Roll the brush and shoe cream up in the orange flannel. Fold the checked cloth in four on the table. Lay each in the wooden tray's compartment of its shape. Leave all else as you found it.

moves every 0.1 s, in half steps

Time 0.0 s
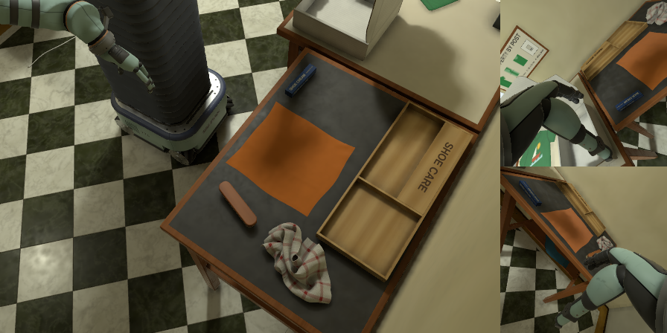C564 R424730426500600500586500448081t513490603i518589604m503590605e339651426 L513700490500600500415500552080t513510603i518411604m503410605e515671572

R498496502 L498498502
B502498500
L499496504 B507492499
B513485498
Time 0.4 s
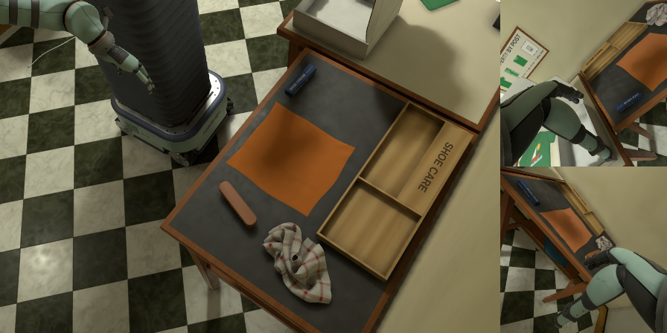C564 R424729424500600500585500448081t513490603i518589604m503590605e340651424 L513700488500600500415500552080t513510603i518411604m503410605e515671570

B519478498
L500500490 B525471497
B531464496
B535459496
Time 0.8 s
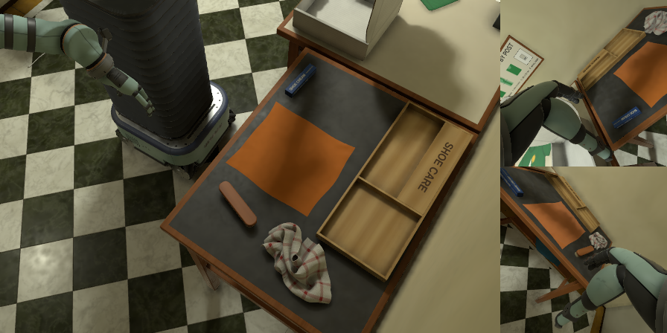C564 R426730408500600500585500447081t513490603i518589604m503590605e341651409 L515700471500600500415500553080t513510603i518411604m503410605e518671553

B538455495
B541452495
B544450495
B544449494
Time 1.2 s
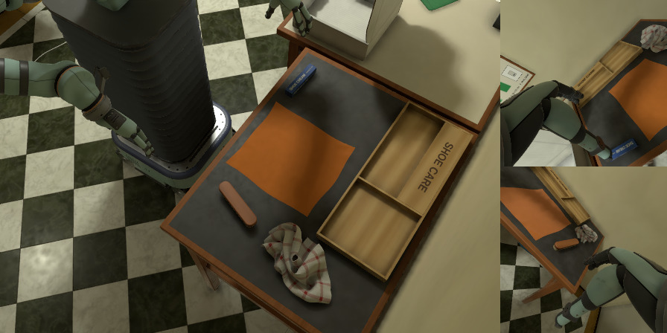C564 R428730376500600500584500446081t513490603i518589604m503590605e344651382 L519700438500600500416500554080t513510603i518411604m503410605e522671524

B544449494
B543450495
B540453495
B537457495
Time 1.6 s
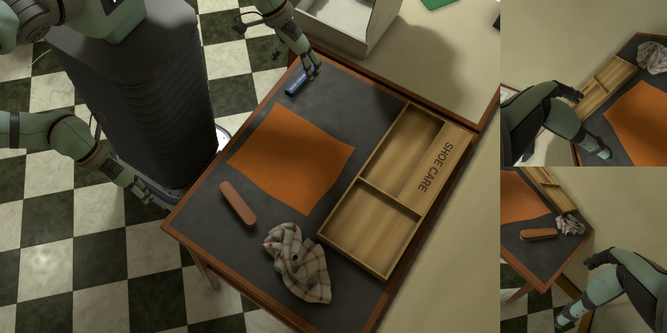C564 R430730347500600501583500445081t513490603i518589604m503590605e345651355 L522700407500600501417500556080t513510603i518411604m503410605e527671494

B533461496
B529467497
B524473497
B518480497
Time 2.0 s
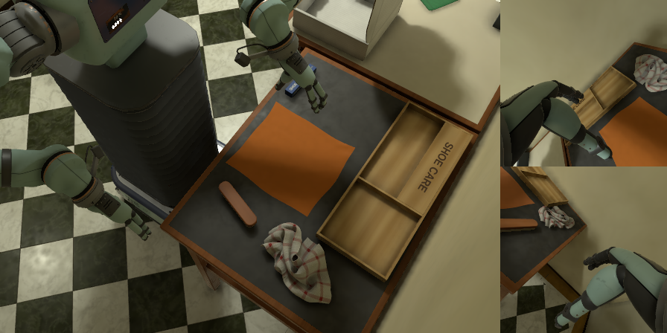C564 R431730331500600501583500444081t513490603i518589604m503590605e346651336 L523700390500600501417500556080t513510603i518411604m503410605e530671474

B511487499
hold
hold
hold
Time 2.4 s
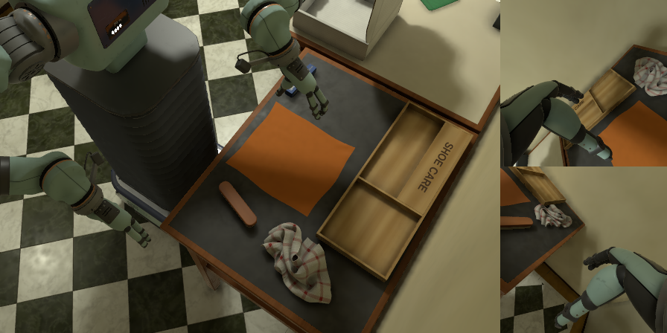C564 R431730327500600500583500444081t513490603i518589604m503590605e347651332 L524700386500600500418500557080t513510603i518411604m503410605e530671469

hold
hold
hold
hold
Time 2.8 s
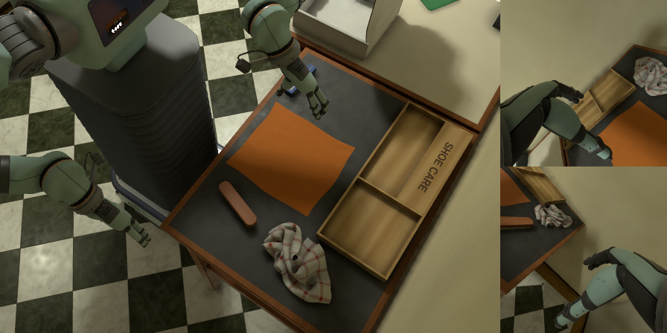C564 R431730327500600500583500444081t513490603i518589604m503590605e347651332 L524700386500600501418500557080t513510603i518411604m503410605e530671468

hold
hold
hold
hold
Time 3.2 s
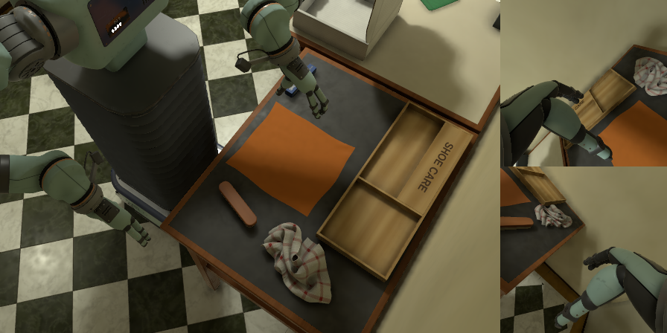C564 R431730327500600500583500444081t513490603i518589604m503590605e347651332 L524700386500600500417500557080t513510603i518411604m503410605e530671469

R498506500e496518501 L500508500e504496499
R498522500e490546502 L500524500e508496500
R500538502e490568500 L500538502e512506500
R501548504500500502500e492578500 L501548504500500502500e514516499
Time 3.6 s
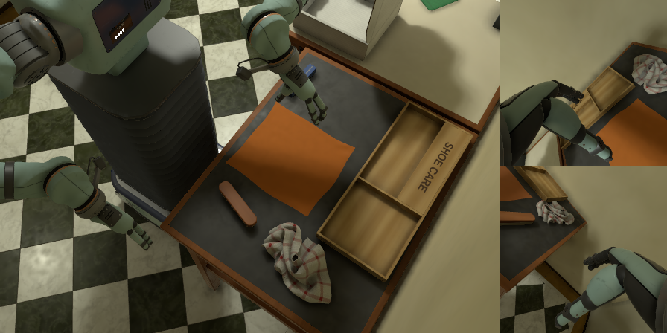C564 R431737327500600500583501444081t513490603i518589604m503590605e345660332 L524707386500600501418500557080t513510603i518411604m503410605e531671469

R501548504e492578502 L501550504e514522497
R502538502e491570504 L500540502e513520495
R498536502e489568506 L498534502e513520493
R499536504e487570509 L499534504e513520495
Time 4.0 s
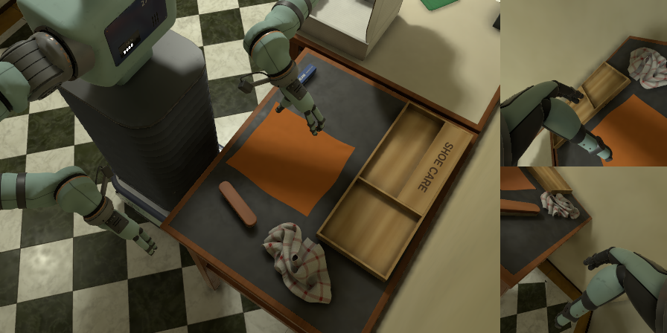C564 R431747327499600501583501444081t513490603i518589604m503590605e343676333 L524718386499600501417499556080t513510603i518411604m503410605e534676468

R498534502500500498500e488572511 L499532504e513514493
R498526502e486568513 L499524504500500498500e513508493
Re490548510 Le507494497
L498494502
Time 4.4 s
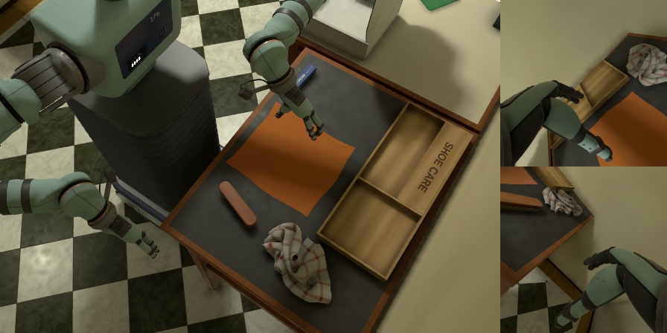C564 R432752327500600501583501444081t513490603i518589604m503590605e340690336 L524722386500600500418500557080t513510603i518411604m503410605e537678467

R497494505
hold
hold
R512500508498492500500t500501500i500499500m500499500 L503508518t500499500i500501500m500501500
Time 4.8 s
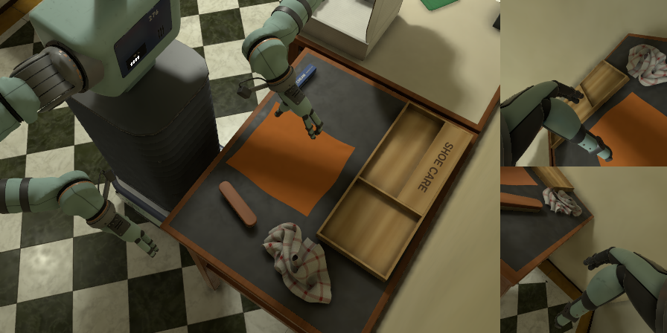C564 R431752327500600501583501444081t513490603i518589604m503590605e339690336 L524722386500600500418500557080t513510603i518411604m503410605e537676467

R528502517498484500500t500506501i500494501m500493500 L505518538t500494501i500506501m500507500
R548504529500472500500t500511501i500488501m500488500 L508532564500502500500t500489501i500512501m500512500
R563506539502460500500t500514501i500487501m500488500 L510542584500504500500t500485501i500514501m500512500
R569508542500454498500t500503500i500497500m500501500 L511550598t500487500i500512500m500512500
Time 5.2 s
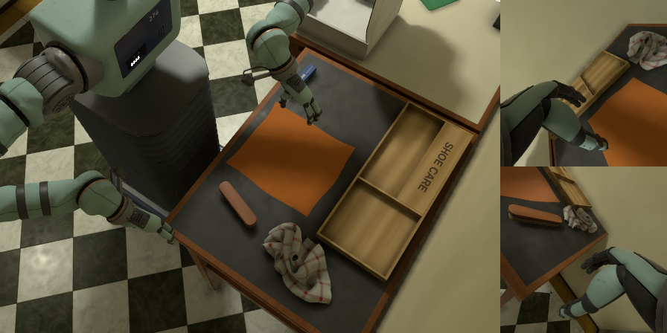C564 R441753332499600500592501462067t513499605i518578606m503579605e350687328 L525728398500600500418500558066t513500605i518422606m503421605e539680480

R573508543500452498500t500511500i500494500m500498500e561566466 L512552602500504500500t500495500i500501500m500504500
R576508546500450500500t500502500i500499500m500497500e564592471 L510552602t500490500i500506500m500505500
R579510548500450500500t500503500i500497500m500495500 L510552602500504502500t500497500i500502500m500502500
R579510548502450500500m500495500 L512552604t500497500i500504500m500505500
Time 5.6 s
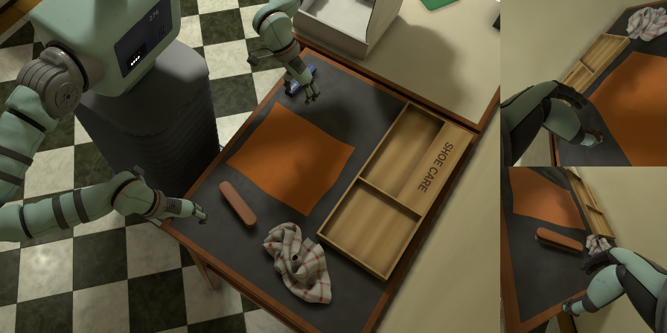C564 R460756343499600500600501502058t513505605i518574606m503576605e364702321 L528742423500600499420500561049t513490605i518429606m504428605e537686504

R578508546502450498500t500512500i500493500 L514552603500502500500t500495500i500502500m500502500
R578508546500450498500t500500499i500499500m500498500 L512554604500504500500t501481497i500511499m500506499
R576508544500452498500t500508500i500495500m500497500 L510552602t500497500i500502500m500501500
R572508543500454498500t500494500i500503500m500499500 L509550598502504500500t500505500i500499500m500501500
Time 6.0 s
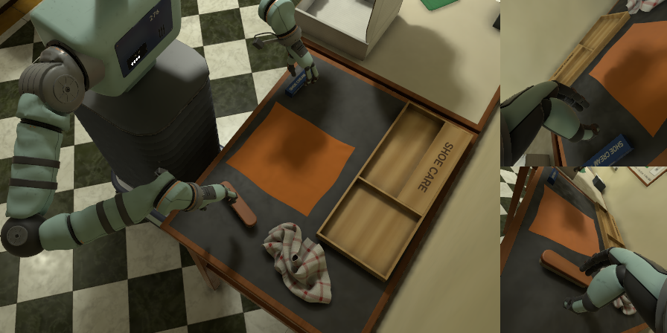C564 R477759353500600500592500539049t513510604i518570606m503573605e384714319 L531754446500600499422500562035t513481604i518435605m504432605e527684528

R564508538500458500500 L509546590
R550506529500468500500m500501500 L507534568500502500500
R532502518500478498500 L504520544
R514500509 L502508520
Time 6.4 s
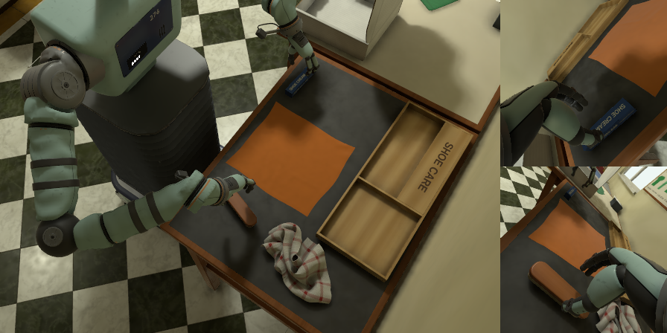C564 R487760358500600499581500558056t513505605i518573606m503573605e400718320 L533761459500600499423500564046t513490604i518431606m504431605e518679538

L499500504
R498498498500500500500
hold
R498496500
hold
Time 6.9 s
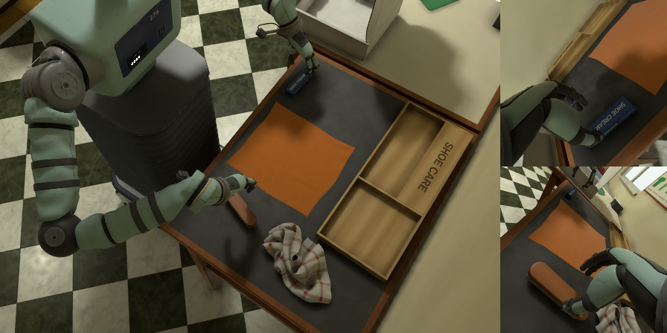C564 R487760359500600499581500559056t513505605i518573606m503574605e401719320 L533761459500600500423500564046t513490604i518431606m504431605e518679538

hold
R496496501 L498496500
L496494501
hold
R498496500
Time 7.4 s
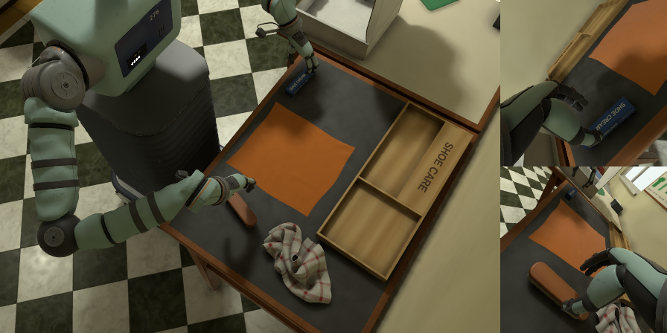C564 R487760359500600499581500559056t513505605i518573606m503574605e400719320 L532761459500600500423500563046t513490604i518431606m504431605e518678538

hold
hold
R498506500 L500506498
R500516498 L500516498
R502526498 L500528498
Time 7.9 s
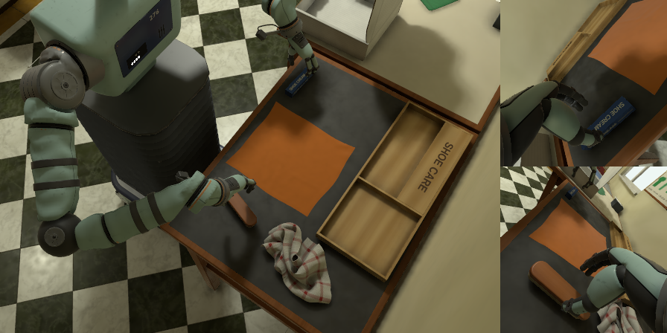C564 R487762358500600499581500559056t513505605i518573606m503574605e400719320 L532763459500600500423500564046t513490604i518431606m504431605e519680538

R502534498502502500500 L502536498
R502536500 L502538498e514528487
R500532500 L500534500
R498530498e496524513 L498528500
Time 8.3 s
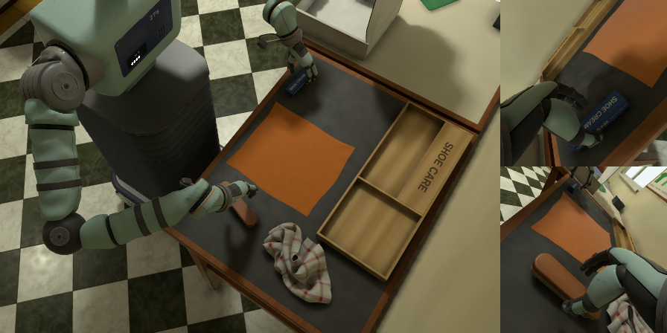C564 R488770358500600500582500558056t513505605i518573606m503574605e400724323 L533771458500600500423500564046t513490604i518431606m504431605e521686535

R498524500 L496524501
R498516500 L498518500
R498510500t500502500i500499500m500497500 L498510500t500497500i500503500m500503500
Rt500507500i500493500m500492500 L498504500t500491500i500508500m500508500
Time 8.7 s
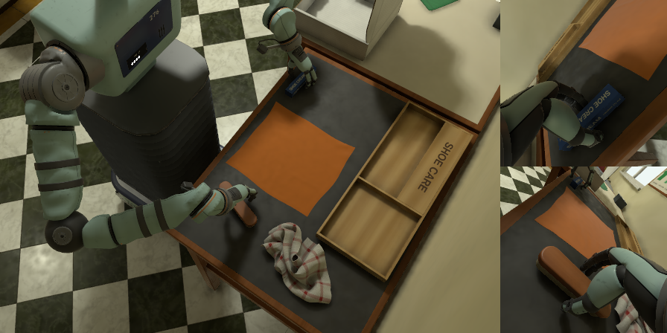C564 R488775358500600500582500558056t513505605i518573606m503573605e400727325 L533776458500600500423500564045t513490604i518432606m504432605e522690535

Rt500511500i500489500m500488500 Lt500488500i500512500m500512500
Rt500511500i500489500m500488500 L498496500t500488500i500512500m500512500
Rt500510500i500495500m500495500 Lt500498500i500502500m500501500
Rt500503500i500494500m500496500 Lt500494499i500505499m500502500
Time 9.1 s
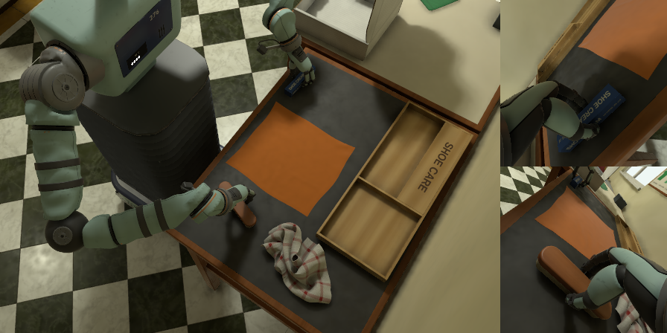C564 R488775358500600500582500558034t513516605i518562606m504561606e399727325 L533776458500600500423500564024t513479605i518443606m504443605e522690535

R498498500t500500499i500497499m500499499 Lt501490497i500506498m500502499
Rt500503499i500495499m500496499 Lt501489497i500508498m500505499
Rt500509498i500494499m500496499 Li500508498
Rt501511498
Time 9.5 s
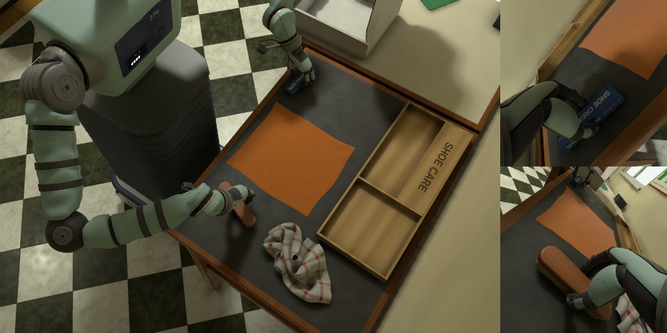C564 R488775358500600500582500558032t513516604i518560605m503560605e399727325 L533776458500600500423500564021t513477604i518444605m503443605e522690535

Rt501512498i500494499m500496499
Ri500493499m500495499 Li499507498
hold
hold
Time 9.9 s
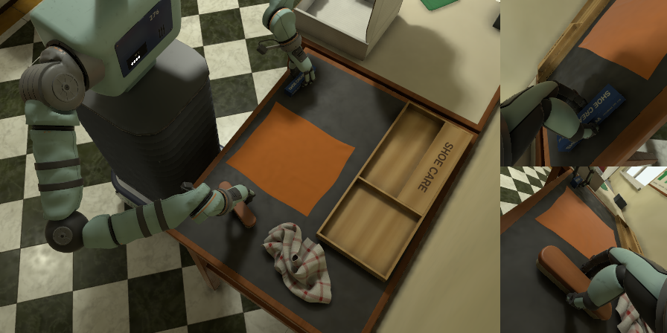C564 R488775358500600500582500558031t513516604i518559606m503560605e399727325 L533776458500600500423500564021t513478604i518444605m503443605e522690535

R498490500 L498484500
R498480500 L498468500
R498468502 L498448500
R498460502 L500432500
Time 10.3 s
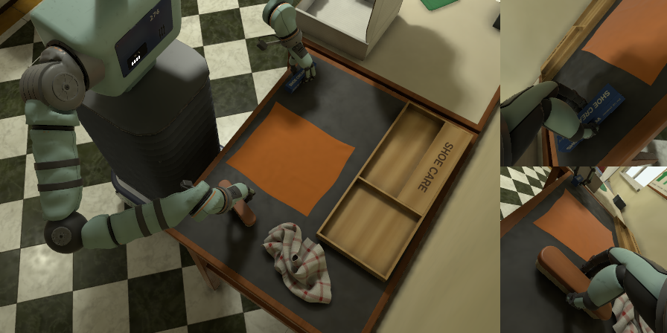C564 R488771358500600500582500558031t513516604i518559606m503560605e400725323 L533770458500600500423500563021t513478604i517444605m503443605e521685536

R504460509500508500500 L503430495
R514464520500518500500 L510436490
R528476539500534500500 L525452481500498500500
R541490555500548500500 L538470474500496500500
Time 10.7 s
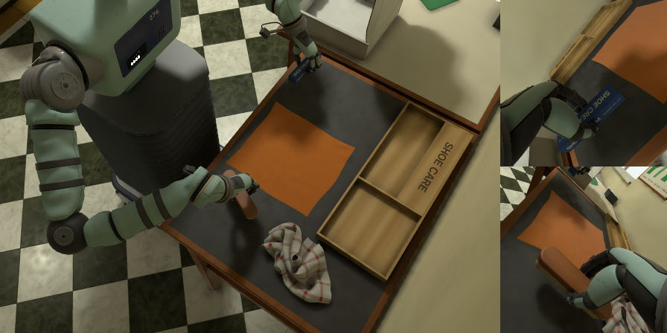C564 R491765363500600500589500546031t513516604i518559606m503560605e404724323 L536757456500600500422500563021t513478604i517444605m503443605e519677537

R549496566500556500500e563548543 L545482469500496500500
R553498571500560498500 L546486467500496500500
R555498573500564498500 L546486467500496500500
R555498573500564498500 L545484467500496500500
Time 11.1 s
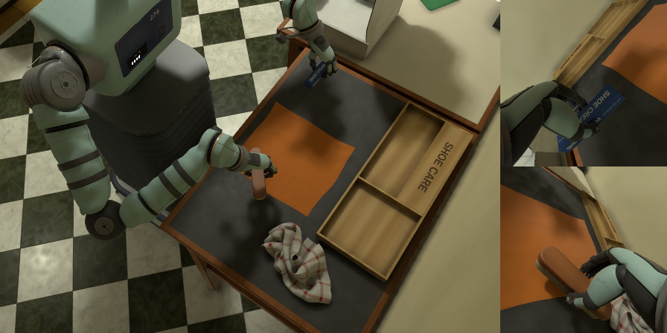C564 R501765375500600500600500509031t513516604i518559606m503560605e420734335 L545754449499600500421499561021t513478604i517444605m503443605e524680531

R553498573500562498500 L545484467500496498500
R553502571500562500500 L546486465500496498500
R549504566498558500500 L543488467500496498500e522510465
R542506559498552498500 L535488473500496498500e518506468
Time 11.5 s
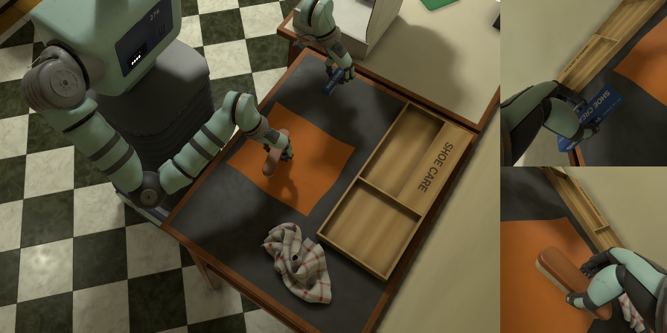C564 R515766392500600500591500458031t513516604i518559606m503560605e437742357 L557752441499600500419499558021t513478604i517444605m503443605e529682525

R527514544500536498500 L524488479e513506475
R513524526500520500500 L512492488500498500500
R504528511500510500500 L503494493
R498528502
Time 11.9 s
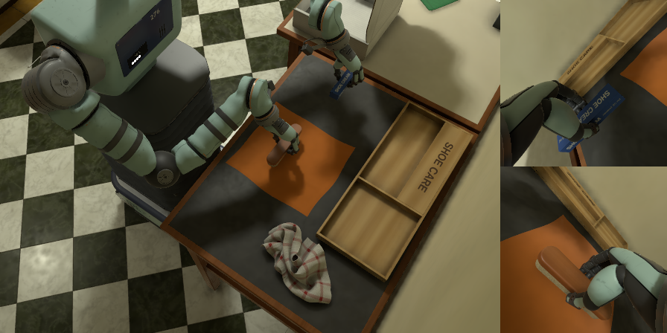C564 R520770399500600500581500442031t513516604i518559606m503560605e442743368 L561751438499600500418499557021t513478604i517444605m503443605e530683521

R496522499
R496514499t500509499i499495499m500496499
R498504500t500503500i500498500m500499500
Rt500499500i500501500m500501500
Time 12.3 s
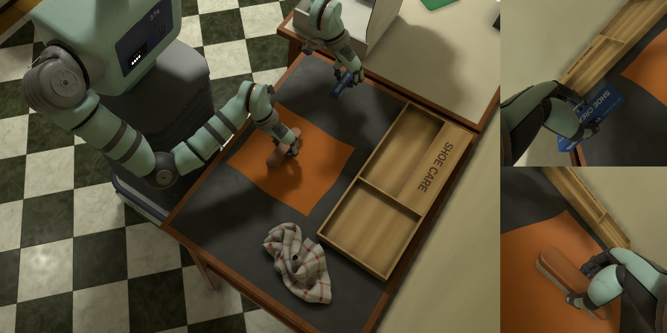C564 R520774399500600500581500441031t513516605i518560606m503560606e441744368 L561751438500600500418500557021t513478604i517444605m503443605e530683522

Rt500499500i500501500m500502500
Rt500498500i500502500m500502500
Rt500498500i500503500m500503500
Rt500495500i500507500m500506500
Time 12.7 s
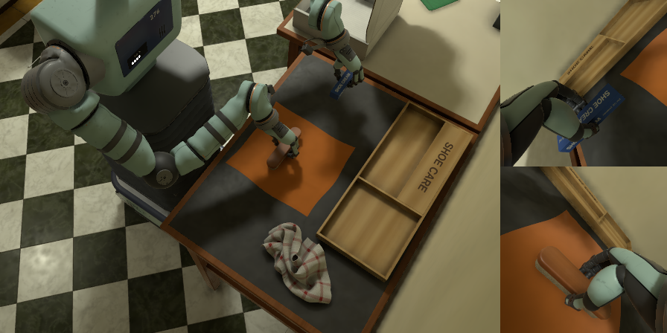C564 R520774399500600500581500441036t513514605i518562606m503562606e441744368 L561751438500600500418500557021t513478604i517444605m503443605e530683522

Rt500494500i500508500m500508500 Lt500490498m500504498
Rt500496500
hold
hold
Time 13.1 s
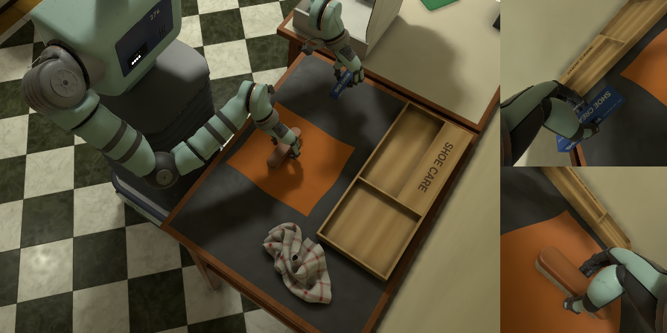C564 R520774399500600500581500441048t513509605i518570606m503570606e441744368 L561751438500600500418500557021t513478604i517444605m503444605e530683522

hold
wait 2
R498484498
R495468497 L498496498
R486450491500498500500e501498494 L495498493
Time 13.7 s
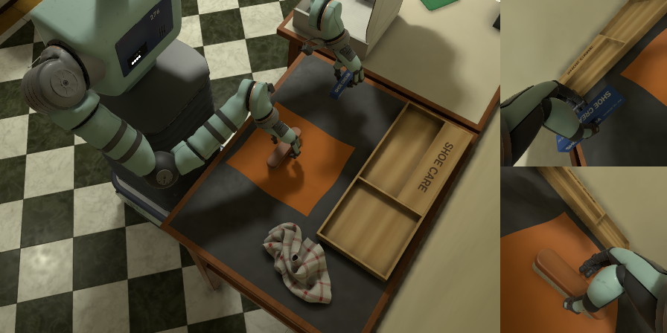C564 R520771399500600500581500441048t513509605i518570606m503570606e441744368 L561751438500600500418500557021t513478604i517444605m503444605e530683521

R474442481500496500500e493500485 L493500485
R452446460500490500500e472508463 L488502472
R430456442498486500500e451508438 L485506456500502498500
R415464427498482500500e433508425 L481510447
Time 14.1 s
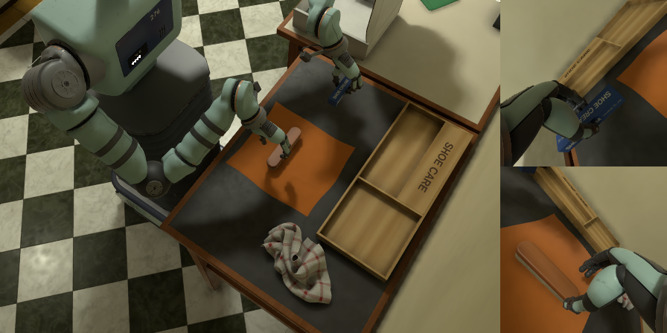C564 R510760391501600500585499447048t513509605i518570606m503570606e435745360 L560752432500600500418500557021t513478604i517444605m503444605e533686517

R407468422500480500500e415502421 L480510441500502500500
R403472421500480502500e407494420 L480512441500502500500
R406472423500480502500e404484423 L478512441
R420476434498484502500e412478436 L468514439500502498500
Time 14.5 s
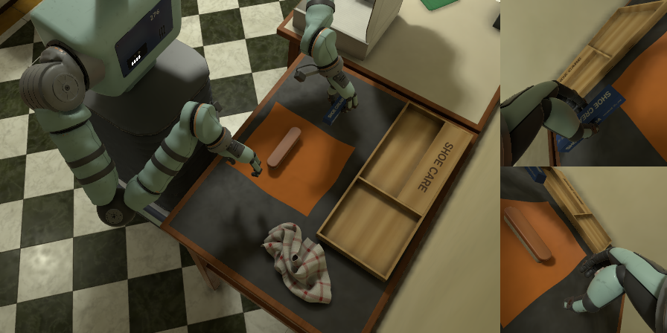C564 R490754374501600500592499460048t513509605i518570606m503570606e415744343 L556756419500600500419500558021t513478604i517444605m503444605e537692505

R437482449498488502500 L454516433
R462488471500492502500 L437522429
R481494487 L424530423
L420532424e495542409
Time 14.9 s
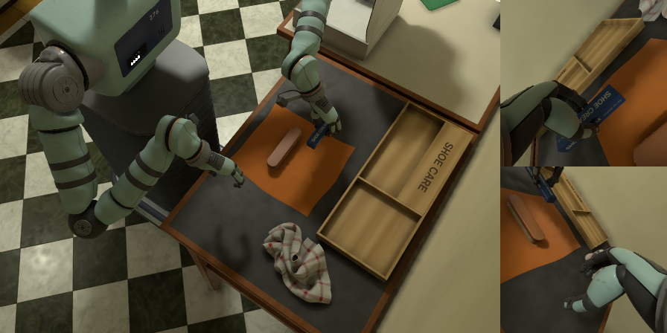C564 R481752367501600500594500466048t513509605i518570606m503570606e404741336 L545760405500600500419500559021t513478604i517444605m503444605e538700489

L424532431e490538414
L442532452
L464534470
R498496502 L481534487
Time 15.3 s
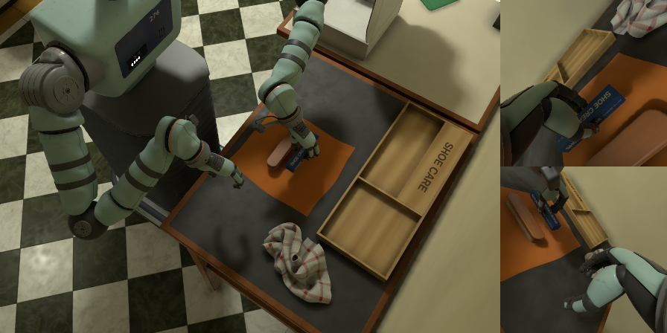C564 R481752366500600500594500466048t513509605i518570606m503570606e404741336 L530769391501600500419500559021t513478604i517444605m503444605e535708475

L494532499
L500522502
L500514502t500492498i500505499m500502499
L498506502t500497500i500502500m500501500
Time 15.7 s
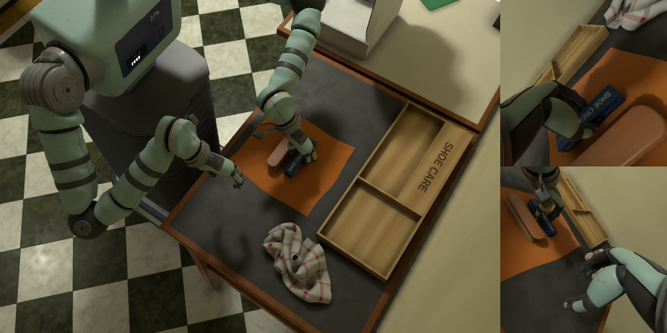C564 R481752366500600500594500466048t513509605i518570606m503570606e404741336 L530775391501600500419500559021t513478604i517444605m503444605e534712474

Lt500501500i500499500m500499500
Lt500501500i500499500m500499500
Lt500502500i500498500m500498500
Lt500502500i500498500m500497500
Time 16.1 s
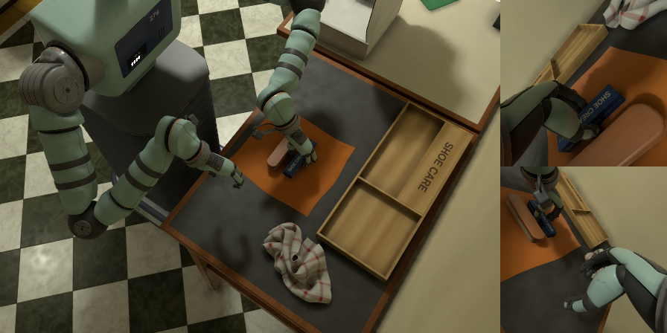C564 R481752366500600500594500466048t513509605i518570606m503570606e404741336 L530776391500600500419500559025t512480605i518443605m503442605e534712474

Lt500504500i500497500m500497500
Lt500503500i500497500
Li500497500m500498500
hold
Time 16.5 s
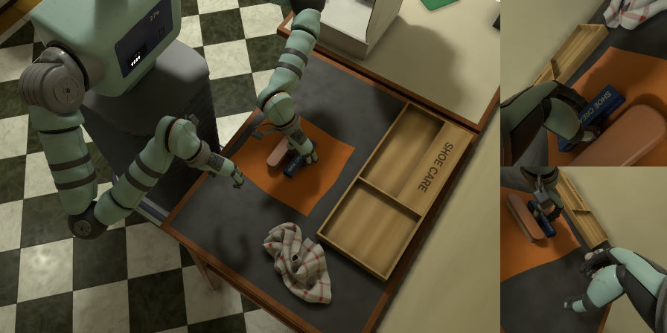C564 R481752366500600500594500466048t513509605i518570606m503570606e404741336 L530776391500600500419500559031t512483605i518439605m503439605e534712474

L498496502500500502500
L500496500503500506500
L502496500508500511500
L504494499514500518500
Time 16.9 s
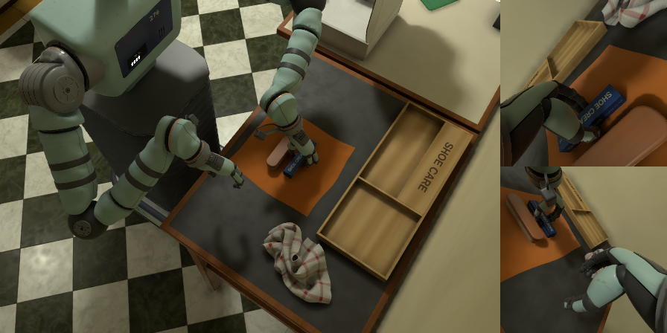C564 R481752366500600500594500466048t513509605i518570606m503570606e404741336 L530776391494600505419493559032t512483605i518438605m503438605e534711473

L504490497519500525500
L502490498522500528500
L502490500522500530500t500502500i500498500m500497500
L498490500517500527500t500508500i500492500m500492500
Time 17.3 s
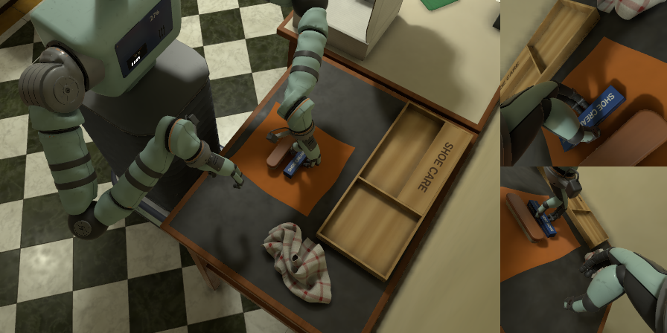C564 R481752366500600500594500466048t513509605i518570606m503570606e404741336 L530774391473594520424467555034t512484605i518437605m503437605e534707468

L494490503514500522500
L491492508514500518500
L489492508511500514500
L488492511508500511500
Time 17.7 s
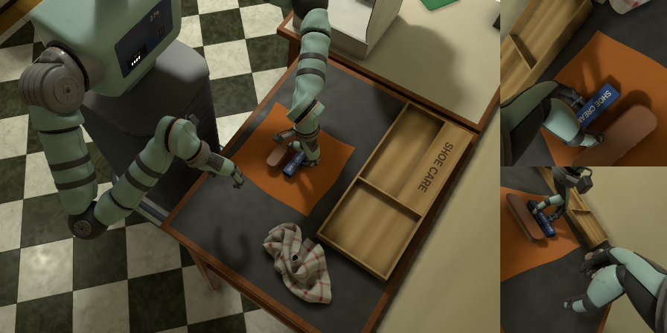C564 R481752366500600500594500466048t513509605i518570606m503570606e404741336 L528773392462588529429452552048t512491605i518430605m503430605e534705465

L486494511
L484496513502500502500
L484498513
L488498511
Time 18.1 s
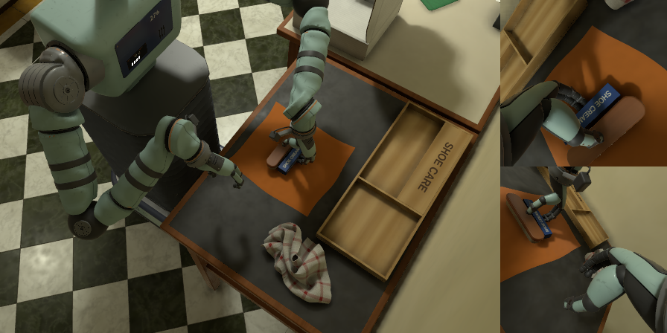C564 R481752366500600500594500466048t513509605i518570606m503570606e404741336 L525772395460587530430450551048t512491605i518430605m503430605e534705466

L491496506
L496486503498500498500
L500476500497500496500
L502462500495500493500
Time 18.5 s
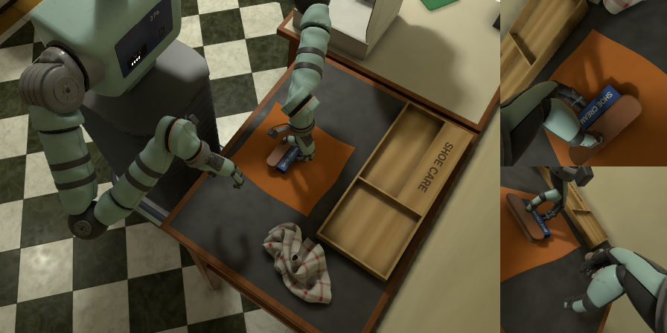C564 R481752366500600500594500466048t513509605i518570606m503570606e404741336 L525770395461588529429452551048t512491605i518430605m503430605e535703467

L504454497494500491500
L504458497495500493500
L502470500497500496500
L500484500498500498500
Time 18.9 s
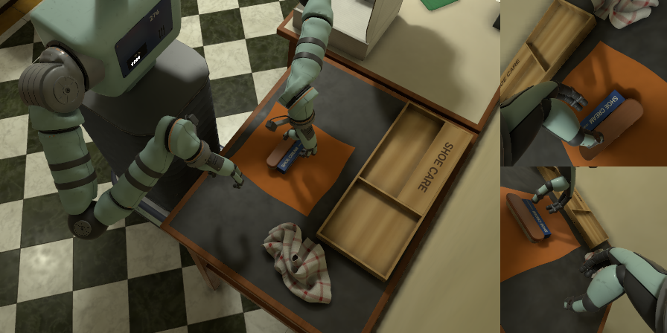C564 R481752366500600500594500466048t513509605i518570606m503570606e404741336 L526762394466591525427458553048t512491605i518430605m503430605e536699469

hold
hold
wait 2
R500504512500502500500t500506500i500496500m500494500 L493498518497500496500t501494500i500506500m500505500
R505512524500506500500i500490500 L489500537494500491500i500510500m500510500
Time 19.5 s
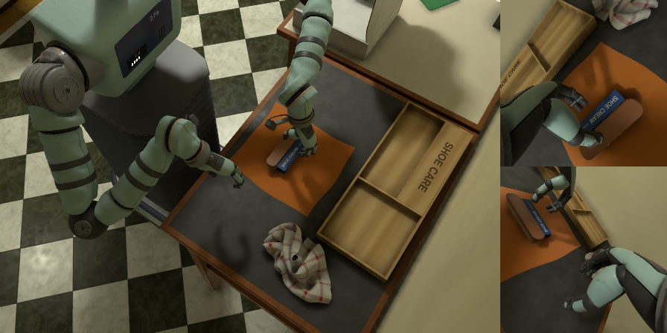C564 R481752366500600500594500466048t513509605i518570606m503570606e404741336 L525762394466591525427458554048t512491605i518430605m503430605e537698470

R508520541500512500500t500506500 L484504562489500484500i500505500m500505500
R511528555498518500500t500505500i500494500m500494500 L478510586486500478500t500496500i500505500m500505500
R513532565498520498500t500504500 L474510599483500477500t500496500i500503500m500503500
R513534567500520498500t500501500i500499500m500498500 L473510601481500475500t500496500
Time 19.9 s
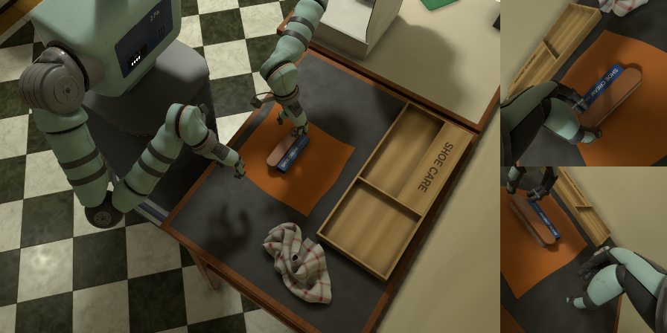C564 R484759378500600499589499455032t513516605i518560606m503562606e411749347 L522764412481597514421477557033t513484605i518439605m503439605e538699487

R512536563500520500500t500504499i500496499m500498499 L472512597481500475500t500499500m500501500
R511532557500518500500t500502500i500499500 L472510589484500479500t500494499i500504499m500502500
R507524546500514500500m500499500 L478506567489500484500t500499500i500501500m501500500
R503514528500510500500i500502500 L486502543494500489500t500499500i500499500e489502539
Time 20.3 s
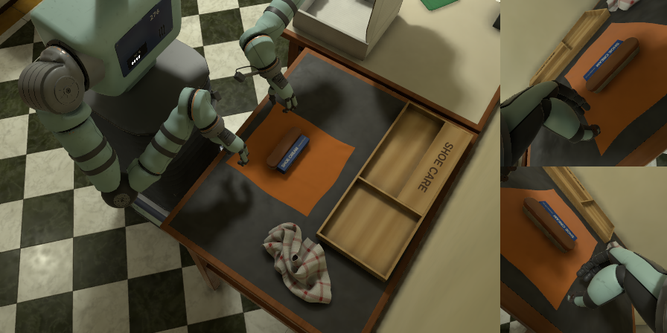C564 R486766389500600499583500444028t513519604i518558606m503560605e415755361 L517767429496600502419496559027t513481604i518442605m503441605e535702506

R500506512 L494502520499500494500
L497500505500500498500
Lm499500500
hold
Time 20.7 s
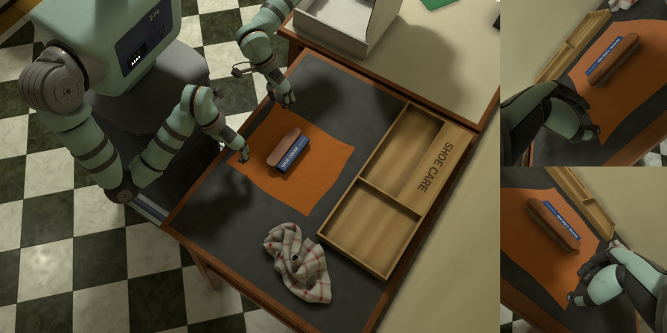C564 R487767392500600499581500441029t513519605i518560605m503560606e415756363 L516767433500600500419500559028t513481604i518440605m504440605e534702509

R498498500
R498506498500500498500 L498506500
R499514496e499490474 L498516500500500498500
R499524496500500498500e498486470 L496526501499500496500
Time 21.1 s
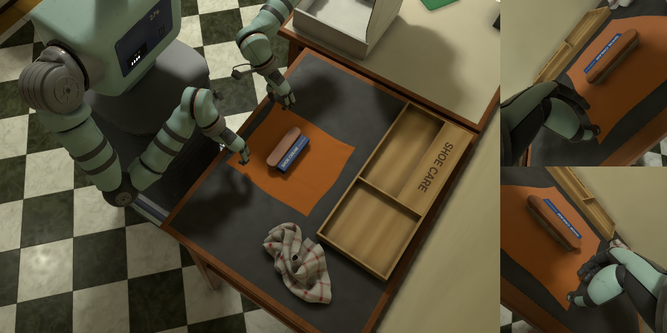C564 R487770391501600499581499441029t513519605i518560605m503560606e415755361 L516770433501600500419501559028t513481604i518440605m503440605e534704509

R497532496499500496500e495488473 L496532501
R498530498e494492479 L498530502498500498500
R498524498e497494486 L498522502
R498514498e500494490 L498514500
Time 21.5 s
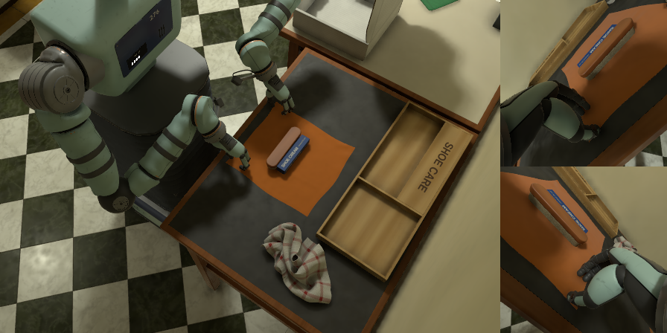C564 R487777391502600499581497441029t513519605i518560605m503560606e414753356 L516777434502600499419502559028t513481604i518440605m503440605e532708509

R498506500 L498506498
R498504500 L498504500
hold
hold
Rt500499500
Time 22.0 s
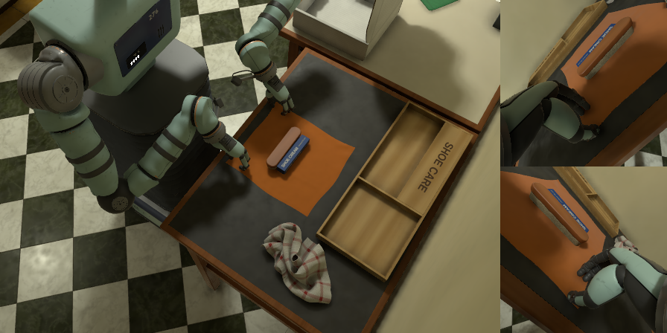C564 R487777391502600499581498441028t513520604i518560605m503560606e414753356 L516777434502600499419502559027t512480604i518440605m503440605e532709509

Rt500502500i500497500m500497500 Lt500499500i500503500m500502500
R500504498498502498500t500506499i500496499m500497499 L500504498500500498500t500497500m500501500
R500506498496502499500t501512497i499492498m500496498 L500506498499500496500t501491498i500506498m500503499
Rt502518495i499490497m500495498 Lt502484496i500509497m500505498
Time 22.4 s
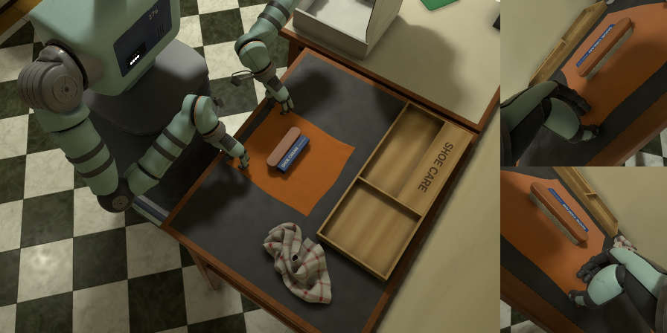C564 R487777391503600498581497441022t513522604i518556605m503557605e414753356 L516777433502600499419503559025t512480604i518443605m503442605e532709509

R500506498497500496500 L502506500497500496500t502483496i500509498
R502504498497500496500t501510498i500495499 L502506500497500494500t502487497
R498502500497500496500i500497499m500498500 L500502500497500494500t501493498m500503500
R496500501497500494500t500503500i500497500m500498501 L496502503497500494500t500496500i500503500m500503501
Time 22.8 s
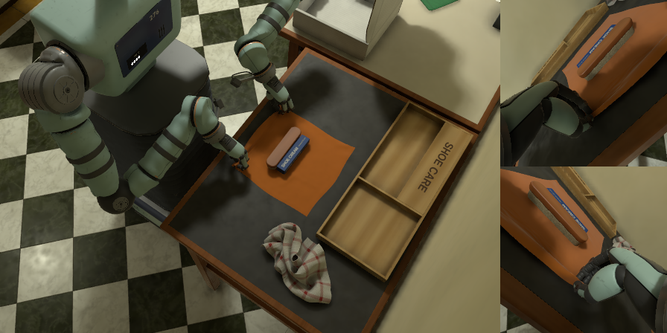C564 R487778391505600496580493441002t514536601i517548603m503552603e414753356 L517778433505600496420507559002t514464600i518452603m503447603e532710509

R496500501497500496500m500498501 L496502503497500494500t500497500
R496500501498500498500t500504499i500496499m500497500 L496500503t500496499i500504499m500503500
R498500500t500505499i500495499m500497500 Lt500495499i499505499m500504500
R498498500i500494499m500497500 L498498500t500495498
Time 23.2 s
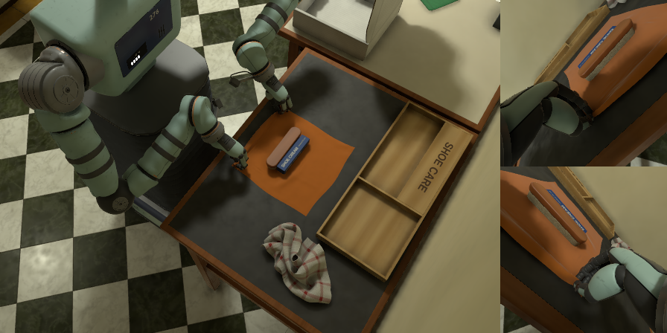C564 R487777391507600495580491441000t514537601i517548604m503550604e413753355 L516777433507600495420509559000t514464601i517452604m503450604e531711510

R498496500 Lt500494498i499506498
Rt500506498i500493498m500497499 L498498500i500507498m500503499
Rt500507497m500496499 Lt501493498
Ri499493497
Li500507498
Ri499492497 Lt501492497i500508497m500501500
hold
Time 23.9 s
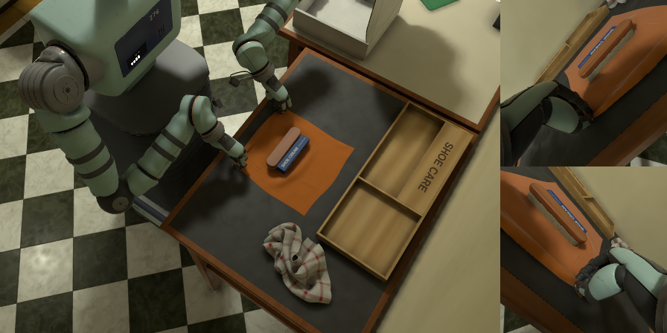C564 R487777391507600495580492441000t513537601i517548604m503547604e413753356 L516777433507600495420509559000t514463602i518452604m503454603e531711510

Rt501507498
Lm501501500
L498498500
R500492500502500502500m500498499 L500492500502500502500
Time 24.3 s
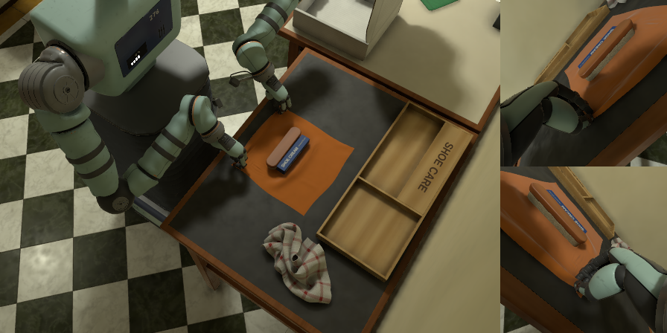C564 R487777391507600495580492441000t513537602i517548604m503547604e413753356 L516777433507600495420509559000t514463602i518452604m504454603e531711510

R502484498503500506500t501507497i500491497 L502484498505498505500i499509497m500501500
R509470494505500507500 L508468490506498509500
R518456488507500507500m501497499e524496510 L517456484506500509500
R529452480505500505500t501508497e535488503 L526452477505500507500t501492497m500501500
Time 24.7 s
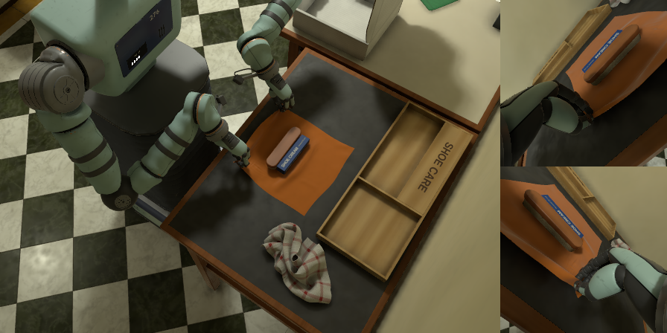C564 R489771389502600499581498441000t513537602i517547605m503546603e416754358 L519771432502600499419502559000t514463602i518453605m504455603e533706508

R539456472 L537454470503500504500
R546470465 L546468465t501491497m500502500e513466481
R549486460500500500500 L550486462i499509497e510480478
R548504462 L548504462m500502499e508494476
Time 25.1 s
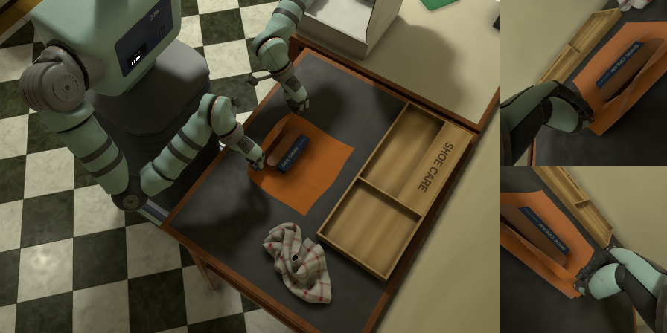C564 R499765382500600500581500441000t513537602i517547605m504546604e424749355 L528765424500600500419500559000t514463602i518453605m504455604e536699504

R543518467 L543518467t501491496i499510496e504508479
R533522473 L536522475t501490496m500503499
R526520479 L527520481
R517512484 L517512484
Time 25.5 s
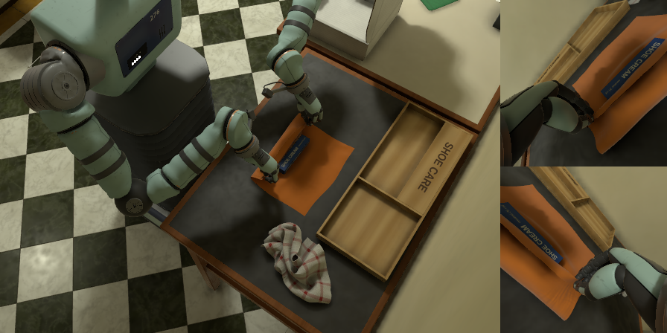C564 R508770376500600500581500441000t513537602i517547605m504546604e427744351 L537770418500600501419500559000t513463603i519453605m504455604e536701500

R510506490 L510506490m500502499
R505502495t500504498i500494498m500499500 L505502495t501494498i498506498m500500499
Rt500496501i500501500m500504501 Lt500504500i499499499m500495500
Rt499489502i500505500m499507501 Lt499511501i499494500m500492501
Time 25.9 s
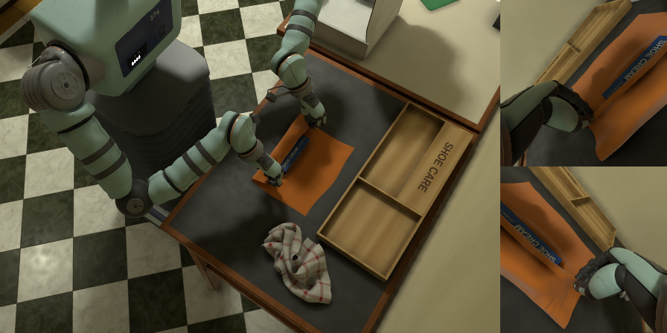C564 R510772375500600500581500441000t513536602i518547605m504547604e428743350 L539772417500600500419500559000t513463603i518453605m504454604e536702499

Rt499488502i500507500 Lt500513502i500493501m500491502
Ri500506501 Lt500510502m500494501
Ri500503501
R501498496 L504496497t500501500i500499500
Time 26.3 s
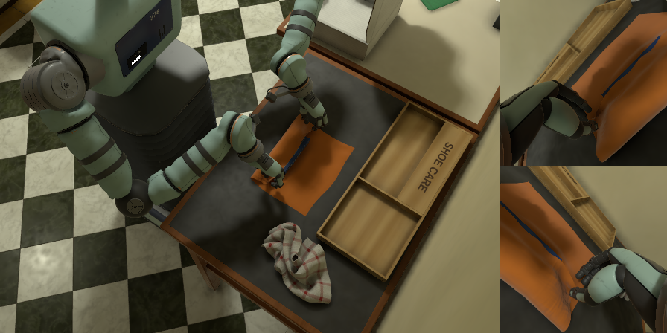C564 R510772375500600500581500441016t512525604i518554605m503553605e428743350 L539772417500600500419500559016t513475605i518447606m504446605e536702499

R508498490 L511498492
R521496484 L521498482
R534496475t500497501i500502500m500503501 L532496474t500502500i500498500m500498500
R543494467500500500500t500494501i500506500m500506501 L543492469t500506500i500494500m500495500
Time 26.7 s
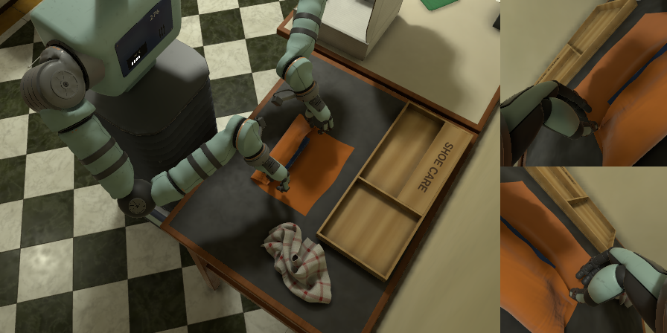C564 R515772371500600500581500441017t512524604i518554606m503554605e431741349 L544772413500600500419500559017t513475604i518446605m504445605e537702496

R548490464t500495500e534466487 L548490464m500495500
R548486462i500504500 L550486462
R548482462 L548484462
R537484470 L537484472e503490471
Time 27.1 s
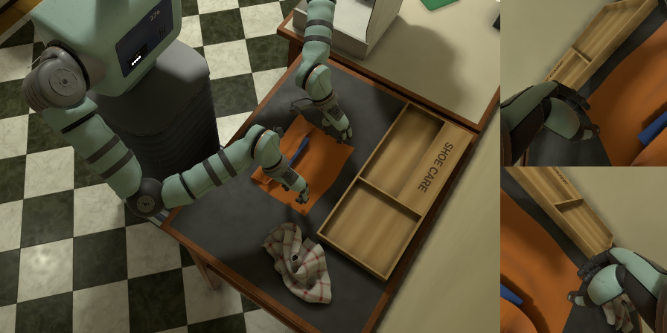C564 R524770364500600500581500441027t512520604i518560606m503559606e438734347 L554770406500600501419499559027t513480604i518441605m504441605e538701489

R523488481 L525488481
R509492492 L511492492
L500496498
R498496500 L498496500
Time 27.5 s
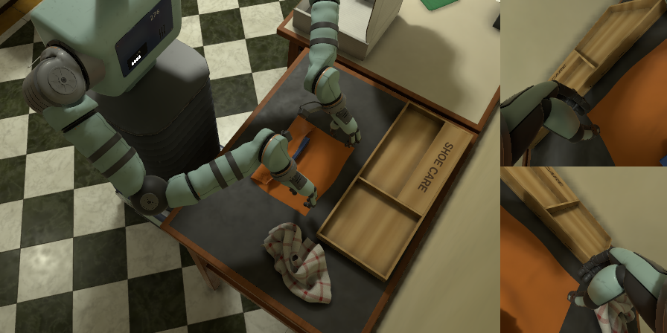C564 R529768360500600500581500441028t512520604i518560606m503559606e440732347 L559768402500600500419500559027t513481604i518441605m504441605e538699487

hold
L498498500
R500504498 L502504498
R501512494500500498500 L505512495500500498500
R502520491 L507522493497500496500
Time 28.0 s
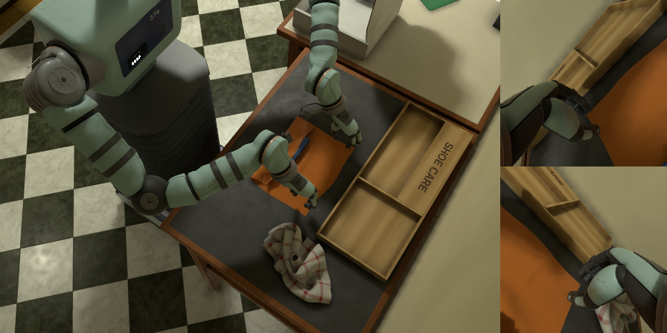C564 R530770360501600500581499441028t512520604i518560606m503559606e440732347 L559770402501600500419500559027t513481604i518441605m504441605e538701486

R504528489498500498500 L510528490
R503528493 L507526493498502498500
R501522496500500498500 L502522498
R498514500 L500514498
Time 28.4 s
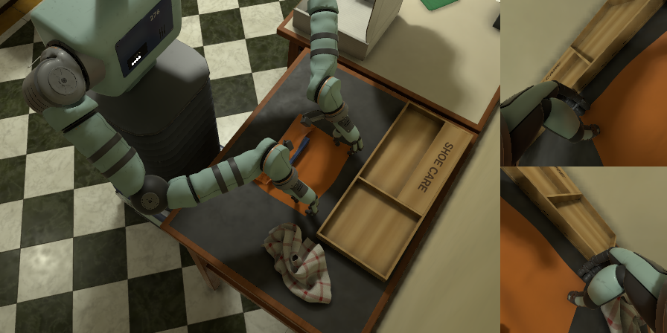C564 R531776358501600499581498441028t512520604i518560606m503559606e440733348 L561776400502600499419502559027t513481604i518441605m504441605e537705484

R498506502500500498500t500502500i500497499m500498499 L498506498t500498500i500502500m500502500
R498504500t501505499i500495499m500497499 L498506500500500498500t501495499i500504499
R498504500500500498500t502510498i500492498m501495499 Lt502489498i500508498m500503499
R500504498498500498500t502515496i500490497m501494498 L500506500498498498500t502483496i500511497m500504498
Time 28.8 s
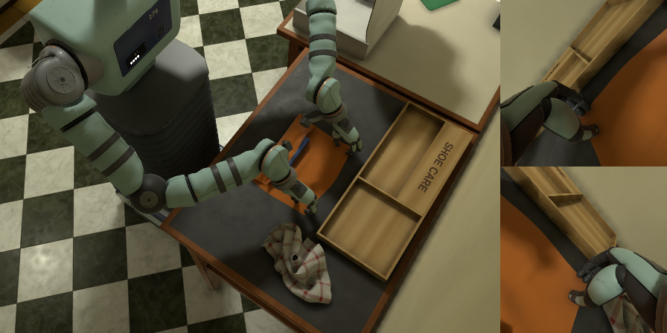C564 R531777358502600499581497441023t512522604i518556605m503557605e439733348 L561777400502600498420503559024t512480604i518443605m504442605e536706484

R500504498498500498500i500492498 L500506500497498496500m500504499
R500502500497500496500t501510498i500494499m500496499 Lm500504499
R498500500497500496500 L498502502497500496500t501494498i499503499m500503500
R496500501497500496500t500504499i500497499m500498500 L496502503497500494500i499503500m500503500
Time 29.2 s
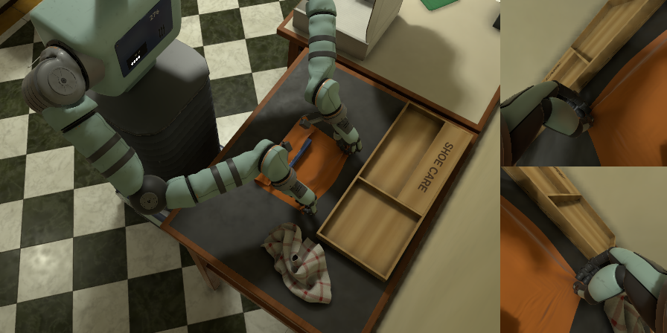C564 R531778358505600497581494441002t514535601i518548603m504551603e439734348 L562778400505600496419506559002t514464600i518452602m504447603e536707484

R496500503497500494500t500504499i500496499m500497500 L496500503497500494500t500497500
Rt500505499 Lt501496500i500503500m500502501
R498498500m500497500 L498500502t501495499i500504499m500502500
R498496500i499495499m500496500 L498498502t501494498i500505499m500503500
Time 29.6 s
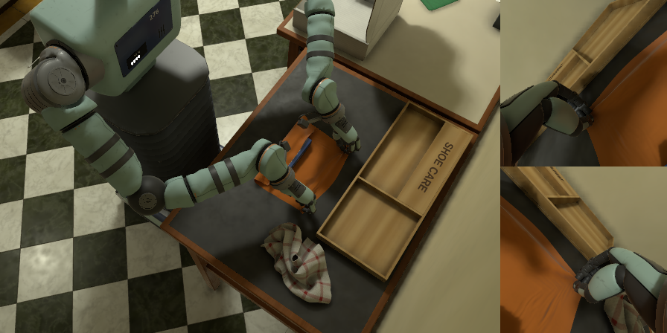C564 R531777358507600495580491441000t514536601i518547603m504550604e438735348 L561777400507600495420509559000t513464601i517453603m504449604e536708485

Rt500506498 Li500506499
R498496500i499494498m500496499 Li500506498m500502500
Rt500507498i500493498m500496499 L498498502t501493498i500507498m500502500
Lm500502500
Rm500496499
Rt500508497i499492498m500495499 Lt501492497i499508497m500502499
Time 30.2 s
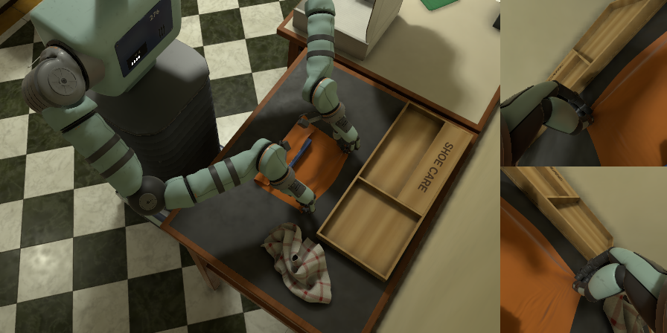C564 R531777358507600495580491441000t515536602i518547604m503548605e438735348 L561777400507600495420509559000t513464602i518453604m504454603e536707486

Ri499492497 Lm500502500
Rt500509496 L498498500
R494492503501500504500i500492497m501495498 L496492503502500502500
R493482505503500506500t500510496 L491482504505500505500t501491497i500509497
R486466511505500507500e505490493 L483466509505500507500
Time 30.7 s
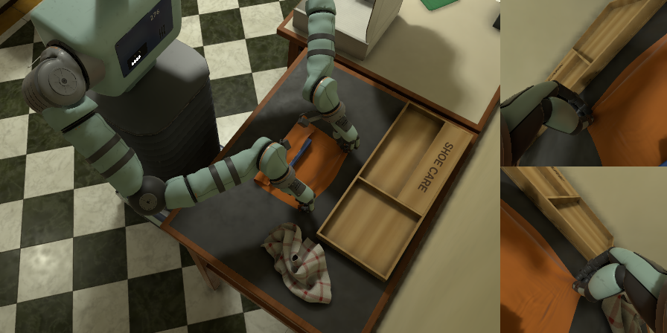C564 R530776358505600496581493441000t514536602i518546604m503547605e438734348 L561777400506600496419507559000t513464602i517453604m504455604e536706486

R475454517506500509500 L474452515506500509500
R465446527505500507500i499492497 L462444524505500507500t501491496i499510496m500502499e510458518
R455446533 L453444532503500504500e507458527
R444456539 L444456539
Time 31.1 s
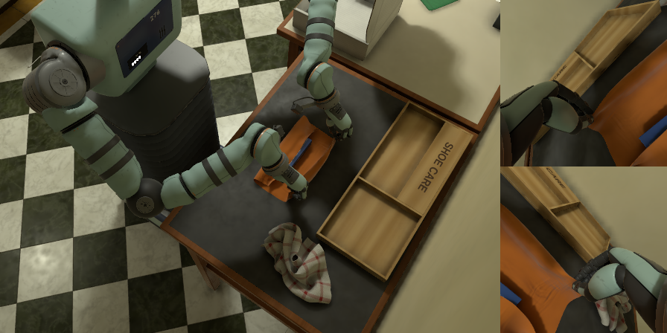C564 R523765364500600500581500441000t515535603i518546605m504547605e437735346 L553765405501600499419501559000t513463602i517453605m504455603e538698491

R439470544 L437470545
R436490547e474528511 L436490547
R437508545 L437506545
R443522540500500502500 L443520540
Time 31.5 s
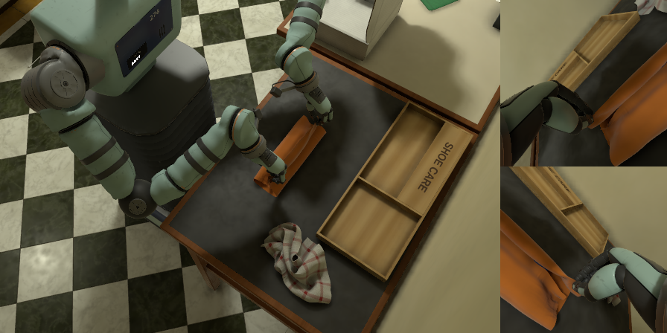C564 R512762372501600500581499441000t514535603i518546605m504547605e430741349 L542762414501600499419501559000t513463602i517453605m504455603e537696499

R448528537 L448528537
R457528531 L457530531
R464528525 L464528525
R475522519e484508501 L473520517
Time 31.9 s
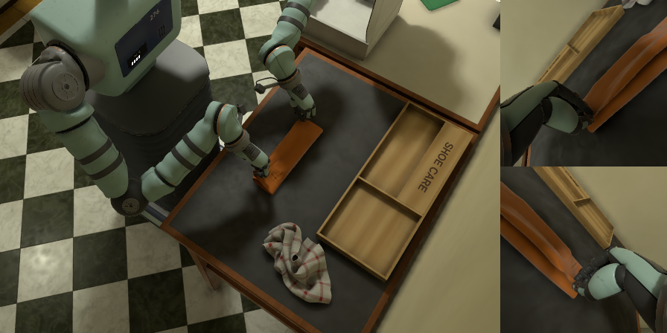C564 R501769380500600500581500441000t514535603i518546605m504547605e423747352 L531770422500600500419501559000t513463602i517453605m504455603e536701503

R482514512 L484512511
Rt499506498i500495498m500498499 L491506506t501495498i500506498m500499500
R496500501t499497501i500502500m500503500 Lt500504501i500499500m500494501
Rt498490502i500508501m500507501 Lt500512502i500493501m500491502
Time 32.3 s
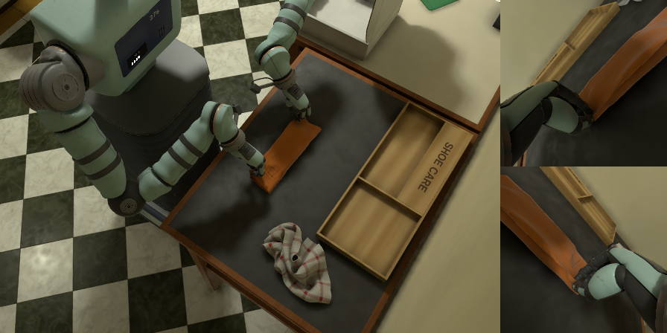C564 R499772382500600500581500441000t514535603i518546605m504547605e422748352 L529772423500600500419500559000t513464602i517453605m503454604e535703504

Rt498489502i500509501m500508501 Lt500513503i500492501m500492502
Rt499490501 Lt500511502m500495501
Rt500495500i500503500 Lt500505501
Rt500498500
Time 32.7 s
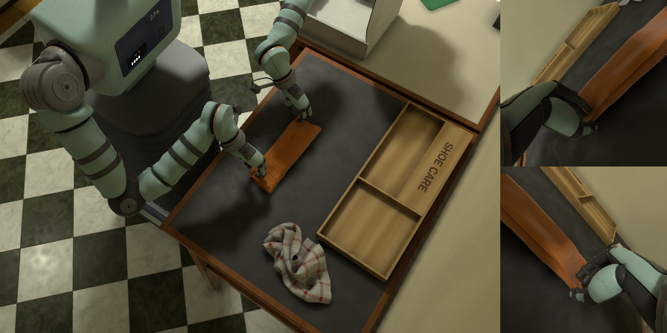C564 R498772382500600500581500441018t513524604i518555606m504555606e422748352 L529772423500600500419500559018t513476605i517446606m503446605e535703504

hold
hold
R494486503 L494486501
R493474503t500498500i500502500m500502500 L492474502t500501500i500499500m500498500e506482497
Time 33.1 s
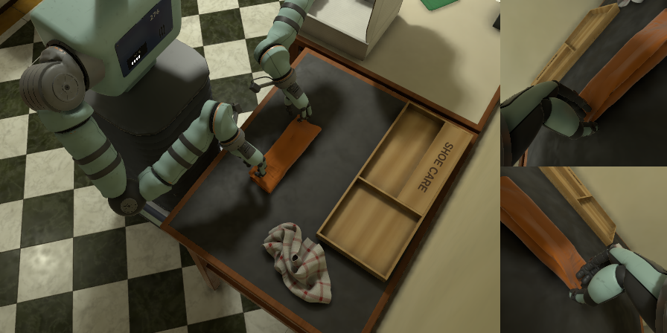C564 R498771382500600500581500441019t513523605i518555605m504555606e422748352 L528771424500600500419500559018t513476605i517445606m503446605e535703504

R495462495500508500500 L490460500t500507500i500493500m500493500
R503452483500516500500i500502500 L490452492t500512500i500488500m500487500
R521452459500532500500e531502533 L495454473t500517500i500483500m500483500
R538458436498546500500e544494536 L502460457t500518500i500482500m500482500
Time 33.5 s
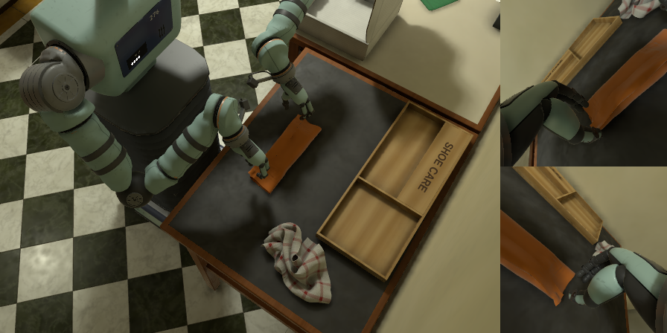C564 R500762378500600501572501431023t513522604i518557605m504557606e426750358 L527762421500600500419500559039t513486605i517434606m503434606e537698501

R551462419498556500500e556486536 L508466446t500519500i500481500m500482500
R556464412498560498500e565474530 L509468439t500519498i500483498m500482499
R558466409498562498500e569460521 L508468437i500489498m500487500
R558464409498562498500e576444512 L508468437500500500500
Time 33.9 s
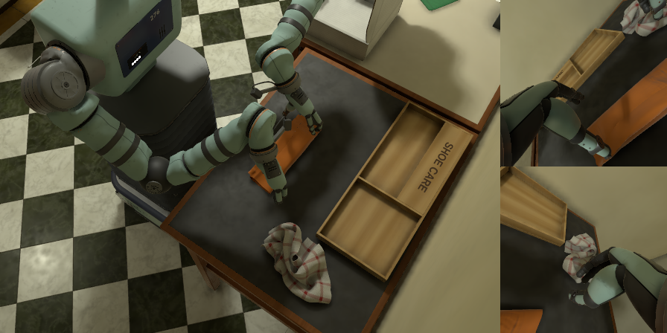C564 R514754357499600501530501405023t513522604i518557605m504557606e439745365 L530755406500600500419500559080t513509604i517414605m503411605e539695490

R558464409498562498500e577428499 L507468440
R558464409498562498500e579412489 L507470440
R556464412497560496500e576394481 L509470441
R553466418497554496500e572376480 L508472446
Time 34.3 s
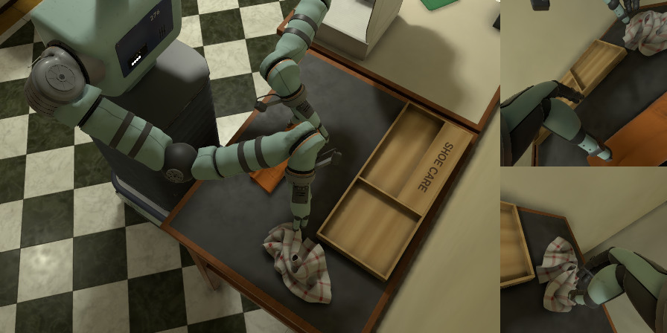C564 R526748340499600501490501400023t513522604i518557605m504557606e456726365 L532749395500600500419499559080t513511603i517413605m503410606e539693478

R539472437497542496500 L505478460
R520478457497528496500 L501484475
R508484478497514496500
L497494496
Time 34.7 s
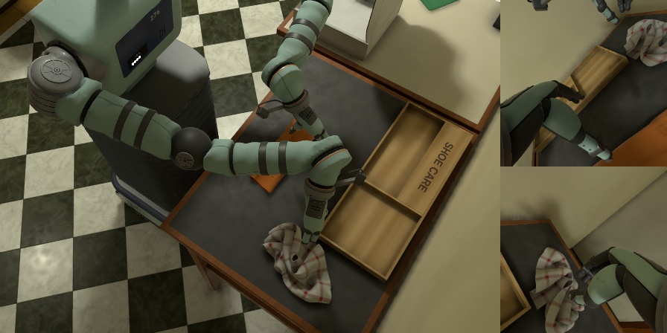C564 R532744330500600500468500405023t513522604i518557605m504557606e465707364 L533746389500600500419500559080t513511603i517413605m503410606e538691473

hold
hold
hold
hold
R492496502
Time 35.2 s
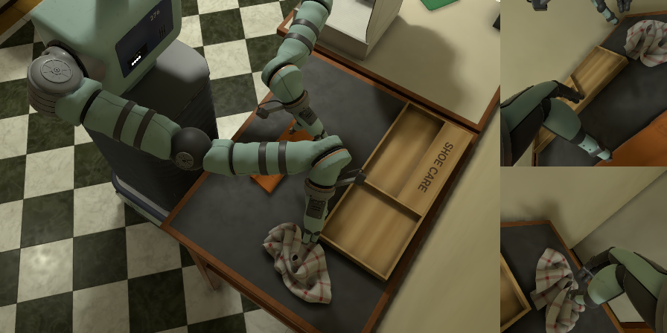C564 R532744330500600500468500405023t513522604i518557605m504557606e465707363 L533746388500600500419500559080t513511603i517413605m503410606e538692473

hold
hold
R494496501
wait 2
R494502503e505504505 L498502500
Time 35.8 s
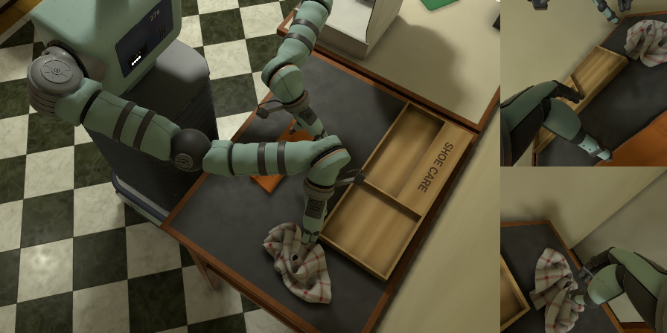C564 R532744330500600500468500405023t513522604i518557605m504557606e465708363 L533746388500600500419500559080t513511603i517413605m503410606e538692473

R496518503500500502500e509530513 L498518500e504536497
R496538501e514562518 L498538500502500502500e509568496
R498552500e514580522 L500550500e511580496
R500554500500500500500e514578528 L500552500e511578496
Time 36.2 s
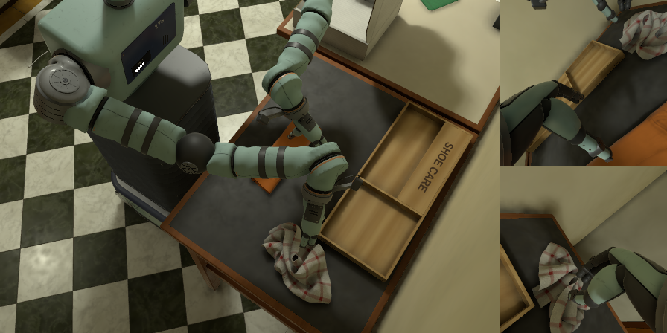C564 R532753330499600501468500405023t513522604i518557605m504557606e466721367 L533755388499600501419498559080t513511603i517413605m503410606e540704472

R498544500e516572528 L498544500e511568496
R494536501e516568530 L496538501e513562495
R494530501e519562533 L496530501e515558493
R494518503e521554537 L496520501500500498500e517550493
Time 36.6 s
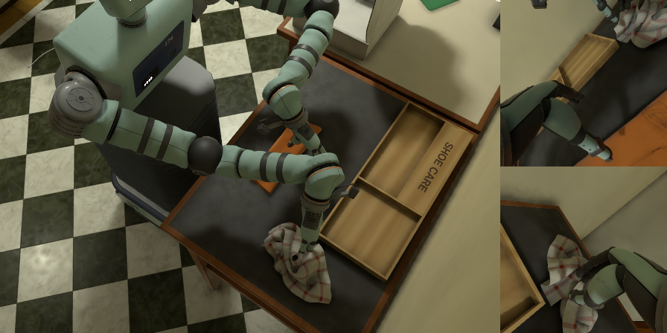C564 R532762330500600501468501405023t513522604i518557605m504557606e470737375 L533764388499600501419499559080t513511603i517413605m503410606e543718471

R494500501e519526533 L496502501e511530494
R496490501498500498500e509500517 L498492500
Re502490502
hold
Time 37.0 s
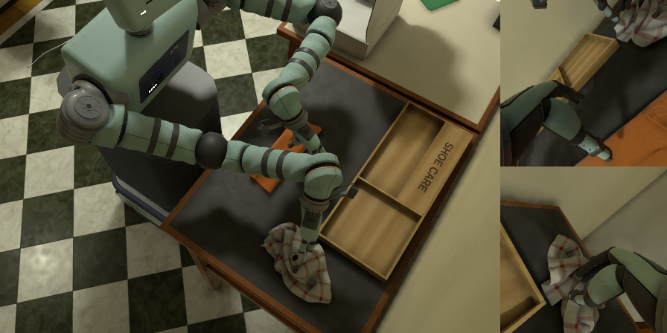C564 R532762330501600500468500405023t513522604i518557605m504557606e472741380 L533765388500600501419500559080t513511603i517413605m503410606e544721471

L496500501500500500500
R500502498
R500506498498500502500 L496508503
R500510500496500503500 L491516506
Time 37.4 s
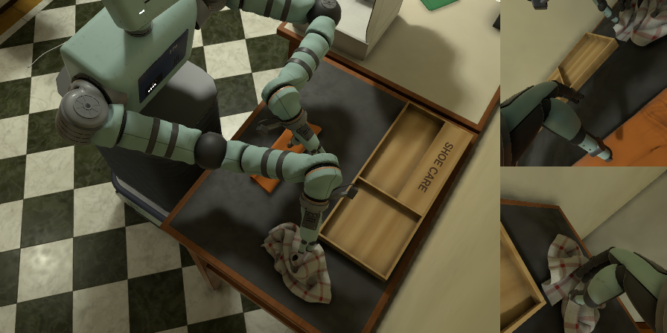C564 R532763330500600500468500405023t513522604i518557605m504557606e472741380 L533765389500600500419500559080t513511603i517413605m503410606e544721471

R500514500496500501500e499504484 L482518512
R500520498496500501500e496506480 L476516515498500498500
R498522498e497504482 L473512517
R498520500e497504486 L469504520
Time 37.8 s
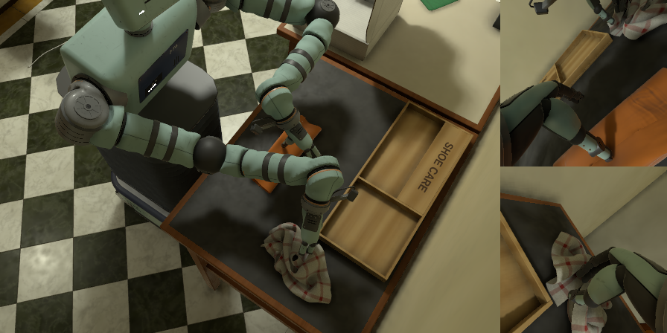C564 R532768329498600497468497405023t513522604i518557605m504557606e471742377 L528770392500600499419501559080t513511603i517413605m503410606e544724473

R496520501e497504486 L468500523
R496520501e497504486 L470502522
R498518500e498504488 L473506517
R498520500e498504488 L474512515
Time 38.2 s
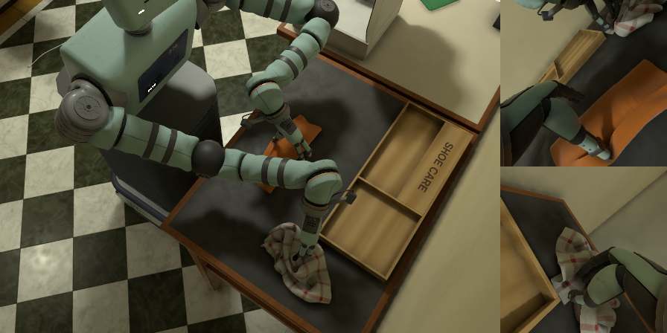C564 R532773330499600497468497405023t513522604i518557605m504557606e470744376 L522771396501600499419501559080t513511603i517413605m503410606e544725473

R496522499e497504486 L480516512
R496520499e497502486 L487518507
R496514501e498500488 L493516503
R496510501t500502500i500498500m500498500e500500488 L496512503t500498501i500501501m500503500
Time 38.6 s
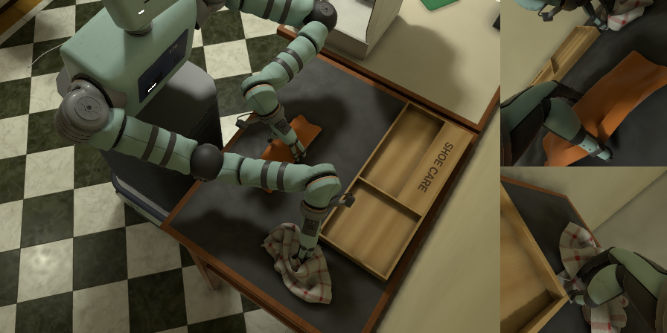C564 R532777329499600497468497405023t513522604i518557605m504557606e468745374 L520775398500600499419501559080t513511603i517413605m503410606e543728474

R498510500498500500500t501506499i500496499m500497499e500500488 L498508500t500492501i500507500m500508499
Rt501511497i500493498m500495498e500500490 Lt500488501i500512500m500512499
R498510498498500502500t502517495i500490497m500494498 Lt500488501i500512500m500511500
R496510499496500503500 Li500512500m500513500
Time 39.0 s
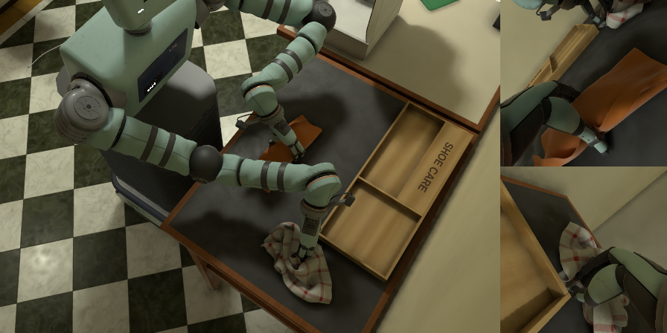C564 R532777330498600496468495405008t513531602i518550604m504553604e468745373 L520776398500600499419501559071t512504604i517421605m503419605e543729474

R496508501494500501500t501508498 Lt500505499i500502500m500513500
R496506503494500501500t500504499e498500490 Lm500512500
R496504503t500505499i499496499m500498501e499498486 Lt500496501i500505500m500502500
R496502501e500496490 Lt500484502i500511500m500501500
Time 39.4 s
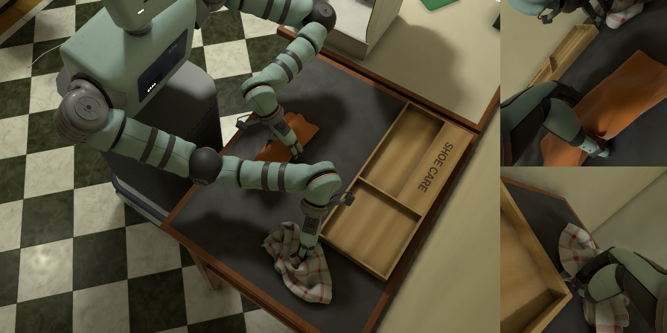C564 R532777330497600492468491406001t514536601i518549603m504550603e468746372 L520776398500600499419501559068t513508604i517425605m503430605e543729474

Ri499495499m500497500e500496492 Lt501477502i500514500m500502499
R496500501500500500500t500506498i500494498m500497500
Lt501483500
Ri500493498m500497500 Li500512499
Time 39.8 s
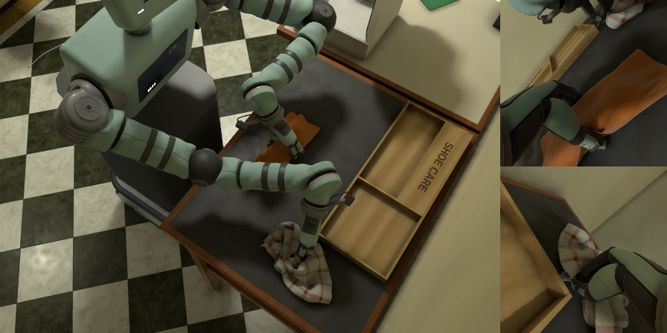C564 R532777329497600491468491406000t514536601i517548604m504549604e468746371 L520776398500600499419501559059t513498605i518427605m503426605e543729474

Lt500485500
Rt501507498 Lt500485500i500513499m500507499
Rm500497499 Li500514499m500508499
Ri500493497 Lt500485500
Rt501508497i500492497m500496499
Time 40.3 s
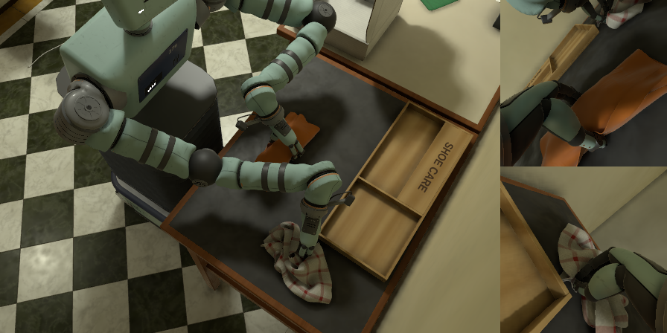C564 R532777329497600491468491406000t514537602i518548604m504548604e468746371 L520776398500600499419501559058t513497605i518427605m503426605e543729474

R498502500e500496480
Re497492464
Re496490460
Re496486460
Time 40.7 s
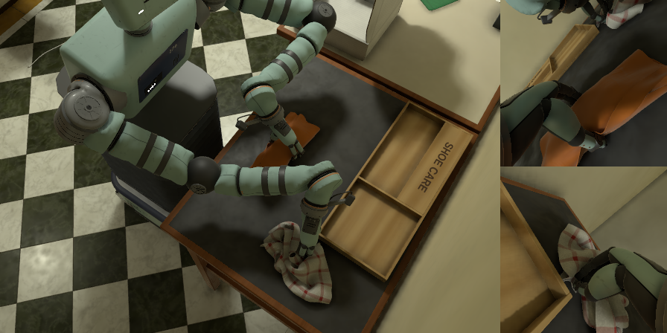C564 R532777329497600491469490406000t514536602i518548604m504547604e467745365 L520776398500600499419501559058t513497605i518427605m503426605e543729474

Re498482460
Re498478460
Re499474462
Re501468461
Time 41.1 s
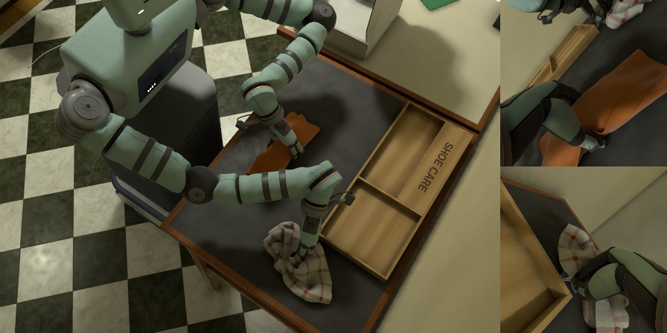C564 R532777329497600491469490406000t514536602i518548604m504547604e466741357 L520776398500600499419501559058t513497605i518427605m503426605e543729474

Re501462463
R496502503e504458467
Re504454469
Re507450474
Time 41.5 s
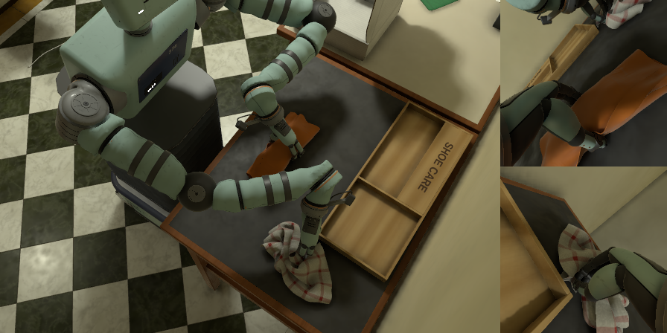C564 R532777329497600491469490406000t514536602i518548604m504547604e466733349 L520776398500600499419501559058t513497605i518427605m503426605e543729474

Rt500508497e509448482
Re510446490
Re511446496
Re515446503
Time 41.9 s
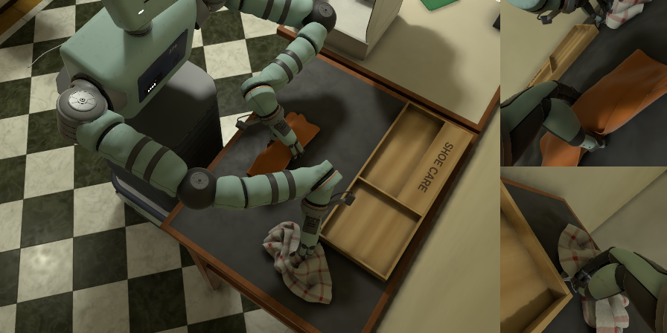C564 R532777329497600491468490406000t514537602i518548604m504547604e468720346 L520776398500600499419501559058t513497605i518427605m503426605e543729474

Re514448511
R496496501e512456512 L498492500
R496482501504496499500e502466500 L498482500
R496458501506488499500 L498466498
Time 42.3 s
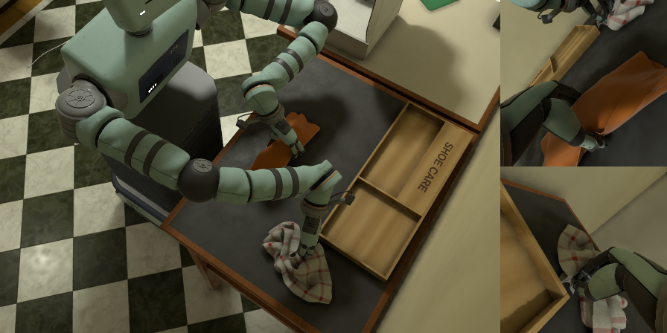C564 R532775329497600492471492405000t514537602i518548604m504547604e470710346 L520774398500600499419501559058t513497605i518427605m503426605e543728474

R494428503508482498500i499492497m500497499 L498446498
R493408505510476498500 L498434502502500500500
R493396505510470498500 L505432505
R494392509508464498500t501509497 L521440512
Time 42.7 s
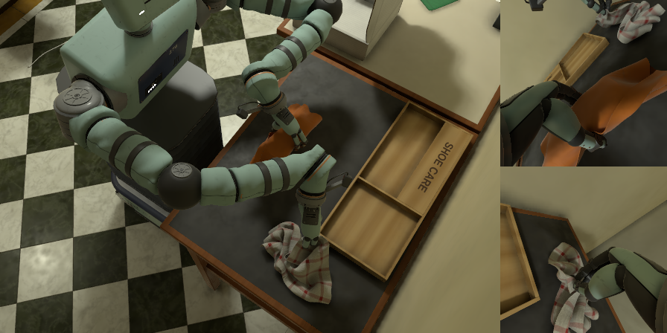C564 R532755330500600498491498400000t514537602i518547604m504546604e464697338 L521761399500600500419500559058t513497605i518427605m503426605e545719473

R494388520506454499500 L541456525500498502500
R491384528502446502500m500497499 L562472537
R490382532500440502500i499491497 L576482546500498500500
R489382537502438500500 L581486549500496498500
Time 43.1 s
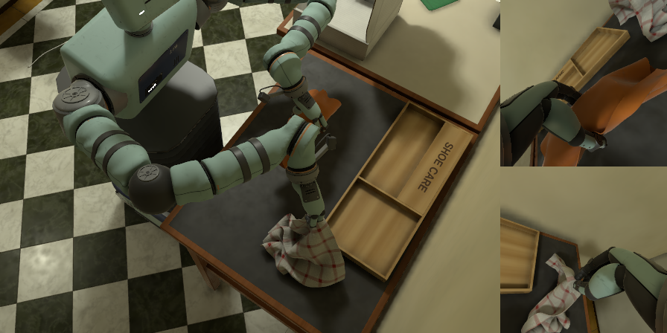C564 R530733336500600500527500404000t514537602i518548605m503546604e454684331 L534756406499600500419499558058t513497605i518427605m503426605e546714488

R486382541502440500500t501509496 L582490547
R483388548500442500500i499490497m500497499 L582492545
R481396559500446500500 L581498548
R477400570500450500500t501510496m500496499 L578502546
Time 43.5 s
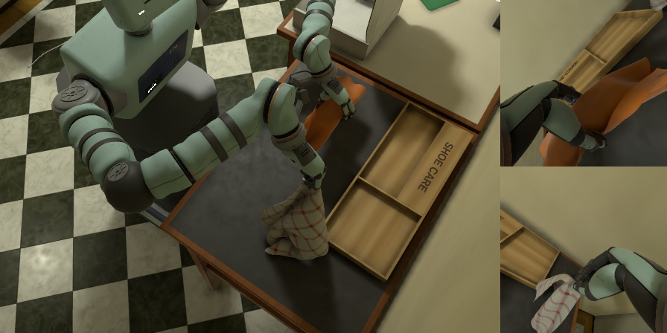C564 R527706348500600500569500428000t513536603i517547605m503545604e446676328 L554755417499600500418499557058t513497605i518427605m503426605e542711504

R476404578500454502500 L578504546
R475410580502456502500 L576506544
R475416582502458500500t502511496i500490496 L569510540
R472426587500464500500 L555516532
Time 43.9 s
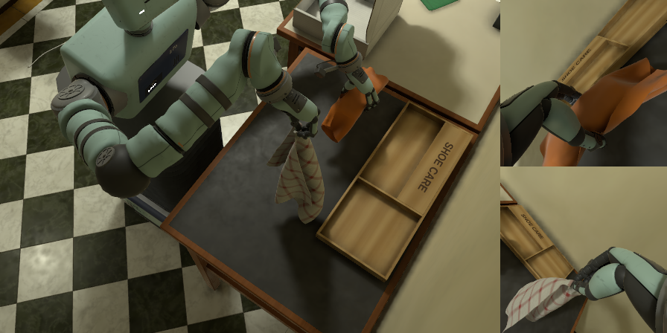C564 R522687367500600500589500454000t513536603i518546605m503545604e445668332 L571758426499600500418500557058t513497605i518427605m503426605e539710513

R470444596500474502500t502512495 L534526520
R469460602502482502500m501496498e518470539 L516538511
R469472604502488500500e519470543 L503544506
R470480597502492500500e517470546 L498542500
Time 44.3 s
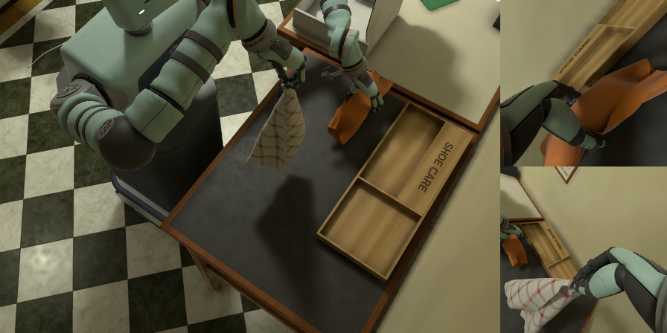C564 R516680389500600500594500466000t513537603i518546605m504545604e447659341 L574767429500600500418500557058t513497605i518427605m503426605e538713515

R472486587502494500500e514474542 L496536499
R475492572e514480538 L496530499
R479498559 L498522498
R482502546 L498516498
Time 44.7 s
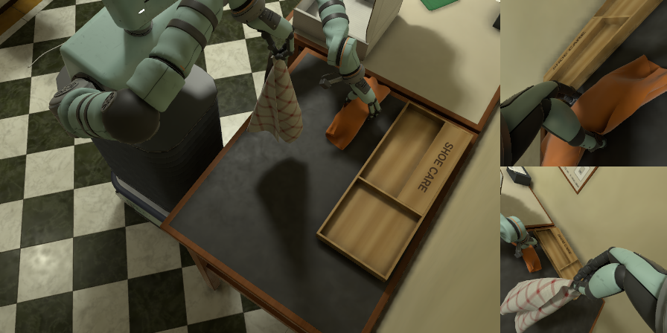C564 R511679404500600500595500468000t513537603i518546605m504545604e449653350 L574774429500600500418500557058t513497605i518427605m503426605e538717514

R488502531 L496510501
R491500518 L496506501t500486500i499513499m500507499
Lt500494501i500505501m500501500
Lt500505501i500495501m500493500
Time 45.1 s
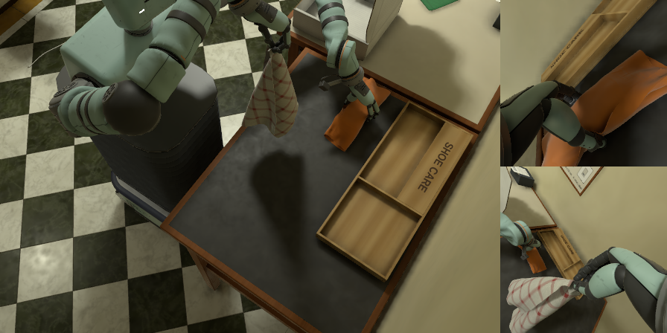C564 R510679408500600501595500468000t513537603i518546605m504545604e450652353 L574776429500600500418500557059t513498605i518427606m503425605e538719514

Lt500510500i500488500m500489500
Lt500510499i500488499m500489500
Lm500494500
Lt500502499
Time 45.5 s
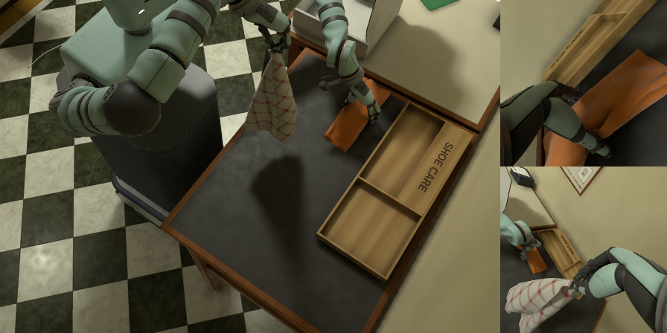C564 R510679408500600501595500468000t513537603i518546605m504545604e450652352 L574776429500600500418500557080t513508604i518414605m503414606e538719514

hold
hold
hold
hold
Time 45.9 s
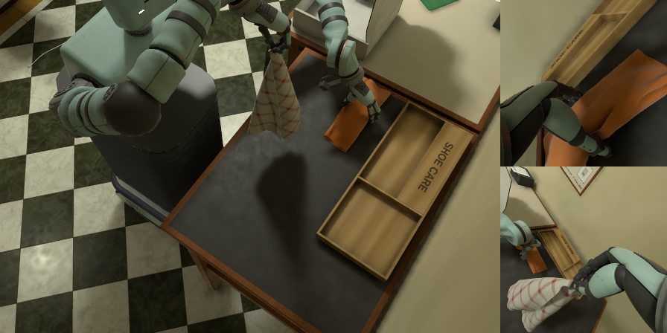C564 R510679408500600501595500468000t513537603i518546605m504545604e450652352 L574776429500600500418500557080t513507604i518414605m503414606e538719514

hold
hold
R498496498
hold
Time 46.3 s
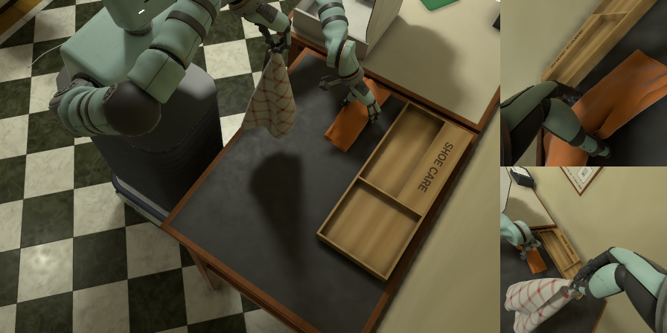C564 R510679408500600501595500468000t513537603i518546605m504545604e450652352 L574776429500600500418500557080t513507604i518414605m503414606e538719514

hold
hold
hold
hold
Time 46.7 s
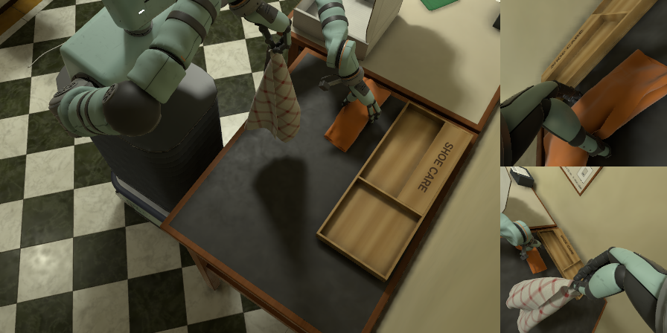C564 R510679408500600501595500468000t513537603i518546605m504545604e450652352 L574776429500600500418500557080t513507604i518414605m503414606e538719514

hold
hold
hold
hold
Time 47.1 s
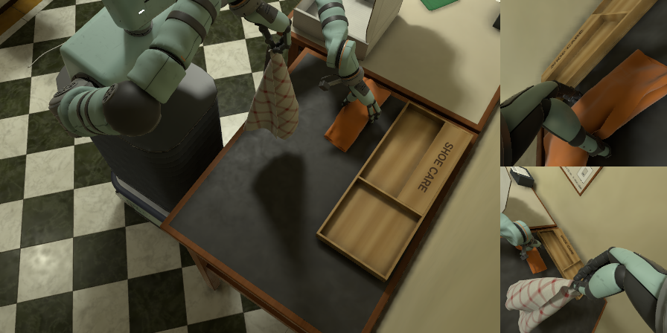C564 R510679408500600501595500468000t513537603i518546605m504545604e450652352 L574776429500600500418500557080t513507604i518414605m503414606e538719514

hold
hold
hold
hold
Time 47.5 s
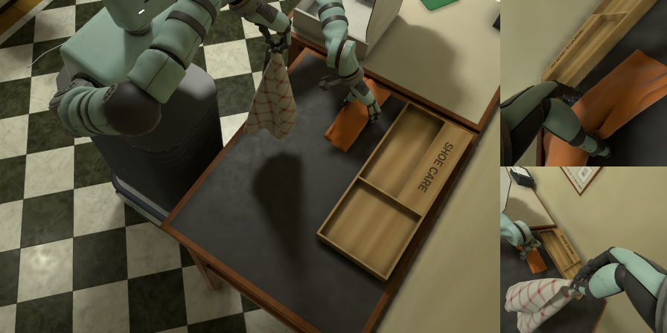C564 R510679408500600501595500468000t513537603i518546605m504545604e450652352 L574776429500600500418500557080t513507604i518414605m503414606e538719514

hold
hold
R498498498 L498494498
R497504496 L498478498
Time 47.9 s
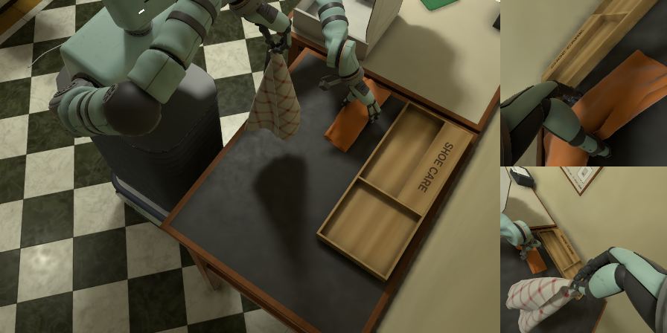C564 R510679408500600501595500468000t513537603i518546605m504545604e450652352 L574776429500600500418500557080t513507604i518414605m503414606e538719514

R498514490 L498460498
R500526480498500500500 L496438499500498500500
R502538469 L492420500t500495501i500504501m500502500
R507548452500502500500 L482426500t500489501i500509501m500508500
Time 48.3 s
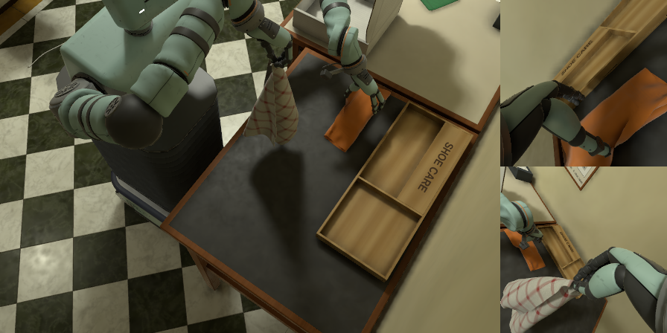C564 R511686403500600500595500468000t513537603i518546605m504545604e450655348 L574763429500600500417500556079t513507604i518414605m503415606e538712515

R510556437500506498500 L471444499t500486501i500512500m500511500
R514564426500508498500 L463460499t500488500i500510500m500511500
R515566420500508500500e497566442 L459470500t500490499i500508499m500512499
R516568415500508500500 L457476498t500490500i500510500m500512500
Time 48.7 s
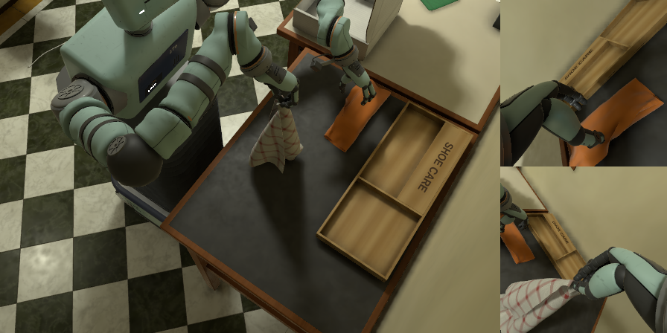C564 R515702386500600500593500462000t513537603i518546605m504545604e449667336 L565754429500600500417500556049t513491604i518429606m503429605e537707516

R518568413500508500500 L457476498t500488500i500510500m500512500
R516566415498506500500 L455474501t500489500i500512500m500511500
R516568415498508500500 L455476501t500498500i500502500m500501500
R516568415500508500500 L455478499t500493499i500506499m500503499
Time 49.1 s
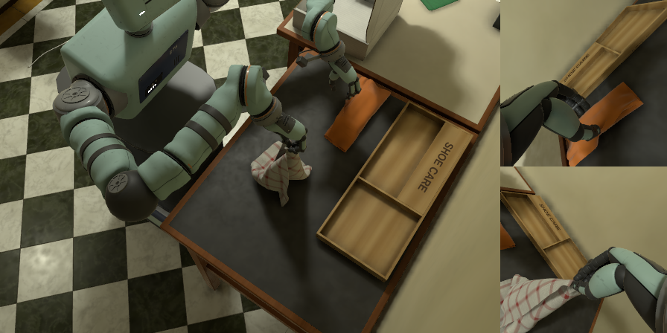C564 R519715369500600500591500458000t513537603i518546605m504545604e446680326 L557750428500600500417500556029t513481605i518439606m503440605e537704517

R516568415500508498500 L456480494500498500500t500498500i500504500m500503500
R516568415500508498500 L457488490500494500500t500497499i500505499m500503499
R519568417500508500500 L456492484502492500500t501492498i500507498m500504499
R519568417500508500500 L453496481502490502500t500499500i500501500m501500500
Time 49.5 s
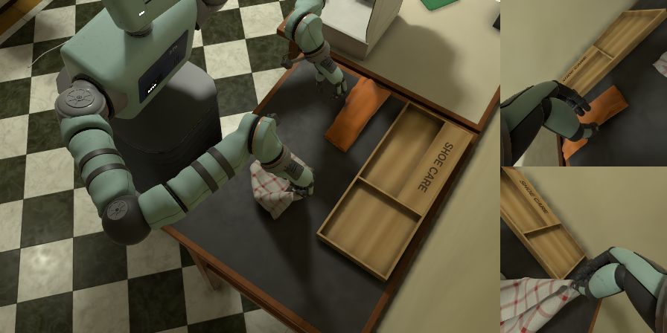C564 R524733348499600500588501452000t513537603i518546605m504545604e441693319 L547747426500600500415500552019t513475603i518445604m503443604e539704513

R519568417498508498500 L455500476500488502500t500495499i500503500m500501500
R519568417498508498500 L455502476500488500500t499504501i500497501m500500501
R519568417500508498500 L455502476500486500500
R519568417500508498500 L455502476500486500500
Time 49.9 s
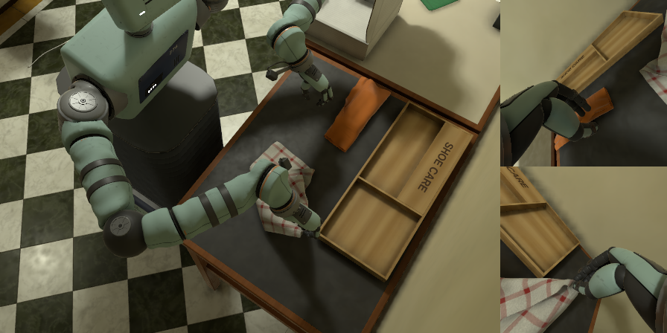C564 R529749329500600500585500447000t514537603i518546605m504545604e438704316 L537748420500600500410500543021t513477604i518444605m503443605e543705502

R519568419500508498500 L455502476500488500500
R518564423500506498500 L455500478500488500500
R517558429500506498500 L459500479500488500500
R512542447498506498500 L468500484500490500500
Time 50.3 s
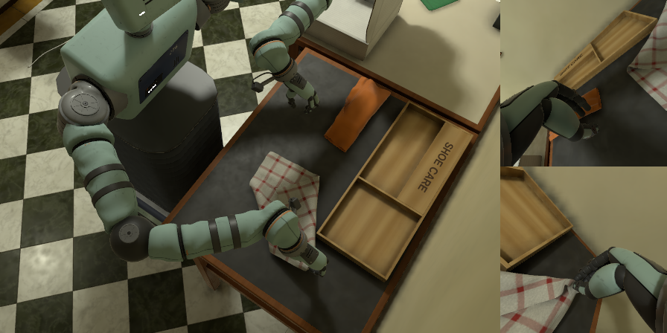C564 R533764313500600500582500443000t514537603i518546605m504545604e439713317 L529749416501600500406500535023t512478604i518443605m503443605e546703489

R508526466 L480498490500494502500
R505510485500502498500 L489498498
hold
hold
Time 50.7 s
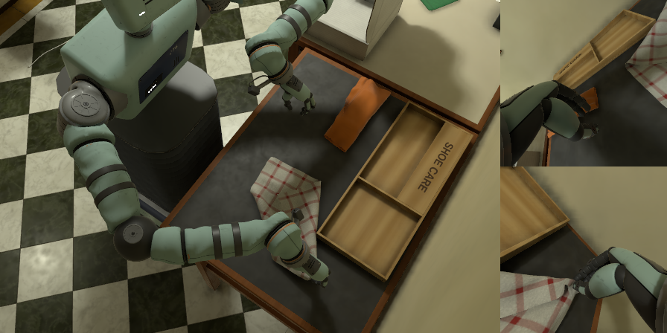C564 R534767309500600500581500442000t514537603i518546605m504545604e440716318 L527749415500600501406500533023t512478604i518443605m503443605e546702485

L498496500
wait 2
R499496504
R501494504
hold
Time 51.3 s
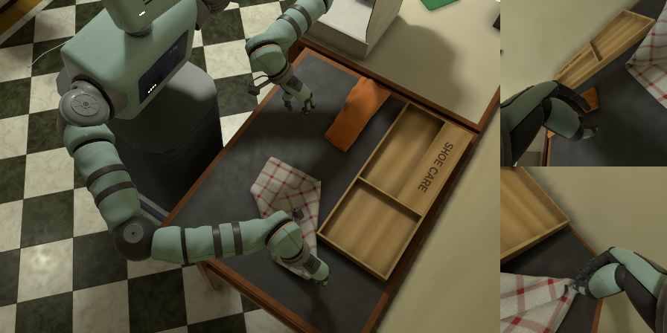C564 R534766310500600500581500442000t514537603i518546605m504545604e440716318 L527749415500600501406499533023t512478604i518443605m503443605e546702485

R498496502
hold
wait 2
L495502487500494498500
L494508467500486498500
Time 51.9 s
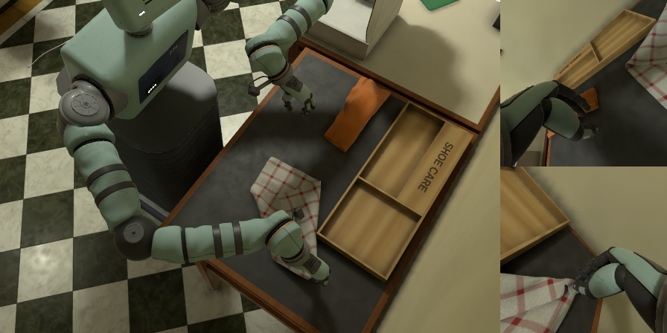C564 R534766310500600500581500442000t514537603i518546605m504545604e440716318 L527750413500600500405500532023t512478604i518443605m503443605e546702482

L490514439500480500500
L488520417500472500500
L483524403500468500500
L481526400498466500500e452444369
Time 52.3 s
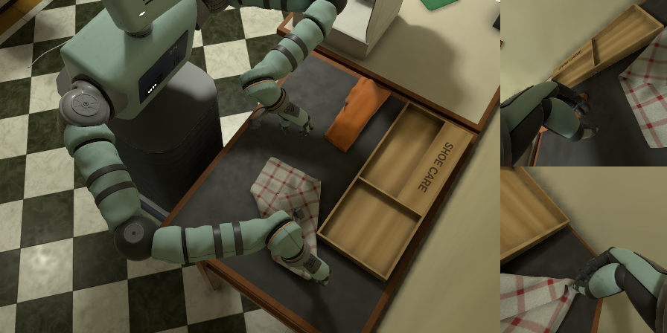C564 R534766310500600500581500442000t514537603i518546605m504545604e440716318 L525755396500600501401499512023t512478604i518443605m503443605e543700460

L483526399498464498500e427412365
L486520399498464498500e415432376
L487520403498466498500e418480392
L489520411496470499500e430518412
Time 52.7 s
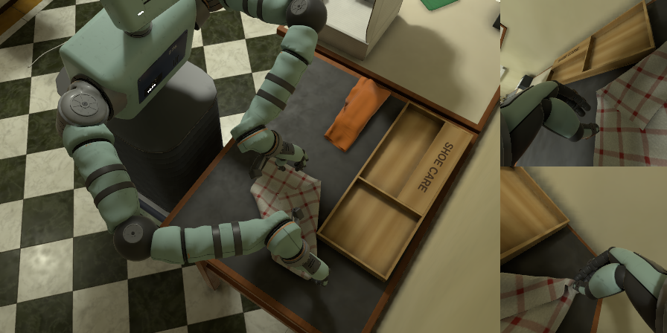C564 R534766310500600500581500442000t514537603i518546605m504545604e440716318 L522761374500600501401500485023t512478604i518443605m503443605e526686432

L493516432496478501500
L494510458498486500500
L497504482498492500500
L497498496
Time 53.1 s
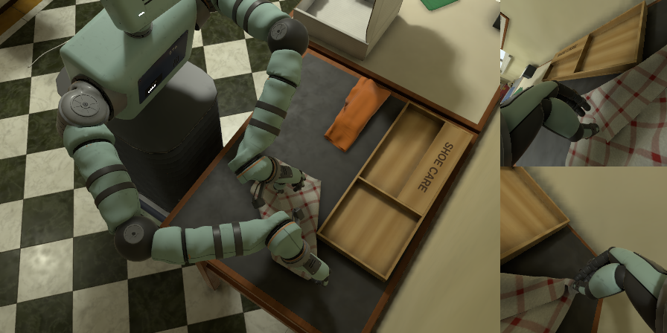C564 R534766310500600500581500442000t514537603i518546605m504545604e440716318 L521764363500600501404500472023t512478604i518443605m503443605e517691423

hold
hold
hold
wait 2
L501498504
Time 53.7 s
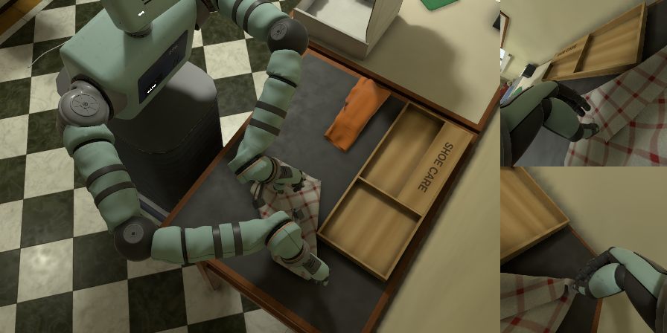C564 R534766310500600500581500442000t514537603i518546605m504545604e440716318 L521764363500600500404500473023t512478604i518443605m503443605e518691423

hold
L501496504
hold
hold
L498508502500500498500
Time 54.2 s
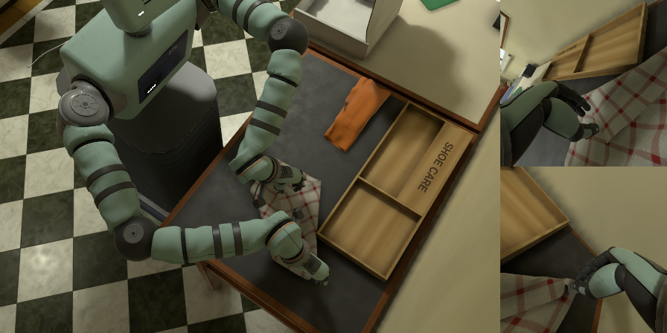C564 R534766310500600500581500442000t514537603i518546605m504545604e440716318 L521764363500600500404500473023t512478604i518443605m503443605e518691423

L498520502
L498534502502502498500
L498542500501502496500
L498540500
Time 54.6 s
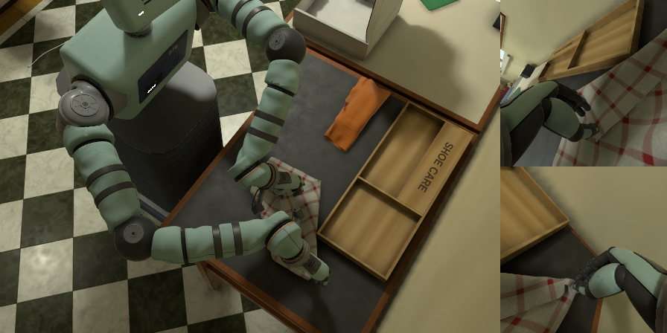C564 R534766310500600500581500442000t514537603i518546605m504545604e440716318 L521773363503600501404503473023t512478604i518443605m503443605e517696421

L498532502
L499522504
L498510502t500497500i500502500m500503500e495510495
L498504502500500498500t501496500m500501500e491502494
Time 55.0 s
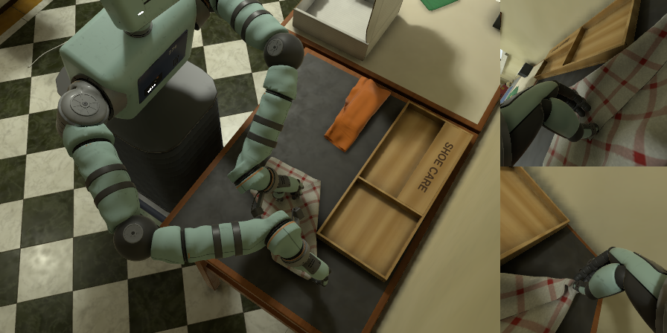C564 R534766310500600500581499442000t514537603i518546605m504545604e440716318 L521777363503600501404503473021t512478604i518444605m503444605e516699420

L500504502501500496500t501490498i500505499m500503499e491504494
L501506504501500496500t502484495i499509497m500505498e490502492
L503506504501500496500t502485495i499509497e488498492
L501504504501500494500t501490497m500504499e484498489
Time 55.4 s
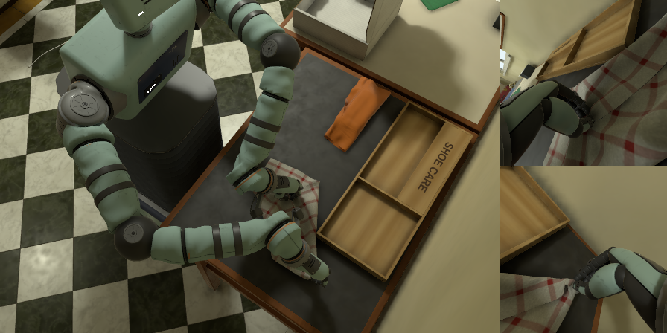C564 R534766310500600500581500442000t514537603i518546605m504545604e440716318 L521777363506600501404506473002t514465601i517451603m503449603e514697419

L496500503501500494500e481496487
Le486500491
L498498502t500496499i500504499m500502500
L498496502500500500500t500496499i500505499
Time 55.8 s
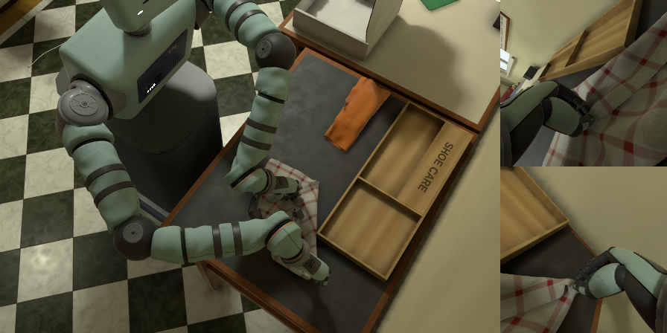C564 R534766310500600500581500442000t514537603i518546605m504545604e440715318 L521777363508600502404509473001t514464601i517451603m503449603e511696417

Lt500495499m500503500
Li500506499
L498496502t500494498
Lt500493498i500507498m500503499
Lm500504499
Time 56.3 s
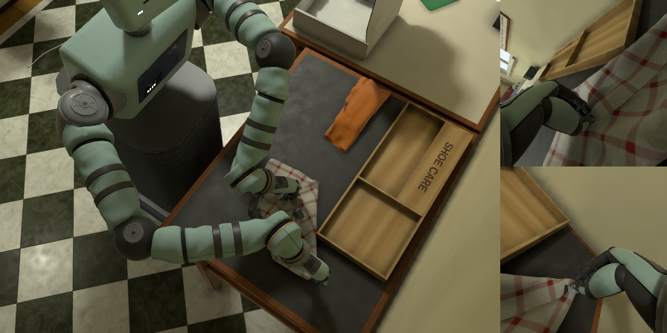C564 R534766310500600500581500442000t514537603i518546605m504545604e440715318 L521777363508600502404509473000t514464602i517451604m503451604e511695417

hold
Lt501492497i500508497
L501496504
R494488503 L501484504500502500500
R490478502500498500500 L498470502500506502500
R482462501500496500500 L496450503499510504500m501503499
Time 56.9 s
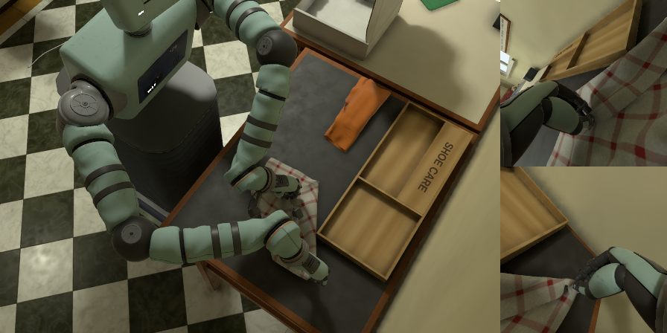C564 R533764309500600500582500442000t514537603i518546605m504545604e439715317 L521774363508600502403508476000t514464602i517451604m503452604e511693418

R475450499500494500500 L499430504499512506500
R473444499500494500500 L499420504499514506500
R471442499500494502500 L499416504499514506500m500503499
R467438498500494502500 L498416502499516506500
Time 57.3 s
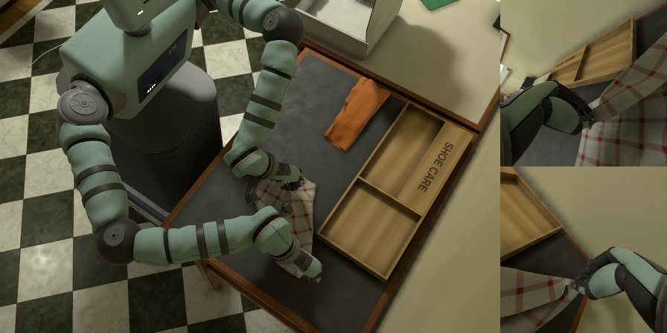C564 R527753309500600500584500446000t514537603i518546605m504545604e433709314 L520758363503600500401504485000t514464602i517451604m504452604e515681424

R461434499500492500500 L496416503499518506500i500509497
R452430503500490500500 L494416503501522504500
R442424505500490500500 L491418504500526502500
R436420506500488502500 L487418507500528502500t500491497m500503499e517474533
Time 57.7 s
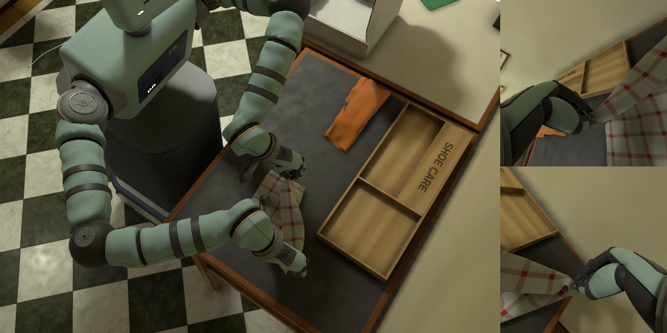C564 R517739308501600499587499452000t513537603i518546605m504545604e422701311 L519740363500600500400500502000t515464602i518452605m504453604e518671431

R434416509500488502500 L487418507500528500500
R434416509500488502500 L489418504500528500500
R432416507500488502500 L487418505500530500500t500490496i499509497m500504499
R432418507500488502500 L485420507500530500500i499510497
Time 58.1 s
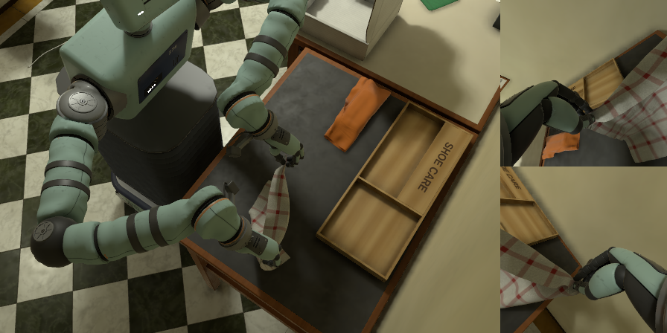C564 R503721310500600499592500460000t513537603i518546605m504545604e409693310 L516723364500600500403500525000t515464603i518451605m504453604e520665439

R431422509502488500500 L485424507500528500500
R426428516502488500500 L481432508500528500500m500504498
R419438522500488502500 L474440511500528500500t500489495i499510496
R416448527500488502500 L467450517500528500500
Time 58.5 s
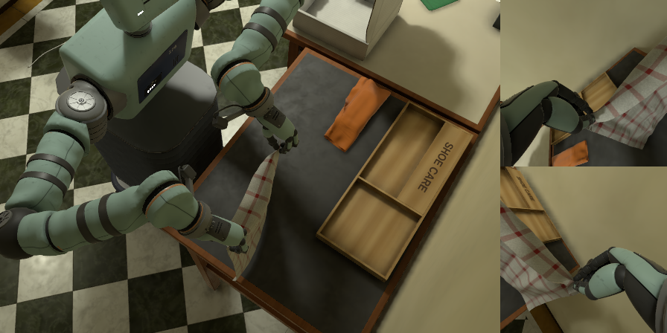C564 R489708312501600500594499467000t513537603i518546605m504545604e394686312 L513709365500600500410500543000t515464603i518452605m503454604e521660445

R414460531500490502500 L463460519500526500500
R421476534500492502500 L459478522500520502500
R431494532502494502500 L459496522500514502500
R445512529 L462514524
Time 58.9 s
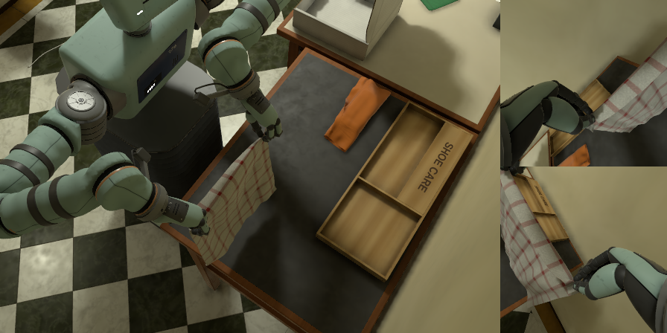C564 R469702319500600499597499474000t513537603i518546605m504545604e377682318 L503703369500600500419500559000t515464603i517452605m503454604e521658449

R458524526 L465524527500502500500
R472522522 L474522521e504506497
R483514516 L483514516
R491506508 L492508510
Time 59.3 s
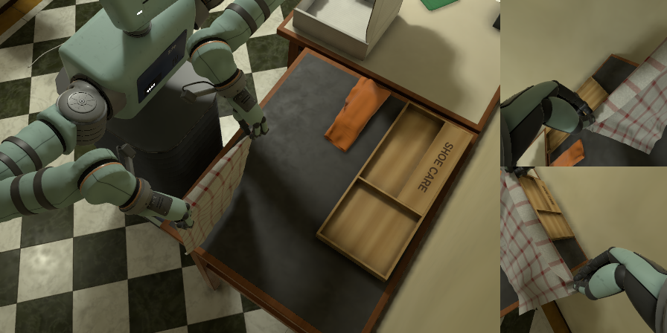C564 R463706323500600500597500475000t513537603i518546605m504545604e368680323 L497708373500600500420500559000t515464603i517452605m503454604e521657449

L497500505
hold
hold
hold
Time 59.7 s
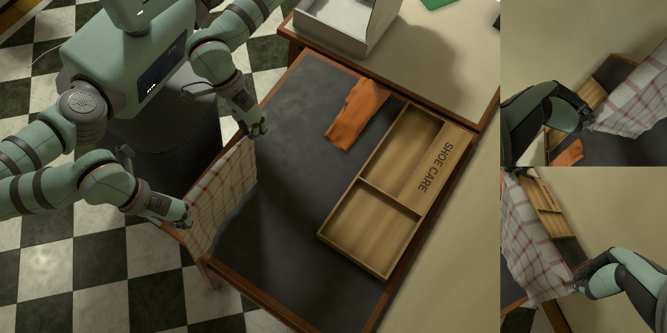C564 R462707323500600500597500475000t513537603i518546605m504545604e368680323 L497709373500600500420500559000t515464603i517452605m503454604e521657449

hold
hold
hold
hold
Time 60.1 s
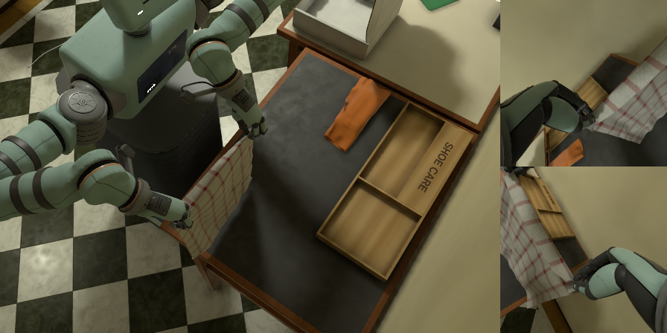C564 R462707323500600500597500475000t513537603i518546605m504545604e368680323 L497709373500600500420500559000t515464603i517452605m503454604e521657449

hold
hold
hold
hold
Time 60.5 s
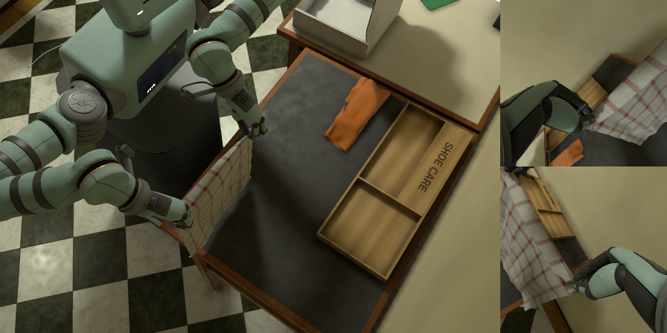C564 R462707323500600500597500475000t513537603i518546605m504545604e368680323 L497709373500600500420500559000t515464603i517452605m503454604e521657449

R509504496 L509506496
R524516487 L524516487
R544530473 L542530474
R558542462498498500500 L556542463
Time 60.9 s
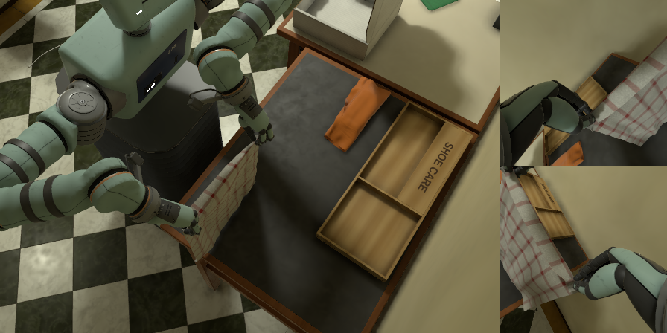C564 R467711320500600500597500475000t513537603i518546605m504545604e373682320 L502712370500600500420500559000t515464603i517452605m503454604e523662447

R565552457 L563554459
R565558457e559526470 L563560459
R561564460e560528474 L560564462
R560566462e558540474 L558566462
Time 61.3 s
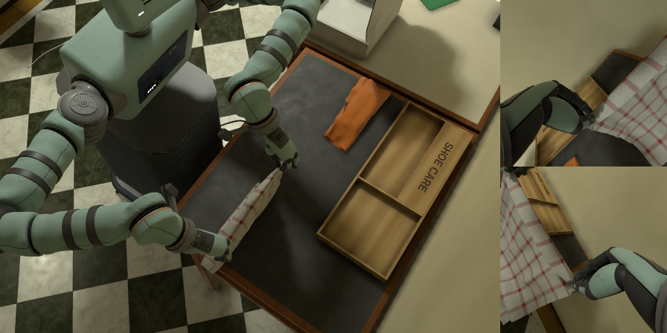C564 R480722311499600500597501476000t513537603i518546605m504545604e386688313 L514724361500600501419499559000t515464603i517452605m503454604e529674442

R558568462e559544476 L560570462
R560570462e560546482 L560572462
R560570462e562546486 L558572462
R558572462 L558572462
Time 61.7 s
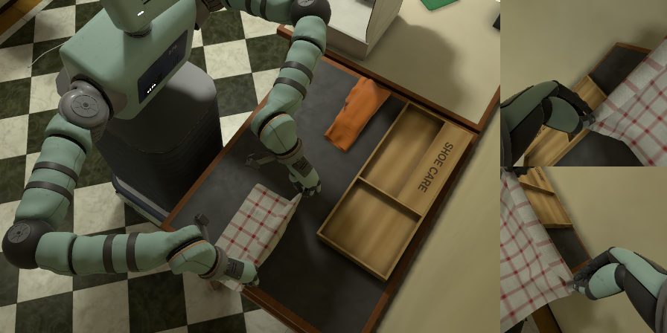C564 R495740301499600500597501476000t513537603i518546605m504545604e399697309 L529742351500600501419499559000t515464603i517452605m503454604e531689437

R554568463 L554570465
R549564468 L549564468
R536546477 L536548477
R524530485 L524530487
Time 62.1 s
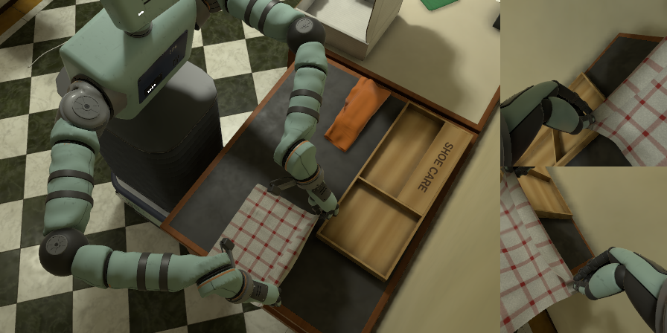C564 R506754293499600500597501476000t513537603i518546605m504545604e410706309 L539756344500600501419499559000t515464603i517452605m503454604e529700432

R511512496 L511512496
hold
hold
hold
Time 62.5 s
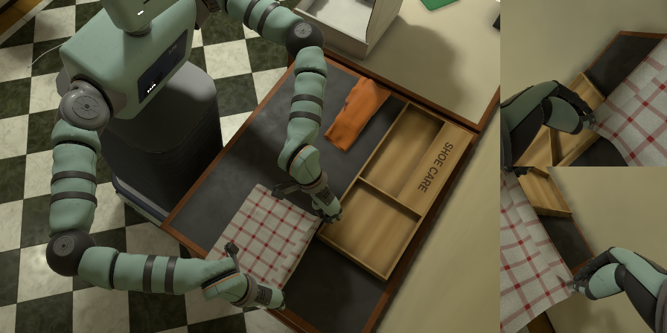C564 R507756293500600500597500476000t513537603i518546605m504545604e411708309 L541758343500600500420500559000t515464603i517452605m503454604e528702432

hold
R487496509 L488496511
R475494519 L472494522
R455492533500498498500 L454492535500498500500
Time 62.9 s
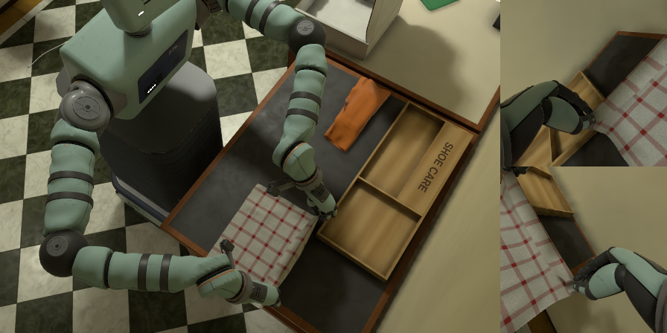C564 R504756295500600499597500476000t513537603i518546605m504545604e408707309 L537758346500600500419500559000t515464603i517452605m503454604e529701433

R439494542502496498500 L437494545500496500500
R430500546502496500500 L430500550
R428508547 L428508551
R433520546 L433518546500498502500
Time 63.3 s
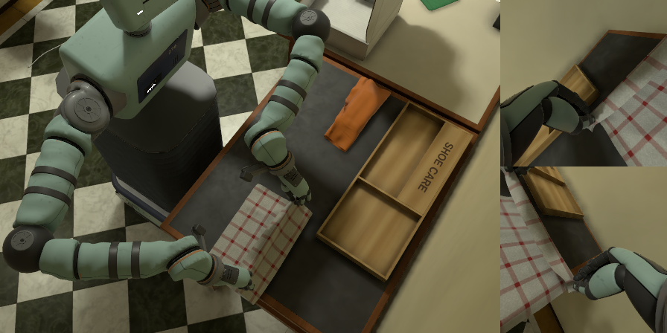C564 R489758305501600500597499478000t513537603i518546605m504545604e394702309 L522759356500600499418501558000t515464603i517452605m503454604e532698437

R439530542 L441526542
R448534537 L450532536
R455534531 L459532528
R462534526 L466532525e494510489
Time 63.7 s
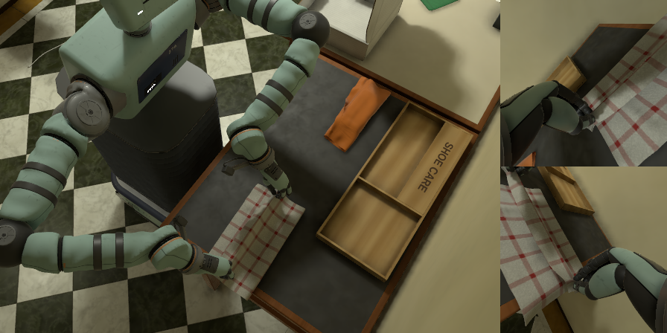C564 R479765311501600500597499477000t513537603i518546605m504545604e385700311 L513766362500600499418500557000t515464603i517452605m503454604e532699437

R468534523 L470530522
R475532519 L475528517
R480530514 L481528516
R486526513 L486524513
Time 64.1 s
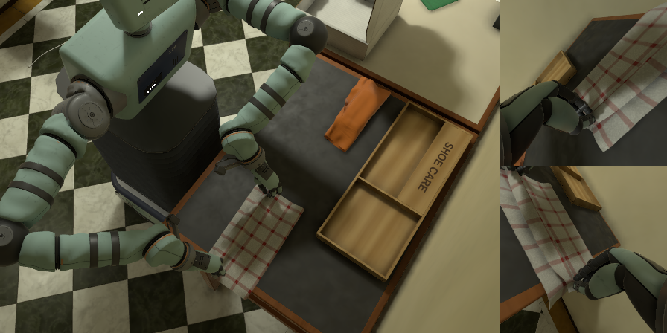C564 R473774315501600500597500478000t513537603i518546605m504545604e381701312 L507774366500600500418500557000t515464603i517452605m503454604e531702435

R489522508 L489520508
R495514505 L495514505
R496508503 L499508504t500489496
R496502503t501507497i499494497m500499499 L497502505t499493497i500507497m500501499
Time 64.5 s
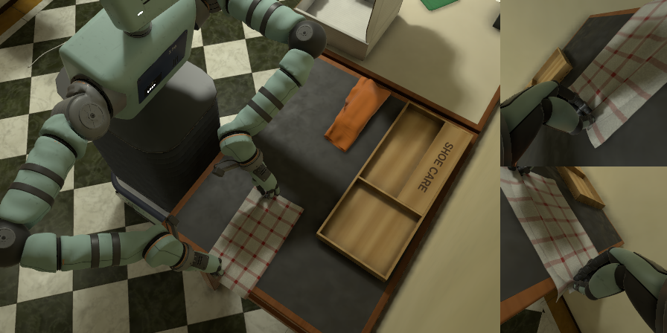C564 R472777316501600500597499478000t513537603i518546605m504545604e381703312 L506777366500600500418500557000t515464603i517452605m503454604e530704434

R495498505t500499500i499499499m500502500 L495498505t498501500i500501499m500497500
R495498505t499489501i499507500m500508500 L495498505t498510501i500495500m500493501
R495498505t500491502i500503501m500504501 L495498505t498509502i500497501m500495501
R495498505t500487502i500509501m499510501 L495498505t498513502i501491501m500490502
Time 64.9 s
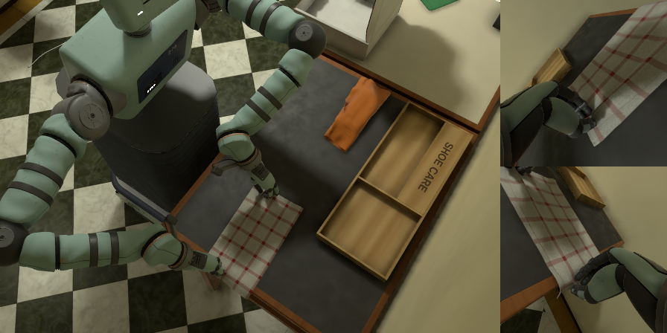C564 R471777316500600500597500478009t513529604i518550605m504551605e381703312 L505777367500600500418500557008t513471604i517449605m503450604e530704434

R495496507t500495501i500504501m500504501 L495498507i501494501m500493502
R495498507t500492500i500510500m500507500 L495500507t499513501i501489500m500488501
R495496505i500510500 L497498505t500512500i500491500m500490500
R497488505i500510499 L496490503t500511500m500490500
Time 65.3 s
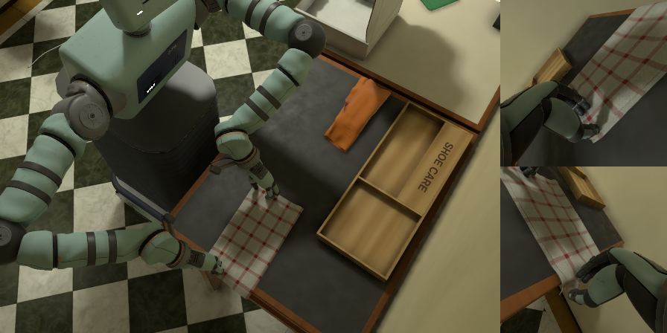C564 R469777317500600500597500478024t513521604i518559605m504557605e380702312 L504776368500600500418500557030t512482604i518439605m503439605e530704434

R501476504 L499478504t500508500i500498500
R500462500500498498500i500501500 L506460509t500499500
R500454498500494498500t500497500m500503500 L516450517t501493500i500503500m500501500
R501458496499488496500t500491500i500504501m500509500 L533452534t500499501i500496501m500496501
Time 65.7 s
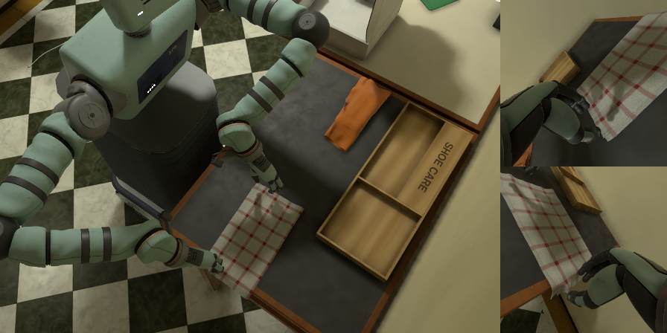C564 R470769316502600500598498481029t513519604i518562605m504560605e378698314 L506768370500600499418500557032t513482605i518439605m503436605e532699437

R504470491498484492500t500487500i500509500m500513500 L550458549t500516501i500485501m500484501
R507480484500480490500 L565466561t500527499i500474499m500476500
R507484482500478488500 L572470567t500525498i500479499m500479499
R507486482500476488500 L573470569i500487498
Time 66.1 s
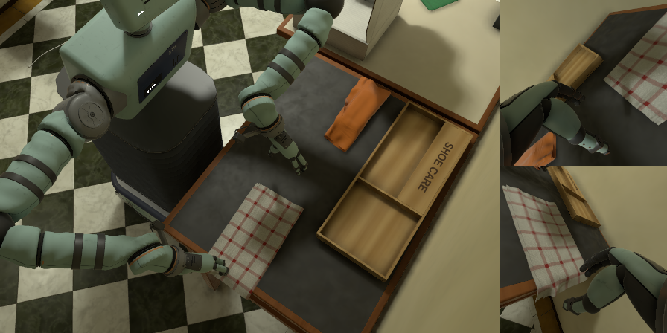C564 R472765312510600501599490496051t512507604i518571605m504571605e377695315 L521761383500600499418500557080t513507604i518414605m503413606e540694454

R505488483500476488500 L573470569i500495498
R505490483500476488500 L575474569
R503492483499474486500 L576480569
R500496488503470483500 L576490569
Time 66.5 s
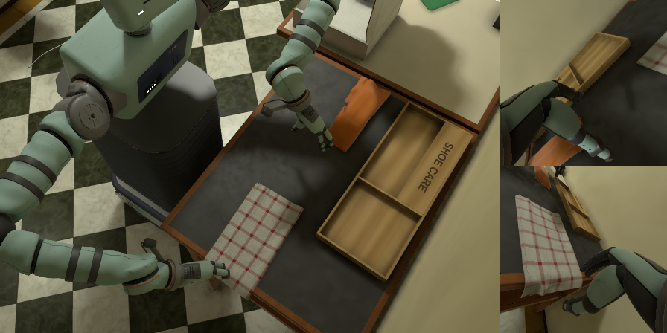C564 R473764308519598504597481515052t513507604i518571605m504571605e376696315 L538757398499600499418500557080t512510603i518414605m503410605e545691477

R498500492505466483500 L576498569
R497504494506464480500 L578504568
R495504495508464480500 L580508568e488500574
R495504495510464480500 L580508568
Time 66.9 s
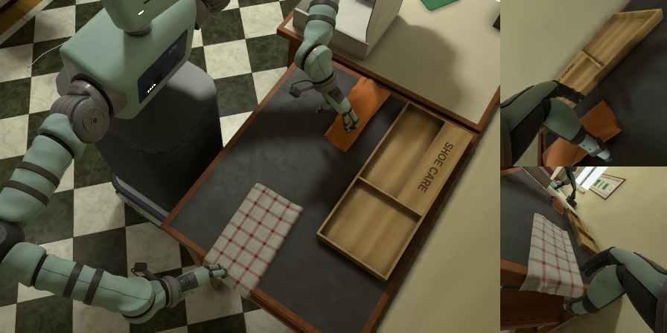C564 R473765307530594516586466538052t513507604i518571605m504572605e376705313 L555758413499600499418500557080t512510603i518414605m503410605e543692496

R495506495508464480500 L578506566
R492508491508466480500 L576508565
R493506493507468482500 L571506560
R495504497506474489500e532582510 L553504545
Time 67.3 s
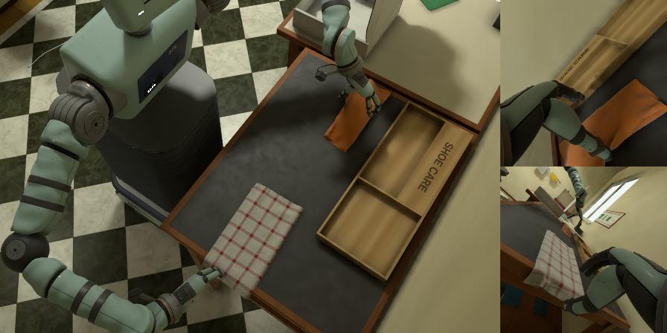C564 R472767305537588530568452555052t513507604i518571605m504572605e379726314 L571760426499600500418500557080t512510603i518414605m503410605e539693509

R498502500503482493500e530556508 L534502530
R498502500501492496500 L518500517
R498498502
hold
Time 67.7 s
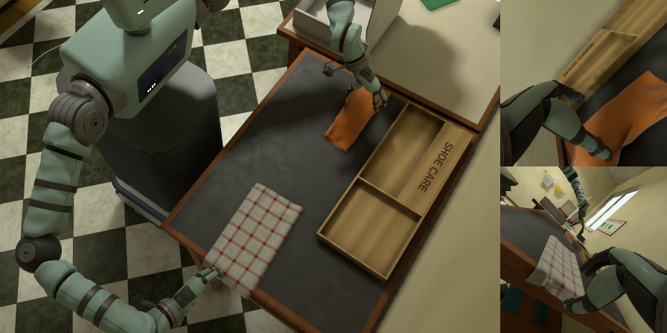C564 R472767305538586534564449558052t513507604i518571605m504572605e382734315 L575761429500600500418500557080t512510603i518414605m503410605e538693511

hold
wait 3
L496498501
hold
hold
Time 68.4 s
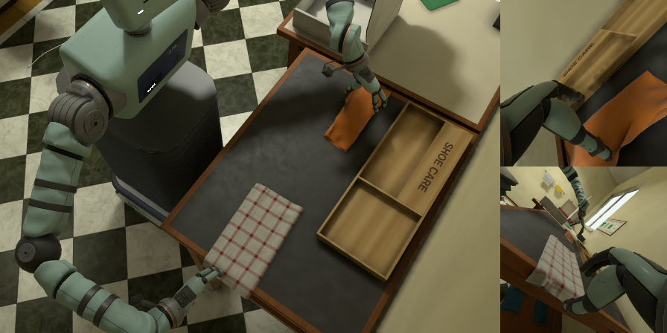C564 R472767305538586534564449558052t513507604i518571605m504572605e382733315 L574761429500600500418500557080t512510603i518414605m503410605e538693511

hold
R501504506502496500500t500495500i500505500m500505500
R504516511504492497500t500494500i500506500m500506500e521530504
R510528518507488493500e533552512
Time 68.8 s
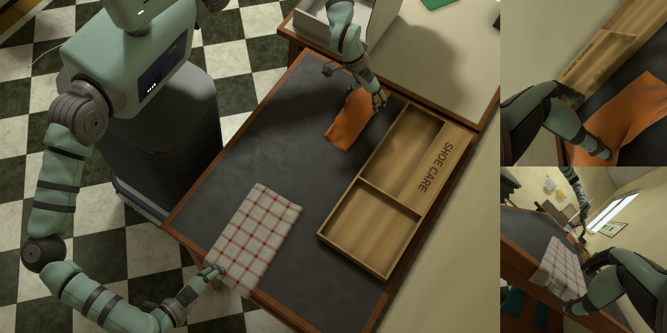C564 R472770307537585537561447560061t513503604i518576605m504576605e384736316 L574761429500600500418500557080t512510603i518414605m503410605e538693511

R515540526510484490500e544562518
R518542529510484490500i500501500e549556519
R516540530509486492500e545548520
R516528530506492497500e534540520
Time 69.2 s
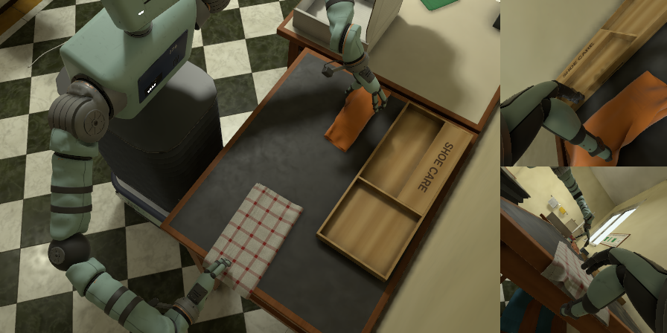C564 R476779313538579547550439561064t512501604i518577605m504577605e393748320 L574761428500600500418500557080t512510603i518414605m503410605e538693511

R516516528502496500500e524534520
R513506526e515526515 L498496500
R513500524e509520513
R510496518e508514511
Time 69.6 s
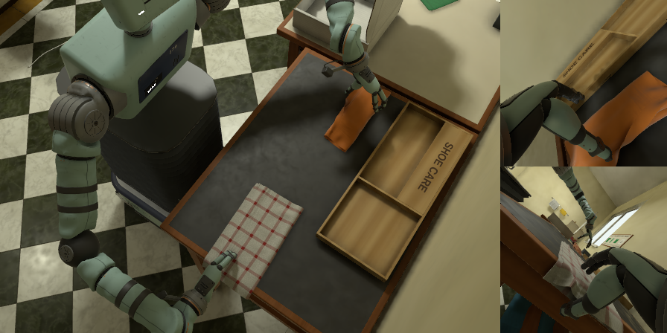C564 R479781318538579548549439562064t512501604i518577605m504577605e396754323 L574761428500600500418500557080t512510603i518414605m503410605e538693511

R505496513t500503500i500498500m500498500e508510509
R501494504t500505500i500496500e507506505
R498494498t500503500i500497500e506502499 L498498502
R495494497t500502500e504498497
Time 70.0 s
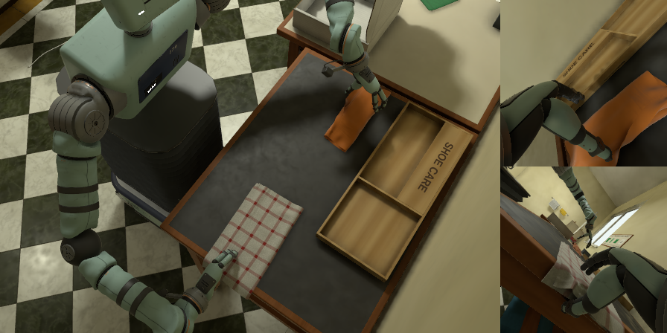C564 R480781319538579548549439562058t513504604i518574605m504576605e396756324 L574761429500600500418500557080t512510603i518414605m503410605e538693511

R495494497t500507500i500495500m500497500
R495494497t500505500m500495500
R495494497t500505500i500495500m500495500
R495494497t500503500i500496500m500495500e509504502
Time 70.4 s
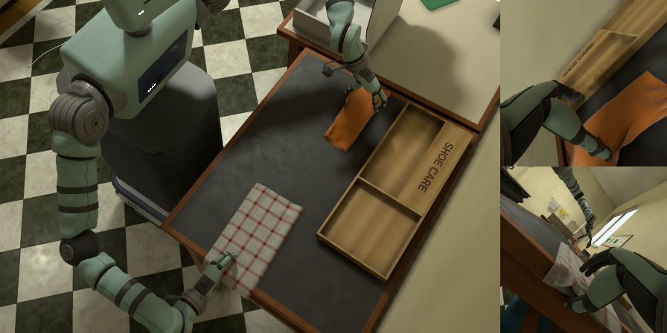C564 R479780318538579548549439562048t513509604i518569605m504571605e396755324 L574761428500600500418500557080t512510603i518414605m503410605e538693511

R495494497t500504500i500495500m500495500
R495494495t500504500m500495500
R495494495t500504500i500495500m500495500
R495494497t500504500i500496500m500495500
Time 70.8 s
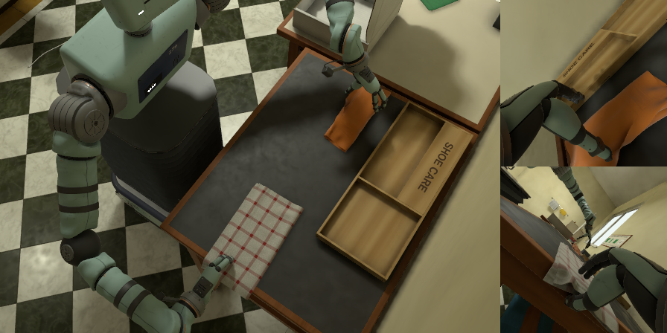C564 R478779317538579548549439562039t513514604i517564605m504565605e396755324 L574761428500600500418500557080t512510603i518414605m503410605e538693511

R495494497t500504500i500495500m500495500
R495494495t500504500i500496500m500495500
R495494495t500504500i500495500m500495500
R495494497t500504500i500496500m500495500
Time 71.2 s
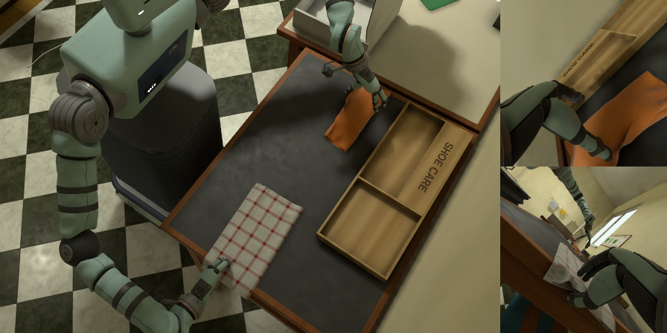C564 R478779315538579548549439562029t513518604i517559605m504559605e396754324 L574761428500600500418500557080t512510603i518414605m503410605e538693511

R495494497t500504500i500495500m500495500e509504502
R495494495t500504500i500496500m500495500
R495494495t500504500i500495500m500495500
R495494495t500504500i500496500m500496500
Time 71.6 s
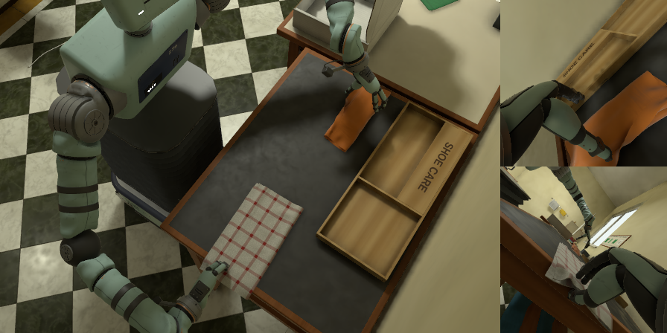C564 R477778314538579548549439562020t513522605i517554605m504554605e396755324 L574761428500600500418500557080t512510603i518414605m503410605e538693511

R495494497t500504500i500495500m500495500
R495492497t500505500i500496500
R495494497t500505500i500495500m500495500
R496496499t500505500i500495500m500495500
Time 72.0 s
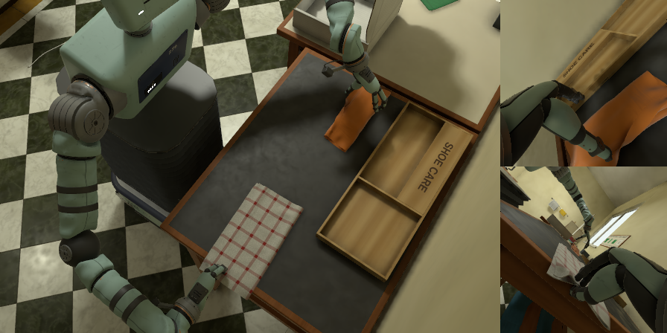C564 R476778313538579548549439562009t513527605i517548605m504548605e396754323 L574761428500600500418500557080t512510603i518414605m503410605e538693511

Rt500505500i500495500m500495500
R498496500t500505500i500494500m500495500
Rt500505500i500494500m500494500
Rt499505500i500494499m500494500
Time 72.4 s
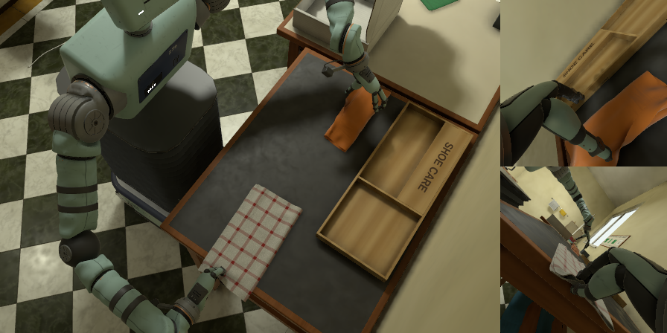C564 R476777313538579548549439562000t513531605i518544606m504543606e396754323 L574761428500600500418500557080t512510603i518414605m503410605e538693511

Rt500507499i500494498m500494499
Rt500506498i500496498m500497498
Rt501513496i499491497m500495497
Rt502519493i498487495m500493496
R498496502t502521492i498486494
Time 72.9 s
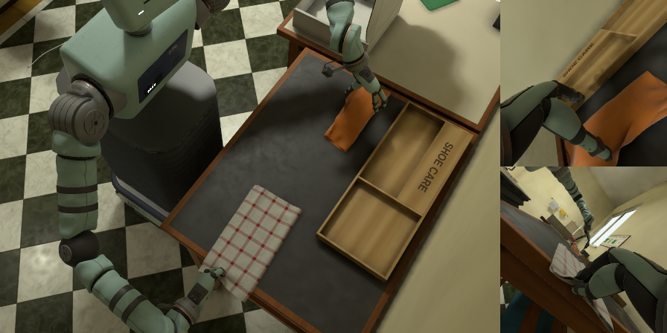C564 R476777313538579548549439562000t512531605i518543606m503541606e396754323 L574761428500600500418500557080t512510603i518414605m503410605e538693511

R501488506496500501500m501493496
R504480509494500503500
R507466513491498508500
R509458517488498511500
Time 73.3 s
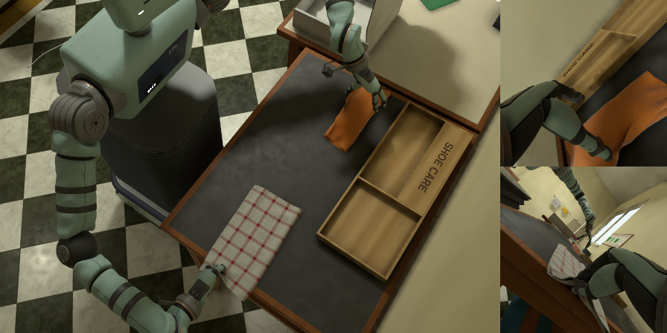C564 R477774314535582545551443565000t512531605i517543606m504541606e395752322 L574761428500600500418500557080t512510603i518414605m503410605e538693511

R507462517487498509500
R504472511491498506500
R501484506
hold
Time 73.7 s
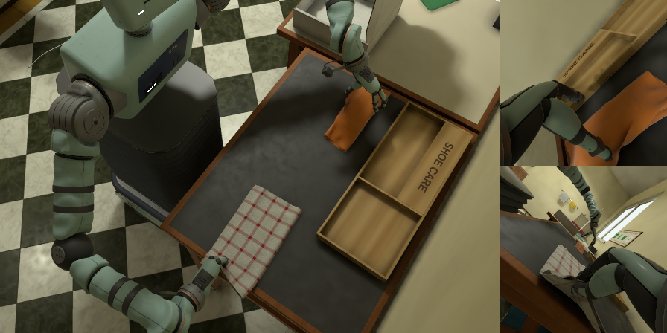C564 R478768316530587539553450569000t512531605i517543606m504541606e394749320 L574761429500600500418500557080t512510603i518414605m503410605e538693511

hold
hold
R506486511496498503500
R512472522491496506500
R523454536482492512500
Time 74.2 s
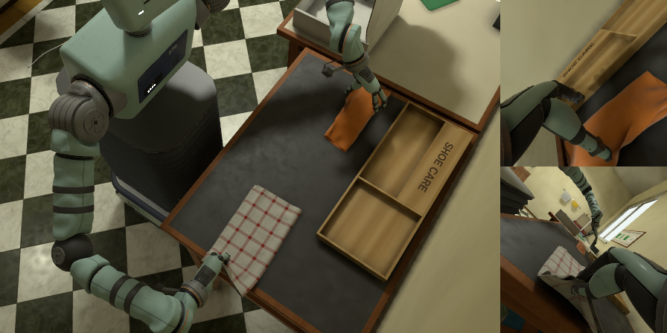C564 R479767317529588538553452570000t512531605i517543606m504541606e395747319 L574761428500600500418500557080t512510603i518414605m503410605e538693511

R532442551475490517500
R539440564466492523500
R545446573461494528500
R550462580455498531500
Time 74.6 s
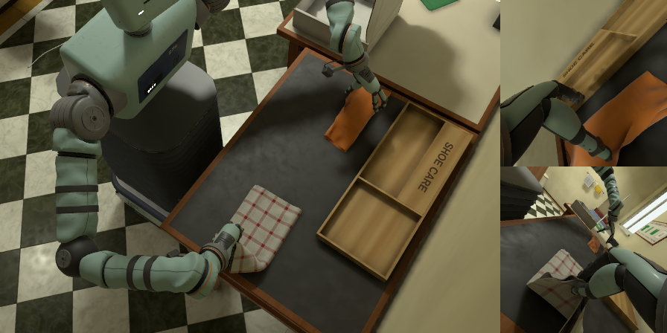C564 R488755330510598515553482583000t512531605i517543606m504541606e405736313 L574761428500600500418500557080t512510603i518414605m503410605e538693511

R551482584451500532500
R551502584449500530500
R550520580451500530500e623468523
R544532571458500526500e613482535
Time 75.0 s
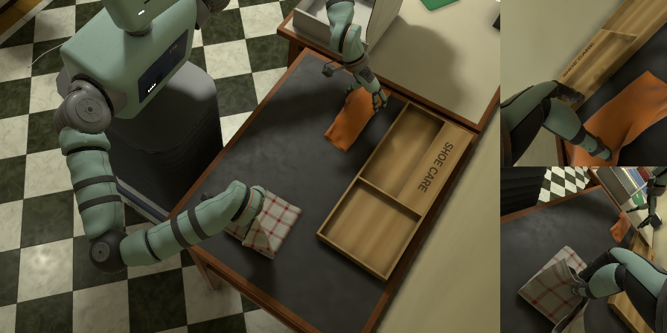C564 R498755347485596478552527581000t512531605i517543606m504541606e428725314 L574761429500600500418500557080t512510603i518414605m503410605e538693511

R536538560463500521500e598488542
R530540551471500518500
R525542544476500515500
R519542535482500510500
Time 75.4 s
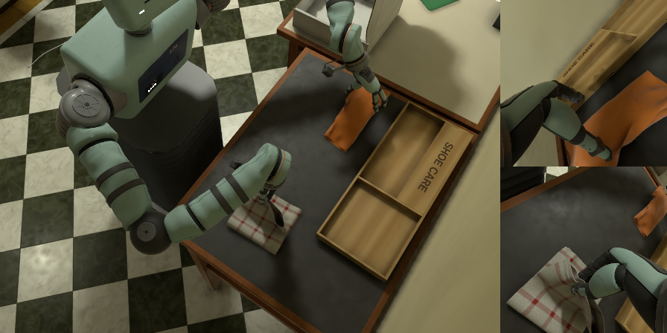C564 R505763357472586458547551573000t512531605i517543606m504541606e447723324 L575761429500600500418500557080t512510603i518414605m503410605e538693511

R516540530487500507500
R513534524491500506500
R507528517494500503500
R504520511496500501500
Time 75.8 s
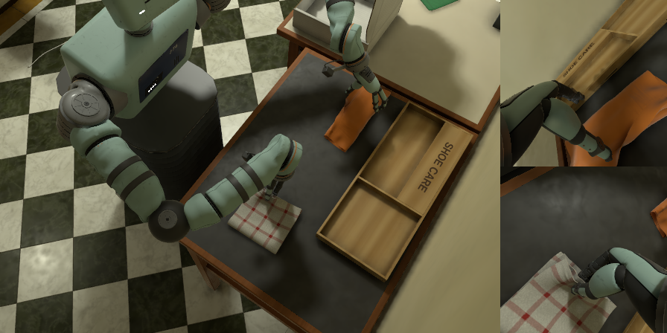C564 R509772363467580450543560567000t512531605i517543606m504541606e454726330 L575761429500600500418500557080t512510603i518414605m503410605e538693511

R502512508t503520492
Rt502514495i500492497m500498498
Rt501502498i501504500m499507499
Rt501494499i501511500m499512500
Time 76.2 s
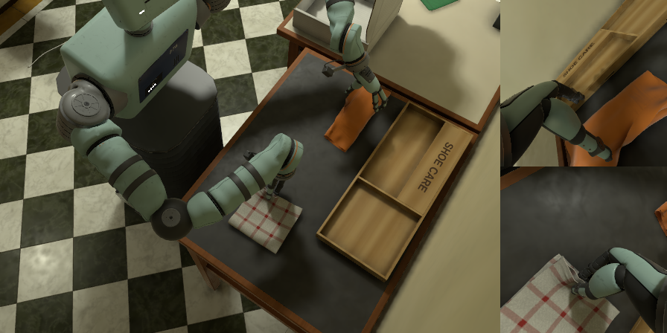C564 R509775364467579448543561566000t512532605i517544606m504543606e454727331 L575761429500600500418500557080t512510603i518414605m503410605e538693511

R498496500t501492499i501514500m500513499
Rt500491500i500510499
Rt500495501i500504500m500504500
Rt500499500i500501500
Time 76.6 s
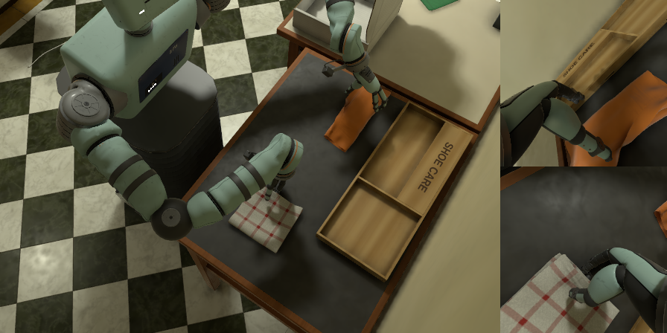C564 R509775364467579449543561566019t513523605i518555605m504554605e455727331 L575761429500600500418500557080t512510603i518414605m503410605e538693511

hold
hold
R498494500
R498492500
R498492500
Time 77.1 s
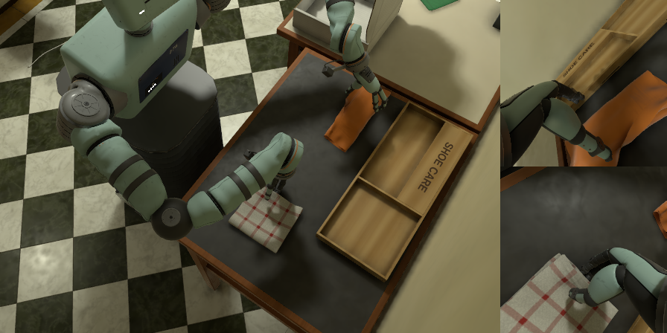C564 R510774364467579449543561566018t513524604i518555605m503555605e455726331 L575761429500600500418500557080t512510603i518414605m503410605e538693511

R498494500
R498494502
R504492509
R507492517
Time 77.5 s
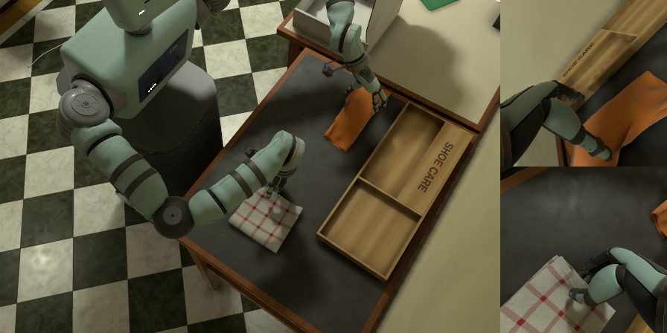C564 R511773366467579449543561566018t513524604i518555605m503555605e456726332 L575761429500600500418500557080t512510603i518414605m503410605e538693511

R510486522506498497500
R513478524513500491500t500496500i500503500m500503500
R509464515525500483500t500491500i500508500m500509500
R501454496536500477500t500486500i500513500m500514500e460526471
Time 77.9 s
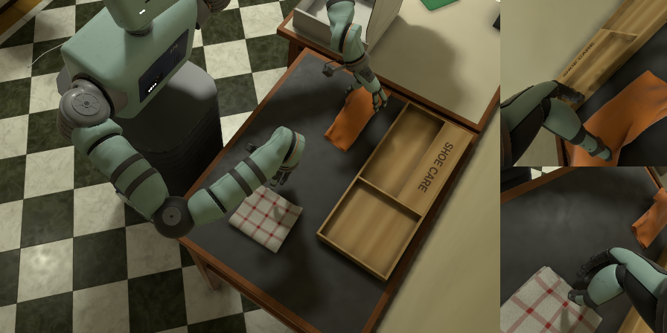C564 R514768370474588460548548574028t513519604i518560605m503560605e455726332 L575761429499600499418500557080t512510603i518414605m503410605e538693511

R489456465544500473500t500483500i500517500m500517500
R478466437545500471500t500481500i500518500m500518500
R471482424543498471500t500483501i500519500m500518500
R471498422538496476500t500484499i500512500m500515500
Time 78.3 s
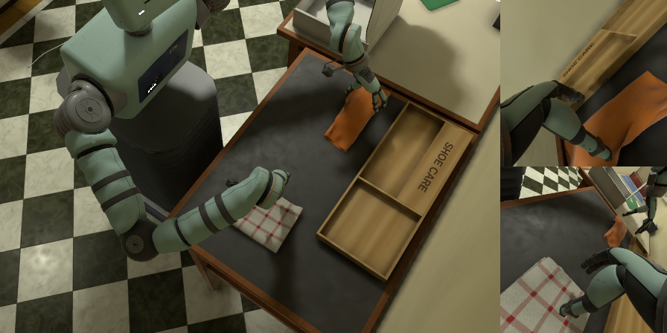C564 R511762360492599488553515584066t513501605i518579606m503579606e438735322 L574761429500600500418500557080t512510603i518414605m503410605e538693511

R476506439528496484500i500507499
R484510460515496491500i500503499
R490506482505498495500
R495500495
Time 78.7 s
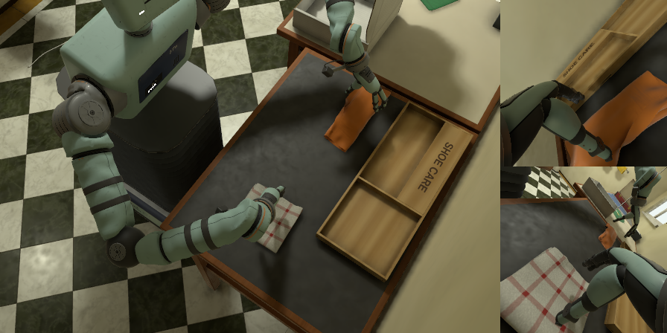C564 R507764351501600501551498586081t513491604i518585606m503588606e428740320 L575761429500600500418500557080t512510603i518414605m503410605e538693511

R498498500500500500500
hold
hold
Re500474488
Re495442474
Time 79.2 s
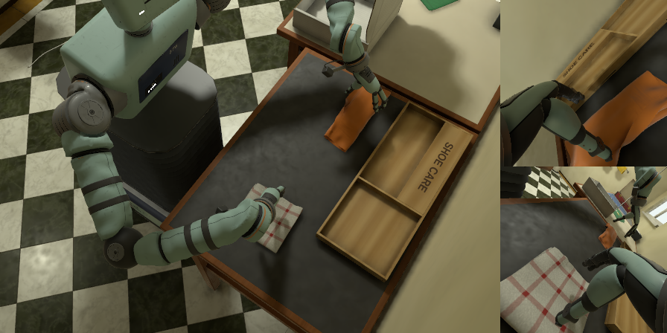C564 R508764351501600502551498586081t513491604i518585606m503588606e427738319 L575761429500600500418500557080t512510603i518414605m503410605e538693511

Re495428473
Re499426476
Re502426481
R498496500e506428489
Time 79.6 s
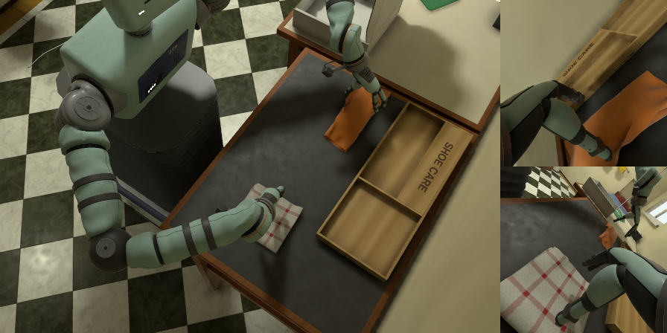C564 R508765351501600501551498586081t513491604i518585606m503588606e426721313 L575761429500600500418500557080t512510603i518414605m503410605e538693511

Re509430494
Re512434498
Re515444501
hold
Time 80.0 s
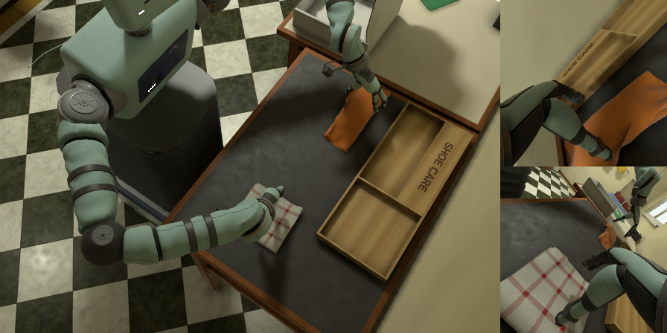C564 R508764351501600501551498586081t513491604i518585606m503588606e428707312 L574761429500600500418500557080t512510603i518414605m503410605e538693511

hold
hold
R496504499 L496504501
R494514499 L494516503
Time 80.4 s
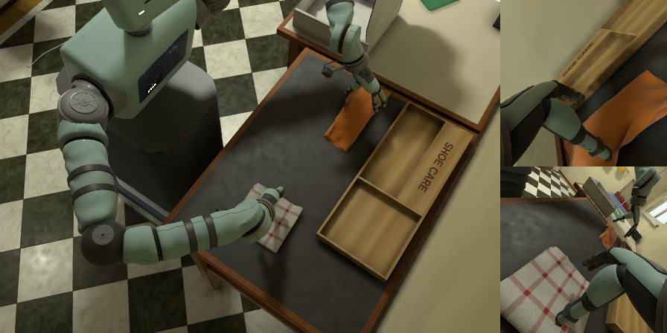C564 R507765350501600501551498586081t513491604i518585606m503588606e428706312 L574762429500600500418500557080t512510603i518414605m503410605e538693511

R494524499 L493530503502498500500
R491530498 L491538504
R491532496500500502500 L493538503
R493528497e507514503 L493534503500500498500
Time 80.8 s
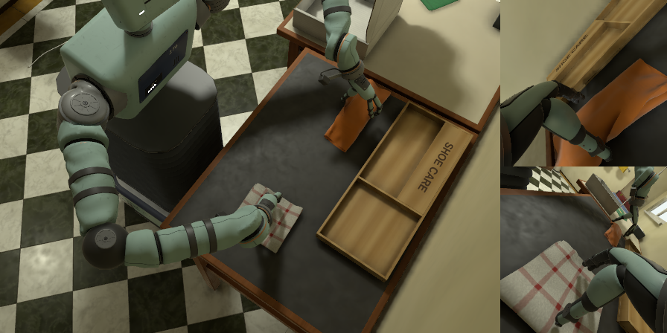C564 R506772350500600502551498586081t513491604i518585606m503588606e427710312 L573770429500600500417499556080t512510603i518414605m503410605e539696510

R496522501e507510503 L494528503
R498516502 L498520502
R498512500 L498514500
R498508500 L498506500t500493501i500501500m500503500
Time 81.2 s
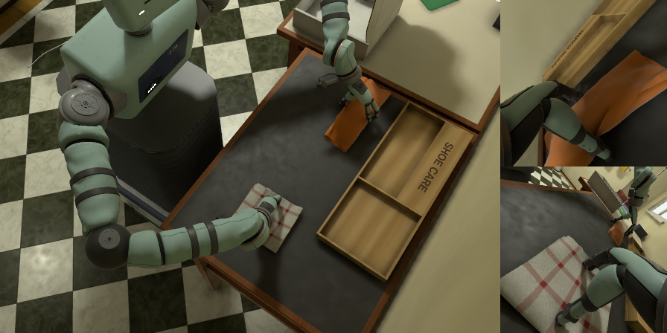C564 R506776350500600502551498586081t513491604i518585606m503588605e428712312 L573775429501600500418500557080t512510603i518414605m503410605e540699510

R498502502500508500500 L498502500t500488501i500507500m500509500
R501500506500518500500t500501500 Lt500485501i500510500m500512500
R505502507500532500500 Lt500488500m500512500
R508502511498546500500m500499499 Lt500488500i500509499m500512500
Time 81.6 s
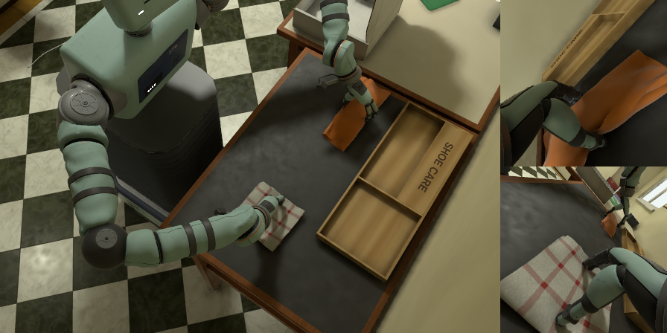C564 R507776351501600502566498575081t512491603i518585605m504588605e427710312 L573776430500600500418500557061t513496604i518423605m503422605e540700509

R509500513498552500500m500499500 Lt500494500i500511500m500512500
R509502515500556500500 Lt500497500i500507500m500505500
R509500515500556500500i500503499 Lt500490500i500503500m500501500
R509500515500556502500t501502501m499499501 Lt500481499i499506500m500502499
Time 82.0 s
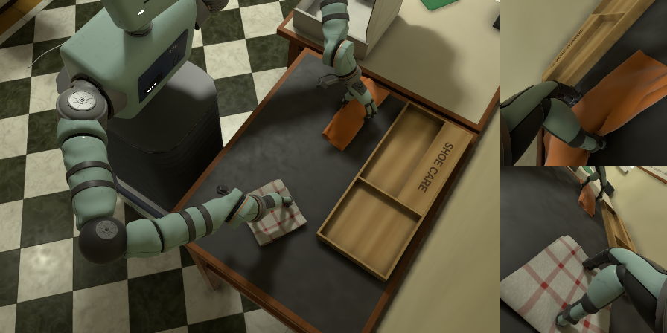C564 R509776354501600501590499543081t512491603i518586605m504588605e428703312 L573776430501600500418500557060t513497604i518425605m503423605e540700509

R509502517500556502500i499504499 Lt501477498i499510500m500504499
R511502516498556500500t501502500
R511500514498558500500
R511500512500558500500i500501500 Lm500507500
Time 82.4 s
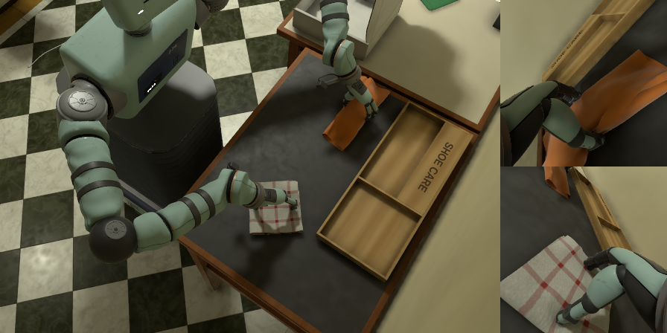C564 R511776357501600500600499507081t513492604i517589604m504587605e432706314 L573775430501600500418500557059t513494604i517424605m503422605e540700509

R511502512500556500500i500499500m498500500
R511502514500556500500t501501500 Lt501480498
R511500514498554500500e552510527
R511500512498550500500t502503501i501501500e552504529 Li500513500
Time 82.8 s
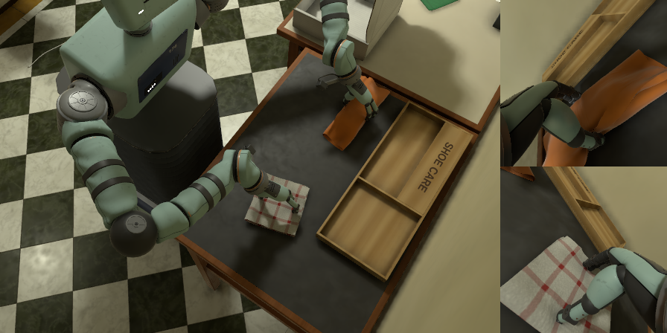C564 R515776360502600500593498463081t513493603i517585605m503587605e440709317 L573775430501600500418500557059t513494604i517424605m503422605e540700509

R506500509500540500500t501503500
R503498507500526502500i501503499m500500501
R501490504500514502500
R496480501500504500500t500507503i500499500m500496501
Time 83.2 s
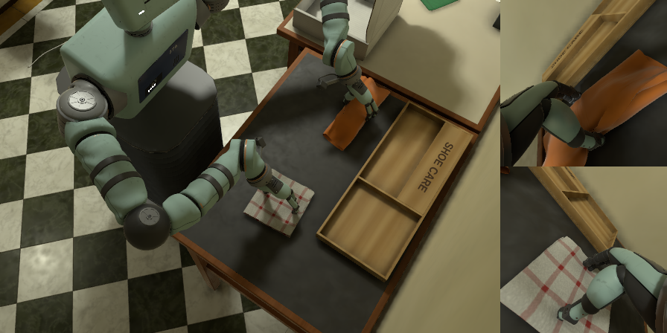C564 R515775361501600500585499448079t514496603i518586605m503588606e446709321 L573776430501600500418500557059t513494604i518424605m503422605e540700509

R481466498500492498500t499512502i500493500m501491500
R462458493499482496500t499515501i500490500m501489500
R437464490499470494500t499508499m501490499
R418474489497460494500t500505499i500491500m500489500
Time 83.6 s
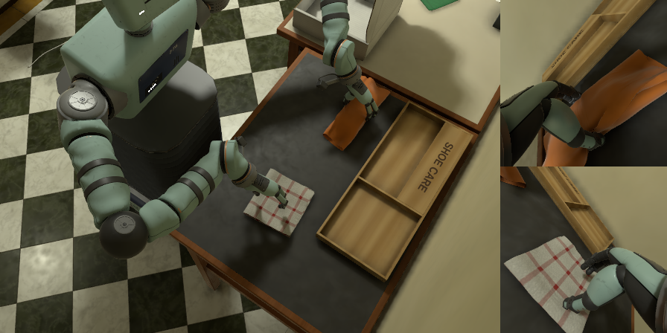C564 R508769360504600499591496460055t513509605i518577606m504577606e436705316 L573775430501600500418500557059t513494604i518424605m503422605e540700510

R429482489497464496500t500507499i500489500m500488500
R450490493500474498500t500504500i500489500m500488500
R475494499t500504500i500490500m500495500
R492498502500496500500t500503500i500495500m500495500
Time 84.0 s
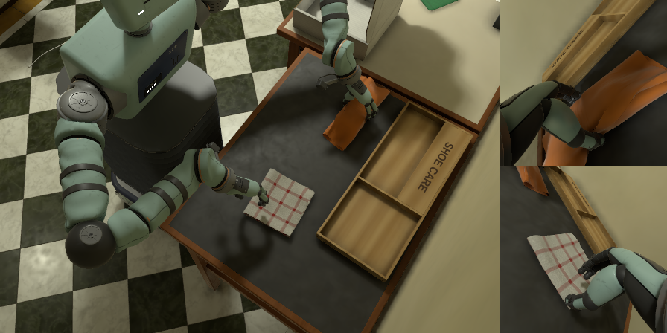C564 R497766358507600499597493479038t513514605i518564606m504564606e422703311 L573775430501600500418500557059t513494604i518424605m503422605e540700509

Rt500503500i500497500
Rt500503499i500497499m500497499
Rt501510498i500492498m500495498
Rt500501500i500499500m500499500
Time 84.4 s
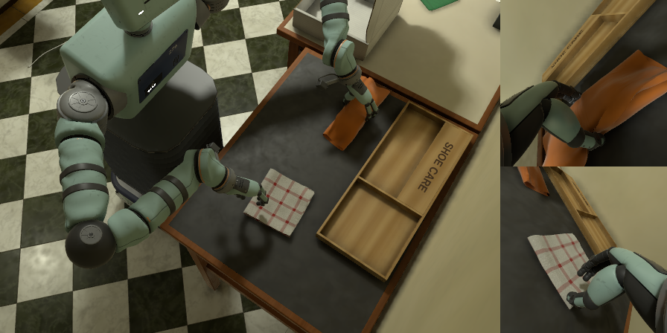C564 R497767358507600499598493479026t513520604i518558604m504560604e422703311 L573775429501600500418500557059t513494604i518424605m503422605e540700509

R498498498i500502500m500501500
Ri500504501m500502501
R500498498
R500498500
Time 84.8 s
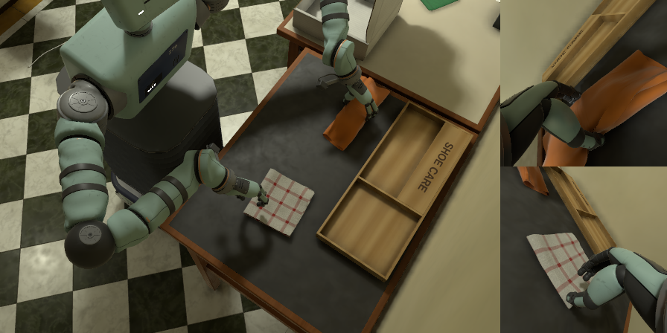C564 R497767358507600499598493479032t513517605i518562605m504562605e422703311 L573775429501600500418500557059t513494604i518424605m503422605e540700509

hold
hold
L498486500
L498468500
L500444498
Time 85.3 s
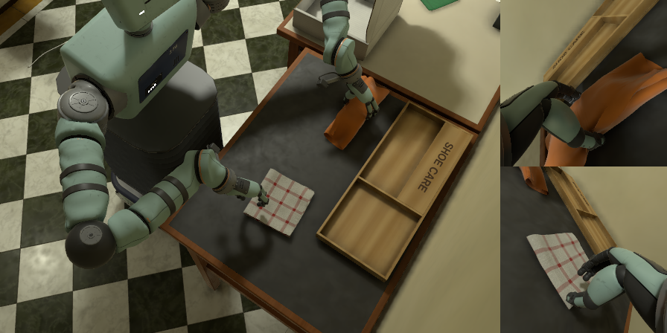C564 R497767358507600499598493479032t513517605i518562605m504562605e422703311 L573773430500600500417500556059t513494604i518424605m503422605e540698510

L503426495498500500500e494466501
L517428480
L532440463
L552456441
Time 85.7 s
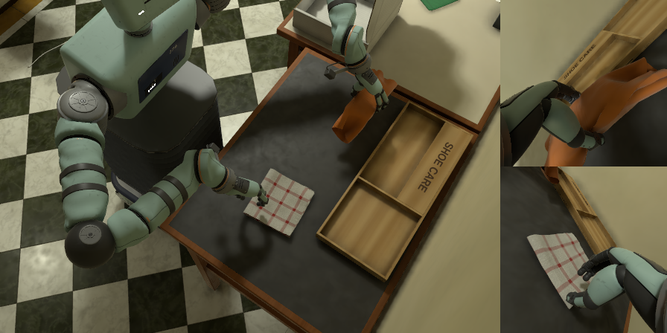C564 R497767358507600499597493479032t513517605i518562605m504562605e422703311 L577759425500600500417500556059t513494604i518424605m503422605e540692508

L567474424500502500500
L571488417
L570500417500502498500
L563514425
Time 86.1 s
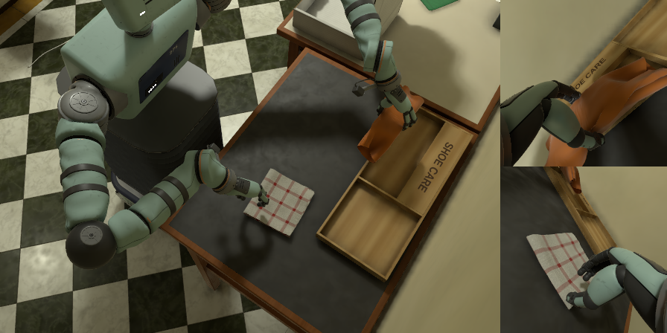C564 R497767358507600499598493479032t513517605i518562605m504562605e422703311 L592756408499600500418499558059t513494604i518424605m503422605e545696489

L553526437500502498500e505536409
L535544461e501538433
L517556480497502496500e500542457
L507556493
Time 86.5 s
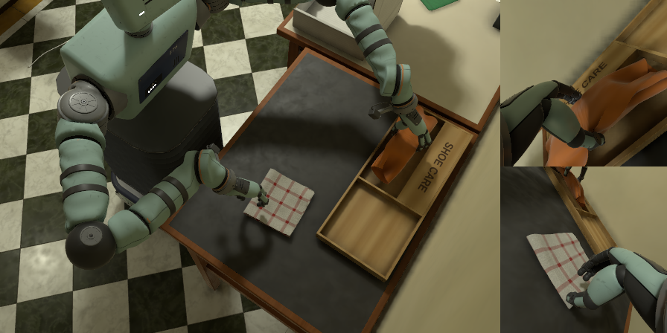C564 R497767358507600499598493479032t513517605i518562605m504562605e422703311 L601766398499600500419499559059t513494604i518424605m503422605e546704475

L500548500
L496536503
L498518500
Lt501488501i500508501m500504500
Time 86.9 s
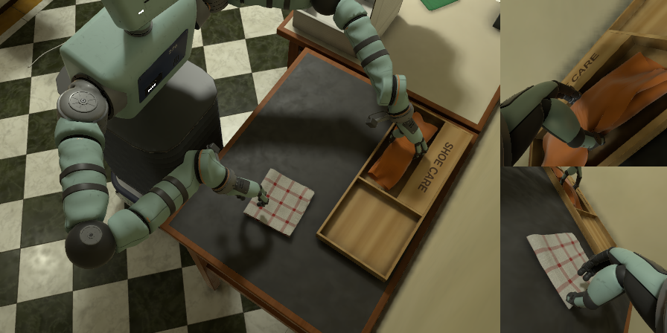C564 R497767358507600499598493479032t513517605i518562605m504562605e422702311 L601774398499600499419500559058t513494604i518424605m503422605e546708473

L496502503t500501502i500499501m500498500
Lt500510500i500494500m500495500
Lt500511500i500493500m500494500
L498496500t500510499i500494499
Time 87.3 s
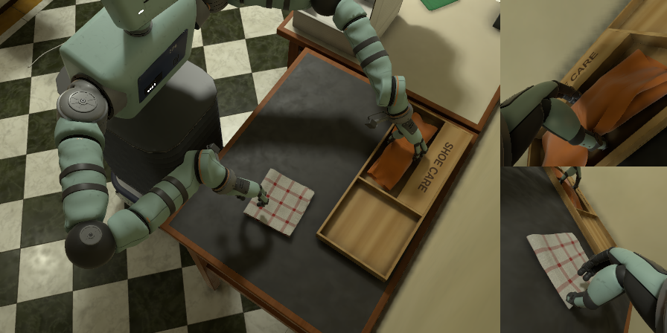C564 R497767358507600499598493479032t513517605i518562605m504562605e422703311 L601775398500600499419500559066t513499605i518420606m503419605e546709473

Lt500504500
Li500499500
Lt500502500i500497500m501494500
L498492500t500503499i500497500m501492499
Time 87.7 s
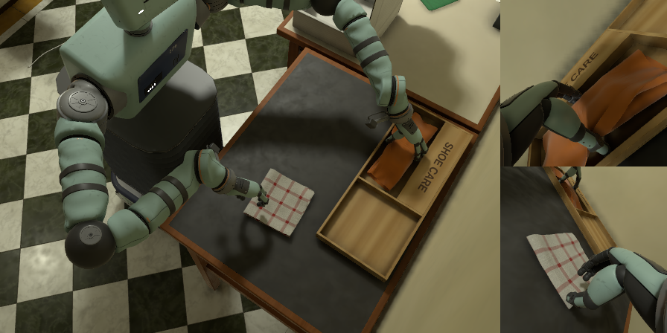C564 R497767358507600499598493479032t513517605i518562605m504562605e422703311 L601775398500600499419500559077t513506605i518415605m503418606e546709473

L498484500m501491499
L498472500
L496460503m500497500
L492444502m500501500
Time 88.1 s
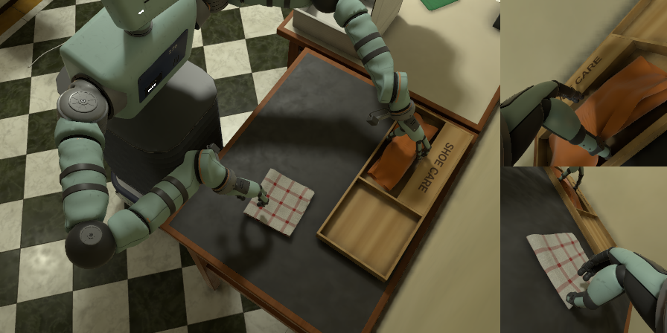C564 R497767358507600499598493479032t513517605i518562605m504562605e422703311 L601770398500600499419500559080t512508604i518413605m504409605e546706474

L482432501500502500500t500495501i500503501m500504501
L457438498502506500500t500489500i500508500m500509500
L430452495500510500500t500486500i500511500m500512500
L401470493500514500500t500488500i500510500m500512500e497468529
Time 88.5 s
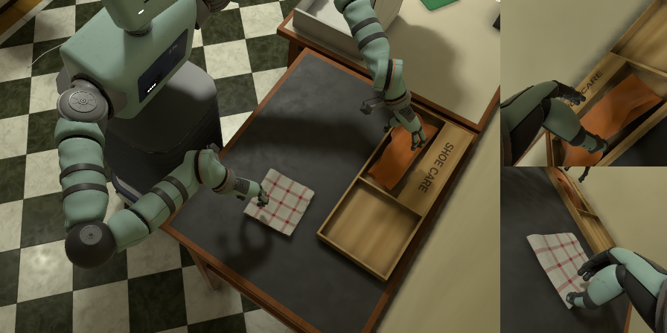C564 R497767358507600499598493479032t513517605i518562605m504562605e422702311 L593757397500600499422501562067t513499604i518421606m504417605e546698480

L382486490500516502500t500488500i500510500m500512500e496470523
L374492490500516502500t500488500i500512500m500512500
L369494489500518502500t500490500i500510500m499512500
L367494489500518502500t500497500m499510500
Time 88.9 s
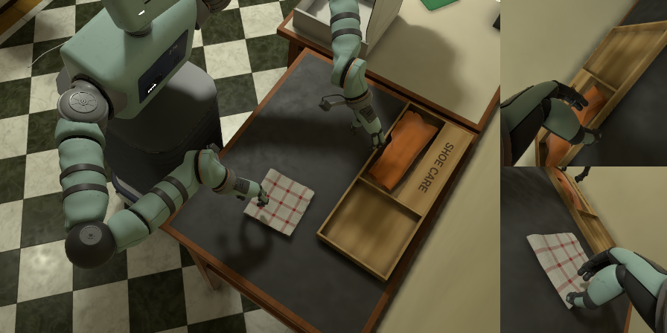C564 R497767358507600499598493479032t513517605i518562605m504562605e422703311 L566755394501600499430501572040t512486604i518434606m504432605e545693484

L371496488500518502500t500498500i500505500m500505500
L374504482500516500500t501500500i500502500m500500499
L377512473500512500500t501494499i500506499m500501499
L381522464498506498500t500501500i500501500m500501500
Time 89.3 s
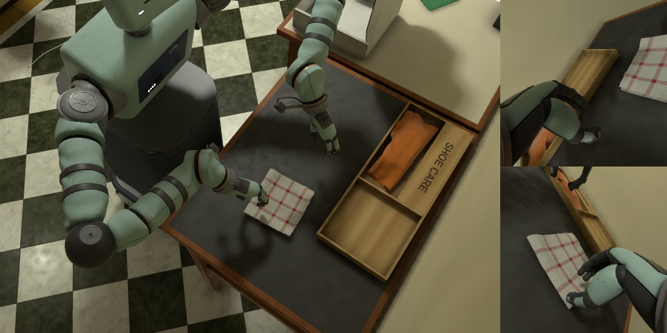C564 R497767358507600499598493479032t513517605i518562605m504562605e422703311 L539756390501600499439501579034t513484604i518438605m503436605e545692478

L386532459496502499500t500495499i500505499m500503500
L390536458494502499500t500501500i500499500m500501500e488526407
L401532460495502497500m500501500
L425522470495502497500
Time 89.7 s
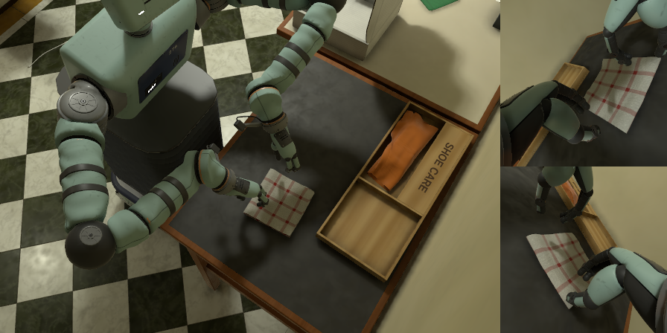C564 R497767358507600499598493479032t513517605i518562605m504562605e422703311 L518763382503600496440505580030t513482604i518440605m503438605e542697459

L450514481
L474506493498500500500
hold
hold
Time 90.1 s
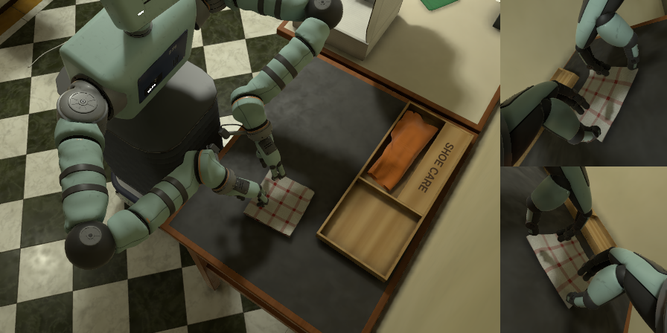C564 R497767358507600499598493479032t513517605i518562605m504562605e422703311 L509766378504600494440507580031t513483604i518439605m503439605e540700452

hold
hold
hold
L501498504
hold
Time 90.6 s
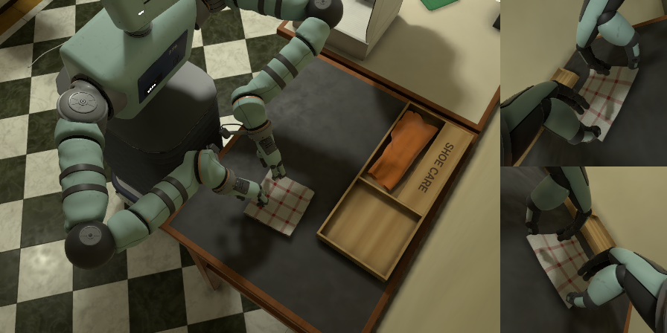C564 R497767358507600499597493479032t513517605i518562605m504562605e422703311 L509766378504600494440507580031t513483604i518439605m503439605e541700453

hold
hold
R498506500 L500504502
R495516497500498500500 L501516504500502500500
R493526495 L501528504500504500500
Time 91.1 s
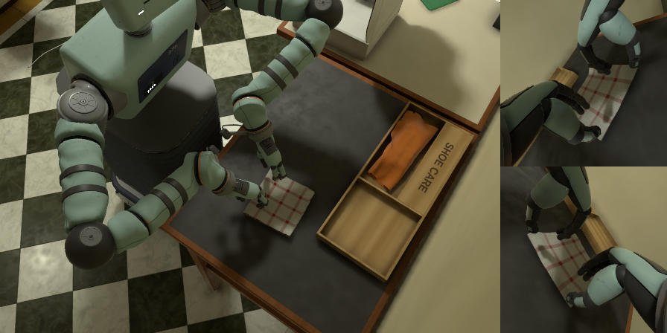C564 R496769357507600499598493479032t513517605i518562605m504562605e422704310 L510768378504600494441507580031t513483604i518439605m503439605e541701453

R493534493498496500500 L503536506
R495532497e500518500 L503534506500502500500
R498526498e504514501 L499526504
R498516500 L498516502
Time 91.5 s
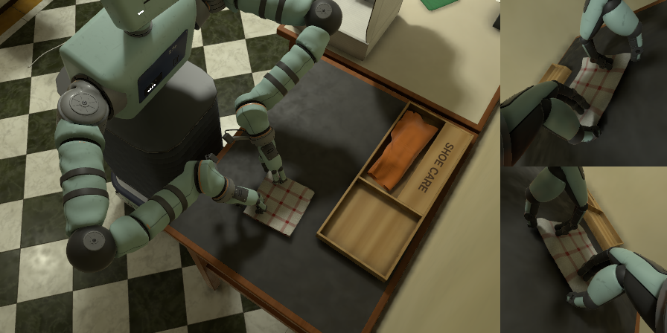C564 R496776356506600498598493481032t513517605i518562605m504562605e421708310 L510776379504600494442507581031t513483604i518439605m503439605e541707453

R498508502t500502500i500498500m500498500 L498508502t500498500i500502500m500502500
R500506502500500498500t500505499i500497499 L500504500500500498500t500497500m500501500
R504506499t501510498i500493499m500497499 L502504498t500491499i500506499m500503500
R506506499500500498500t502515497i500491498m500496499 L503504495498500498500t501484497i500509498m500504499
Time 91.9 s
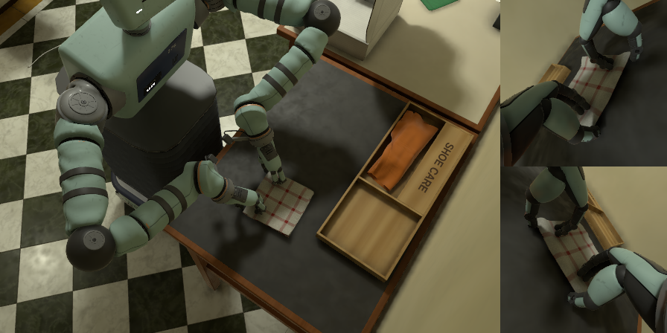C564 R496777356507600498598493481028t512519604i518559605m504560605e421709310 L510776379505600494442507581029t513482604i518441605m503440604e541708453

R508504498499500496500t502513498i500494499m500497499 L505504495t501484496i500509498m500505499
R506502499499500496500t501512497i500493498m500496499 L506504497498500498500t501487497i500508498m500505499
R504502499499500496500t501508498i499493499m500497500 L502502500498500498500i499507499m500504500
R502500500499500496500t500507498m500497500 L502500500497500496500t500495499
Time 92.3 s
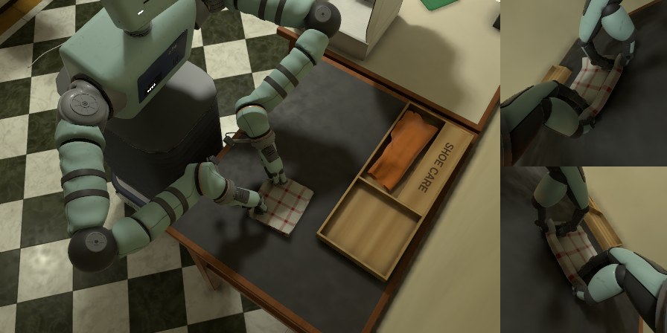C564 R497777356509600498598490482009t514532602i518552603m504555603e421710310 L511777377506600492442510581008t514468601i518448603m503446603e541709453

R502500500499500496500i499495499 L502500500495500497500t500495499i499505499m500502501
R504500499499500494500t500505499i500495499m500497500 L502502498495500497500t500494499i500506499m500503501
R504500499498500492500t500506499i500494499 L504502497495500497500
Rt500506498i500495499m500497500 Lt500494498i500507498m500503500
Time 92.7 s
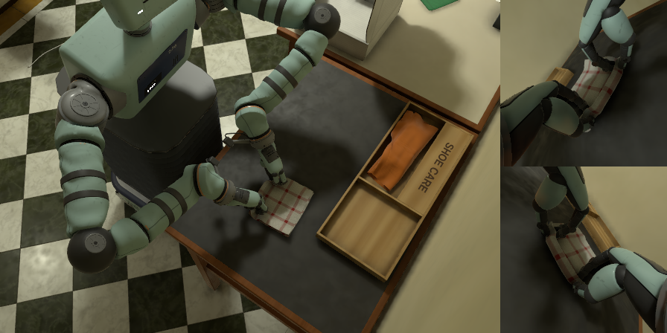C564 R498777356514599498597486482004t514535601i517549603m504552604e420711310 L512777377508599489443514581004t514466602i517450604m503449603e541710453

Rt500507498i500494499m500497500 L500502502t500493498i500507498m500503500
Rt500508497i500494498m500497499 L500502502500500500500
Ri500493498 Lt500492498i500507498
Rm500497500 Lt500491497i500508497m500503499
Rm500498500
hold
Rt500509497i499493498
Rm500498500 L500500502500500500500
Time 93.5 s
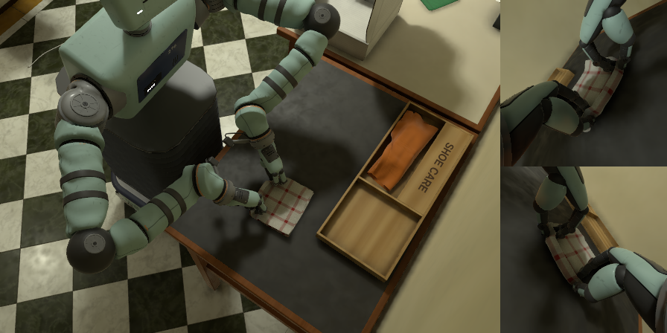C564 R498777355515599498597485482001t514535602i518548604m504549604e420712310 L512777376509599488443515581002t515466602i518451604m503451604e541710453

R504490499498502498500 L502490502500500498500
R506476497495502497500t500510496i500492497m500497499 L506476499497500496500
R509452496495500493500i500492497m500497499 L509452494495500493500m501502500e500468500
R511428496492500491500 L511428494494500489500i499508498e500452502
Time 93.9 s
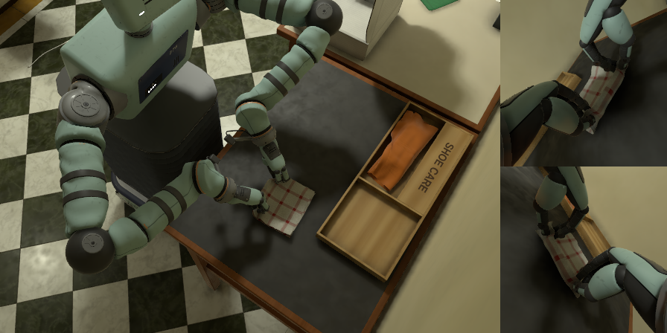C564 R500770354519598494596481482000t514535602i518548604m503548604e420709310 L514770375513598485444519580001t515466602i518451604m503451604e541707454

R517412493489500486500 L515412493491500485500t500491497e502448508
R525406491488500482500 L525406491488500482500i499509497m500503499e500448512
R537404489486502480500 L534404487488502480500t500490496e502450520
R544404487486502480500 L546404485486502478500i499509497m500504499e503456528
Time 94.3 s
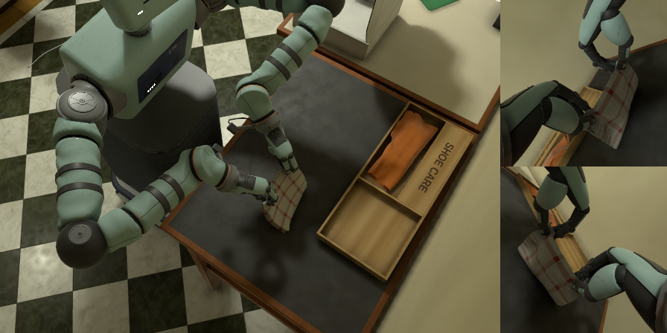C564 R507750351531594485593466484000t514535602i518548604m503548604e419700310 L521749372526594477448534579001t515466603i518452605m504452604e541695456

R558418485486502480500 L560420484486502480500e504470532
R572438482488504480500 L574438482486504480500e507484535
R586458479489504484500 L588458479489504484500t500489496i499510496e508498533
R595472477489504486500 L599474475491504485500e507504525
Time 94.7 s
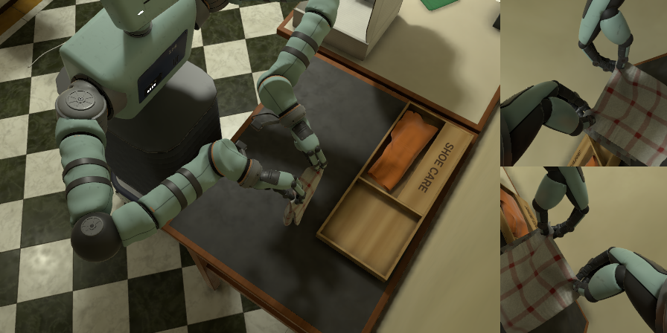C564 R525737346542588476587454485000t514535602i518548604m503548604e427697312 L538737367537587468455547576001t514466603i517452605m504453604e543690464

R601480476491504485500 L605478474489504486500
R603484474491502485500e564516526 L604482472489504488500
R600490468491502487500e563516529 L601490466492502489500
R598494461491502487500e559520531 L600494460492502489500
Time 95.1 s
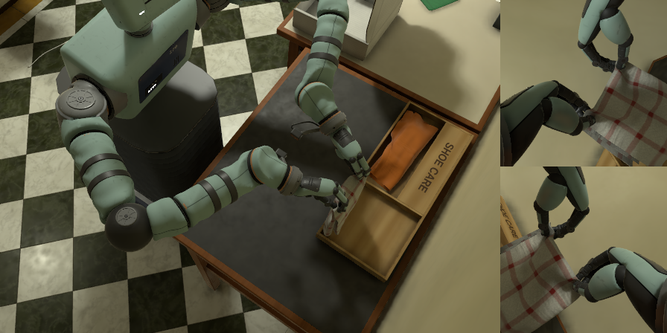C564 R545735341548582471583446486000t514535602i518548604m503548604e441699318 L559735361543582463461554574001t514466603i517452605m504453604e544692466

R597502453492502489500e560524535 L597502455492502489500
R596508447494500491500e561526539 L596506451492500491500
R590514448494500491500e562532545 L590512450492500491500
R581518454494500491500e561534551 L581518454494500491500
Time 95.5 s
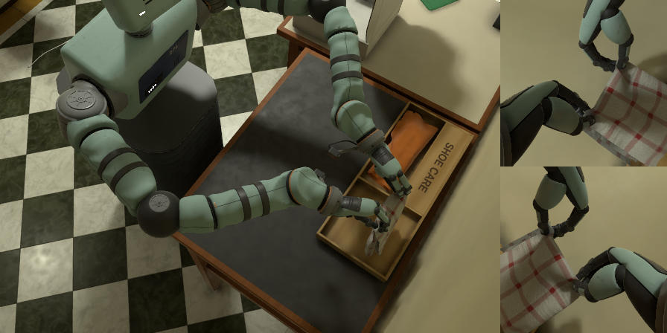C564 R569737328554577466579440488000t514535602i518548605m503548604e453704326 L583737348548577458466561571001t514466603i517452605m504453604e542698457

R557530469495500493500 L555530469495500493500
R528544484495500495500 L528544486
R498554502 L498552502
R475560517500500500500 L475556517500498500500
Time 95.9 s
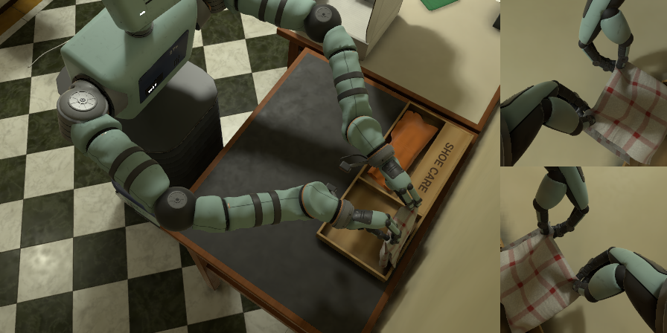C564 R574745325556575464577437490000t514535602i518548605m503548604e459712332 L589745346550575457467563571001t514466603i517452605m504453604e540708451

R462560526505500503500 L462558526503498504500e506534519
R457558531505500507500 L457556531505500507500e506522519
R457554531508500511500 L457552531508500511500
R459550528509500513500e488512492 L459550530509500513500
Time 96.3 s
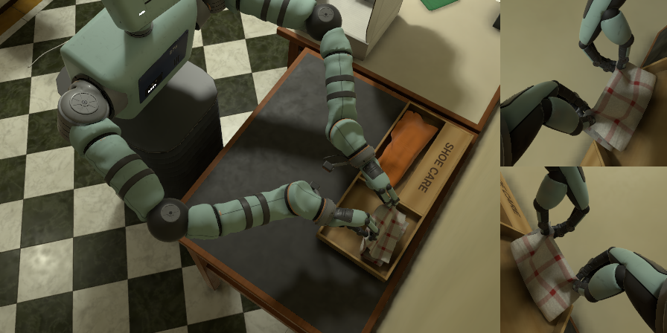C564 R565760332551580468581443487000t514535602i518548605m503548604e454719329 L579759352546580461463557573001t514466603i517452605m504453604e542714457

R462546526509500515500e493506495 L463548528509500515500
R468542525511500514500e495506497 L468544525511500514500
R472536522511500514500 L473534519511500514500
R475532517511500514500 L475530517511500514500
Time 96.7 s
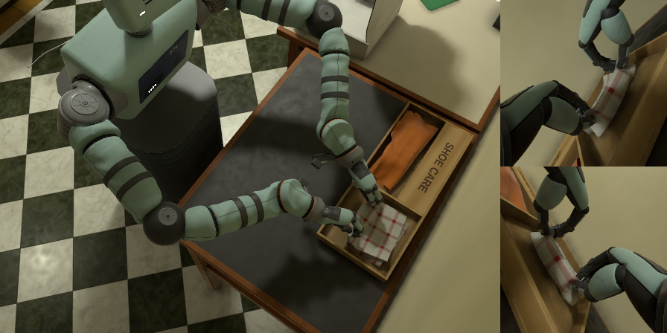C564 R558770337543587475586453483000t514535602i518548605m503548604e452721327 L573769357537587467457547577001t514466603i517452605m504453604e543715459

R478524514511500514500 L478524514511500514500
R482520512511500514500 L484520513511500514500
R489512508508500511500 L490514510508500511500
R493508505505500507500 L493508505505500507500
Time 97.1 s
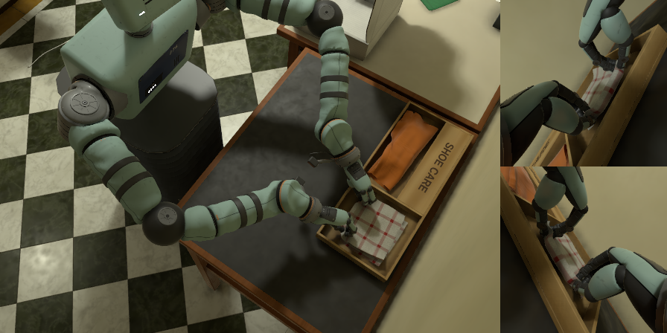C564 R555774339535591480590461480000t514535602i518548605m503548604e452720327 L570774360529592472454539580001t514466603i517452605m504453604e543713459

hold
R496498501500500502500
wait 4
L496498501
hold
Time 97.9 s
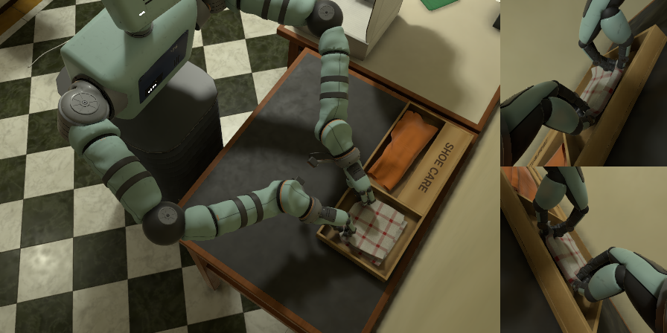C564 R555775339533592481591463479000t514535602i518548604m503548604e452719327 L569775360528592474453537580001t514466603i517452605m504453604e543713459

hold
R498496502503500504500 L498496502503500504500
R496496503505500505500t500505498i500495498m500500499 L496496503503500507500t500493497i500506497m500500499
R496496501506500509500t499495501i500503500m500505500 L496498503506500509500t499504500i500498499m500495500e495478483
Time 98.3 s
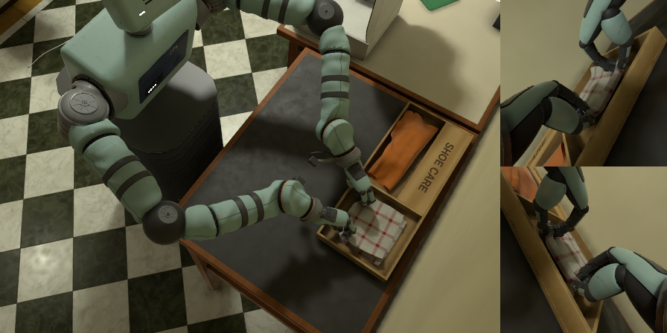C564 R554775340531594484592466478001t514535602i518548604m503549604e452719327 L569775360524594475452534581001t514466603i517452605m504452604e543711458

R496496501509498513500t499487502i500509501m500509501 L496498503508502511500t499512501i501492500m500490501
R494496501511498512500t499485502i500510501m500509501 L497496505511502512500t498513501i501490501m500490501
R494496501511500512500 L499496504511500514500t499511501
R494496501511500514500t500492501i500503500m500502500 L497498505511500516500t499509501
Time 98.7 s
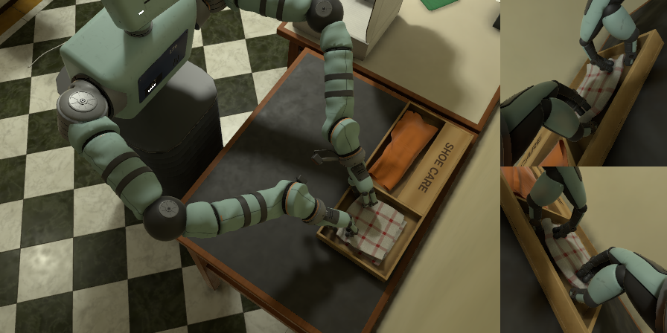C564 R554775340523597490594475477020t513525604i518557605m503557605e454714327 L569775361516597481450524583020t513475603i518443605m504443605e542704455

R494496499511500516500t500494501 L497496505511500516500t500507501i500499500
R492488500514500520500t500495501 L498488509516500519500t500507501
R488474500514500522500t499495501e514466509 L496474511516500521500t500504501m500501500
R484452501509500513500t499500500e502460500 L492450514t500500501e493458495
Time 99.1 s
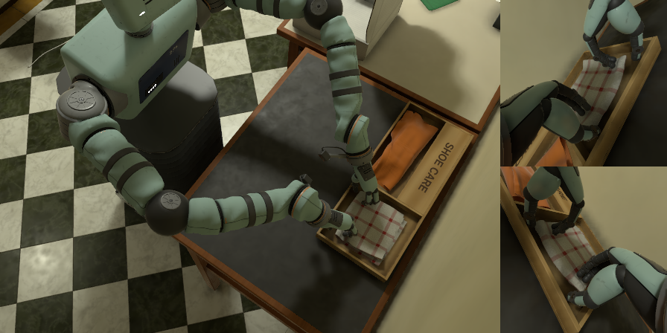C564 R552773340509600500597492476027t513519605i518558605m503558605e456708329 L568773362502600492448508585027t513482604i518442605m504442605e539696450

R478434504500500502500t500502500e486460489 L488436521500500500500t500497500
R459426508497500494500e464456474 L479426539495500495500
R437422510495500493500 L470422557495500493500
R421428511495500493500 L463428572497500494500
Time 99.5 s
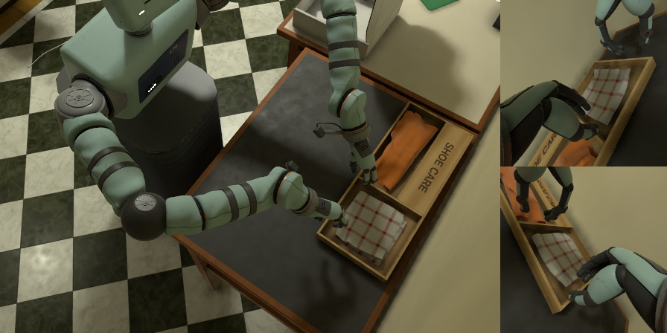C564 R541756341512599498596488476025t513521605i518558605m503558605e448697323 L564755372506599489448512585024t513479605i518442605m504443605e539681459

R412438511497500494500 L461438581497500494500
R404450510 L458452590
R400462511500500500500 L459466594
R416474508 L466476578
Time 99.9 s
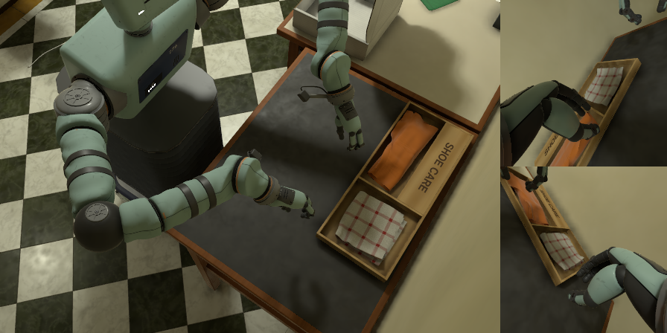C564 R521746343514599497596485476025t513521605i518558605m503558605e430689315 L556746391508599487448515584024t513479604i518442605m504443605e539673481

R438482506 L474482556
R468490504 L485490529
R490496502
hold
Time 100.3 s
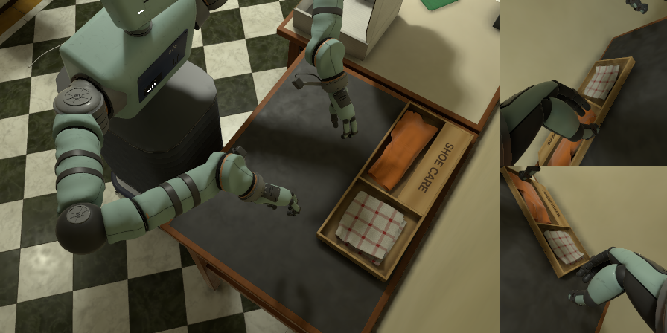C564 R515744344514599497596486476025t513521605i518558605m503558605e424687313 L554745396507599488448514584024t513479604i518442605m504443605e538672488

hold
L496496503
hold
hold
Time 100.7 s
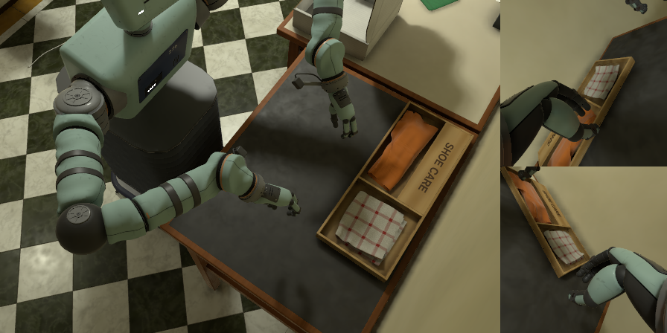C564 R515744343514599497596486476025t513521605i518558605m503558605e424687313 L553745396507599488448514584024t513479604i518442605m504443605e538672488

hold
hold
hold
hold
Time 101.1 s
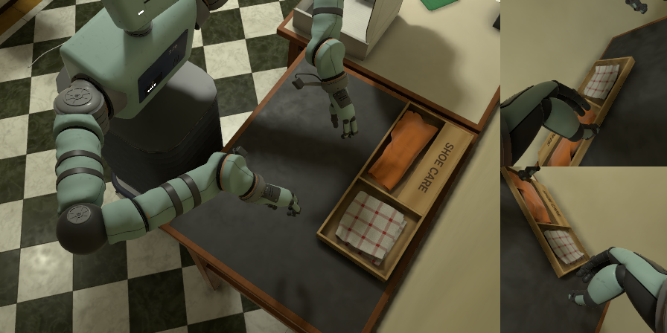C564 R515745343513599497596486476025t513521605i518558605m503558605e424687313 L554745396507599488448514584024t513479604i518442605m504443605e538672488

hold
hold
hold
hold
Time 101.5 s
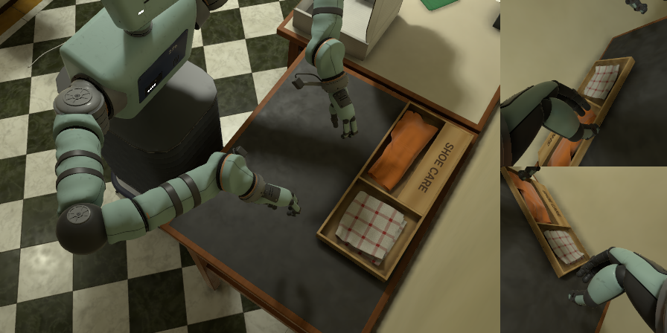C564 R515745343514599497596486476025t513521605i518558605m503558605e424687313 L554745396507599488448514584024t513479604i518442605m504443605e538672488

done
